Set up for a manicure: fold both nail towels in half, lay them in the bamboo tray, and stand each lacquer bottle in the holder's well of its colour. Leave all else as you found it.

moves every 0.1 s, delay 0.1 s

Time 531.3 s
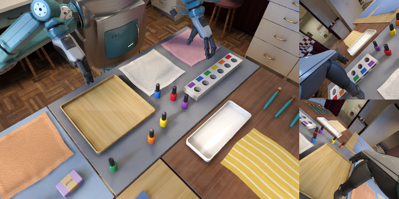C551 R439629388500600500563500423096t515488623i521606624m504606625e364621394 L552638433500600500437500577096t515512623i521394624m504394625e575612511

hold
B497502501
B488506502
B477511503
B466517505
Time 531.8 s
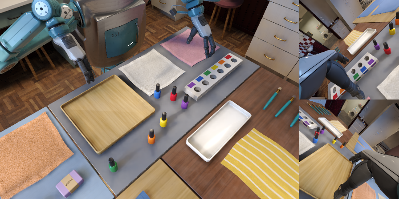C551 R439629391500600500564500423096t515488623i521606624m504606625e363621396 L552638437500600500436500577096t515512623i521394624m504394625e575612513

B457522507
B451525508
B447527509
B445527509
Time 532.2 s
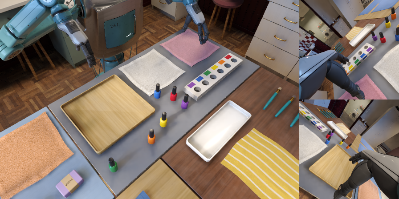C551 R436629413500600500565500424096t515488623i521606624m504606625e361621415 L549638462500600500435500576096t515512623i521394624m504394625e570612536

B446527508
B450525508
B456522507
B464518506
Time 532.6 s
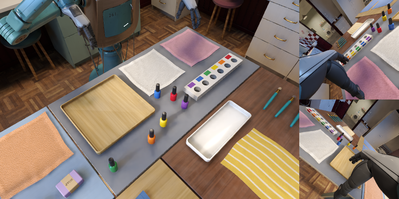C551 R433629439500600500567500426096t515488623i521606624m504606625e358621439 L544638491500600500433500574096t515512623i521394624m504394625e564612566

B473514505
B483509503
hold
hold
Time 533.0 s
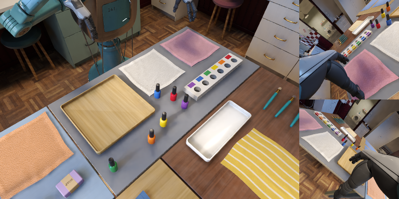C551 R431629451500600500568500427096t515488623i521606624m504606625e356621452 L542638504500600499432500573096t515512623i521394624m504394625e560612582

hold
hold
hold
hold
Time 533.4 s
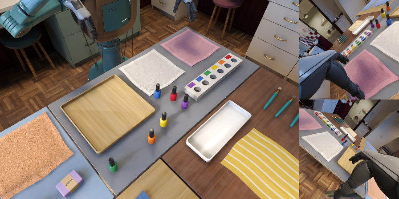C551 R431629450500600500568500427096t515488623i521606624m504606625e356621452 L542638503500600500432500573096t515512623i521394624m504394625e560612582

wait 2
R501503503502499501500
R502507506505497501500
R503511510508496502500e497498502
R504514515511494503500e499498501
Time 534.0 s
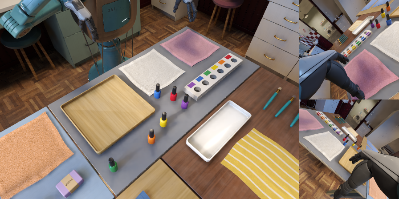C551 R432630452499600503570503428096t515488623i521606624m504606625e356621452 L542638503500600500432500573096t515512623i521394624m504394625e560612582

R505517520515493503500e499499501
R506520524519492503500e498501501
R505521529523492503500e497501502
R504519534527492503500e497501502
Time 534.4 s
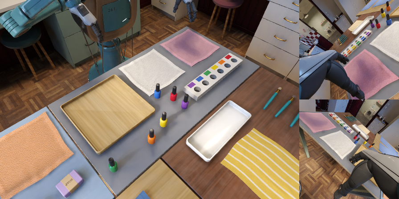C551 R434637461493597524576521438096t515488623i521606624m504606625e355621452 L542638503500600500432500573096t515512623i521394624m504394625e560612582

R504516538530493503500e496500502
R504512540534495502500e496500503
R504506541538499502500e494500504
R507499539541503502500e496501503
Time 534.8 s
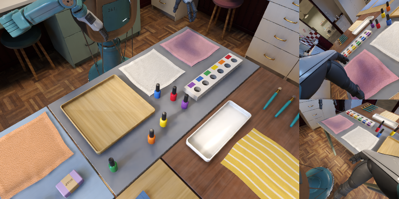C551 R435644478485577562580547461096t515488623i521606624m504606625e354621453 L542638503500600500432500573096t515512623i521394624m504394625e560612582

R514489534543509502500e497501502
R524477525547518503500
R536463512551529506500
R546453496553535511500
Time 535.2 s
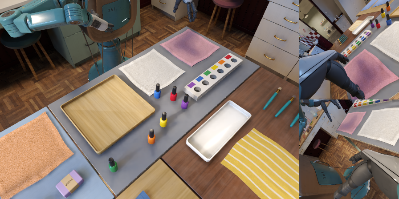C551 R441637494494524597574566488096t515488623i521606624m504606625e353622454 L542638503500600500432500573096t515512623i521394624m504394625e560612582

R549450481554535515500
R546453469555533517500
R541458459557530518500
R536465452559527519500
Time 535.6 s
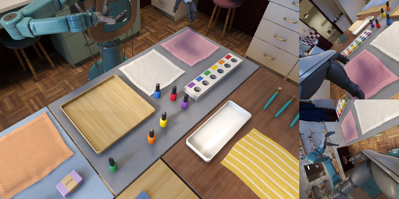C551 R463614487544455578558580514096t515488623i521606624m504606625e354625453 L542638503500600500432500573096t515512623i521394624m504394625e560612582

R531472445562525518500
R525480441565524516500
R519488441565522513500
R512495445564520510500
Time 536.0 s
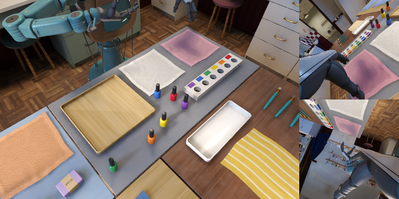C551 R478602461576435499552560561096t515488623i521606624m504606625e356626452 L542638503500600500432500573096t515512623i521394624m504394625e560612582

R506503450562519509500
R501511458560519508500
R497518468559518506500e506499496
R493523477557518505500
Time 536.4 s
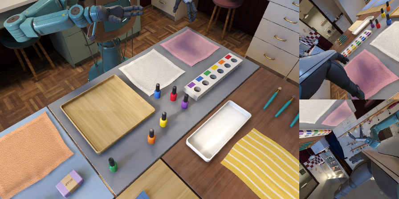C551 R481605437573480434567503574096t515488623i521606624m504606625e359626450 L542638503500600500432500573096t515512623i521394624m504394625e560612582

R490526485553518506500
R488529493550518506500
R486529500547519506500e507496495
R484528506543519507500
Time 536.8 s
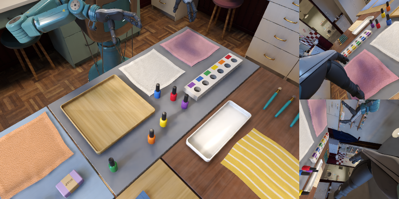C551 R476619430552545428585462538096t515488623i521606624m504606625e362626449 L542638503500600500432500573096t515512623i521394624m504394625e560612582

R482526510539518507500
R481523513535518507500
R481519515531518508500
R481516515527517508500
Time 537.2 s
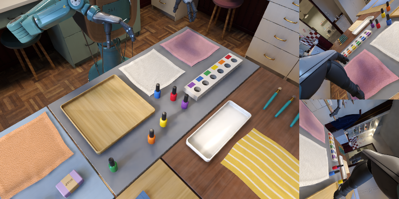C551 R468632435529585456592463490096t515488623i521606624m504606625e364624447 L542638503500600500432500573096t515512623i521394624m504394625e560612582

R482514515523515508500
R483512514519513508500
R484508512515512508500
R486506510512510507500
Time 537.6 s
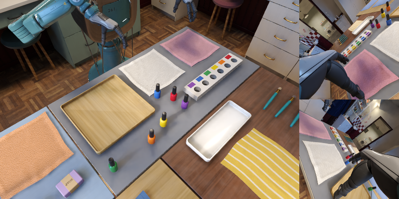C551 R460638442511598484590483459096t515488623i521606624m504606625e366624446 L542638503500600500432500573096t515512623i521394624m504394625e560612582

R489505509510508505500
R491503507507506504500
R494502504504504503500
R497501502502502502500
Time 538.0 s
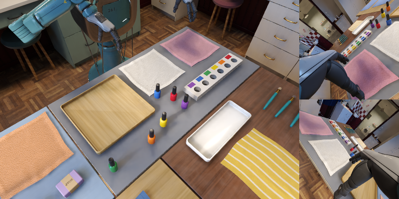C551 R454640447502600498585497447096t515488623i521606624m504606625e367623446 L542638503500600500432500573096t515512623i521394624m504394625e560612582

R499501501501501501500
R500500500
hold
hold
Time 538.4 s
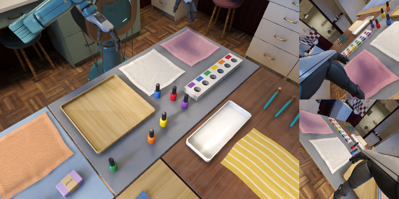C551 R453641447500600500583500445096t515488623i521606624m504606625e368623445 L542638503500600500432500573096t515512623i521394624m504394625e560612582

R503503500t500504501i500496501m500496500 L493504495500502500500t500496501i500504501m500504500
R506507499t500510501i500490501m500490500e502500499 L485508490500504500500t500490501i500510501m500510500
R509512498t500511501i500488501m500488500 L475514483500506500500t500489501i500512501m500512500
R511514497t500512500i500488500m500488500 L469517479500508500500t500488500i500512500m500512500
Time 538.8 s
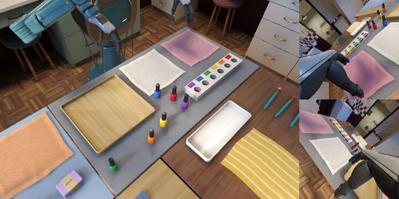C551 R455643447500600500583500445090t515494624i521598626m504600625e369623445 L538640500500600500435500576089t515505624i521402626m504400625e559613579

R514517497t500512500i500489500m500488500 L464520476500509500500t500488500i500511500m500512500
R515518498t500512500i500489500m500488500 L462521474500509500500t500488500i500511500m500512500
R514519498t500513500i500489500m500488500 L461522474500510500500t500487500i500511500m500512500e486508469
R514520498t500512500i500489500m500488500 L462523475500509500500t500488500i500511500m500512500e485508471
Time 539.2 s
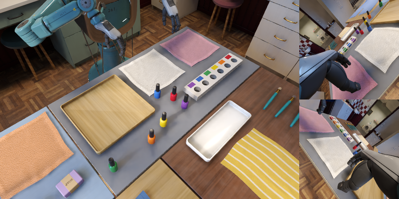C551 R461650446500600500583500445061t515509624i521584626m504585625e373627444 L522649489500600500445500584061t515491624i521416626m504415625e555617567

R513522498t500505500i500498500m500499500 L466525477499507500500t500495500i500502500m500501500e484511474
R511524498t501517498i500490499m500495499 L470526480499506501500t501484498i500510499m500505499
R509522498t500501500i500497500m500497500 L476524484t500499500i500503500m500503500
R507520499t500506499i500494499m500496499 L483521488500502500500t500494499i500506499m500504499
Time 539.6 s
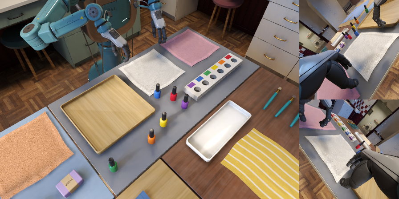C551 R466660445500600500583500445039t516522624i521575625m504578625e376631444 L508659480500600500454500589039t516478624i521425625m504422625e549621555

R505516499t499495500i500501500m500498500 L488516492t499504500i500499500m500502500
R503511500t500497500 L492511496t499502500
R501505500 L497505498
R500502500 L499502499
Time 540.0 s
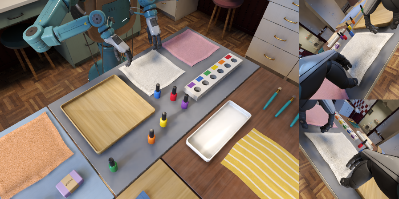C551 R468666445500600500583500445039t515520624i521574625m504575625e377634444 L504666477500600500455500589039t515480624i521426625m504425625e545625551

hold
hold
R500506500 L501507500
R500513499 L501514500
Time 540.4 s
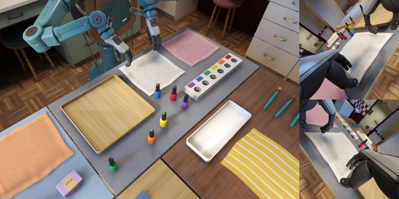C551 R468666445500600500583500445040t515519624i521574625m504575625e377635444 L503666477500600500455500589039t515480624i521426625m504425625e545626550

R499517499 L501517500
R499516499 L501516500
R500513500 L501513500
R500510500t500502500i500498500m500498500 L500510500t500498500i500502500m500502500
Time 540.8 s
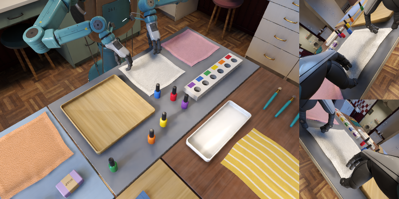C551 R467673444500600500583500445040t515519624i521574625m504575625e376637445 L504673477500600500455500589039t515480624i521426625m504425625e545629551

R501506499t500504500i500496500m500496500 L500506499t500496500i500504500m500504500
Ri500496500 Li500504500
R502502499t500504500i500496500m500496500 L500502499t500497500i500504500m500504500
R502502499i500495500m500496500 L501501498t500497500i500505500m500504500
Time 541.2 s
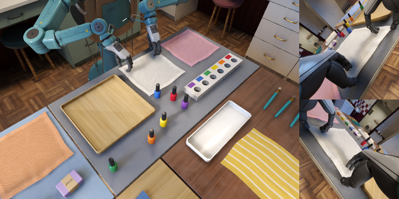C551 R468674444500600500583500445034t516523624i521571625m504572625e376638446 L504675476500600500455500589033t515477624i521429625m504428625e544631551

R502501499t500503500m500496500 L501501498m500504500
R502501499i500495500m500496500 Lt500497500i500505500m500504500
Rt499503500i500495500m500496500 L500502498t500497500i500505500m500504500
R501502499t499503500i500495500m500496500 L501502498t500497500i500505500m500504500
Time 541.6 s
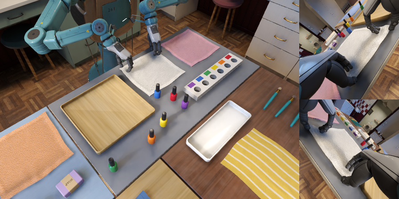C551 R469674443500600499583500445027t516525624i521567625m504567625e377638445 L505674475500600500455500589027t515474624i521432626m504432625e544631551

R502502499t500503500i500494500m500496500 Lt500497500i500506500m500504500
R502502499t500503500i500494499m500496500 L500502499t500497500i500506500m500504500
R501502499t500503500i500494499m500496500 L501502498t500497500i500507499m500505500e500497499
R501502499t500503500i500494499m500496500 Lt500496500i500507499m500505500
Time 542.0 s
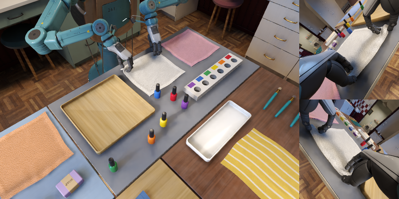C551 R470674443500600499583499445019t515529624i521562626m504563625e378638445 L505674474500600499455501589019t515471624i521437626m504436625e544631551

R501502499t500503500i500495500m500496500 L500502499i500507499m500505500
R501502500t500504500i500495500m500496500 L500502499t500496500m500505500
Ri500494500m500495500 L500502499t500496500i500506500m500505500
Rt500504500i500494499m500495500 Lt500496500i500506500m500506500
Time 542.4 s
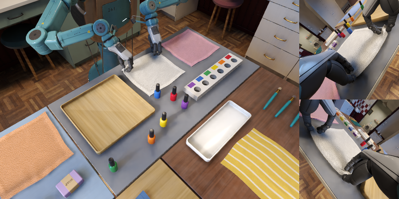C551 R471674442500600499583499445012t515532624i521559626m504559625e378639445 L506674473500600500455501589011t515468624i521442626m504440626e544630550

Rt500504500i500496499m500495500 L499502501t500495500i500506500m500506500
Rt500505500i500498499m500494500 Lt500495500i500508499m500507499
R499501501t500506500m500494499 L499502501t500494500i500505499m500502499
R500497500t500507500m500498499 L500497500t500493500i500503499
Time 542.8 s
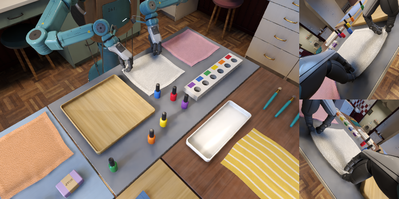C551 R471674442500600499583499445008t515534625i521557626m504556627e378639445 L506674473500600499455501589005t515466625i521446627m504445626e544630550

R502490498t500506500 L502490498t500491499
R505481494t499508499 L504482495t500491497i499508497m500504499
R507476492t499509499 L507476493t501486495i499512496m500507498
R509474489 L509473490t502481492i498516494m500508497
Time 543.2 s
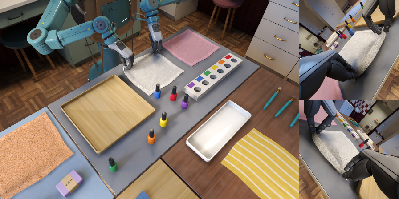C551 R472669441500600500583500445004t515538626i522557626m504556626e380637444 L507669472500600500455500589001t515463626i521449626m504446625e544628550

R511474488t500507498i499496499m500497499 L511474488
R510477488t501513495i499491497m500494497 L511477488
R508482490t501518492i499487495m500492496 L509482490t502480493
R505490494t502519492i499487495 L505489494
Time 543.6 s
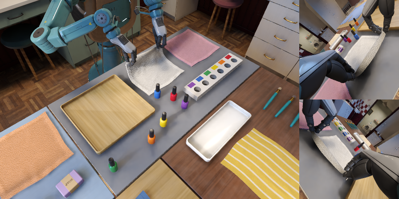C551 R476659436500600500583500445002t515540626i521557626m504556626e386634442 L511658467500600500455500589000t514464625i520450625m504450624e543622548

L502497498
Rm501493497
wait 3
R500500499
hold
R500500499
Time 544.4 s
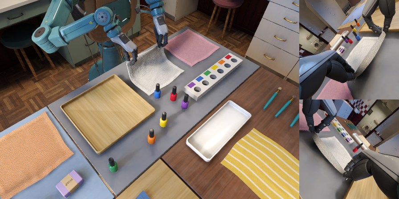C551 R477657435500600500583500445001t515539625i521556625m504555625e388633442 L512657466500600500455500589000t514464625i520450625m504450624e543621548

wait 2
R506496492 L507496492e499494498
R514493483499501499500 L515492483e497491495
R522496474498504497500e517498498 L523495474e493494492
R526502470496507495500 L527502470e490499490
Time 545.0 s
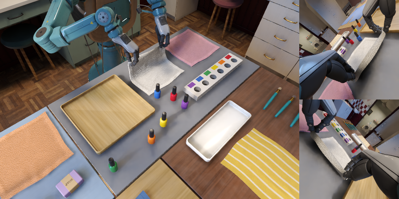C551 R480655432500600499583499444001t515539625i521556625m505555625e391633441 L515655463500600500455500589000t514464625i520450625m504450624e542619547

R525510471494508493500 L526510470
R522519474493509492500 L523519473
R518522478495507493500 L519523478
R514523483496505496500 L516523483
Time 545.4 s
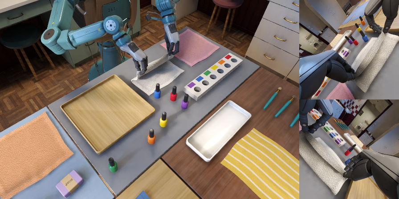C551 R491659419509599492576488436001t515539625i521556625m505555626e398636442 L526659451500600501455499589000t514464625i520450625m504450624e537620542

R512522486497503497500 L513522486
R510522489 L510522488
R507517492 L508519492
R504512494t502519493m500493497 L505513495
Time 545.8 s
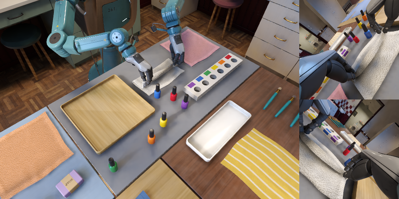C551 R496669413513599489572483433001t515539625i521556625m505555626e401641443 L531668444500600500455499589000t514464625i520450625m504450624e533624538

Rt501512495i500493497m500497498 L502506497t502487496i501506498m500498500
Rt501500498i500502499m500504499 Lt501501498i501492500m500488501
R500500500500501500500t500491499i500508500m500509499 Lt501511499i501484501m500485501
Rt500490500i500509500m500509500 Lt500513499i500481499m500484501
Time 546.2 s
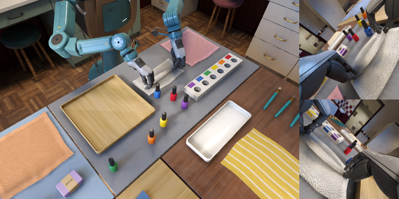C551 R498672412513598488572483433003t515539625i521556625m504556625e402642444 L533671443500600500455500589001t515464625i521448626m504447624e531626537

Rt500489500i500508500 Lt500512500i500484499
Rt500495500i500503500 Lt500505500i500493499
Rt500499500
Ri500499500m500499500
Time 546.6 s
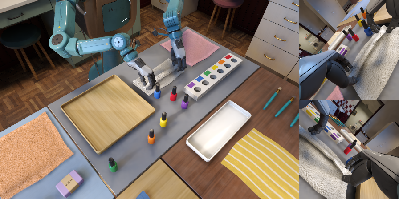C551 R498672412513599488571483432022t515528624i521566625m504565625e402642444 L533671443500600500455500589030t515476624i521430625m504431625e532626537

hold
R501499500
hold
Li500501500
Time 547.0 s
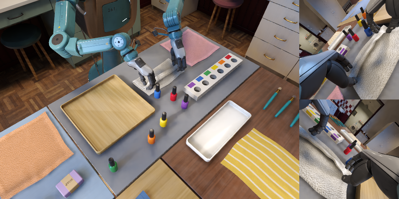C551 R498671412513598488571483432021t515529624i521565625m504564625e403642444 L533671443500600500455500589031t515476624i521430625m504431625e532626537

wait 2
R500493500 L504492495
R500483501 L509483492e494483493
R501470505 L510470495e498475496
R503463512t500497500i500503500m500504500e506483495 L510463504t500503501i500496501m500496500e507476504
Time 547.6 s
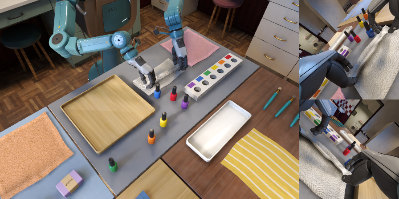C551 R498668412513598488571483432020t515529624i521565625m504564625e403641443 L534668441500600500455500589030t515476624i521431625m504431625e530623536

R508469527501498501500t500491500i500509500m500510500e510485497 L511470523t500505501i500495501m500495500
R512484540501497502500t500491500m500510500 L512484541t500504500
R514497547502497503500t500493500 L513497551i500498500
R514504548502497502500i500503500 L513504553
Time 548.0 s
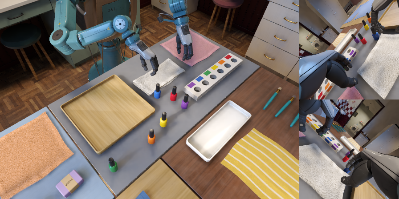C551 R501656422512599489573484434034t515522624i521572625m504572625e407636442 L539656450500600500455500589038t515480625i521427626m504427625e540616544

R514506548502497502500 L512507553
R515507548502497503500 L513508553
R515507548502497503500 L513509553e524504550
R514507549502497503500e526502509 L513508553e520502551
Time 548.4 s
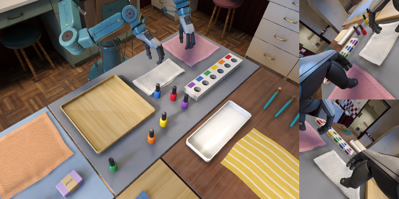C551 R506658443509599492576488437040t515520624i521574625m504574625e416638444 L544658472500600499455501589040t515481624i521426626m504426626e554619564

R514507549503497502500e527501510 L512508553e515503552
R514506548503497502500 L512508553
R514507548502497503500 L512508553
R515507548502497503500 L513507552
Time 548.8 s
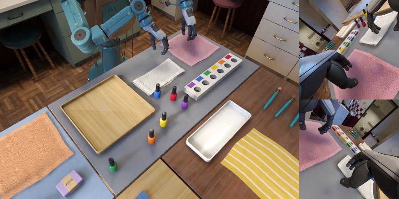C551 R512661464505600496579493440040t515520624i521574625m504574625e428639449 L549661495500600499455501589040t515481624i521426626m504426626e561620586

R514507546502497502500 L512507550
R513506543502497502500e526492514 L511506546
R510505536502498502500e522488511 L509505539
R508504529501498501500e517494511 L507504531
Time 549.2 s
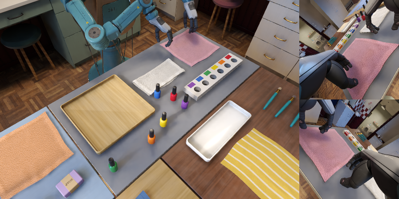C551 R518664484502600498582498443040t515520624i521574625m504574625e441639456 L554664516500600500455500589040t515481624i521426626m504426626e560621609

R506503521501498501500e512497509 L505504522
R504502514e508495505 L504503515
R502501507 L502501508
hold
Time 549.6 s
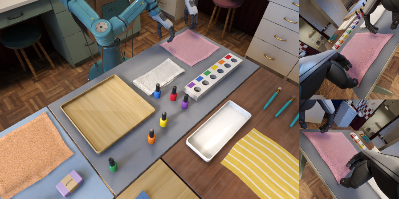C551 R520666494500600500583500445040t515520624i521574625m504574625e446637460 L556666526500600500455500589040t515481624i521426626m504426626e558621621

hold
hold
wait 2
L501500499
hold
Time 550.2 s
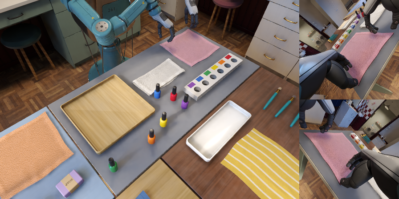C551 R520666494500600500583500445040t515520624i521574625m504574625e447637460 L556666527500600500455500589040t515481624i521426626m504426626e557621621

hold
hold
R501507499 L500508498
R501514499 L499515497
R500517499 L499517497
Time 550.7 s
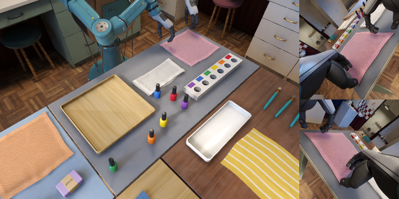C551 R521667494500600500583500445040t515520624i521575625m504574625e447637460 L557667527500600500455500589040t515481624i521426626m504426626e558621621

R500516499 L500516497
R500514500 L500514499
R500511500t500504500i500498500m500497500 L500511500t500497500i500504500m500503500
R501506500t500506500i500496500m500495500 L500506499t500495500i500506500m500505500
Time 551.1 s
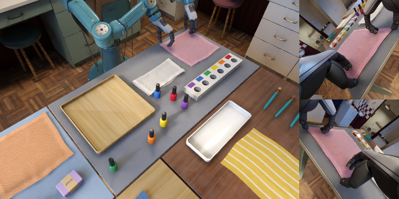C551 R521673494500600500583500445040t515520624i521575625m504574625e445641461 L557674525500600500455500589040t515481624i521426626m504426626e558624620

R501502499 L501503498t500495500i500507500m500505500
R502502499t500505500i500496500m500495500 Lt500495500i500507499m500506500
Rt500504500i500496500m500495500 L501503499t500496500i500508499m500506500
R501502499t500504500i500496500m500495500 L501503499t500496500
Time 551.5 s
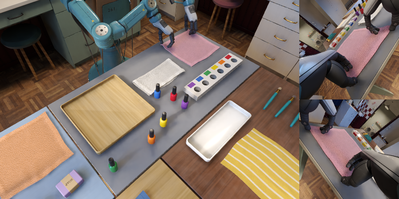C551 R521675493501600500583499445031t515525624i521571625m504570625e445641461 L557674524500600499455501589030t515476624i521430626m504430626e558624619

R501502499t500504500i500496500m500495500 L500503499t500496500i500506500m500506500
R502502499t500504500i500496500m500495500 L500503500t500496500i500506500m500506500
Rt500504500i500496500m500495500 L501503499t500496500i500506500m500506500
R501502499t500504500i500496500m500495500 Lt500496500i500507499m500501499
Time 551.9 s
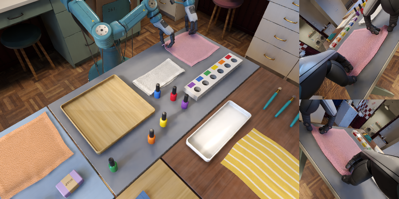C551 R522675493501600499583499445022t515530624i521567625m504566625e445641461 L557674524500600499455501589021t515471624i521436626m504435626e558624618

R501502499t500504500i500495500m500495500 L500503500t500496500i500508499
R501502499t500504500i500495500m500494500 L500503500t500495500
R501502500t500504500i500495500m500494500 L501503499t500495500i500502499
R501502500t500505500i500494500m500494500 L501503499t500495500
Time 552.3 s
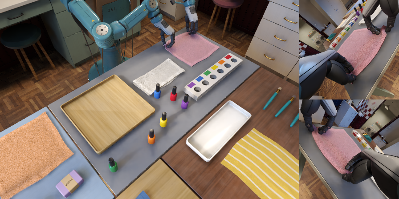C551 R523674492501600499583499445013t515534625i521563626m504562626e445641461 L558674523500600499455501589014t515467625i522440626m504437625e558624617

R501502500t500505500i500494500m500499499 L500503499t500495500
Rt500506500i500493500 L500502499t500494500
R500503500t500507499i500492499 Lt500494500
Rt500509497i499493497m500495499 Lt500493499
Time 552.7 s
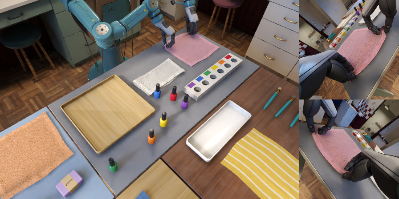C551 R524674492501600499583499445009t515536626i521560627m504560625e446641461 L558675522500600500455500589009t515463625i521441625m504437624e558624617

Rt501513495i499489496m500492499 Lt500492499
Rt501517493i499486494m500491498
Lt500494499
Lt500495498i500502500m500500501
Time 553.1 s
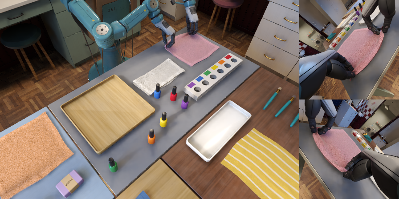C551 R524674492501600499583499445003t515540624i521558626m504557626e446641461 L558675522500600500455500589005t515459625i521441625m504437624e558624617

R499501501 L501501499t501489495i499506498m501502499
R500497500 L502496498t502483493i499510497m501504499
R502490498 L503490497e501494498
R505482495 L504482495e502490495
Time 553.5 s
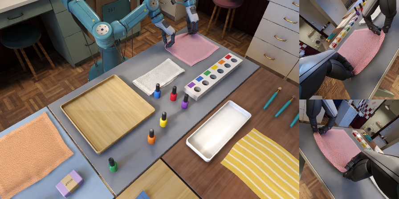C551 R524673492500600500583500445003t515540624i522557626m504557626e446641461 L559673522500600500455500589001t515456624i521442625m505439624e559624616

R507476492 L506476492
R509473489 L509474489i499510496m500502499
R511473487e505480498 L511473488
R510477488 L511477488
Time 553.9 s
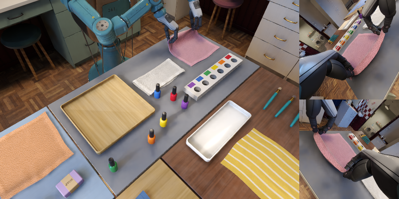C551 R527663488500600500583500445003t515540624i522557626m504557626e448635461 L562663518500600500455500589000t515456624i521441625m505440624e560621613

R508482490 L509482490
R505490494 L505490494
R502497498
hold
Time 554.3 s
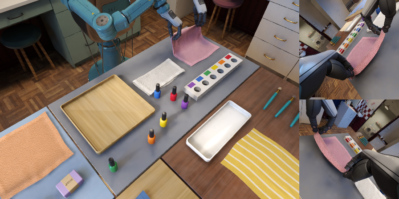C551 R530657484500600500583500445003t515540624i522557626m504557626e449630461 L565657515500600500455500589000t515455624i521441625m505440624e561618609

hold
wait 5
R507496491 L507496492
R515493482 L515493483
R522495474 L523495474
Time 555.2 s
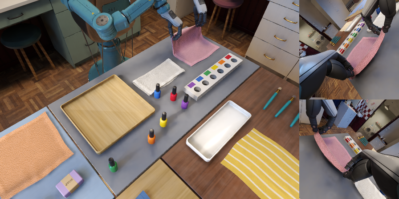C551 R531656483500600500583500445003t515540624i522557626m504557626e450629461 L566656514500600500455500589000t515455624i521441625m505440624e561618608

R526502470 L526501470
R526511470 L526511470
R524518472 L524519473e499505474
R519522478 L520523479
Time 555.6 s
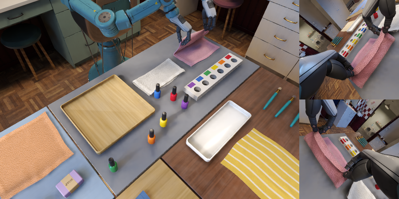C551 R541657471500600500583500445003t515540624i522557626m504557626e453627464 L576657502499600500455499589000t515455624i521441625m505440624e561619596

R515523483e505500506 L516522483
R512523486e504497504 L512522487
R510521488e504497504 L509521489
R507517492e504499504 L507517492
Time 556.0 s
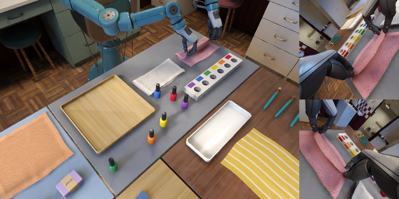C551 R548666463500600500583500445003t515540624i522557626m504557626e456627467 L583666494499600500455499589000t515455624i521441625m505440624e561622587

R504512495e502499503 L505513495t502486494
R502506498t501509496i499493497m500498498e501498501 Lt502494497i500505498m500499500
R501501499t500495499i499504499m500506499e501497500 Lt501509500i500497500m500494501
Rt500486500i499511500m500512500e500497499 L500500500t501519500i500490500m500491501
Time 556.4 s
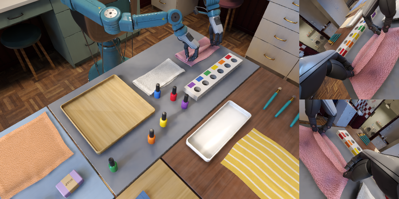C551 R551672461500600500583500445003t515539624i522557626m504557626e457626468 L585672492500600500455500589000t515456624i521441625m505440624e560624585

Rt500484500i499512499m500512500 Lt501520500i500489500
Ri500510500
Rt500495500i500504500m500503500 Lt500506500i500497500
hold
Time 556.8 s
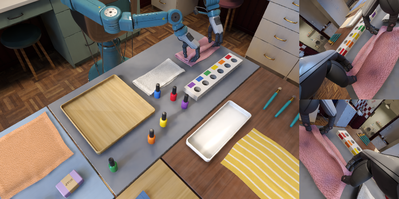C551 R551672461500600500583500445029t515525624i521569625m504569625e457625468 L585672492500600500455500589028t516474624i521431625m505431625e560624585

Ri500499500
hold
Lt500499500
Lt500495500i500502500m500501500
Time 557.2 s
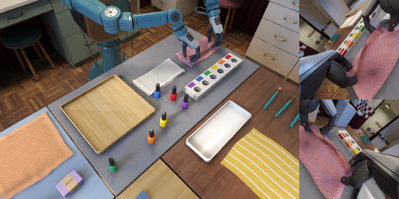C551 R551672461500600500583500445031t515524624i521569625m504570625e457626468 L585672492500600500455500589030t515476624i521430625m505431625e560624585

Lt500490498i500505499m500502499
R502496498 L502496498t500489498i500506499m500503499
R506489493e506488506 L506489493t500494499m500503500
R507478492e507480507 L507477491t500500501i500501500
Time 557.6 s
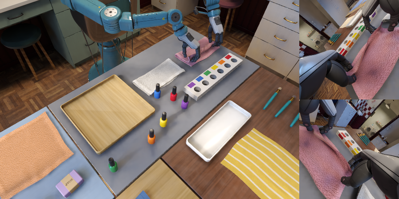C551 R551671460500600500583500445031t515524624i521569625m504570625e457625468 L586671491500600500455500589019t516468623i521435624m505433624e560624584

R505465495e505474505 L505465494t500503501
R496468505499500499500t500495500i500505500m500505500e495477493 L496468505498500499500t500504501i500498501m500499501
R485486519498500497500e483489479 L484486518496500498500t500507501i500495501m500496501
R478503526497500495500m500504500e476500473 L477503525495500498500t500511501i500492501m500493501
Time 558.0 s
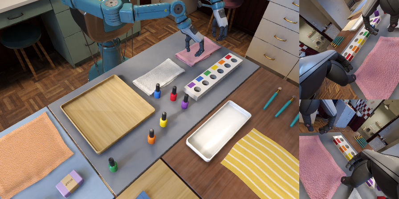C551 R552659459501600499584499445032t515523624i521570625m504571625e458616469 L587659490500600499455501589019t515468623i521435624m505434625e560619582

R479510525497500495500 L478511524495500498500t500511501i500492501m500493500
R482512520498500497500 L482512519496500498500i500494500
R488511515499500498500 L488510514
R492507509 L492507509499500500500
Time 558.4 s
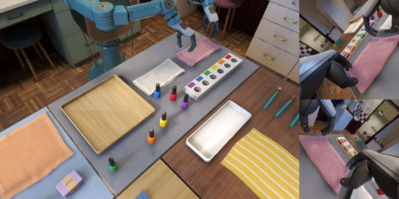C551 R544662469508600495583491445040t515519624i521574625m504575625e450617460 L578662499504600492455509589038t515479625i521427626m505427625e561622597

R497503504500500499500
L499501501
hold
hold
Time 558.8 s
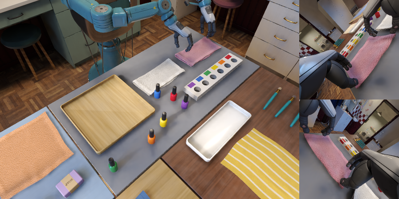C551 R542664471509599495583489445040t515519624i521574625m504575625e449618459 L576664501505599491455510589040t515481625i521426625m504426625e561623600

R498507498500499501500 L501508502
R497515496 L502516503500499500500
R497520496500499500500 L503520503
R498519498 L502518502
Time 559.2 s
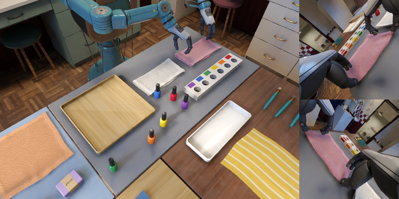C551 R541668470509599495583490446040t515519624i521574625m504575625e448620458 L577668502505599491454510588040t515481625i521426625m504426625e561624601

R498515499500499500500 L501516502
R499512500t500503500i500498500m500497500 L501512501t500495500i500502500m500503500
R501507499t500505500i500495500m500495500 L501507499t500493500i500505500m500505500
R502503499m500495500 L501502498
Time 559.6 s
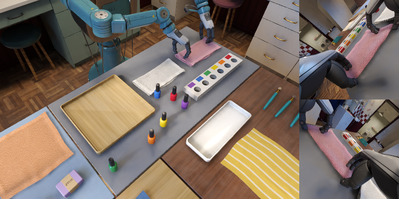C551 R541674470509599495584490447038t515520624i521574625m504574625e447624458 L577674503505599491454510588037t515479625i521426625m505427625e561627602

R502501499t500504500i500495500m500495500 L501501498t500494500i500505500m500505500
R502501499t500503500i500495500m500494500e501497501 L501501498t500495500i500505500m500505500
R502501499t500503500i500495500 L501501498t500495500i500505500m500505500
R501501499t500503500i500495500m500494500 Lt500495500i500505500m500506500
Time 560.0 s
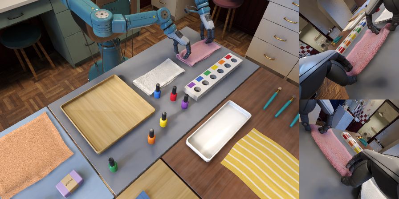C551 R542674469509599495584489447029t515525624i521568625m504568626e448624458 L578674502505599491454510588025t516472625i521432625m505432626e561627601

R501501499t500504500i500494500m500494499 L501501498t500495500i500506500m500506500
R502501499t500504500i500494500m500494499 L501501498t499495500i500506500m500506500
R502501499t500504500i500494499m500494499 L501501498t499494499i500506499m500507499
R502501499t499504500i500493499m500494499 L501502498t499494499i500507499m500507499
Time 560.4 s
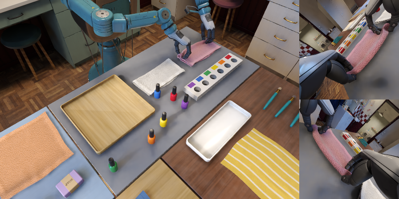C551 R543674469509599494584489447020t516528624i521563626m504564626e448623459 L578674501505599491454511588015t516467625i521437626m505437626e561627600

Rt499504500i500493500m500494500 L501502498t500494499i500507499m500507499
R501502499t499505500i500495500m500495500 L501502499i500505500m500506499
R502502498t500505500i500494500m500494500 L501502499t499495500i500506500m500501499
Rt500506499i500492499m500493499 L501502498t499500500i500507500
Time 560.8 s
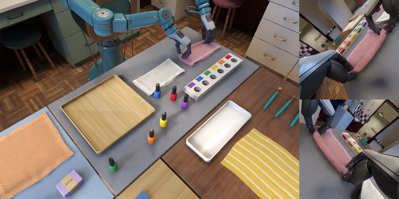C551 R543674468509599494584489447013t515531625i521558626m504559626e449623459 L578674500505599491454511588008t516464625i521441626m504441626e561627599

R501502499t500507499 Li500508499
Rt500503499i500492498m500498499 Li500509499
Rt500506498i499495498m500497498 Lt499492498i500506498m500501500
Rt500512497i499492497m501495498 Lt500486496i499509496m500502499
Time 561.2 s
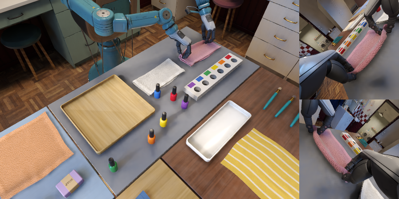C551 R544674468509599495584489447009t516531625i522554626m504557626e449623460 L579674500505599491454510588008t516467625i521445627m504442625e561627599

Rt501518494i499489495m501493497 Lt501480494i499512495m500504499
Rt501520494i499488495m501493497 Lt501480493i499513494m500504498
Rt501518494m500493497 Li499513495
Lm500504498
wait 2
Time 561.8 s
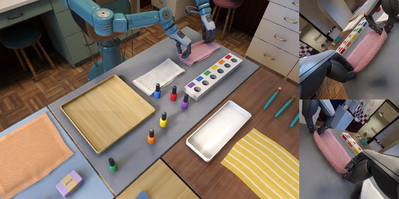C551 R544674468509599495584490447004t515534624i522552625m504554625e449623460 L579674500505599491454510588005t516463625i522445626m504443624e561627598

hold
R499495500 L500494501
R499486500 L500485501e501491501
R499472500 L499471501e502485501
R498460501 L498461502e502483501
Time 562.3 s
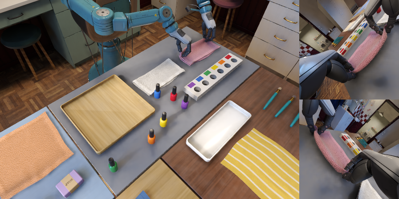C551 R544670468509599495584490447003t516535624i522552625m504553625e449622459 L579670500504599491454510588005t516463625i522445626m504443624e561626599

R498453502 L498454503e501482500
R498450502 L499450502e500480499
R498449502 L498448502
R498451502 L498450502
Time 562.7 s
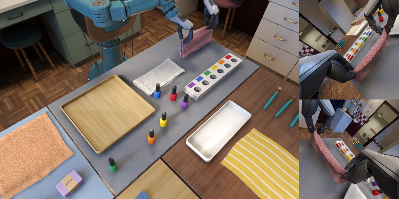C551 R543649469509599495584490447003t516535624i522552625m504553625e449612459 L578650501505599491454510588005t516463625i522445626m504443624e561618599

R498455502 L499456502
R498461502e500477505 L499461502
R499470501 L498469502
R499478500 L499478501
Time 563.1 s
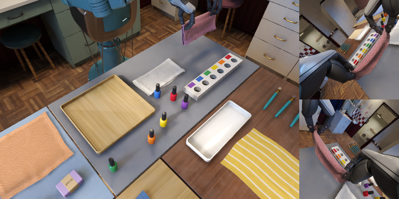C551 R542631470509599495584490447003t516535624i522552625m504553625e449602461 L577631502504599491454510588005t516463625i522445626m504443624e561611597

R499488500 L500488500
R500496500 L500496500
R500500500
hold
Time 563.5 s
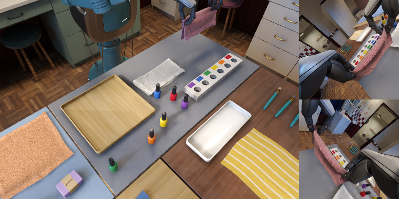C551 R542627470509599495584490447003t516535624i522552625m504553625e449599462 L577627502504599491454510588005t516463625i522445626m504443624e561608595

L500500500
hold
hold
hold
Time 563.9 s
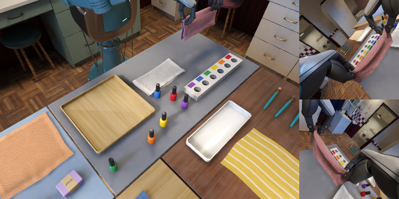C551 R542627470509599495584490447003t516535624i522552625m504553625e449599462 L577627502505599491454510588005t516463625i522445626m504443624e561608595

hold
hold
hold
hold
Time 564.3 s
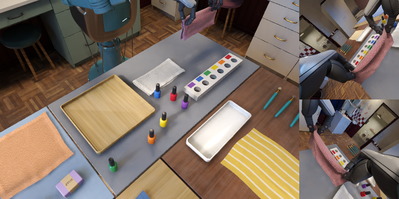C551 R542627470509599495584490447003t516535624i522552625m504553625e449599462 L577627502505599491454510588005t516463625i522445626m504443624e561608595

hold
hold
hold
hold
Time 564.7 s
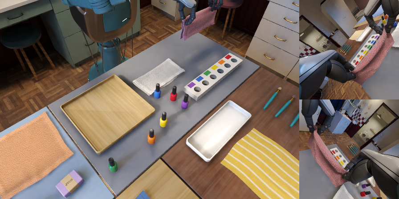C551 R542627470509599495584490447003t516535624i522552625m504553625e449599462 L577627502505599491454510588005t516463625i522445626m504443624e561608595

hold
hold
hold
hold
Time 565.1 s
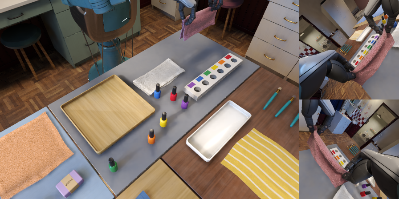C551 R542627470509599495584490447003t516535624i522552625m504553625e449599462 L577627502505599491454510588005t516463625i522445626m504443624e561608595

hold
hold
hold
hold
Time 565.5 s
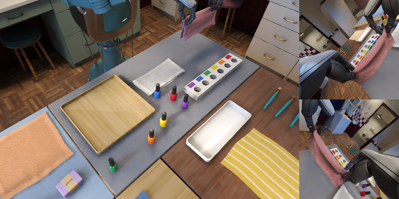C551 R542627470509599495584490447003t516535624i522552625m504553625e449599462 L577627502505599491454510588005t516463625i522445626m504443624e561608595

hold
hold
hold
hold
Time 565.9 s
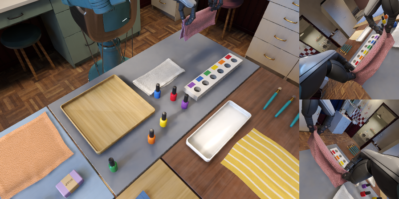C551 R542627470509599495584490447003t516535624i522552625m504553625e449599462 L577627502505599491454510588005t516463625i522445626m504443624e561608595

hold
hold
B501499500
B502493500
R500500499 B504484500
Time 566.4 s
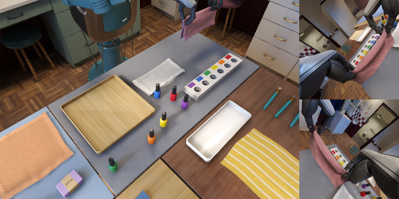C551 R542627470509599495584490447003t516535624i522552625m504553625e449599462 L577627502505599491454510588005t516463625i522445626m504443624e561608595

B507474500
B509464500
B511456499
B513450499
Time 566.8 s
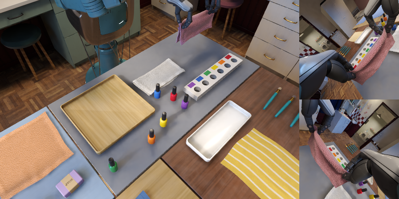C551 R536627461509599495584490447003t516535624i522552625m504553625e443599452 L571627492504599491454510588005t516463625i522445626m504443624e555608586

B514445500
B515441500
B516438499
B516437499
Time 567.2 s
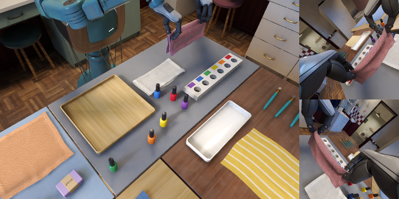C551 R522627439509599495584490447003t516535624i522552625m504553625e429599431 L557627471504599491454510588005t516463625i522445626m504443624e541608564

B516437500
B516440500
B515444500
B513449499
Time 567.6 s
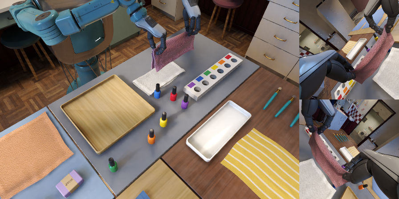C551 R506627414509599495584490446003t516535624i522552625m504553625e413599406 L541627446505599491455510589005t516463625i522445626m504443624e526608540

B511455499
B509463500
B508472500
B505481500
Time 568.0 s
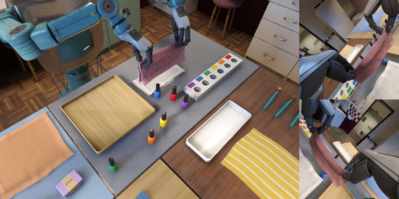C551 R494627396509599495584490446003t516535624i522552625m504553625e402599389 L529627427505599491455510589005t516463625i522445626m504443624e514608521

B502490500
hold
hold
hold
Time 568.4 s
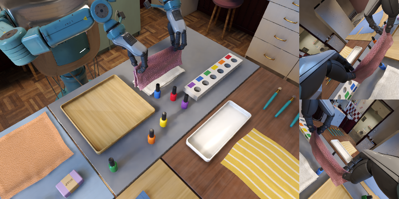C551 R491627391509599495584490446003t516535624i522552625m504553625e399599384 L526627423505599491455510589005t516463625i522445626m504443624e511608517

hold
hold
hold
hold
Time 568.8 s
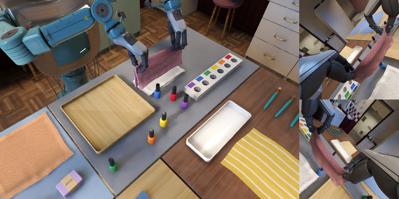C551 R491627392509599495584490446003t516535624i522552625m504553625e399599384 L526627423504599491455510589005t516463625i522445626m504443624e511608517

hold
hold
hold
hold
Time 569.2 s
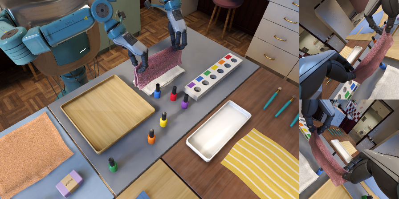C551 R491627391509599495584490446003t516535624i522552625m504553625e399599384 L526627423504599491455510589005t516463625i522445626m504443624e511608517

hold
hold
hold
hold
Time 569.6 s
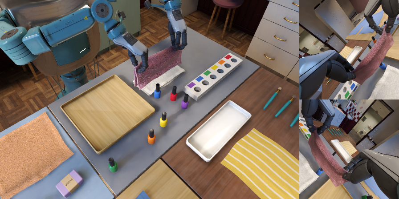C551 R491627391509599495584490446003t516535624i522552625m504553625e399599384 L526627423504599491455510589005t516463625i522445626m504443624e511608517

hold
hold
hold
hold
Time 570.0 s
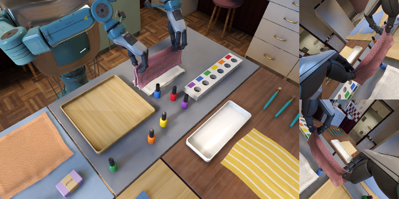C551 R491627391509599495584490446003t516535624i522552625m504553625e399599384 L526627423504599491455510589005t516463625i522445626m504443624e511608517

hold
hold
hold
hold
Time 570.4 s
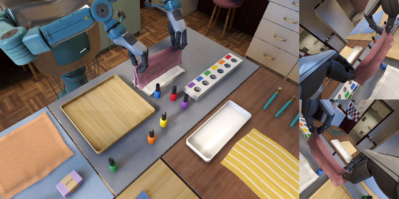C551 R491627391509599495584490446003t516535624i522552625m504553625e399599384 L526627423504599491455510589005t516463625i522445626m504443624e511608517

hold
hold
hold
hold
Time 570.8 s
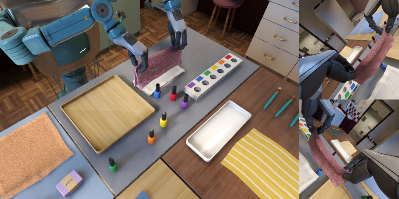C551 R491627391509599495584490446003t516535624i522552625m504553625e399599384 L526627423504599491455510589005t516463625i522445626m504443624e511608517

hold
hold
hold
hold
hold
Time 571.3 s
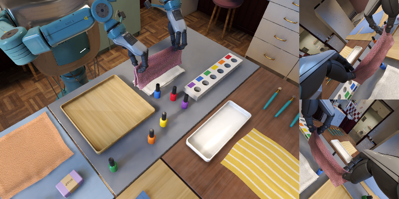C551 R491627391509599495584490446003t516535624i522552625m504553625e399599384 L526627423504599491455510589005t516463625i522445626m504443624e511608517

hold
R491500494 L491500494
R481500487 L481500487
R469500479 L469500480
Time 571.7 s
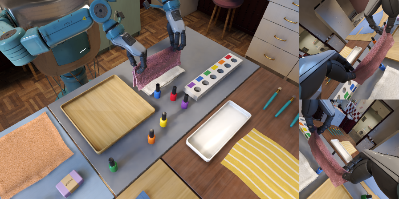C551 R489627390509599495584490446003t516535624i522552625m504553625e397599383 L524627422504599491455510589005t516463625i522445626m504443624e511608516

R461500474 L461500475
R456501470e457503473 L455501471
R454503469 L453503470
R454507470 L453507471e491495467
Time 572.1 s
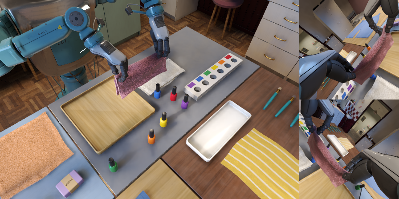C551 R472627378509599495584489446003t516535624i522552625m504553625e383601372 L507627410505599491455510589005t516463625i522445626m504443624e510607505

R454512472 L454512472e489496466
R455519474 L455518474e488501467
R457525477 L457524477500499500500e488506469
R461528482500499501500 L461528483e489510473
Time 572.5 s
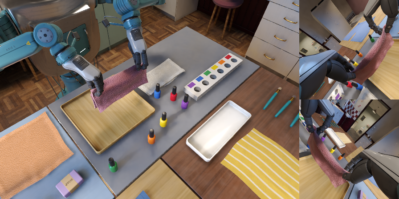C551 R453634366509599495584489446003t516535624i522552625m504553625e362606363 L487633398505599491455510588005t516463625i522445626m504443624e505606491

R465529488 L465530489e491511479
R471528501 L471528501
R476527513500500500500 L476527513
R480525519 L480526520
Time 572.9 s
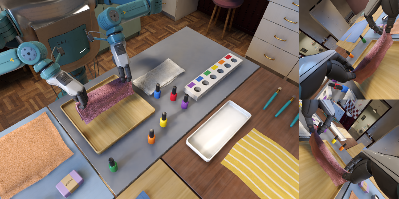C551 R439646364509599494584489447003t516535624i522552625m504553625e345613361 L473646396505599491454510588005t516463625i522445626m504443624e502610482

R481525519 L482526520
R483525518 L483525518
R485525517 L485525517
R486525516e489507502 L486524516
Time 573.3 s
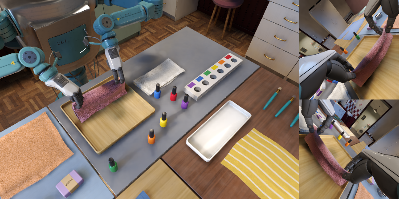C551 R431656372509599494584489447003t516535624i522552625m504553625e338618362 L465657404505599491454511588005t516463625i522445626m504443624e503616483

R486525515 L486524515
R486524515 L487524515e499511500
R487523514 L487524514e499511500
R490518511 L490518511
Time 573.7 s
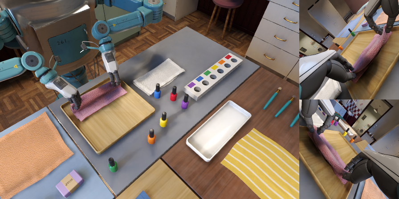C551 R425667378509599494584489447003t516535624i522552625m504553625e333622363 L460667410505599491454510588005t516463625i522445626m504443624e503622484

R493512508 L493512508
Rt501510496i499496498m500501499 L497506504t500489496i499507497m500500499
Rt500499499i499508500m500510500 Lt499502499i499495499m500493501
Rt499491500i500516500m500515501 Lt499511500i499486500m500489501
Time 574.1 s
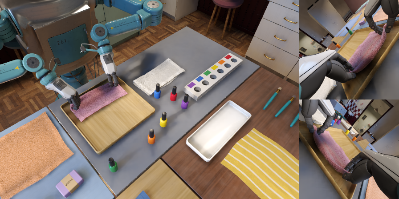C551 R423671381509599494584489447004t516535624i521553625m504554625e331625363 L457671413505599491454510588005t516463625i522444626m504442624e502625484

Rt499489501i500517500m500515501 Lt499513500i499486499m500489501
Rt500490501i500514500 Lt499512500i500488499
Rt500495500i500510499m500504500 Lt500505499i500496499m500497500
Rt500499500 Lt500501500
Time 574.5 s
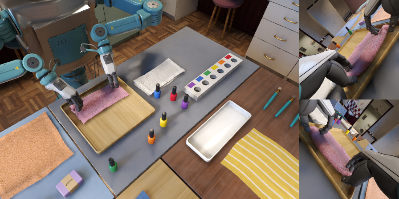C551 R422671381509599494584490447030t515525625i521570625m504570625e331625363 L457671413505599491454510588031t515476625i521430625m504430625e502625484

Ri500502500m500499500 L500500500i500501501
R500500501i500497501 L500500501
Rt500506499i500500501
Rt501511498i500496500m500497499 Li500501500
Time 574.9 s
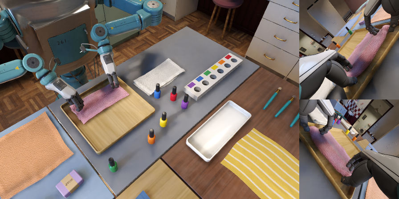C551 R422671381509599494584490447032t515524625i521573625m504569625e331625363 L457671413505599491454510588031t515476625i521430626m504430625e502625484

Rt501514497i500495499m500496499
Rt501508498i500496499
Rt500502500i500499500
Rt500497501
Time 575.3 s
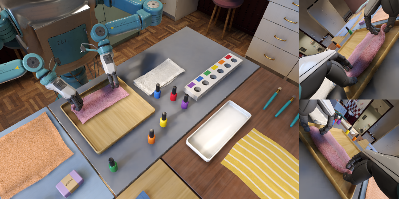C551 R422671381509599494584490447018t516535623i521569625m504566624e331625363 L457671413505599491454510588030t515476625i521431626m504430625e502625484

Rt499496501i500502500
Ri500501500m500500501
Rt500498501
Rt500498501i500501501
R500499501 L499499501
R497491503 L497492504
R495482507m500499500 L495482506
R499470509 L500469509
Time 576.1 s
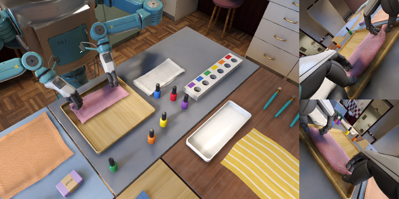C551 R422669382509599494584490447022t515531624i521571626m504566625e331624363 L456669414505599491454510588030t515476625i521431626m504430625e503624484

R508463511 L508463511t500502500i500498500m500498500e507476511
R524471516t500497500i500501500m500502500 L524471517t500505500i500495500m500495500
R537485521t500492500i500502500m500506500e556490495 L537485522
R545497524t500489500i500503500m500509500e563495499 L545497524m500497500
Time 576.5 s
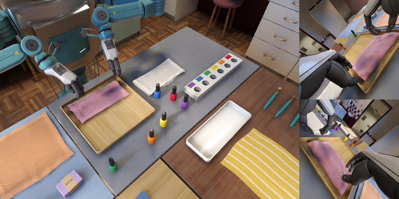C551 R428656388509599495584490447024t515530624i521571626m504566625e339619362 L462656420505599491454510588036t515479625i521428626m504427625e506617489

R546503525t500491500e562500504 L546503525
R546506525e559504509 L546506525
R546507524e555504514 L546507525
R545507525e551503517 L546508526
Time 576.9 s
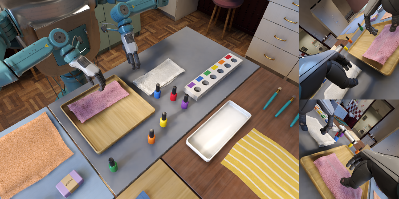C551 R447658399508600495584490447039t515520624i521574626m504574625e366618363 L482658431505599491454510588040t515481625i521426626m504425625e511618514

R545507525e548503520 L545507526
R545507525e546503523 L546507525
R545506524e543503526 L546507525
R543505523e538503527 L543506524
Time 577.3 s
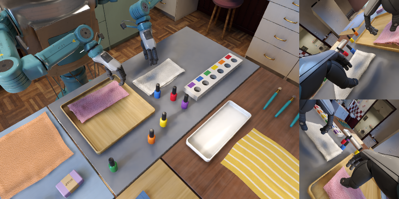C551 R467661409508600494584490447039t515520624i521574626m504574625e387619372 L501661442505599491454510588040t515481625i521426626m504425625e509619536

R539506521e533503527 L540505522
R533505518e527502524 L534505518
R527504514500500499500 L527504515
R520502510 L520503511
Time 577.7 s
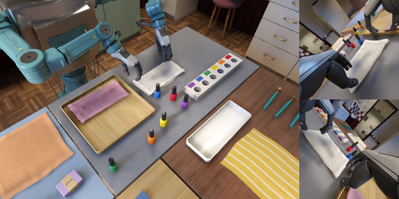C551 R482663418508600494584490447039t515520624i521574626m504574625e401620384 L517663451504599491454510588040t515481625i521426626m504425625e505618550

R513502507 L513501507
R506501503 L506501503
R502500501 L502500501
R500500500
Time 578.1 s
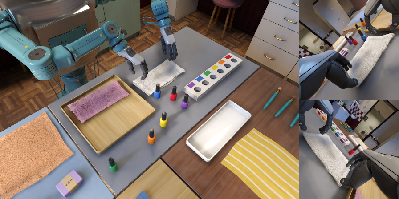C551 R487663421509599494584490447039t515520624i521574626m504574625e406621389 L522664454505599491454510588040t515481625i521426626m504425625e504618553

hold
R500502500 L500501499
R499508500 L500508499
R499515500500499500500 L501516499500499500500
R499519500 L501520498
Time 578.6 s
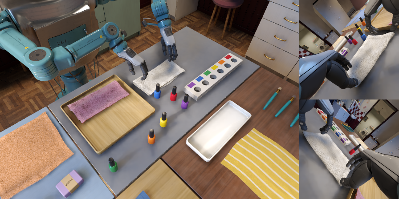C551 R487666421509599494584490447039t515520624i521574626m504574625e406622389 L522666454505599491454510588040t515481625i521426626m504425625e504619553

R499519500500499500500 L501519498
R500516501 L500516500
R500512500t500503500i500496500m500497500 L500511500t500495500i500504500m500503500
R501507500t500505500i500494500m500495500 L500506499t500493500i500506500m500505500
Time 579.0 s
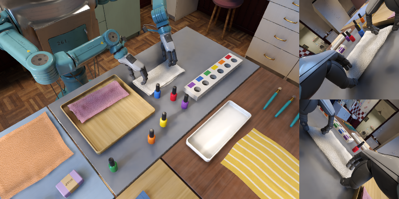C551 R487673421509599495585490448039t515520624i521574626m504574625e405626388 L523673453505599491453510588040t515481625i521426626m504425625e504621552

R501503499i500494500m500495500 L501502498i500506500
R501501499t500504500i500493500m500495500 L501501498500499500500t500494500i500507500m500505500
R502501499t500504501i500493500m500494500 L501501498t500495500i500507500m500505500
R502500499t500503500i500493499 L501501498t500495500i500507500m500505500
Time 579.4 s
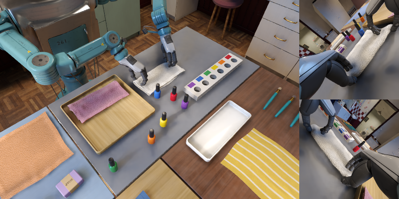C551 R488674420509599494585489448029t515525624i521568626m504569626e405627389 L523674453505599491452510587027t515473625i521432626m504431625e504621551

R502501499t500504500i500492499m500494500e501496501 L501501499t500495500i500508500m500505500
R502501499t500505500i500493500m500494500 L501501499t500495500i500508499m500506500
R501501499i500494500m500494500 L501501499t500494500i500509499m500506500
R501501499t500505500i500494500m500493499 L501501498t500494500i500509499m500506500
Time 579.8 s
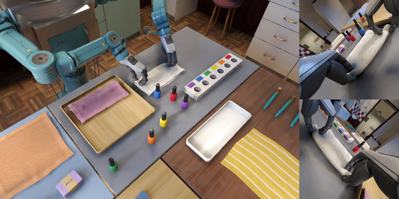C551 R488674420509599494585489448019t516529625i522561626m504564626e406626389 L523674452505599491452511587016t515468625i521439626m504436626e505621550

R502501499t500506500i500492499m500493499 L501501498t500493499i500508499m500507499
R502501499t499506499i500492499m500493499 L501501499t500493499i500509499m500507499
R502502499t499506499i499492499m500494499 L501502499t500497499i500503499m500507499
R502502498t499507499i499492498m500494499 L501502498m500506499
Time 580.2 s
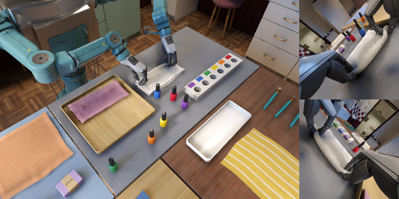C551 R489674420509599494585489448009t516533625i522555626m504558626e406626389 L524674451505599491452511587009t515466626i521443627m504441626e505621549

Ri499492498m500494499 L501502498m500507499
R501502499t500502499i500497499m500494499 Lm500507499
Rm501494499 Li500503499m500502499
R500502499t500507499i500496499m501498499 Lt500489497i499507498m500503498
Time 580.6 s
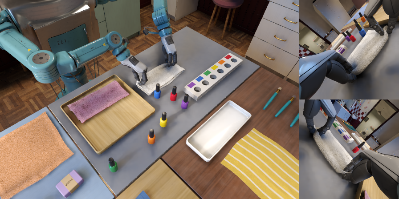C551 R490674419509599495585489448006t516532625i521551626m503554626e406626390 L524674450505599491452510587008t515468625i521444626m504445627e505621549

Rt500514497i499493498m501497498 L501502500t501483495i499511496m500505497
Rt501520494i499490496m500495497 Lt501479493i499513495m501507497
Rt501521493i498487495m500494497
Rt501521493
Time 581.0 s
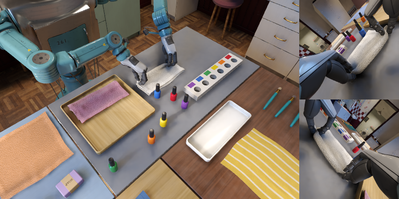C551 R490674419509599495585489448003t516533625i521550625m504553625e406626390 L524674450505599491452510587005t516466625i521446626m504445626e505621549

Lm500506497
R500501499 L500500500
R500494499 L500494500
R499485499 L500485501
R499472500 L499472501
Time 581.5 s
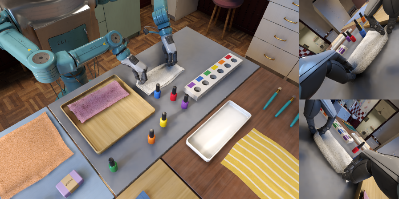C551 R490672419509599495585490448002t515534625i520550626m504552625e406625389 L524672450505599491452510587005t516466625i522446626m504445626e505621549

R498461501 L498461502
R498454502e501467500 L498453502
R498450502e500456501 L498450502
R498449503e498451504 L498449502e501485497
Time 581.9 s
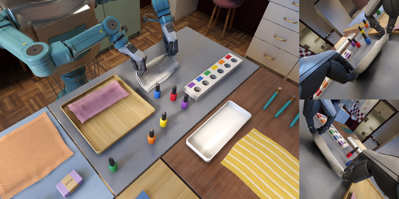C551 R489655420509599495585489448002t515534625i520550626m504552625e406617389 L523655451505599491452510587005t516466625i522446626m504445626e505618550

R498451502e496453506 L498450502
R498455502e495460507 L498455502
R498462502m500496498e497470508 L498462502
R499469501e497477507 L499469501
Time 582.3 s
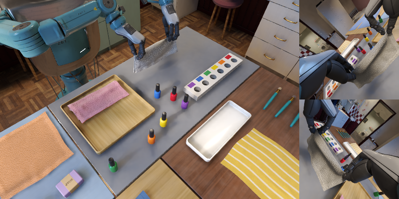C551 R488635421509599495585489448002t515534625i520550626m504552625e405597391 L522635452505599491452510587005t516466625i522446626m504445626e506612548

R499477501e496479506 L499477501
R500487500e497487504 L500488500
R500496500m501496498e499494502
L500500500
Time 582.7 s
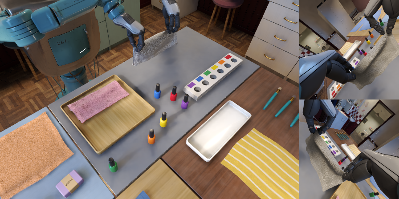C551 R488626421509599495585489448002t515534625i520550626m504552625e403589393 L522626452505599491452510587005t516466625i522446626m504445626e506609545

hold
hold
hold
hold
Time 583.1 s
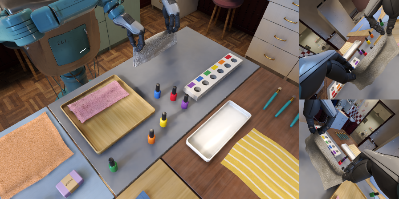C551 R488627421509599495585490448002t515534625i520550626m504552625e403588394 L522627452505599491452510587005t516466625i522446626m504445626e506609545

hold
hold
hold
hold
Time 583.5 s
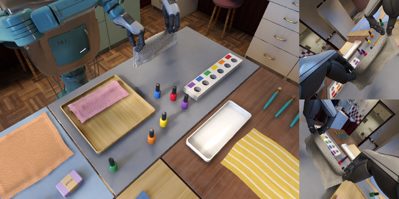C551 R488627421509599495585490448002t515534625i520550626m504552625e403588393 L522627452505599491452510587005t516466625i522446626m504445626e506609545

hold
hold
hold
hold
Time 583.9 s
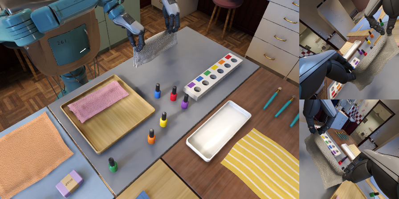C551 R488627421509599495585490448002t515534625i520550626m504552625e403588393 L522627452505599491452510587005t516466625i522446626m504445626e506609545

hold
R497500491 L497500491
R494500480 L494500480
R490500466 L490500467
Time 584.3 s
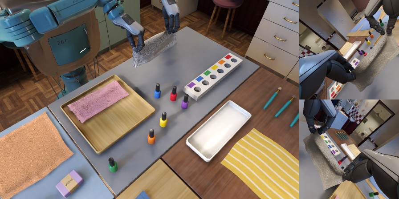C551 R487627419509599495585489448002t515534625i520550626m504552625e402589393 L521627450505599491452510587005t516466625i522446626m504445626e507609544

R487500458 L487500459
R485500453 L485500453
R484500450e472505475 L484500450e504491453
R484500449e473504478 L484500450e500489451
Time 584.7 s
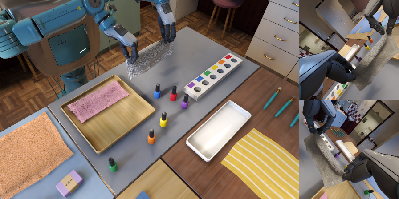C551 R482627401509599495585489448002t515534625i520550626m504552625e394591382 L516627432504600491452510587005t516466625i522446626m504445626e510607528

R484500449e473506480 L484500450
R484502450e474508482 L484502450
R485504449 L484504450
R485507450 L485507450
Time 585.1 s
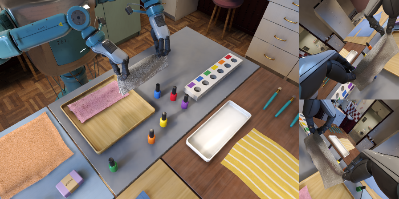C551 R475627379509599495585490448002t515534625i520550626m504552625e382594373 L509627410505600491452510587005t516466625i522446626m504445626e509603507

R486510450 L485511450
R487514451499501500500 L486514451499501500500
R487517452 L487516452
R487520453 L488520454
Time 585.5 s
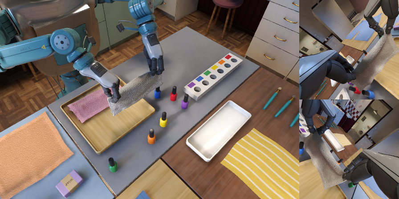C551 R469632358509599494585489448002t515534625i520550626m504552625e373600368 L503632389504600491453510588005t516466625i522446626m504445626e503604487

R488523455e487512494 L488523456
R487524464500501500500 L487525464500501499500
R485524477 L486525477e485508479
R482525496 L484525496
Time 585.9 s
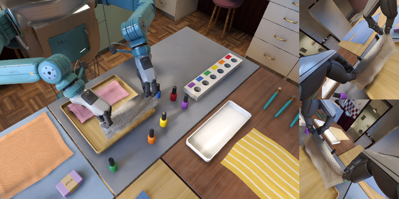C551 R464642340509599494584489447002t515534625i520550626m504552625e368605365 L498642372505600492454509588005t516466625i522446626m504445626e494608471

R481524512 L482524512
R483523519 L483524520
R484523519 L484524519
R485524517 L485524517
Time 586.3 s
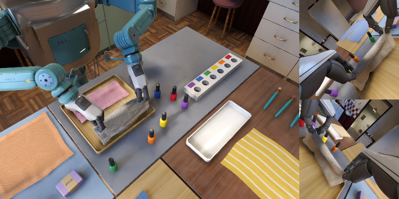C551 R456652345509599494584489447002t515534625i520550626m504552625e359610362 L490652377505599491454510588005t516466625i522446626m504445626e496612472

R486524516 L486523516
R486524515 L487523515e506508509
R487523514 L487524514
R487523514 L487523514
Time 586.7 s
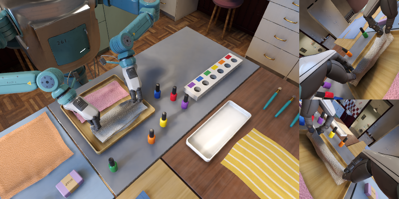C551 R450662351509599494584489447002t515534625i520550626m504552625e353615361 L484662383505599491454511588005t516466625i522446626m504445626e499617477

R488521514e491506500 L488521513
R491517510 L491517510
R494511507 L494511507
Rt501513495i501494497m500501499 L497506504t501488495i499505497m500501498
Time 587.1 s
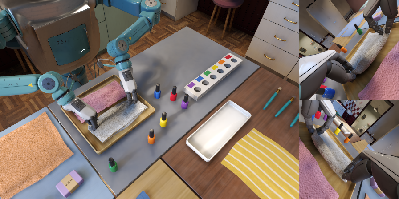C551 R446670356509599494584489447002t515534625i520550626m504552625e349618361 L480670388505599491454510588005t516466625i522446626m504445626e500621479

Rt501500498i502509500m500511500 Lt500500498i500494499m500492499
Rt500491499i501517500m500515500 Lt499509500i500486500m500486500
R500500500t500489500i500518500m500516501 Lt499511500i500486500m500487500
Rt500489501i500514500m500510501 Lt499511500i500488500
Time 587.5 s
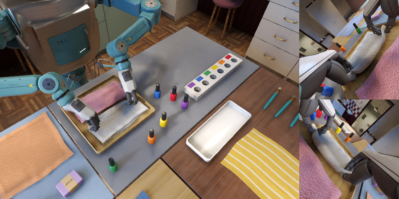C551 R445671357509599494584489447016t515531624i521561626m504563624e348619361 L479671389505599491454510588018t515469624i521437625m504436625e500622480

Rt500495500i500505499 Lt500505500i500495500
Ri500501500m500501500 Lt500501500i500499500
Ri500499500
R499498501 L499498501
R497491504 L497490504i500501500
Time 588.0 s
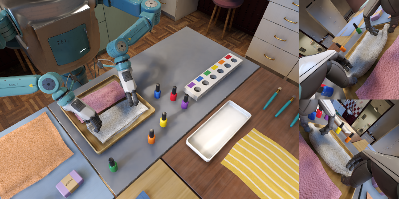C551 R445671357509599494584489447031t515524624i521570625m504570625e348619361 L479671389505599491454510588031t515476624i521430625m504430625e500622480

R494481506 L494480506
R494468506 L494468506
R494458504t500497500i500503500m500503500 L496461505e502477502
R488455503501502501500t500491500i500509500m500509500 L498460502e500476500
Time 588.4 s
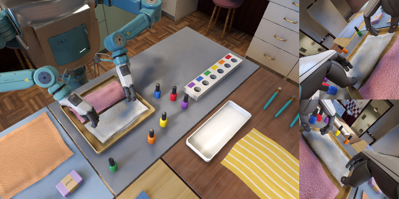C551 R443664359509599494584489447031t515524624i521569625m504570625e346616361 L477664391505599491454510588031t515476624i521431625m504430625e501619480

R478458502502505502500t500486500i500514500m500514500 L499466501e499480500
R465470502502508503500t500483500i500517500m500517500 L500475500
R454483502503510503500m500512500 L500483500
R451492502503510503500 L500492500
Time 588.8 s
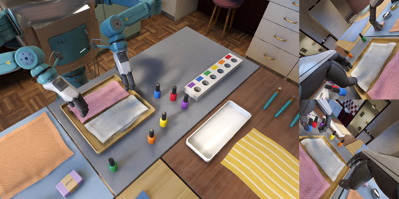C551 R434647360507600495581492441056t515512624i521583626m504583625e339608362 L477649391505599491454510588031t515476624i521431625m504430625e501610480

R454494501503510503500e465497509 L500497499
R461496501502508503500e470498509
R468497501502507503500e477500508 L500500500
R477498501502505502500e484501506
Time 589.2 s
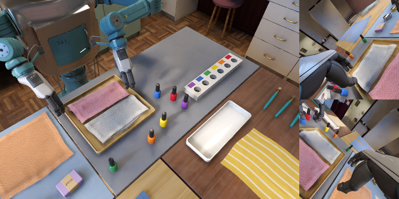C551 R414644361503600498572497431070t515504624i521589626m504589625e324608366 L477647391505599491454510588031t515476624i521431625m504430625e501609480

R485499501501503502500e491500504
R492500500e495500502
R498499500e499498501
hold
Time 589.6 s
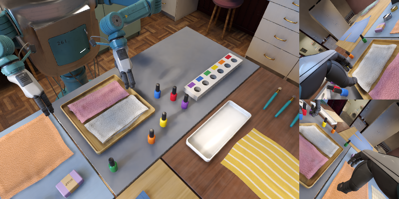C551 R407643361500600500568500427070t515504624i521589626m504589625e319608367 L477647391505599491454510588031t515476624i521431625m504430625e501609480

hold
R500501500
hold
B503498500
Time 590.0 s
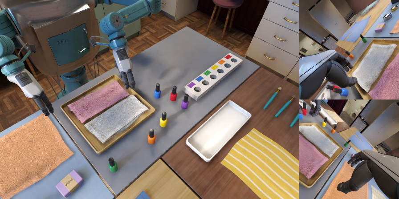C551 R407643361500600500568500427070t515504624i521589626m504589625e319608368 L477647391505599491454510588031t515476624i521431625m504430625e501609480

B512493500
B525485500
B536477501
B543472501
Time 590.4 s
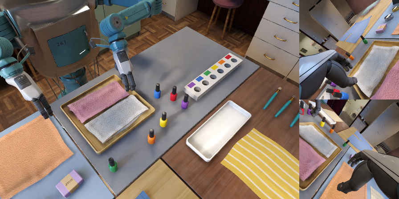C551 R408643355500600499568500427070t515504624i521589626m504589625e320608361 L478646386505599491454511588031t515476624i521431625m504430625e502609474

B546470501
B545471501
B539475501
B530481501
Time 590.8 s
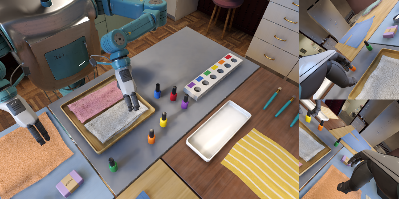C551 R413643331500600500569500427070t515504624i521589626m504589625e324608338 L483647362505599491453510588031t515476624i521431625m504430625e506609451

B519488500
hold
hold
hold
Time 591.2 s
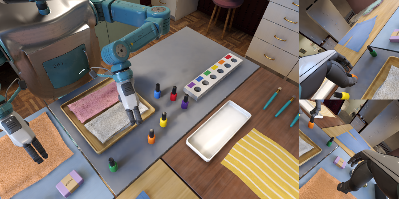C551 R415643320500600500569500427070t515504624i521589626m504589625e327608327 L485647350505600492453510588030t515476624i521431625m504430625e508609440

hold
hold
hold
L499500499
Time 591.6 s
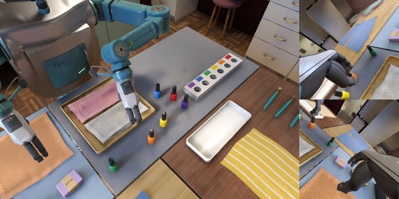C551 R415643321500600500569500427070t515504624i521589626m504589625e326608327 L485647352505599491453510588030t515476624i521431625m504430625e508609441

L497500492
L493500484t500498500i500501500m500502500
L488500474501502500500t501496500i500502500m500501500
L485500466502503501500t500499500i500501500m500501500
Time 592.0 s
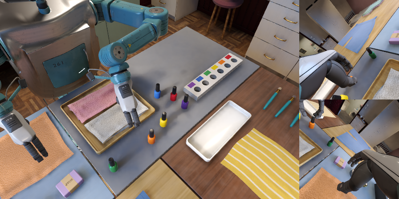C551 R415643321500600500569500427070t515504624i521589626m504589625e326608327 L483647347505600491454510588029t515475624i521431625m504431625e506609438

L483500460503505502500t500496499i500502500m500501500
L482501458504508502500t500501500i499500500
L483503461504508502500i499500500
L485505464503506501500i500499500
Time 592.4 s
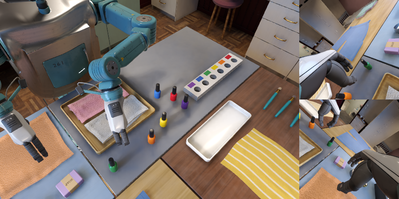C551 R415643321500600500569500427070t515504624i521589626m504589625e327608327 L475647330501600497462503592025t515473624i521433625m504432625e494609424

L487507470502504501500
L490508477501503500500
L493507484
L496505490
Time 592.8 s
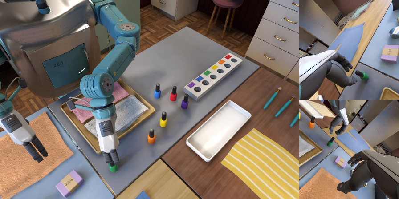C551 R415643321500600500569500427070t515504624i521589626m504589625e327608327 L470650319500600501467499594027t515474624i521432625m504432625e480611413

L498502495
L500501498
hold
L500500500
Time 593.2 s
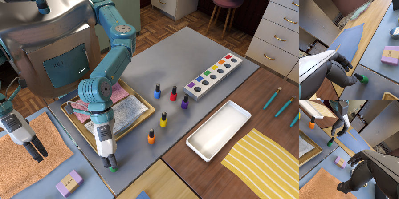C551 R415643321500600500569500427070t515504624i521589626m504589625e326608327 L470651317500600500467500594027t515474624i521432625m504432625e476611411

hold
hold
L500507500
L500515500e502505501
L501520500e503507501
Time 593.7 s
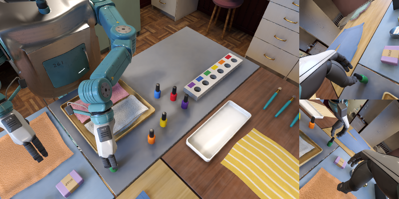C551 R415643321500600500569500427070t515504624i521589626m504589625e326608327 L470653317500600500467500594027t515474624i521432625m504432625e476612411

L501521500500500501500t500498500i500502500m500502500
L500518500t500495500i500504500m500504500
L500512500i500504500m500504500
L499506500t500496500i500504500m500504500
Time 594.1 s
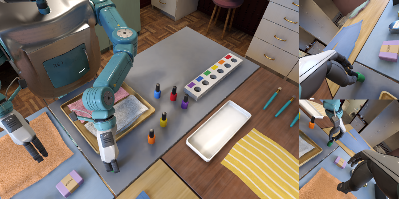C551 R415643321500600500569500427070t515504624i521589626m504589625e326608327 L470661316500600500467500594022t515471624i521434625m504435625e477615411

L500503500t500496500i500504500m500504500
Li500504500m500504500
L500501500t500496500i500505500m500504500
Lt500496500i500505500m500505500
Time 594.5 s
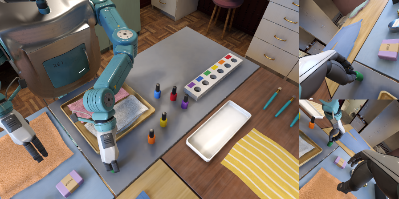C551 R415643321500600500569500427070t515504624i521589626m504589625e326608327 L470662317500600500467500594013t515468624i521439625m504439625e477617411

Lt500501500i500499500m500505500
Lt500498499i500502499m501500500
L500501500t501493498i500504498m500500499
Li500504499m500499499
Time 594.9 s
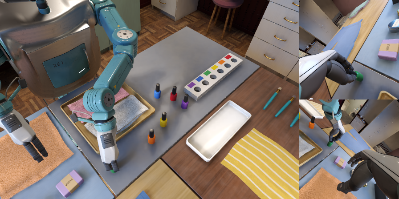C551 R415643321500600500569500427070t515504624i521589626m504589625e326608327 L470662317500600500467500594012t515468625i521440625m504442626e477617411

Lt500494498m500501499
Lt500496499
Lt500496499
L501499500
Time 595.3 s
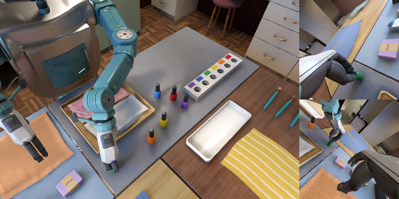C551 R415643321500600500569500427070t515504624i521589626m504589625e326608327 L470662317500600500467500594011t515467624i522440625m504441625e477617411

L502493501t501495499
L503483503
L504470505
L507461507
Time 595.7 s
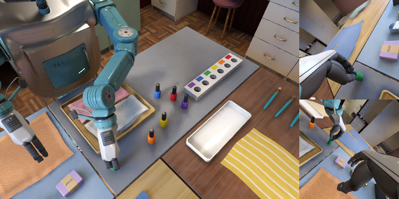C551 R415643321500600500569500427070t515504624i521589626m504589625e326608327 L471658317500600500467500594011t515466624i522441625m504441625e478615412

L510454510t500494499i499504499e509471508
L513453513500499500500t500494498m500502499e511466511
L521459521500497500500
L528469528501495500500
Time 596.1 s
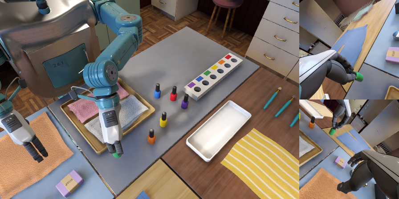C551 R415643321500600500569500427070t515504624i521589626m504589625e326608327 L475639322500600499466500594011t515466624i521441626m504441625e482604415

L534482533500493500500
L536492536500492500500
L538497538501492500500
L538499538501492500500
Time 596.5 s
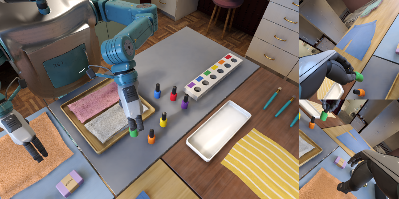C551 R415643321500600500569500427070t515504624i521589626m504589625e326608327 L490632337500600499456501590010t515466624i521441626m504441625e495599427

L538500538500492500500
L538500538500492500500
L538500538501491500500
L537500537501491500500e517500534
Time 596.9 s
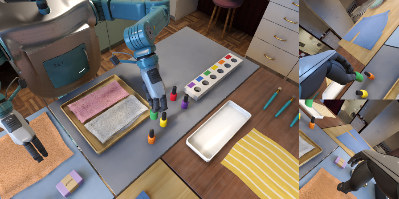C551 R415643321500600500569500427070t515504624i521589626m504589625e326608327 L506632354500600499446501584010t515466624i521441626m504441625e507601442

L537501537501492501500e515500535
L538500538500492501500e514503536
L538500538500492500500e511502534
L538500537501492499500
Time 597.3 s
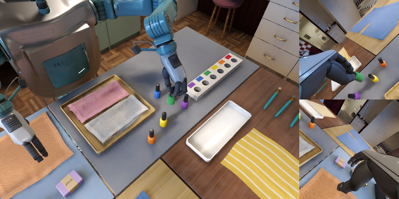C551 R415643321500600500569500427070t515504624i521589626m504589625e326608327 L522632370499600499436500576010t515466624i521441626m504441625e514602458

L537499537501492500500
L538500537500491500500
L538500537500491500500
L537500538500492500500
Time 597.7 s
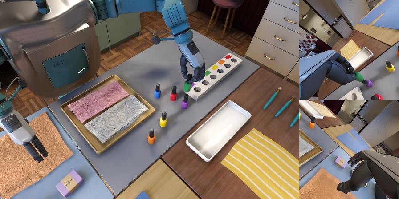C551 R415643321500600500569500427070t515504624i521589626m504589625e326607327 L538632386500600500426500568010t515466624i521441626m504441625e517604472

L538500538501492500500
L538500538501491500500e500502525
L537501537500491500500e499500524
L537502537500492499500
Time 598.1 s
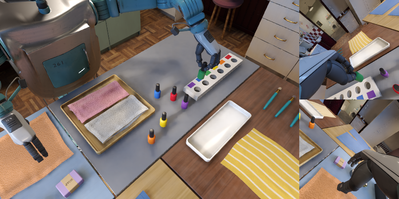C551 R415643321500600500569500427070t515504624i521589626m504589625e326608327 L554632402500600500419500558010t515466624i521441626m504441625e518606483

L534507534500494499500
L530515531500495500500
L526522525500496500500
L521526521500497500500
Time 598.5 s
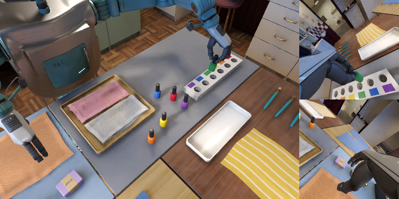C551 R415643321500600500569500427070t515504624i521589626m504589625e326608327 L568637417500600500414500551010t515466624i521441626m504441625e517608492

L516527516
L512525512
L508520508
L505513505
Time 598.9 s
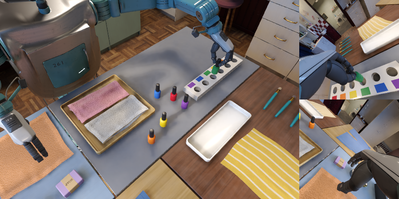C551 R415643321500600500569500427070t515504624i521589626m504589625e326608327 L574648423500600500413500549010t515466624i521441626m504441625e516612497

L503507502
L501504501
Li500505498m500502500
hold
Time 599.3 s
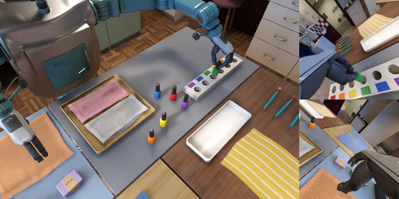C551 R415643321500600500569500427070t515504624i521589626m504589625e326608327 L575651424500600500413500549010t515466624i521441626m504441625e516614498

hold
L499504500
L499509500
L500513500
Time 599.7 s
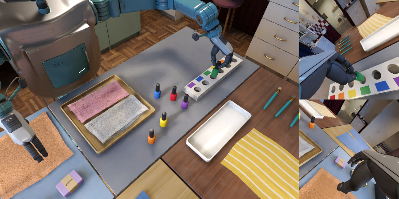C551 R415643321500600500569500427070t515504624i521589626m504589625e326608327 L575652424500600500413500549010t515466624i521441625m504441625e516614498

L500514500
L499514501e500500502
L500513501
L500511500
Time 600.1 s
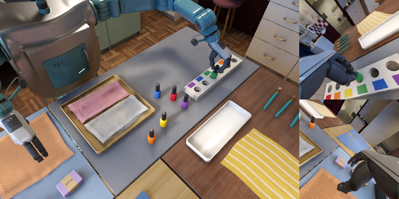C551 R415643321500600500569500427070t515504624i521589626m504589625e327608327 L575658425500600500413500549010t515466624i521441625m504441625e516615499

L500509500t500496499i500503499
L500505500t500499500i500501500m500501500
Lt500501500i500499500m500499500
Lt500501500i500498500m500498500
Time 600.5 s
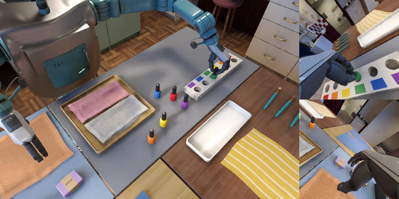C551 R415643321500600500569500427070t515504624i521589626m504589625e326608327 L575661424500600500413500549011t515467624i521441625m504441625e516616499

Lt500502500i500498500m500497500
Lt500502500i500497500m500497500
Lt500505500i500494500m500493500
Lt500505500i500494500
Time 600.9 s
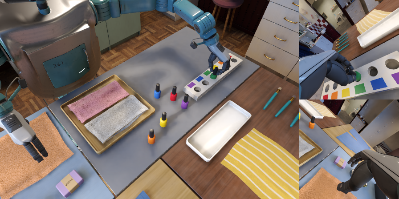C551 R415643321500600500569500427070t515504624i521589626m504589625e327608327 L575661424500600500413500549017t515470624i521438625m504438625e516616499

Lm500495500
hold
hold
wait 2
L500490500
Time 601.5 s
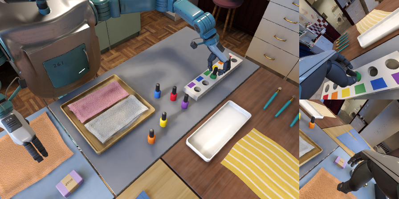C551 R415643321500600500569500427070t515504624i521589626m504589625e327608327 L575661424500600500413500549026t515474624i522433625m504432625e516616499

L500479500
L497468497500501500500
L493463493500502500500
L482471482500505500500
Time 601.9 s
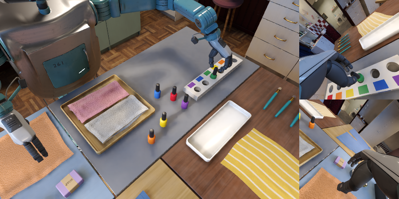C551 R415643321500600500569500427070t515504624i521589626m504589625e327608327 L574653424500600500413500549027t515474624i522433625m504432625e516614499

L470485470500508500500
L464495464500509500500e503495485
L463500463500509500500e503497483
L463502464500509500500e503496480
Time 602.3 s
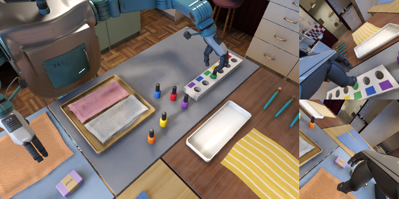C551 R415643321500600500569500427070t515504624i521589626m504589625e327608327 L564645413500600500418500558027t515474624i522433625m504432625e517611494

L463503463500510500500
L463502463500510500500
L463502463500510501500
L463502463500510501500
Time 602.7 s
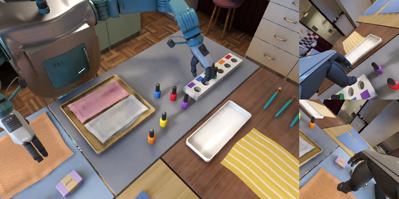C551 R415643321500600500569500427070t515504624i521589626m504589625e326608327 L548646397501600500427500569027t515474624i522433625m504432625e518611485

L464502464500509500500
L464503464500508500500e498497471
L464505464500507500500e497498470
L465506465499506500500e495498468
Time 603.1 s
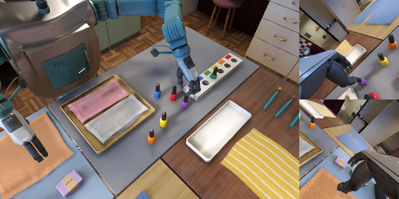C551 R415643321500600500569500427070t515504624i521589626m504589625e327608327 L533647381500600500437500578027t515474624i522433625m504432625e518610473

L468507468500504500500
L474506474
L479507480
L485505485
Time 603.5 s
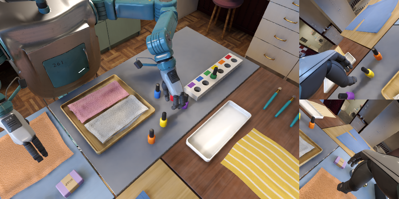C551 R415643321500600500569500427070t515504624i521589626m504589625e326607327 L519649368500600501442500581027t515474624i522433625m504432625e516610460

L490503490
L495502495
hold
L500500500
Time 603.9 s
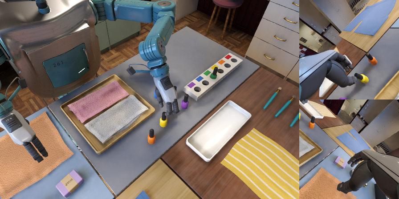C551 R415643321500600500569500427070t515504624i521589626m504589625e326607327 L514651363500600500442500581027t515474624i522433625m504432625e514611454

hold
L500501500
L501507500
L501515500
L501520500
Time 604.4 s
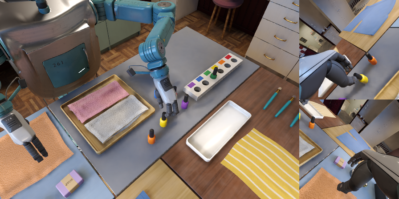C551 R415643321500600500569500427070t515504624i521589626m504589625e326607327 L515653363500600500442500581027t515474624i522433625m504432625e514611455

L500521500t500497500i500502500m500503500
L500517500t500495500i500504500m500505500
L500512500i500504500m500505500
L500507500t500495500i500505500m500505500
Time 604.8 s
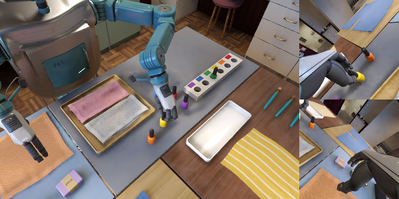C551 R415643321500600500569500427070t515504624i521589626m504589625e326608327 L515661363500600500442500581021t515471624i521435625m504435625e515616455

L500503500t500496500i500505500m500505500
L500501500t500496500i500505500m500505500
Lt500498500i500505500m500506500
L500501500t500501500i499500500m500506500
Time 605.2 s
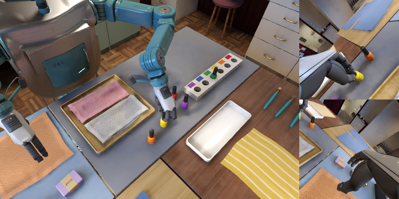C551 R415643321500600500569500427070t515504624i521589626m504589625e326607327 L515662363500600500442500581012t515468625i522440626m504441626e515617455

Lt501497499i499502499m500501499
Lt501492498i499504499
Lt501492498i500503499
Lt500494498
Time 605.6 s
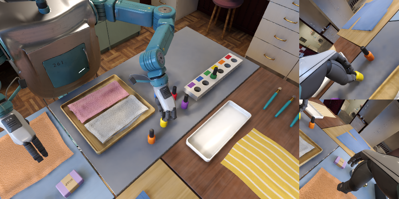C551 R415643321500600500569500427070t515504624i521589626m504589625e326607327 L515662363500600500442500581011t515467624i521440626m504442625e515617455

Lt500495499i500504499m501502500
hold
hold
L502492502e501493503
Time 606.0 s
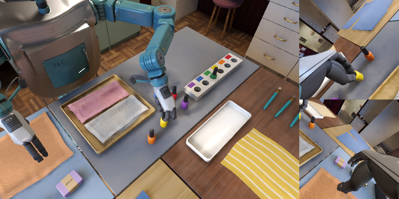C551 R415643321500600500569500427070t515504624i521589626m504589625e326607327 L515662363500600500442500581011t515467624i521440626m504442626e515617455

L503482503e501488503
L505468505499501500500e502484506
L507458507e501480506
L512452511500499500500t501494498m500502498
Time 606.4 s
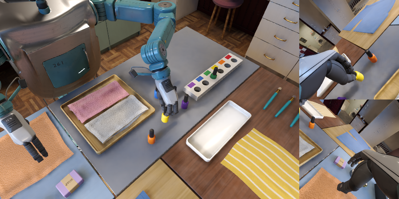C551 R415643321500600500569500427070t515504624i521589626m504589625e326608327 L516653364500600500443500582011t514467625i521440626m505442626e515612456

L517451514
L526460520500497500500t501493498i500505498
L535471526500494500500
L541485530501492500500
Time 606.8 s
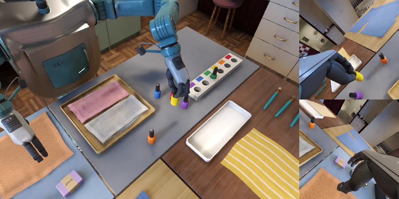C551 R415643321500600500569500427070t515504624i521589626m504589625e326608327 L525635372500600500440501580011t515467624i521441626m504442625e516605461

L544494532501492500500e504498525
L545499532500492500500
L546500532500491500500
L545500532500491500500
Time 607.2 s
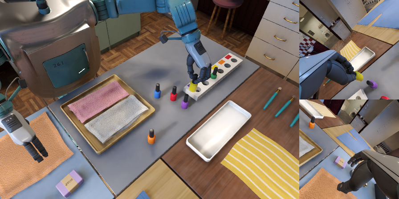C551 R415643321500600500569500427070t515504624i521589626m504589625e326608327 L544632385500600500430500572011t515467624i522441625m504442625e517604472

L545500532500491500500
L545500532500491500500
L545500532500491499500e500499512
L545500532500491499500e500497508
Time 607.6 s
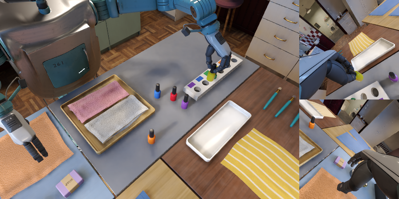C551 R415643321500600500569500427070t515504624i521589626m504589625e326608327 L563632400499600500422500562011t515467624i522441625m504442625e518606479

L545499532500491500500e499498504
L545500533500491500500
L544502533500492499500
L536509533501492499500
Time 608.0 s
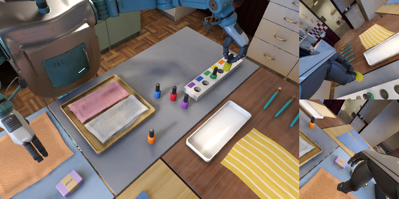C551 R415643321500600500569500427070t515504624i521589626m504589625e326607327 L582632414499600499414500551011t515467624i522441625m504442625e518605480

L526515533501493499500
L512522531500495499500
L499527528
L490528522500499500500
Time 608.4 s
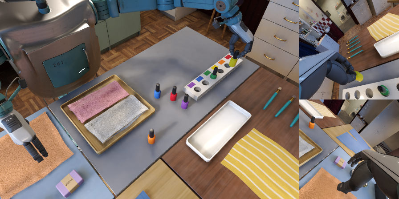C551 R415643321500600500569500427070t515504624i521589626m504589625e326607327 L591639427500600500410500544011t515467624i522441625m504442625e518608485

L487525516
L489519511
L493513508
L496507504
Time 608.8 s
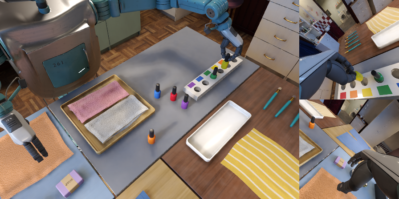C551 R415643321500600500569500427070t515504624i521589626m504589625e326607327 L586649434500600500410500543011t515467624i522441625m504442625e516613497

L498504501
hold
hold
hold
L499504500
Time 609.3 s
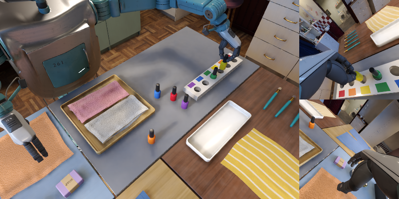C551 R415643321500600500569500427070t515504624i521589626m504589625e326607327 L586651435500600500410500543011t515467624i522441625m504442625e516614499

L498509500
L499513500t502493499m500502500
L499514500e500500502
L499514500
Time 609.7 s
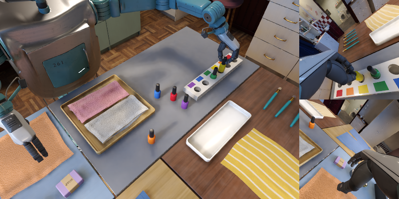C551 R415643321500600500569500427070t515504624i521589626m504589625e326607327 L585655435500600500410500543011t515467625i522441625m504442625e516615500

L499513500
L500512500
L500509500t501495498i499503499
L500504500t500498500i500501500m500501500
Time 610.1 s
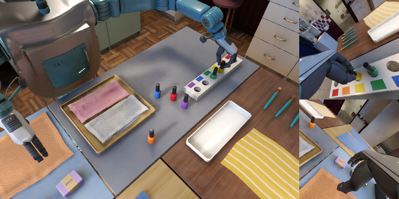C551 R415643321500600500569500427070t515504624i521589626m504589625e326608327 L585660435500600500410500543011t515467625i522441625m504442626e516616501

L500501500t500501500i500499500m500499500
Lt500501500i500499500m500498500
Lt500502500i500498500m500498500
Lt500503500i500498500m500497500
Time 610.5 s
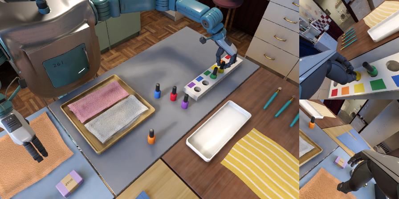C551 R415643321500600500569500427070t515504624i521589626m504589625e326608327 L585661435500600500410500543013t515468625i522439626m504440626e516616501

Lt500505500i500494500m500494500
Lt500506500i500493500m500492500
Li500495500
Lm500497500
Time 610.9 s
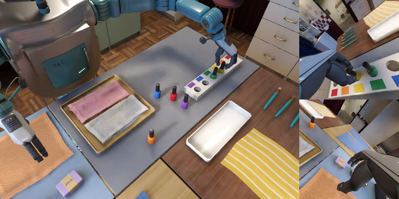C551 R415643321500600500569500427070t515504624i521589626m504589625e326608327 L585661435500600500410500543025t515473625i522433626m504434626e516616501

hold
Lt500500499
hold
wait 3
L500490500
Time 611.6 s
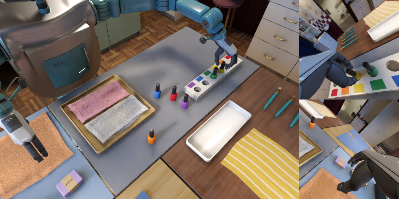C551 R415643321500600500569500427070t515504624i521589626m504589625e326608327 L585661435500600500410500543028t515475624i522432626m504432626e516616501

L499478500
L496466497500503500500
L490462493500507500500
L482472488500512500500
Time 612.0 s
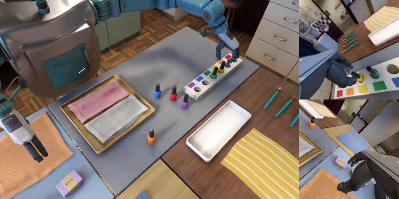C551 R415643321500600500569500427070t515504624i521589626m504589625e326608327 L584650434500600500411500546028t515475624i522432626m504432626e516614500

L474487483500516500500
L470497481500519500500
L469501481500519500500
L470502481500519501500
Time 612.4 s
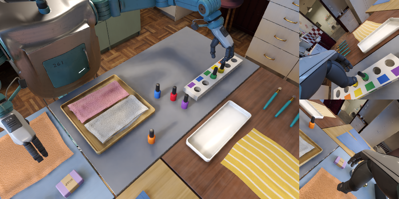C551 R415643321500600500569500427070t515504624i521589626m504589625e326608327 L573645427500600500425500566028t515475624i522432626m504432626e515613501

L470502481500519501500e500498500
L469501480500520500500
L469501481500520500500
L470502481500519501500
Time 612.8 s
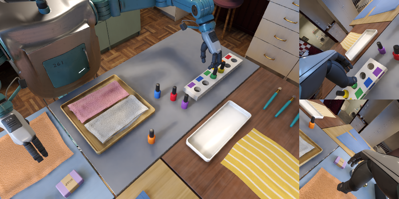C551 R415643321500600500569500427070t515504624i521589626m504589625e326608327 L560646418501600500447500585028t515475624i522432626m504432626e515613502

L470502480500519501500
L468502479500519500500
L465504478500519500500
L462506476500517501500e503500488
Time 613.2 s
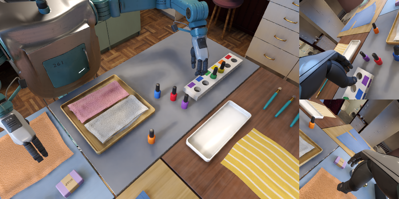C551 R415643321500600500569500427070t515504624i521589626m504589625e326608327 L546647409501600500472500596028t515475624i522432626m504432626e516614499

L461507475500514501500e503499487
L466507478500509500500
L473507482499505500500
L481507488
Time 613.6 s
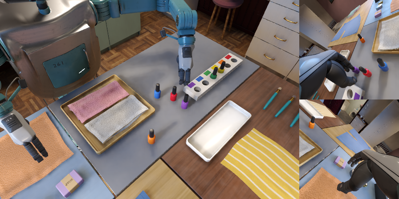C551 R415643321500600500569500427070t515504624i521589626m504589625e327608327 L531649399500600500490500599028t515475624i522432626m504432626e517614493

L487505492500501501500
L493502496
hold
hold
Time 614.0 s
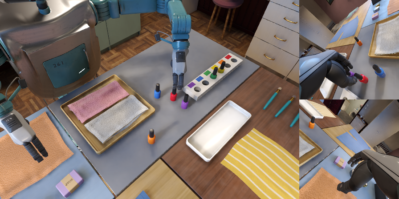C551 R415643321500600500569500427070t515504624i521589626m504589625e327608327 L526651396500600500491500600028t515475624i522432626m504432626e518615491

hold
L501507500
L501515499
L500521500
L500521500t500498501i499504500m500504500
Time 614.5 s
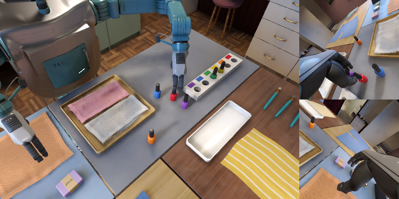C551 R415643321500600500569500427070t515504624i521589626m504589625e326608327 L527654396500600500491500600028t515475624i522432626m504432626e518616491

L500517500t500496501i499506500m500506500
L500511500t500496500m500506499
L500507500t500494500i500506500m500506500
Lt500494500i500506500m500506500
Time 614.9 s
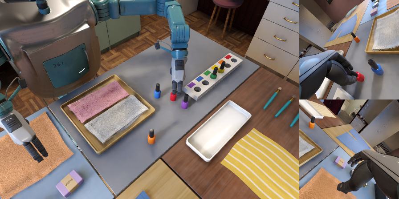C551 R415643321500600500569500427070t515504624i521589626m504589625e326608327 L526661396500600500491500600020t515472625i521437626m504437626e518618491

L500501500i500506500m500505500
L500501500t500499500i500503500m500506500
Lt500500499i500501499m500506499
Lt501493498i500505498m500501499
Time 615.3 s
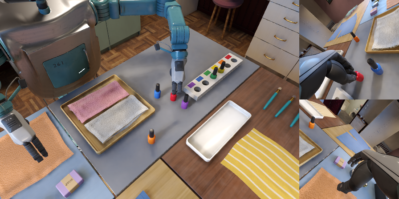C551 R415643321500600500569500427070t515504624i521589626m504589625e326608327 L526662396500600500491500600012t515469625i521441626m504443626e518619492

Lt501489497i500507498m500500499
L500501500t501491498i500505499
Lm500501499
Lm500502499
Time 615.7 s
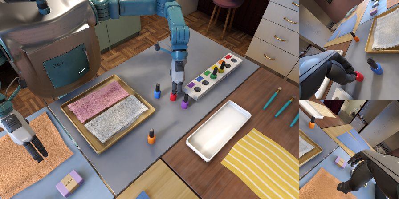C551 R415643321500600500569500427070t515504624i521589626m504589625e326608327 L526662396500600500491500600010t515468625i521442626m504443626e518619491

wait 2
L503493502t501492498i499506498
L507484506
L515474511500498499500t501491498
L521469517500494500500e498487510
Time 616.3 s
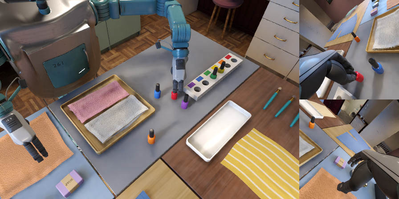C551 R415643321500600500569500427070t515504624i521589626m504589625e327608327 L528659397500600500491500600010t515468625i521442626m504443625e518618492

L528471525500490500500e496488517
L534478531500485500500e495492520
L535488533500482500500
L534496533500481500500
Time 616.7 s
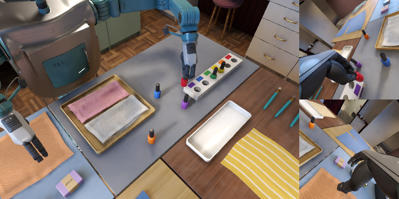C551 R415643321500600500569500427070t515504624i521589626m504589625e326608327 L539648407500600500477500597010t515467625i521441626m504443625e516614499

L534499533500481500500
L533500533500480500500
L533500533501480500500
L533500532501481499500
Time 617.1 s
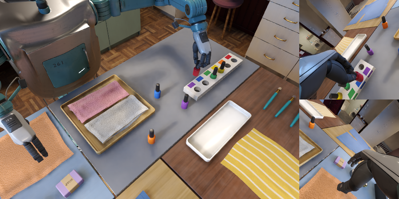C551 R415643321500600500569500427070t515504624i521589626m504589625e326608327 L554647422499600499451500587010t515467625i521441626m504443625e513614507

L533500532500481499500
L533500532500481500500
L533500533500480500500
L533500533500480499500
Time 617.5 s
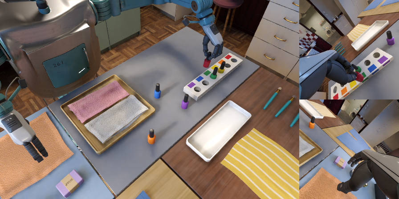C551 R415643321500600500569500427070t515504624i521589626m504589625e326608327 L568647436500600500428500569010t515467625i521441626m504443625e511614512

L533500533500481499500
L533500532501481500500e500495500
L533500531501481500500e502496495
L535499528500481499500e504498491
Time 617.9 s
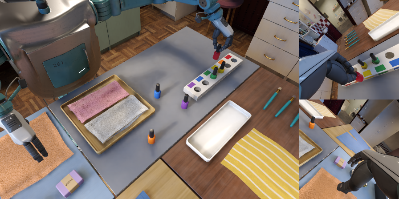C551 R415643321500600500569500427070t515504624i521589626m504589625e326608327 L582647450499600500411500546010t515467625i521441626m504443625e511614512

L537503520500483500500
L539504510500485500500
L535506497501490499500
L529506488501494499500
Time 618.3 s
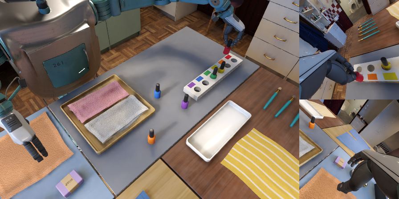C551 R415643321500600500569500427070t515504624i521589626m504589625e326608327 L597648459499600499402499522010t515467625i521441626m504443625e514613504

L520505486
L512503488
L506502493
L502502497500500499500
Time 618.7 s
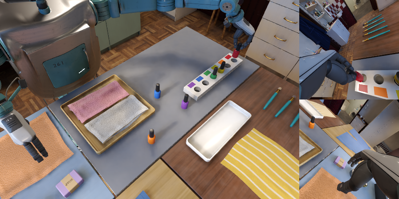C551 R415643321500600500569500427070t515504624i521589626m504589625e326608327 L606650455499600500401499516010t515467625i521441626m504443625e518612490

L500502499
hold
hold
hold
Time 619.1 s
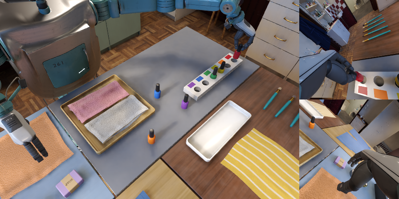C551 R415643321500600500569500427070t515504624i521589626m504589625e326608327 L607651454500600500401500516010t515467625i521441626m504443625e518612489

L500506500
L499513500
L499517500
L500518501
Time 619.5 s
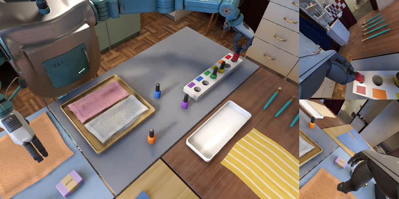C551 R415643321500600500569500427070t515504624i521589626m504589625e326608327 L607654454500600500401500516010t515467625i521441626m504443625e518614490

L500516500
L500514500t501494498i500505498
Lt500498500i500502500m500501500
L500502500t500501500i500499500m500499500
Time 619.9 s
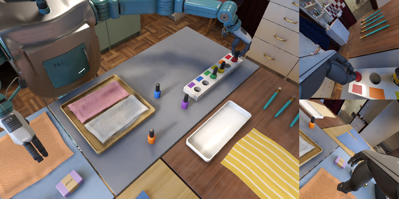C551 R415643321500600500569500427070t515504624i521589626m504589625e326608327 L607661455500600500401500516010t515468625i521441626m504443625e518617491

Lt500501500i500498500m500498500
Lt500502500i500498500m500497500
Lt500502500i500497500m500497500
Lt500505500i500493500m500493500
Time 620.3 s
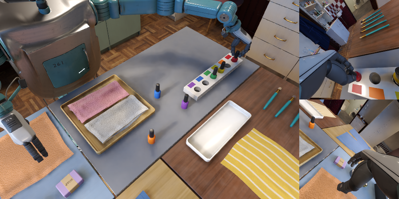C551 R415643321500600500569500427070t515504624i521589626m504589625e326608327 L607661454500600500401500516015t514470625i521439626m504441626e518617491

Lt501506500i500492500m500492500
Lt501504500
Li500498500
Lt500500499i500500499
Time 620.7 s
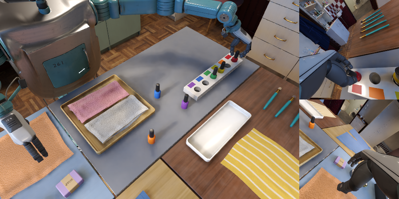C551 R415643321500600500569500427070t515504624i521589626m504589625e326608327 L607661454500600500401500516028t515475625i521431626m504432626e518617491

hold
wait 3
L500491500
L499479500
L496467498500501500500
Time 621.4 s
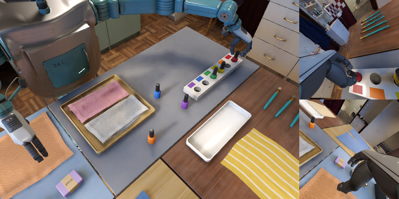C551 R415643321500600500569500427070t515504624i521589626m504589625e326608327 L607658454500600500401500516028t515475624i521432625m504432626e518616491

L490462494500503500500
L476471486500506500500e496488519
L462486479500509500500
L454497477500511501500
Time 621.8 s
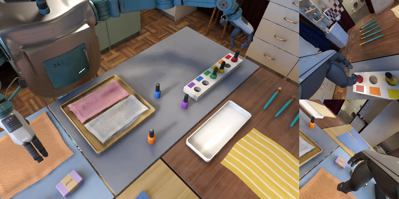C551 R415643321500600500569500427070t515504624i521589626m504589625e327608327 L600645450501600500403501523028t515475624i521432625m504432626e517611494

L453501475500512501500
L452502474500512501500
L452502474500512501500
L453502474500512501500
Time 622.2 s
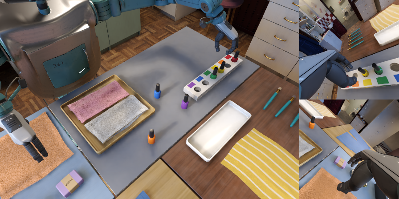C551 R415643321500600500569500427070t515504624i521589626m504589625e327608327 L580645439501600500408500539028t515475624i521432625m504432626e514613505

L453503474500512501500
L453502474500512501500
L453502475499512501500
L453502475499512501500e500496499
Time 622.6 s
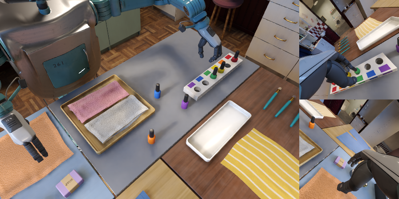C551 R415643321500600500569500427070t515504624i521589626m504589625e327608327 L560646428501600500416500554028t515475624i521432625m504432626e513613508

L453502475500512501500
L453501474500512501500
L453503474500511501500
L454504474500509500500
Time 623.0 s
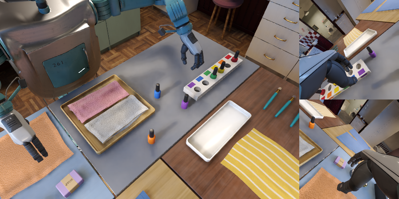C551 R415643321500600500569500427070t515504624i521589626m504589625e326607327 L540647417500600500427500568028t515475624i521432625m504432626e514613506

L454505475500508500500
L456506476500505501500
L459507478500503501500e506498475
L466506481e505496477
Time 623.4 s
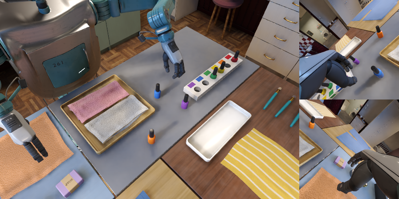C551 R415643321500600500569500427070t515504624i521589626m504589625e326608327 L521649406500600500434500575028t515475624i521432625m504432626e516613498

L472505485
L480504489
L487503493
L493502496
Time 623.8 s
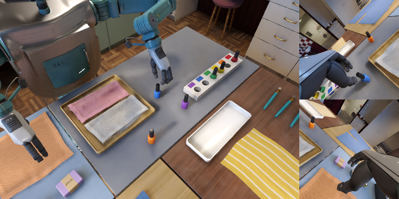C551 R415643321500600500569500427070t515504624i521589626m504589625e327608327 L510651400500600500434500575028t515475624i521432625m504432626e518612488

hold
hold
hold
L501507500
L501515500
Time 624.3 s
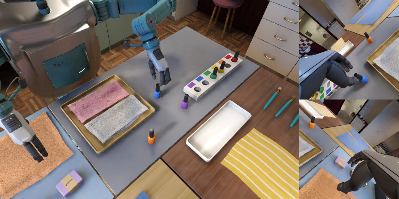C551 R415643321500600500569500427070t515504624i521589626m504589625e327608327 L509651400500600500434500575028t515475624i521432625m504432626e518612487

L501520500
L500520500t500498500i500502500m500504499
L500517500t500496500i500504500m500506499
L500512500i500504500m500505500
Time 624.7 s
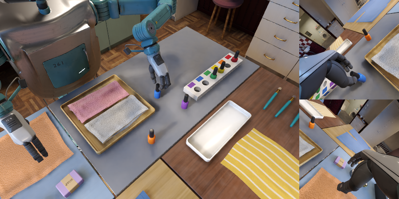C551 R415643321500600500569500427070t515504624i521589626m504589625e326608327 L509659400500600500434500575027t515475624i521432625m504433625e518615487

L500507500t500496500i500504500m500504500
L500503500t500497500i500504500m500504500
Lt500497500i500504500m500505500
L500501500t500497500i500505500m500505500
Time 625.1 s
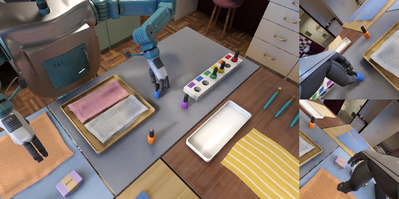C551 R415643321500600500569500427070t515504624i521589626m504589625e326608327 L509662400500600500434500575017t515470624i521437625m504439625e518617487

Lt500497500i500505500m500505500
Lt500501500i500505500m500505500
Lt500497499i500501499m500500499
L500501500t500493498i500502498m500500499
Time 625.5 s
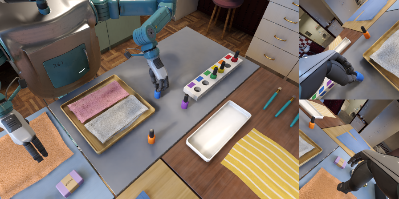C551 R415643321500600500569500427070t515504624i521589626m504589625e326608327 L509662399500600500434500575011t515469624i521442626m504444626e518617487

hold
Li499504499m500502499
hold
hold
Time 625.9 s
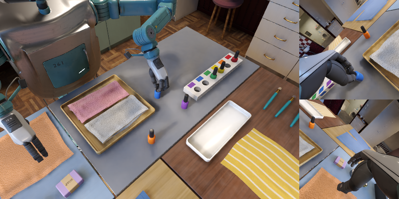C551 R415643321500600500569500427070t515504624i521589626m504589625e326608327 L509662399500600500434500575011t515467624i521441625m504443625e518617487

L503493501t501494499
L508485502
L516476504
L524470506500498500500e498486511
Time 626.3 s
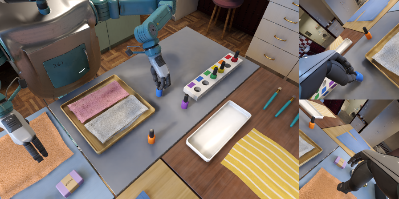C551 R415643321500600500569500427070t515504624i521589626m504589625e327608327 L511658400500600500434500575011t515468624i521441625m504443625e518616488

L534471509500495500500
L541477511500493500500
L547487512500492500500
L550494513500491500500
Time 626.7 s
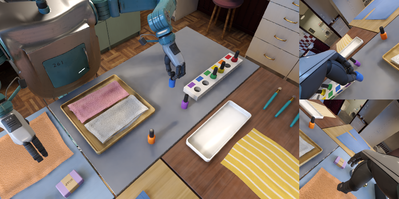C551 R415643321500600500569500427070t515504624i521589626m504589625e326608327 L526648404499600500429500570010t515467624i521441625m504443625e517612493

L550499514500490499500
L550501513500490499500
L547503512500492499500
L542504511500494499500e500498500
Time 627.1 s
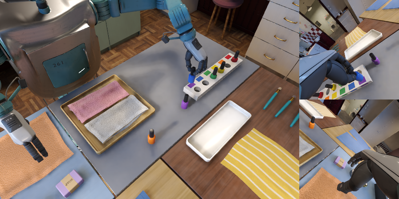C551 R415643321500600500569500427070t515504624i521589626m504589625e326608327 L548647410499600500420500560010t515467624i521441625m504443625e517613496

L535505510500495499500
L528505508
L520505505500499500500
L514504503
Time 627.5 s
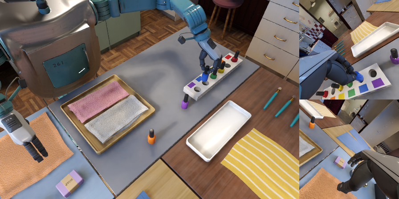C551 R415643321500600500569500427070t515504624i521589626m504589625e326608327 L562649414500600500416500555010t515467624i521441625m504443625e517613496

L507503501
L502502500
hold
hold
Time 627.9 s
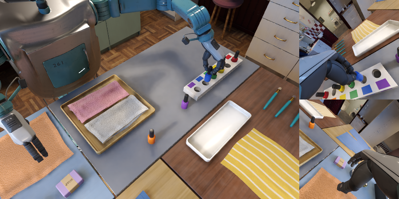C551 R415643321500600500569500427070t515504624i521589626m504589625e326608327 L565650415500600500416500555010t515467624i521441625m504443625e517613495

L499505500
L499510501
L499513501
L499513500
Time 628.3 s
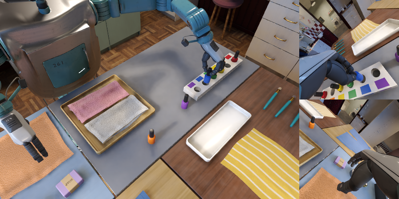C551 R415643321500600500569500427070t515504624i521589626m504589625e326608327 L564653415500600500416500555010t515467624i521441625m504443625e517614496

L499514500
L499514500
L500512501
L500509500t500496499i500503499m500502500
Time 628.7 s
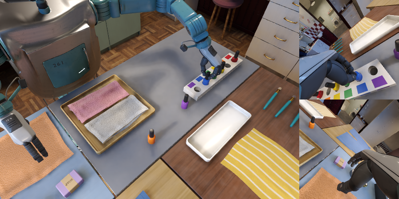C551 R415643321500600500569500427070t515504624i521589626m504589625e326608327 L564659415500600500416500555010t515467624i521441625m504443625e517616496

L500505500t500499500i500501500m500501500
Lt500501500i500499500m500499500
Lt500501500i500499500m500498500
Lt500502500i500498500m500498500
Lt500503500i500497500m500497500
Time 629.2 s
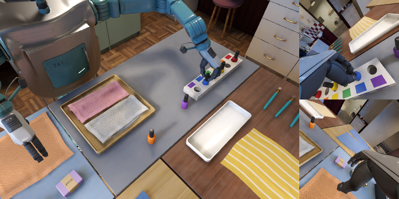C551 R415643321500600500569500427070t515504624i521589626m504589625e326608327 L564661415500600500416500555013t515469624i521440626m503442625e517617496

Lt500506500i500493500m500493500
Lt500504500m500492500
hold
Li500498500
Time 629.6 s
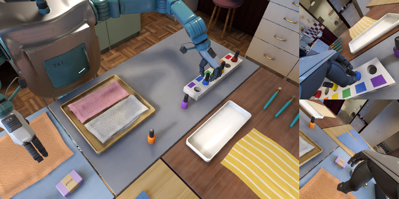C551 R415643321500600500569500427070t515504624i521589626m504589625e326608327 L564661415500600500416500555025t515474624i521433626m503434625e517617496

hold
Lm501499500
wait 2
L500491500
L500480500
L498469498
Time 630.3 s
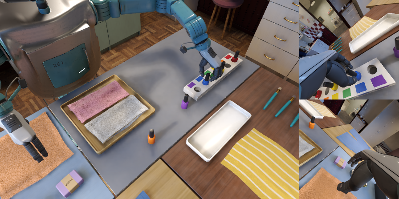C551 R415643321500600500569500427070t515504624i521589626m504589625e326608327 L564660415500600500416500555027t515474624i521432626m504432625e517616496

L495463493500501500500
L484472482500505500500e502488488
L473485470500508500500e502490484
L467497464500509500500
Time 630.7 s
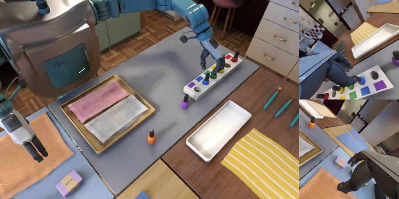C551 R415643321500600500569500427070t515504624i521589626m504589625e326608327 L561647411500600500418500557027t515474624i521432626m504432625e517612493

L467503463500509500500
L469507465500508500500
L472507468500506500500
L476508474500504500500
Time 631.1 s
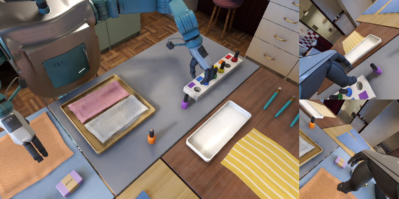C551 R415643321500600500569500427070t515504624i521589626m504589625e326608327 L548647396500600500426500567027t515474624i521432626m504432625e518611484

L481509479500503500500
L487508486
L492506491
L496503495
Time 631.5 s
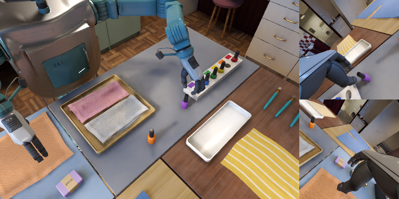C551 R415643321500600500569500427070t515504624i521589626m504589625e326608327 L539650387500600500429500571027t515474624i521432626m504432625e519613476

hold
L500500500
hold
L500501500
L500508500e500500502
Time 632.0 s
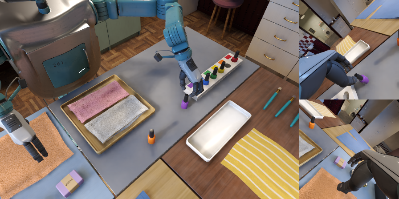C551 R415643321500600500569500427070t515504624i521589626m504589625e326608327 L538651385500600500429500571027t515474624i521432626m504432625e519613475

L500515500
L500519500
L500521500t500497500i500503500m500503500
L500517500t500495500i500506500m500505500
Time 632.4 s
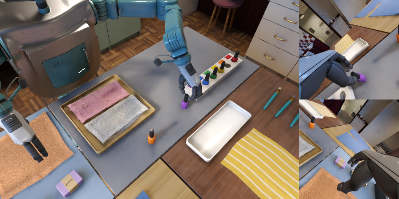C551 R415643321500600500569500427070t515504624i521589626m504589625e326607327 L538658385500600500429500571027t515474624i521432626m504432625e519614476

L500512500t500495500m500505500
L500506500t500495500i500506500m500505500
L500503500t500496500i500506500m500505500
Lt500496500i500506500m500505500
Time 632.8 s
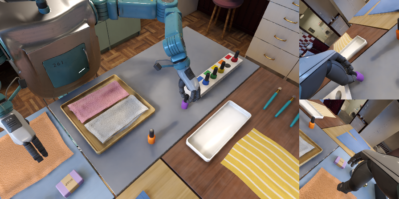C551 R415643321500600500569500427070t515504624i521589626m504589625e326607327 L538662385500600500429500571015t515469624i521439626m504438626e519617476

L500501500t500501500i500501500m500506500
Lm500506500
L500502500t500498499i500504499m500501499
Lt501492498i500506498m500500499
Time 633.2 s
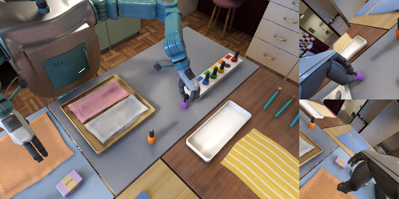C551 R415643321500600500569500427070t515504624i521589626m504589625e326607327 L538662385500600500429500571013t515470625i521441626m504444626e519617476

hold
hold
L502493503
L505483506m500501499
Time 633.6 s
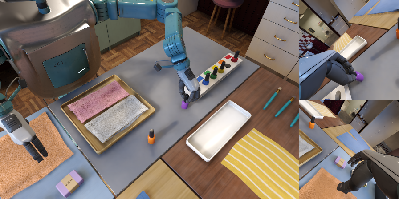C551 R415643321500600500569500427070t515504624i521589626m504589625e326607327 L538662385500600500429500571011t515468624i521442626m504442625e519617476

L509471511499499500500
L513465516500498500500
L520471524500494500500e500488516
L525482530500491500500t501492499i499506499m500502500e499491521
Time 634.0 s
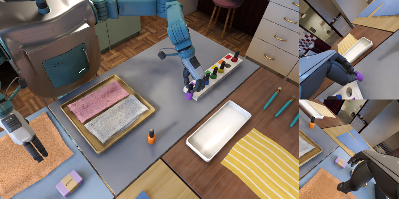C551 R415643321500600500569500427070t515504624i521589626m504589625e326607327 L543650391500600500428500569011t515468624i521442626m504442625e519614480

L525496530500492500500t501492498i499506498e499498520
L520503525500495500500e498500519
L514507517500497500500t500493498e499503512
L510505511t500494498i500505498m500501499
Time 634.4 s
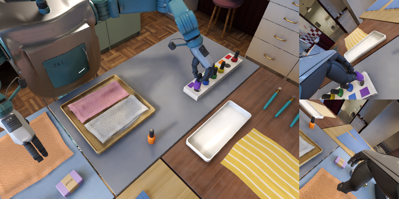C551 R415643321500600500569500427070t515504624i521589626m504589625e326608327 L552649403500600500421500561010t515468625i521442626m504442626e518612488

L505505506
L502503502i500505499
Lt501494499
hold
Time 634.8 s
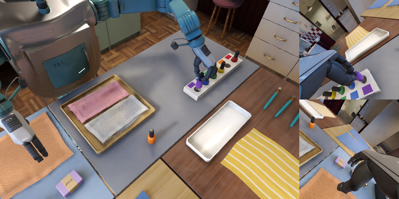C551 R415643321500600500569500427070t515504624i521589626m504589625e326608327 L554651405500600500420500561011t515468624i521442626m504442625e518613491

hold
hold
L499506500
L499513500
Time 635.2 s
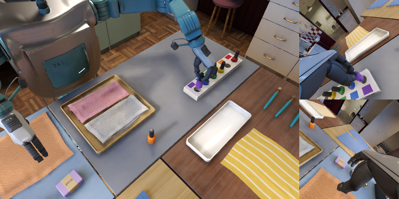C551 R415643321500600500569500427070t515504624i521589626m504589625e326608327 L554651405500600500421500561011t515468625i521442626m504442625e518613491

L500518501
L500518501
L500516500
L500514500t501495499i499504499m500501500
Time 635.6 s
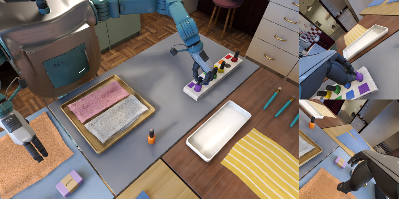C551 R415643321500600500569500427070t515504624i521589626m504589625e326608327 L554658405500600500421500561011t515468625i521442626m504442625e518615491

L500508500t500498500i500501500
Lt500501500i500499500m500499500
Lt500501500i500499500m500498500
Lt500502500i500498500m500497500
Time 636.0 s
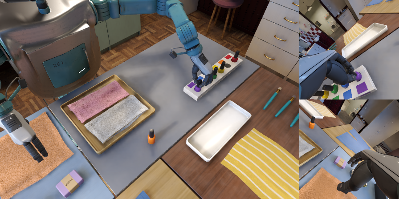C551 R415643321500600500569500427070t515504624i521589626m504589625e326608327 L554661405500600500421500561013t514469625i521441626m504441625e518617491

Lt500503500i500497500m500497500
Lt500505500i500493500m500494500
Lt501505499i500492499m500493500
hold
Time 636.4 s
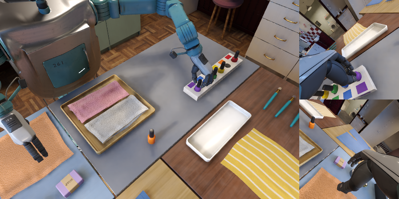C551 R415643321500600500569500427070t515504624i521589626m504589625e326608327 L554661405500600500421500561021t514473625i521436626m504437625e518617491

Lt501501500
Li500499500
hold
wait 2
L500490500
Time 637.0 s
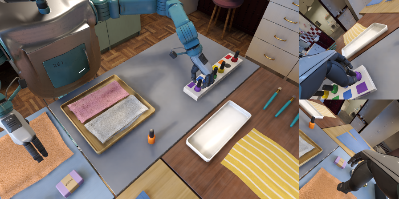C551 R415643321500600500569500427070t515504624i521589626m504589625e326608327 L554661405500600500421500561027t515474625i521432626m504432625e518617491

L499478499
L496466496500501500500
L492462490500502500500e501485489
L481472478500505500500e501485482
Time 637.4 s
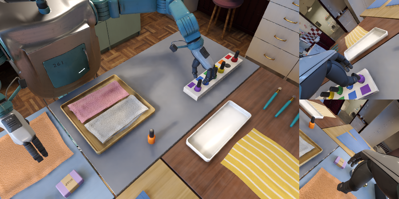C551 R415643321500600500569500427070t515504624i521589626m504589625e326608327 L553650404500600500421500561027t515474625i521432626m504432625e518614491

L471487466501508500500
L466497460500510500500
L465502459500510500500
L465502459500510500500
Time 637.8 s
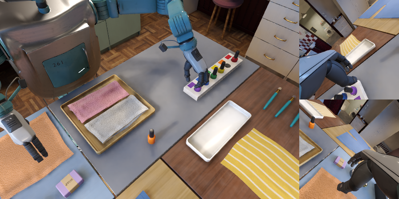C551 R415643321500600500569500427070t515504624i521589626m504589625e326607327 L541645389500600500429500570027t515474625i521432626m504432625e518610480

L465502459500510500500e497497465
L465502459500510500500e495496465
L465502459500510500500e493499465
L465502459499509501500e490500463
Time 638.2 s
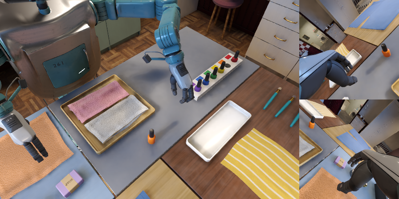C551 R415643321500600500569500427070t515504624i521589626m504589625e327608327 L526646372500600501440500580027t515474625i521432626m504432625e517609465

L465505459499508500500e488501463
L466506461500506500500e486501464
L469508464500504500500e484502464
L474507470499503500500e485502470
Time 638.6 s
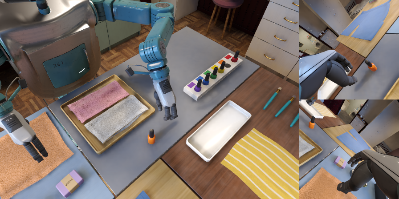C551 R415643321500600500569500427070t515504624i521589626m504589625e327608327 L511648354500600501449499586027t515474625i521432626m504432625e512610449

L479507476e487502477
L486506483
L491504488500500500500
L495502494
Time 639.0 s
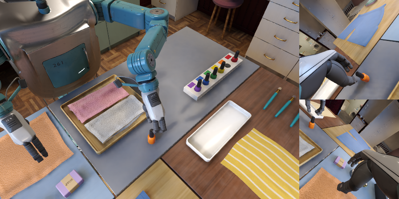C551 R415643321500600500569500427070t515504624i521589626m504589625e326608327 L504651345500600500451500587027t515474625i521432626m504432625e507610438

hold
hold
hold
L500507501
L500515501
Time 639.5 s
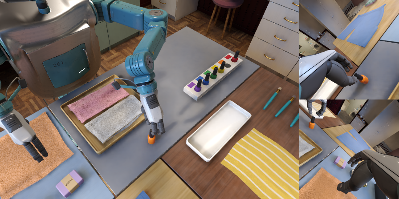C551 R415643321500600500569500427070t515504624i521589626m504589625e326608327 L503651344500600500451500587027t515474625i521432626m504432625e506611437

L500520500
L500520499t500495500i500504500m500503500
L500517500t500493500i500506500m500505500
L500512500i500506500m500505500
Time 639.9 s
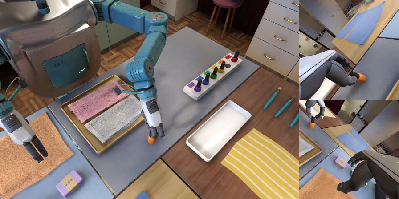C551 R415643321500600500569500427070t515504624i521589626m504589625e326608327 L503659344500600500451500587026t515474625i521432626m504433625e506615437

L501507500t500494500i500506500m500506500
L501503500t500494500i500506500m500506500
L500501500t500494500i500506500m500506500
L500501500t500499499i500501499m500506499
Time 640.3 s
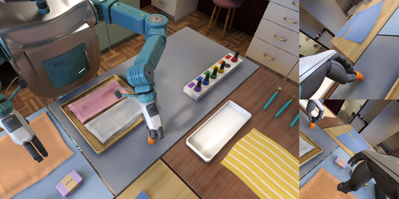C551 R415643321500600500569500427070t515504624i521589626m504589625e326608327 L503662344500600500451500587012t515467625i521439626m504440626e506617437

Lt500494498i499504499m500501499
L500502500t501490497i499506498m500501499
Li499505498
Lt500492498i500504498
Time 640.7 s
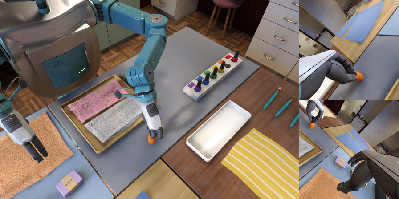C551 R415643321500600500569500427070t515504624i521589626m504589625e326608327 L503662344500600500451500587010t515467625i521441626m504441626e506617437

Li500505499
Lt501492498i500506499
Lt501491498m500502499
hold
L501500501
L503493503t501491497
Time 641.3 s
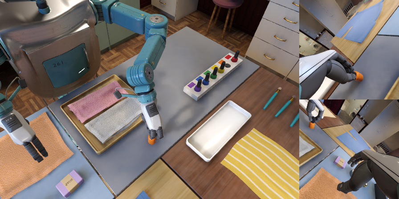C551 R415643321500600500569500427070t515504624i521589626m504589625e326608327 L503662344500600500451500587010t515466625i522441626m504441625e506617437

L507485506
L513474512500499500500
L520468519500498500500e510482518
L529471526500496500500e513483526
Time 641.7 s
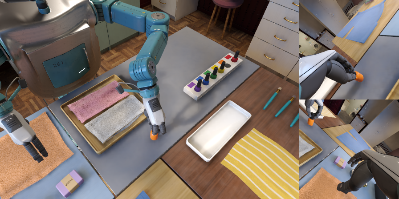C551 R415643321500600500569500427070t515504624i521589626m504589625e326608327 L506656347500600500450500587010t515465625i522441626m504441626e508614440

L536479532500495500500
L540488535500493500500
L542495535500492500500
L543499535500492500500
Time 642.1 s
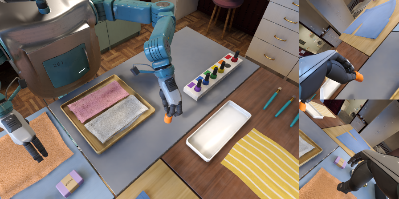C551 R415643321500600500569500427070t515504624i521589626m504589625e326608327 L520647360500600500444500583010t515465625i522441626m504441626e514610453

L543500535501492500500e508500531
L542501536501492500500e507499530
L542500536500491500500e505500529
L543500535500492500500e504502526
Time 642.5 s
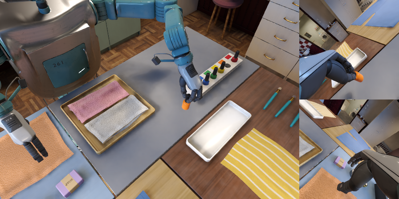C551 R415643321500600500569500427070t515504624i521589626m504589625e326608327 L538647375500600500434500575010t515465625i522441626m504441626e517610466

L543499535500492500500e502501524
L542500535501492500500
L543499535500492499500
L543501536500491499500
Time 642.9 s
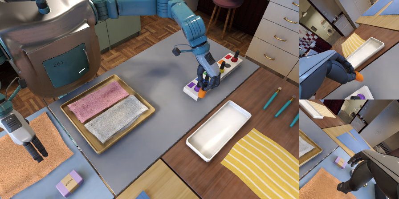C551 R415643321500600500569500427070t515504624i521589626m504589625e326607327 L556647390500600500426500567010t515465625i522441626m504441626e518611476

L543501536500491500500
L542500535500492500500
L542499535500492500500e500497507
L542500535501492500500
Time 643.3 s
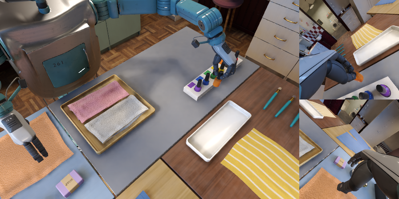C551 R415643321500600500569500427070t515504624i521589626m504589625e326607327 L574647406500600500418500557010t515465625i522441626m504441626e518612482

L543499536501492499500
L542499536500492499500
L539501537500492499500
L529503538500493499500
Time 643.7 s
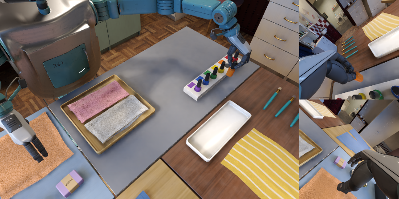C551 R415643321500600500569500427070t515504624i521589626m504589625e326608327 L592647422500600500412500547010t515465625i522441626m504441626e519611482

L517504540500494500500
L503505537500495500500t500493498i499507497m501503499
L493506530
L489505521
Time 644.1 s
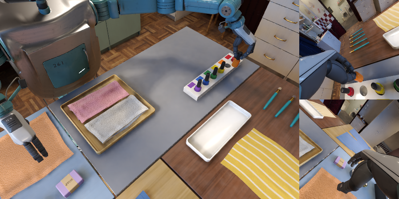C551 R415643321500600500569500427070t515504624i521589626m504589625e326608327 L600648438500600500408500539010t515465625i522441626m504441626e518612487

L491503513e495500522
L494503506
L498502502
hold
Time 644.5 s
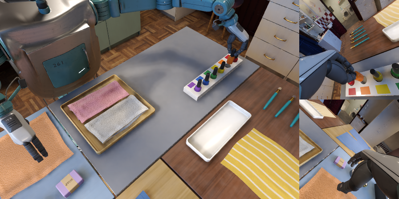C551 R415643321500600500569500427070t515504624i521589626m504589625e326608327 L596650444500600500408500538010t515466625i521442625m504441626e516613497

hold
hold
L500504500
L499510501
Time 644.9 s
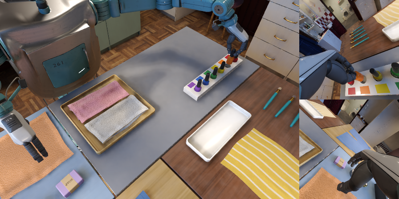C551 R415643321500600500569500427070t515504624i521589626m504589625e326608327 L596651445500600500408500538010t515466625i521442625m504441626e516613497

L499513501
L500514501
L500514500
L500514500
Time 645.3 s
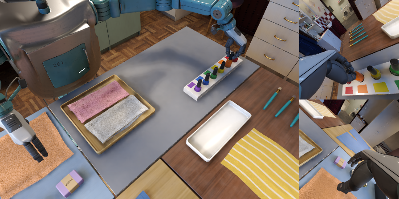C551 R415643321500600500569500427070t515504624i521589626m504589625e326608327 L596656445500600500408500538010t515466625i521442625m504441626e516615498

L500511500
L500509501t501494499i500504499m500502499
L500505500t500498500i500501500m500501500
L500501500t500501500i500499500m500499500
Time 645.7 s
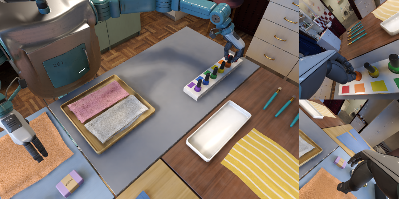C551 R415643321500600500569500427070t515504624i521589626m504589625e326608327 L596661445500600500408500538010t515466625i522441626m504441625e516617498

Li500499500m500498500
Lt500502500i500498500m500497500
Lt500502500i500497500m500497500
Lt500506500i500494500m500495500
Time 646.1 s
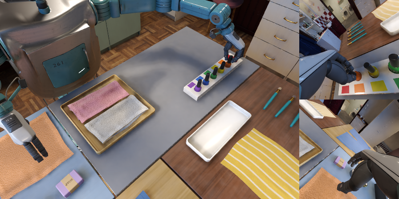C551 R415643321500600500569500427070t515504624i521589626m504589625e326608327 L596661445500600500408500538014t515468625i522439626m504439626e516617498

Lt500506500i500493500m500494500
hold
hold
hold
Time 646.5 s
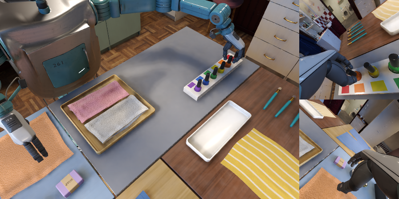C551 R415643321500600500569500427070t515504624i521589626m504589625e326608327 L596661445500600500408500538027t514474625i522432626m504433626e516617498

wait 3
L500490500
L499478500
L496465498
L491458496
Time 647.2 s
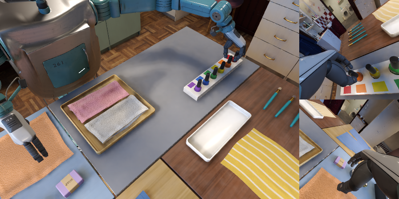C551 R415643321500600500569500427070t515504624i521589626m504589625e326608327 L596656445500600500408500538027t514474625i522432626m504432626e516616498

L477462491t501506500i499494500m500494500
L463472486t501511500i499489500m500488500e494490517
L456481485t501516500i500484500m500484500
L455487484t500518499i500482499m500482499
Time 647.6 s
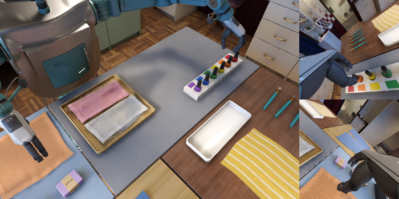C551 R415643321500600500569500427070t515504624i521589626m504589625e326608327 L587641441500600500408500538037t515479625i521427626m504427626e515611501

L461491486t500517499i500484499m500484499
L469493489
L477496492i500495500m500495500
L485497494
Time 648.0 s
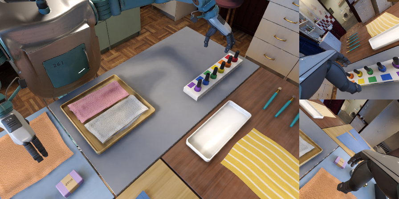C551 R415643321500600500569500427070t515504624i521589626m504589625e326608327 L570636435501600500408501538076t515498624i521407625m504407625e514610506

L493498497
hold
hold
hold
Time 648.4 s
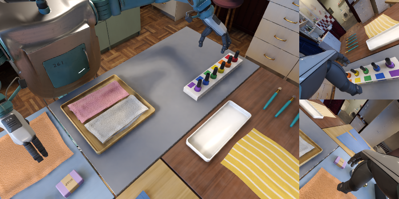C551 R415643321500600500569500427070t515504624i521589626m504589625e326608327 L566636434500600500408500538080t515501624i521406625m504406625e513610506

hold
hold
hold
hold
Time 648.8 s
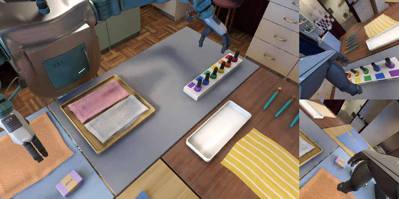C551 R415643321500600500569500427070t515504624i521589626m504589625e326608327 L566636434500600500408500538080t515501624i521406625m504406625e513610506

hold
hold
hold
hold
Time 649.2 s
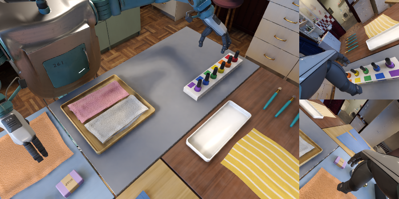C551 R415643321500600500569500427070t515504624i521589626m504589625e326608327 L566636434500600500408500538080t515501624i521406625m504406625e513610506

done
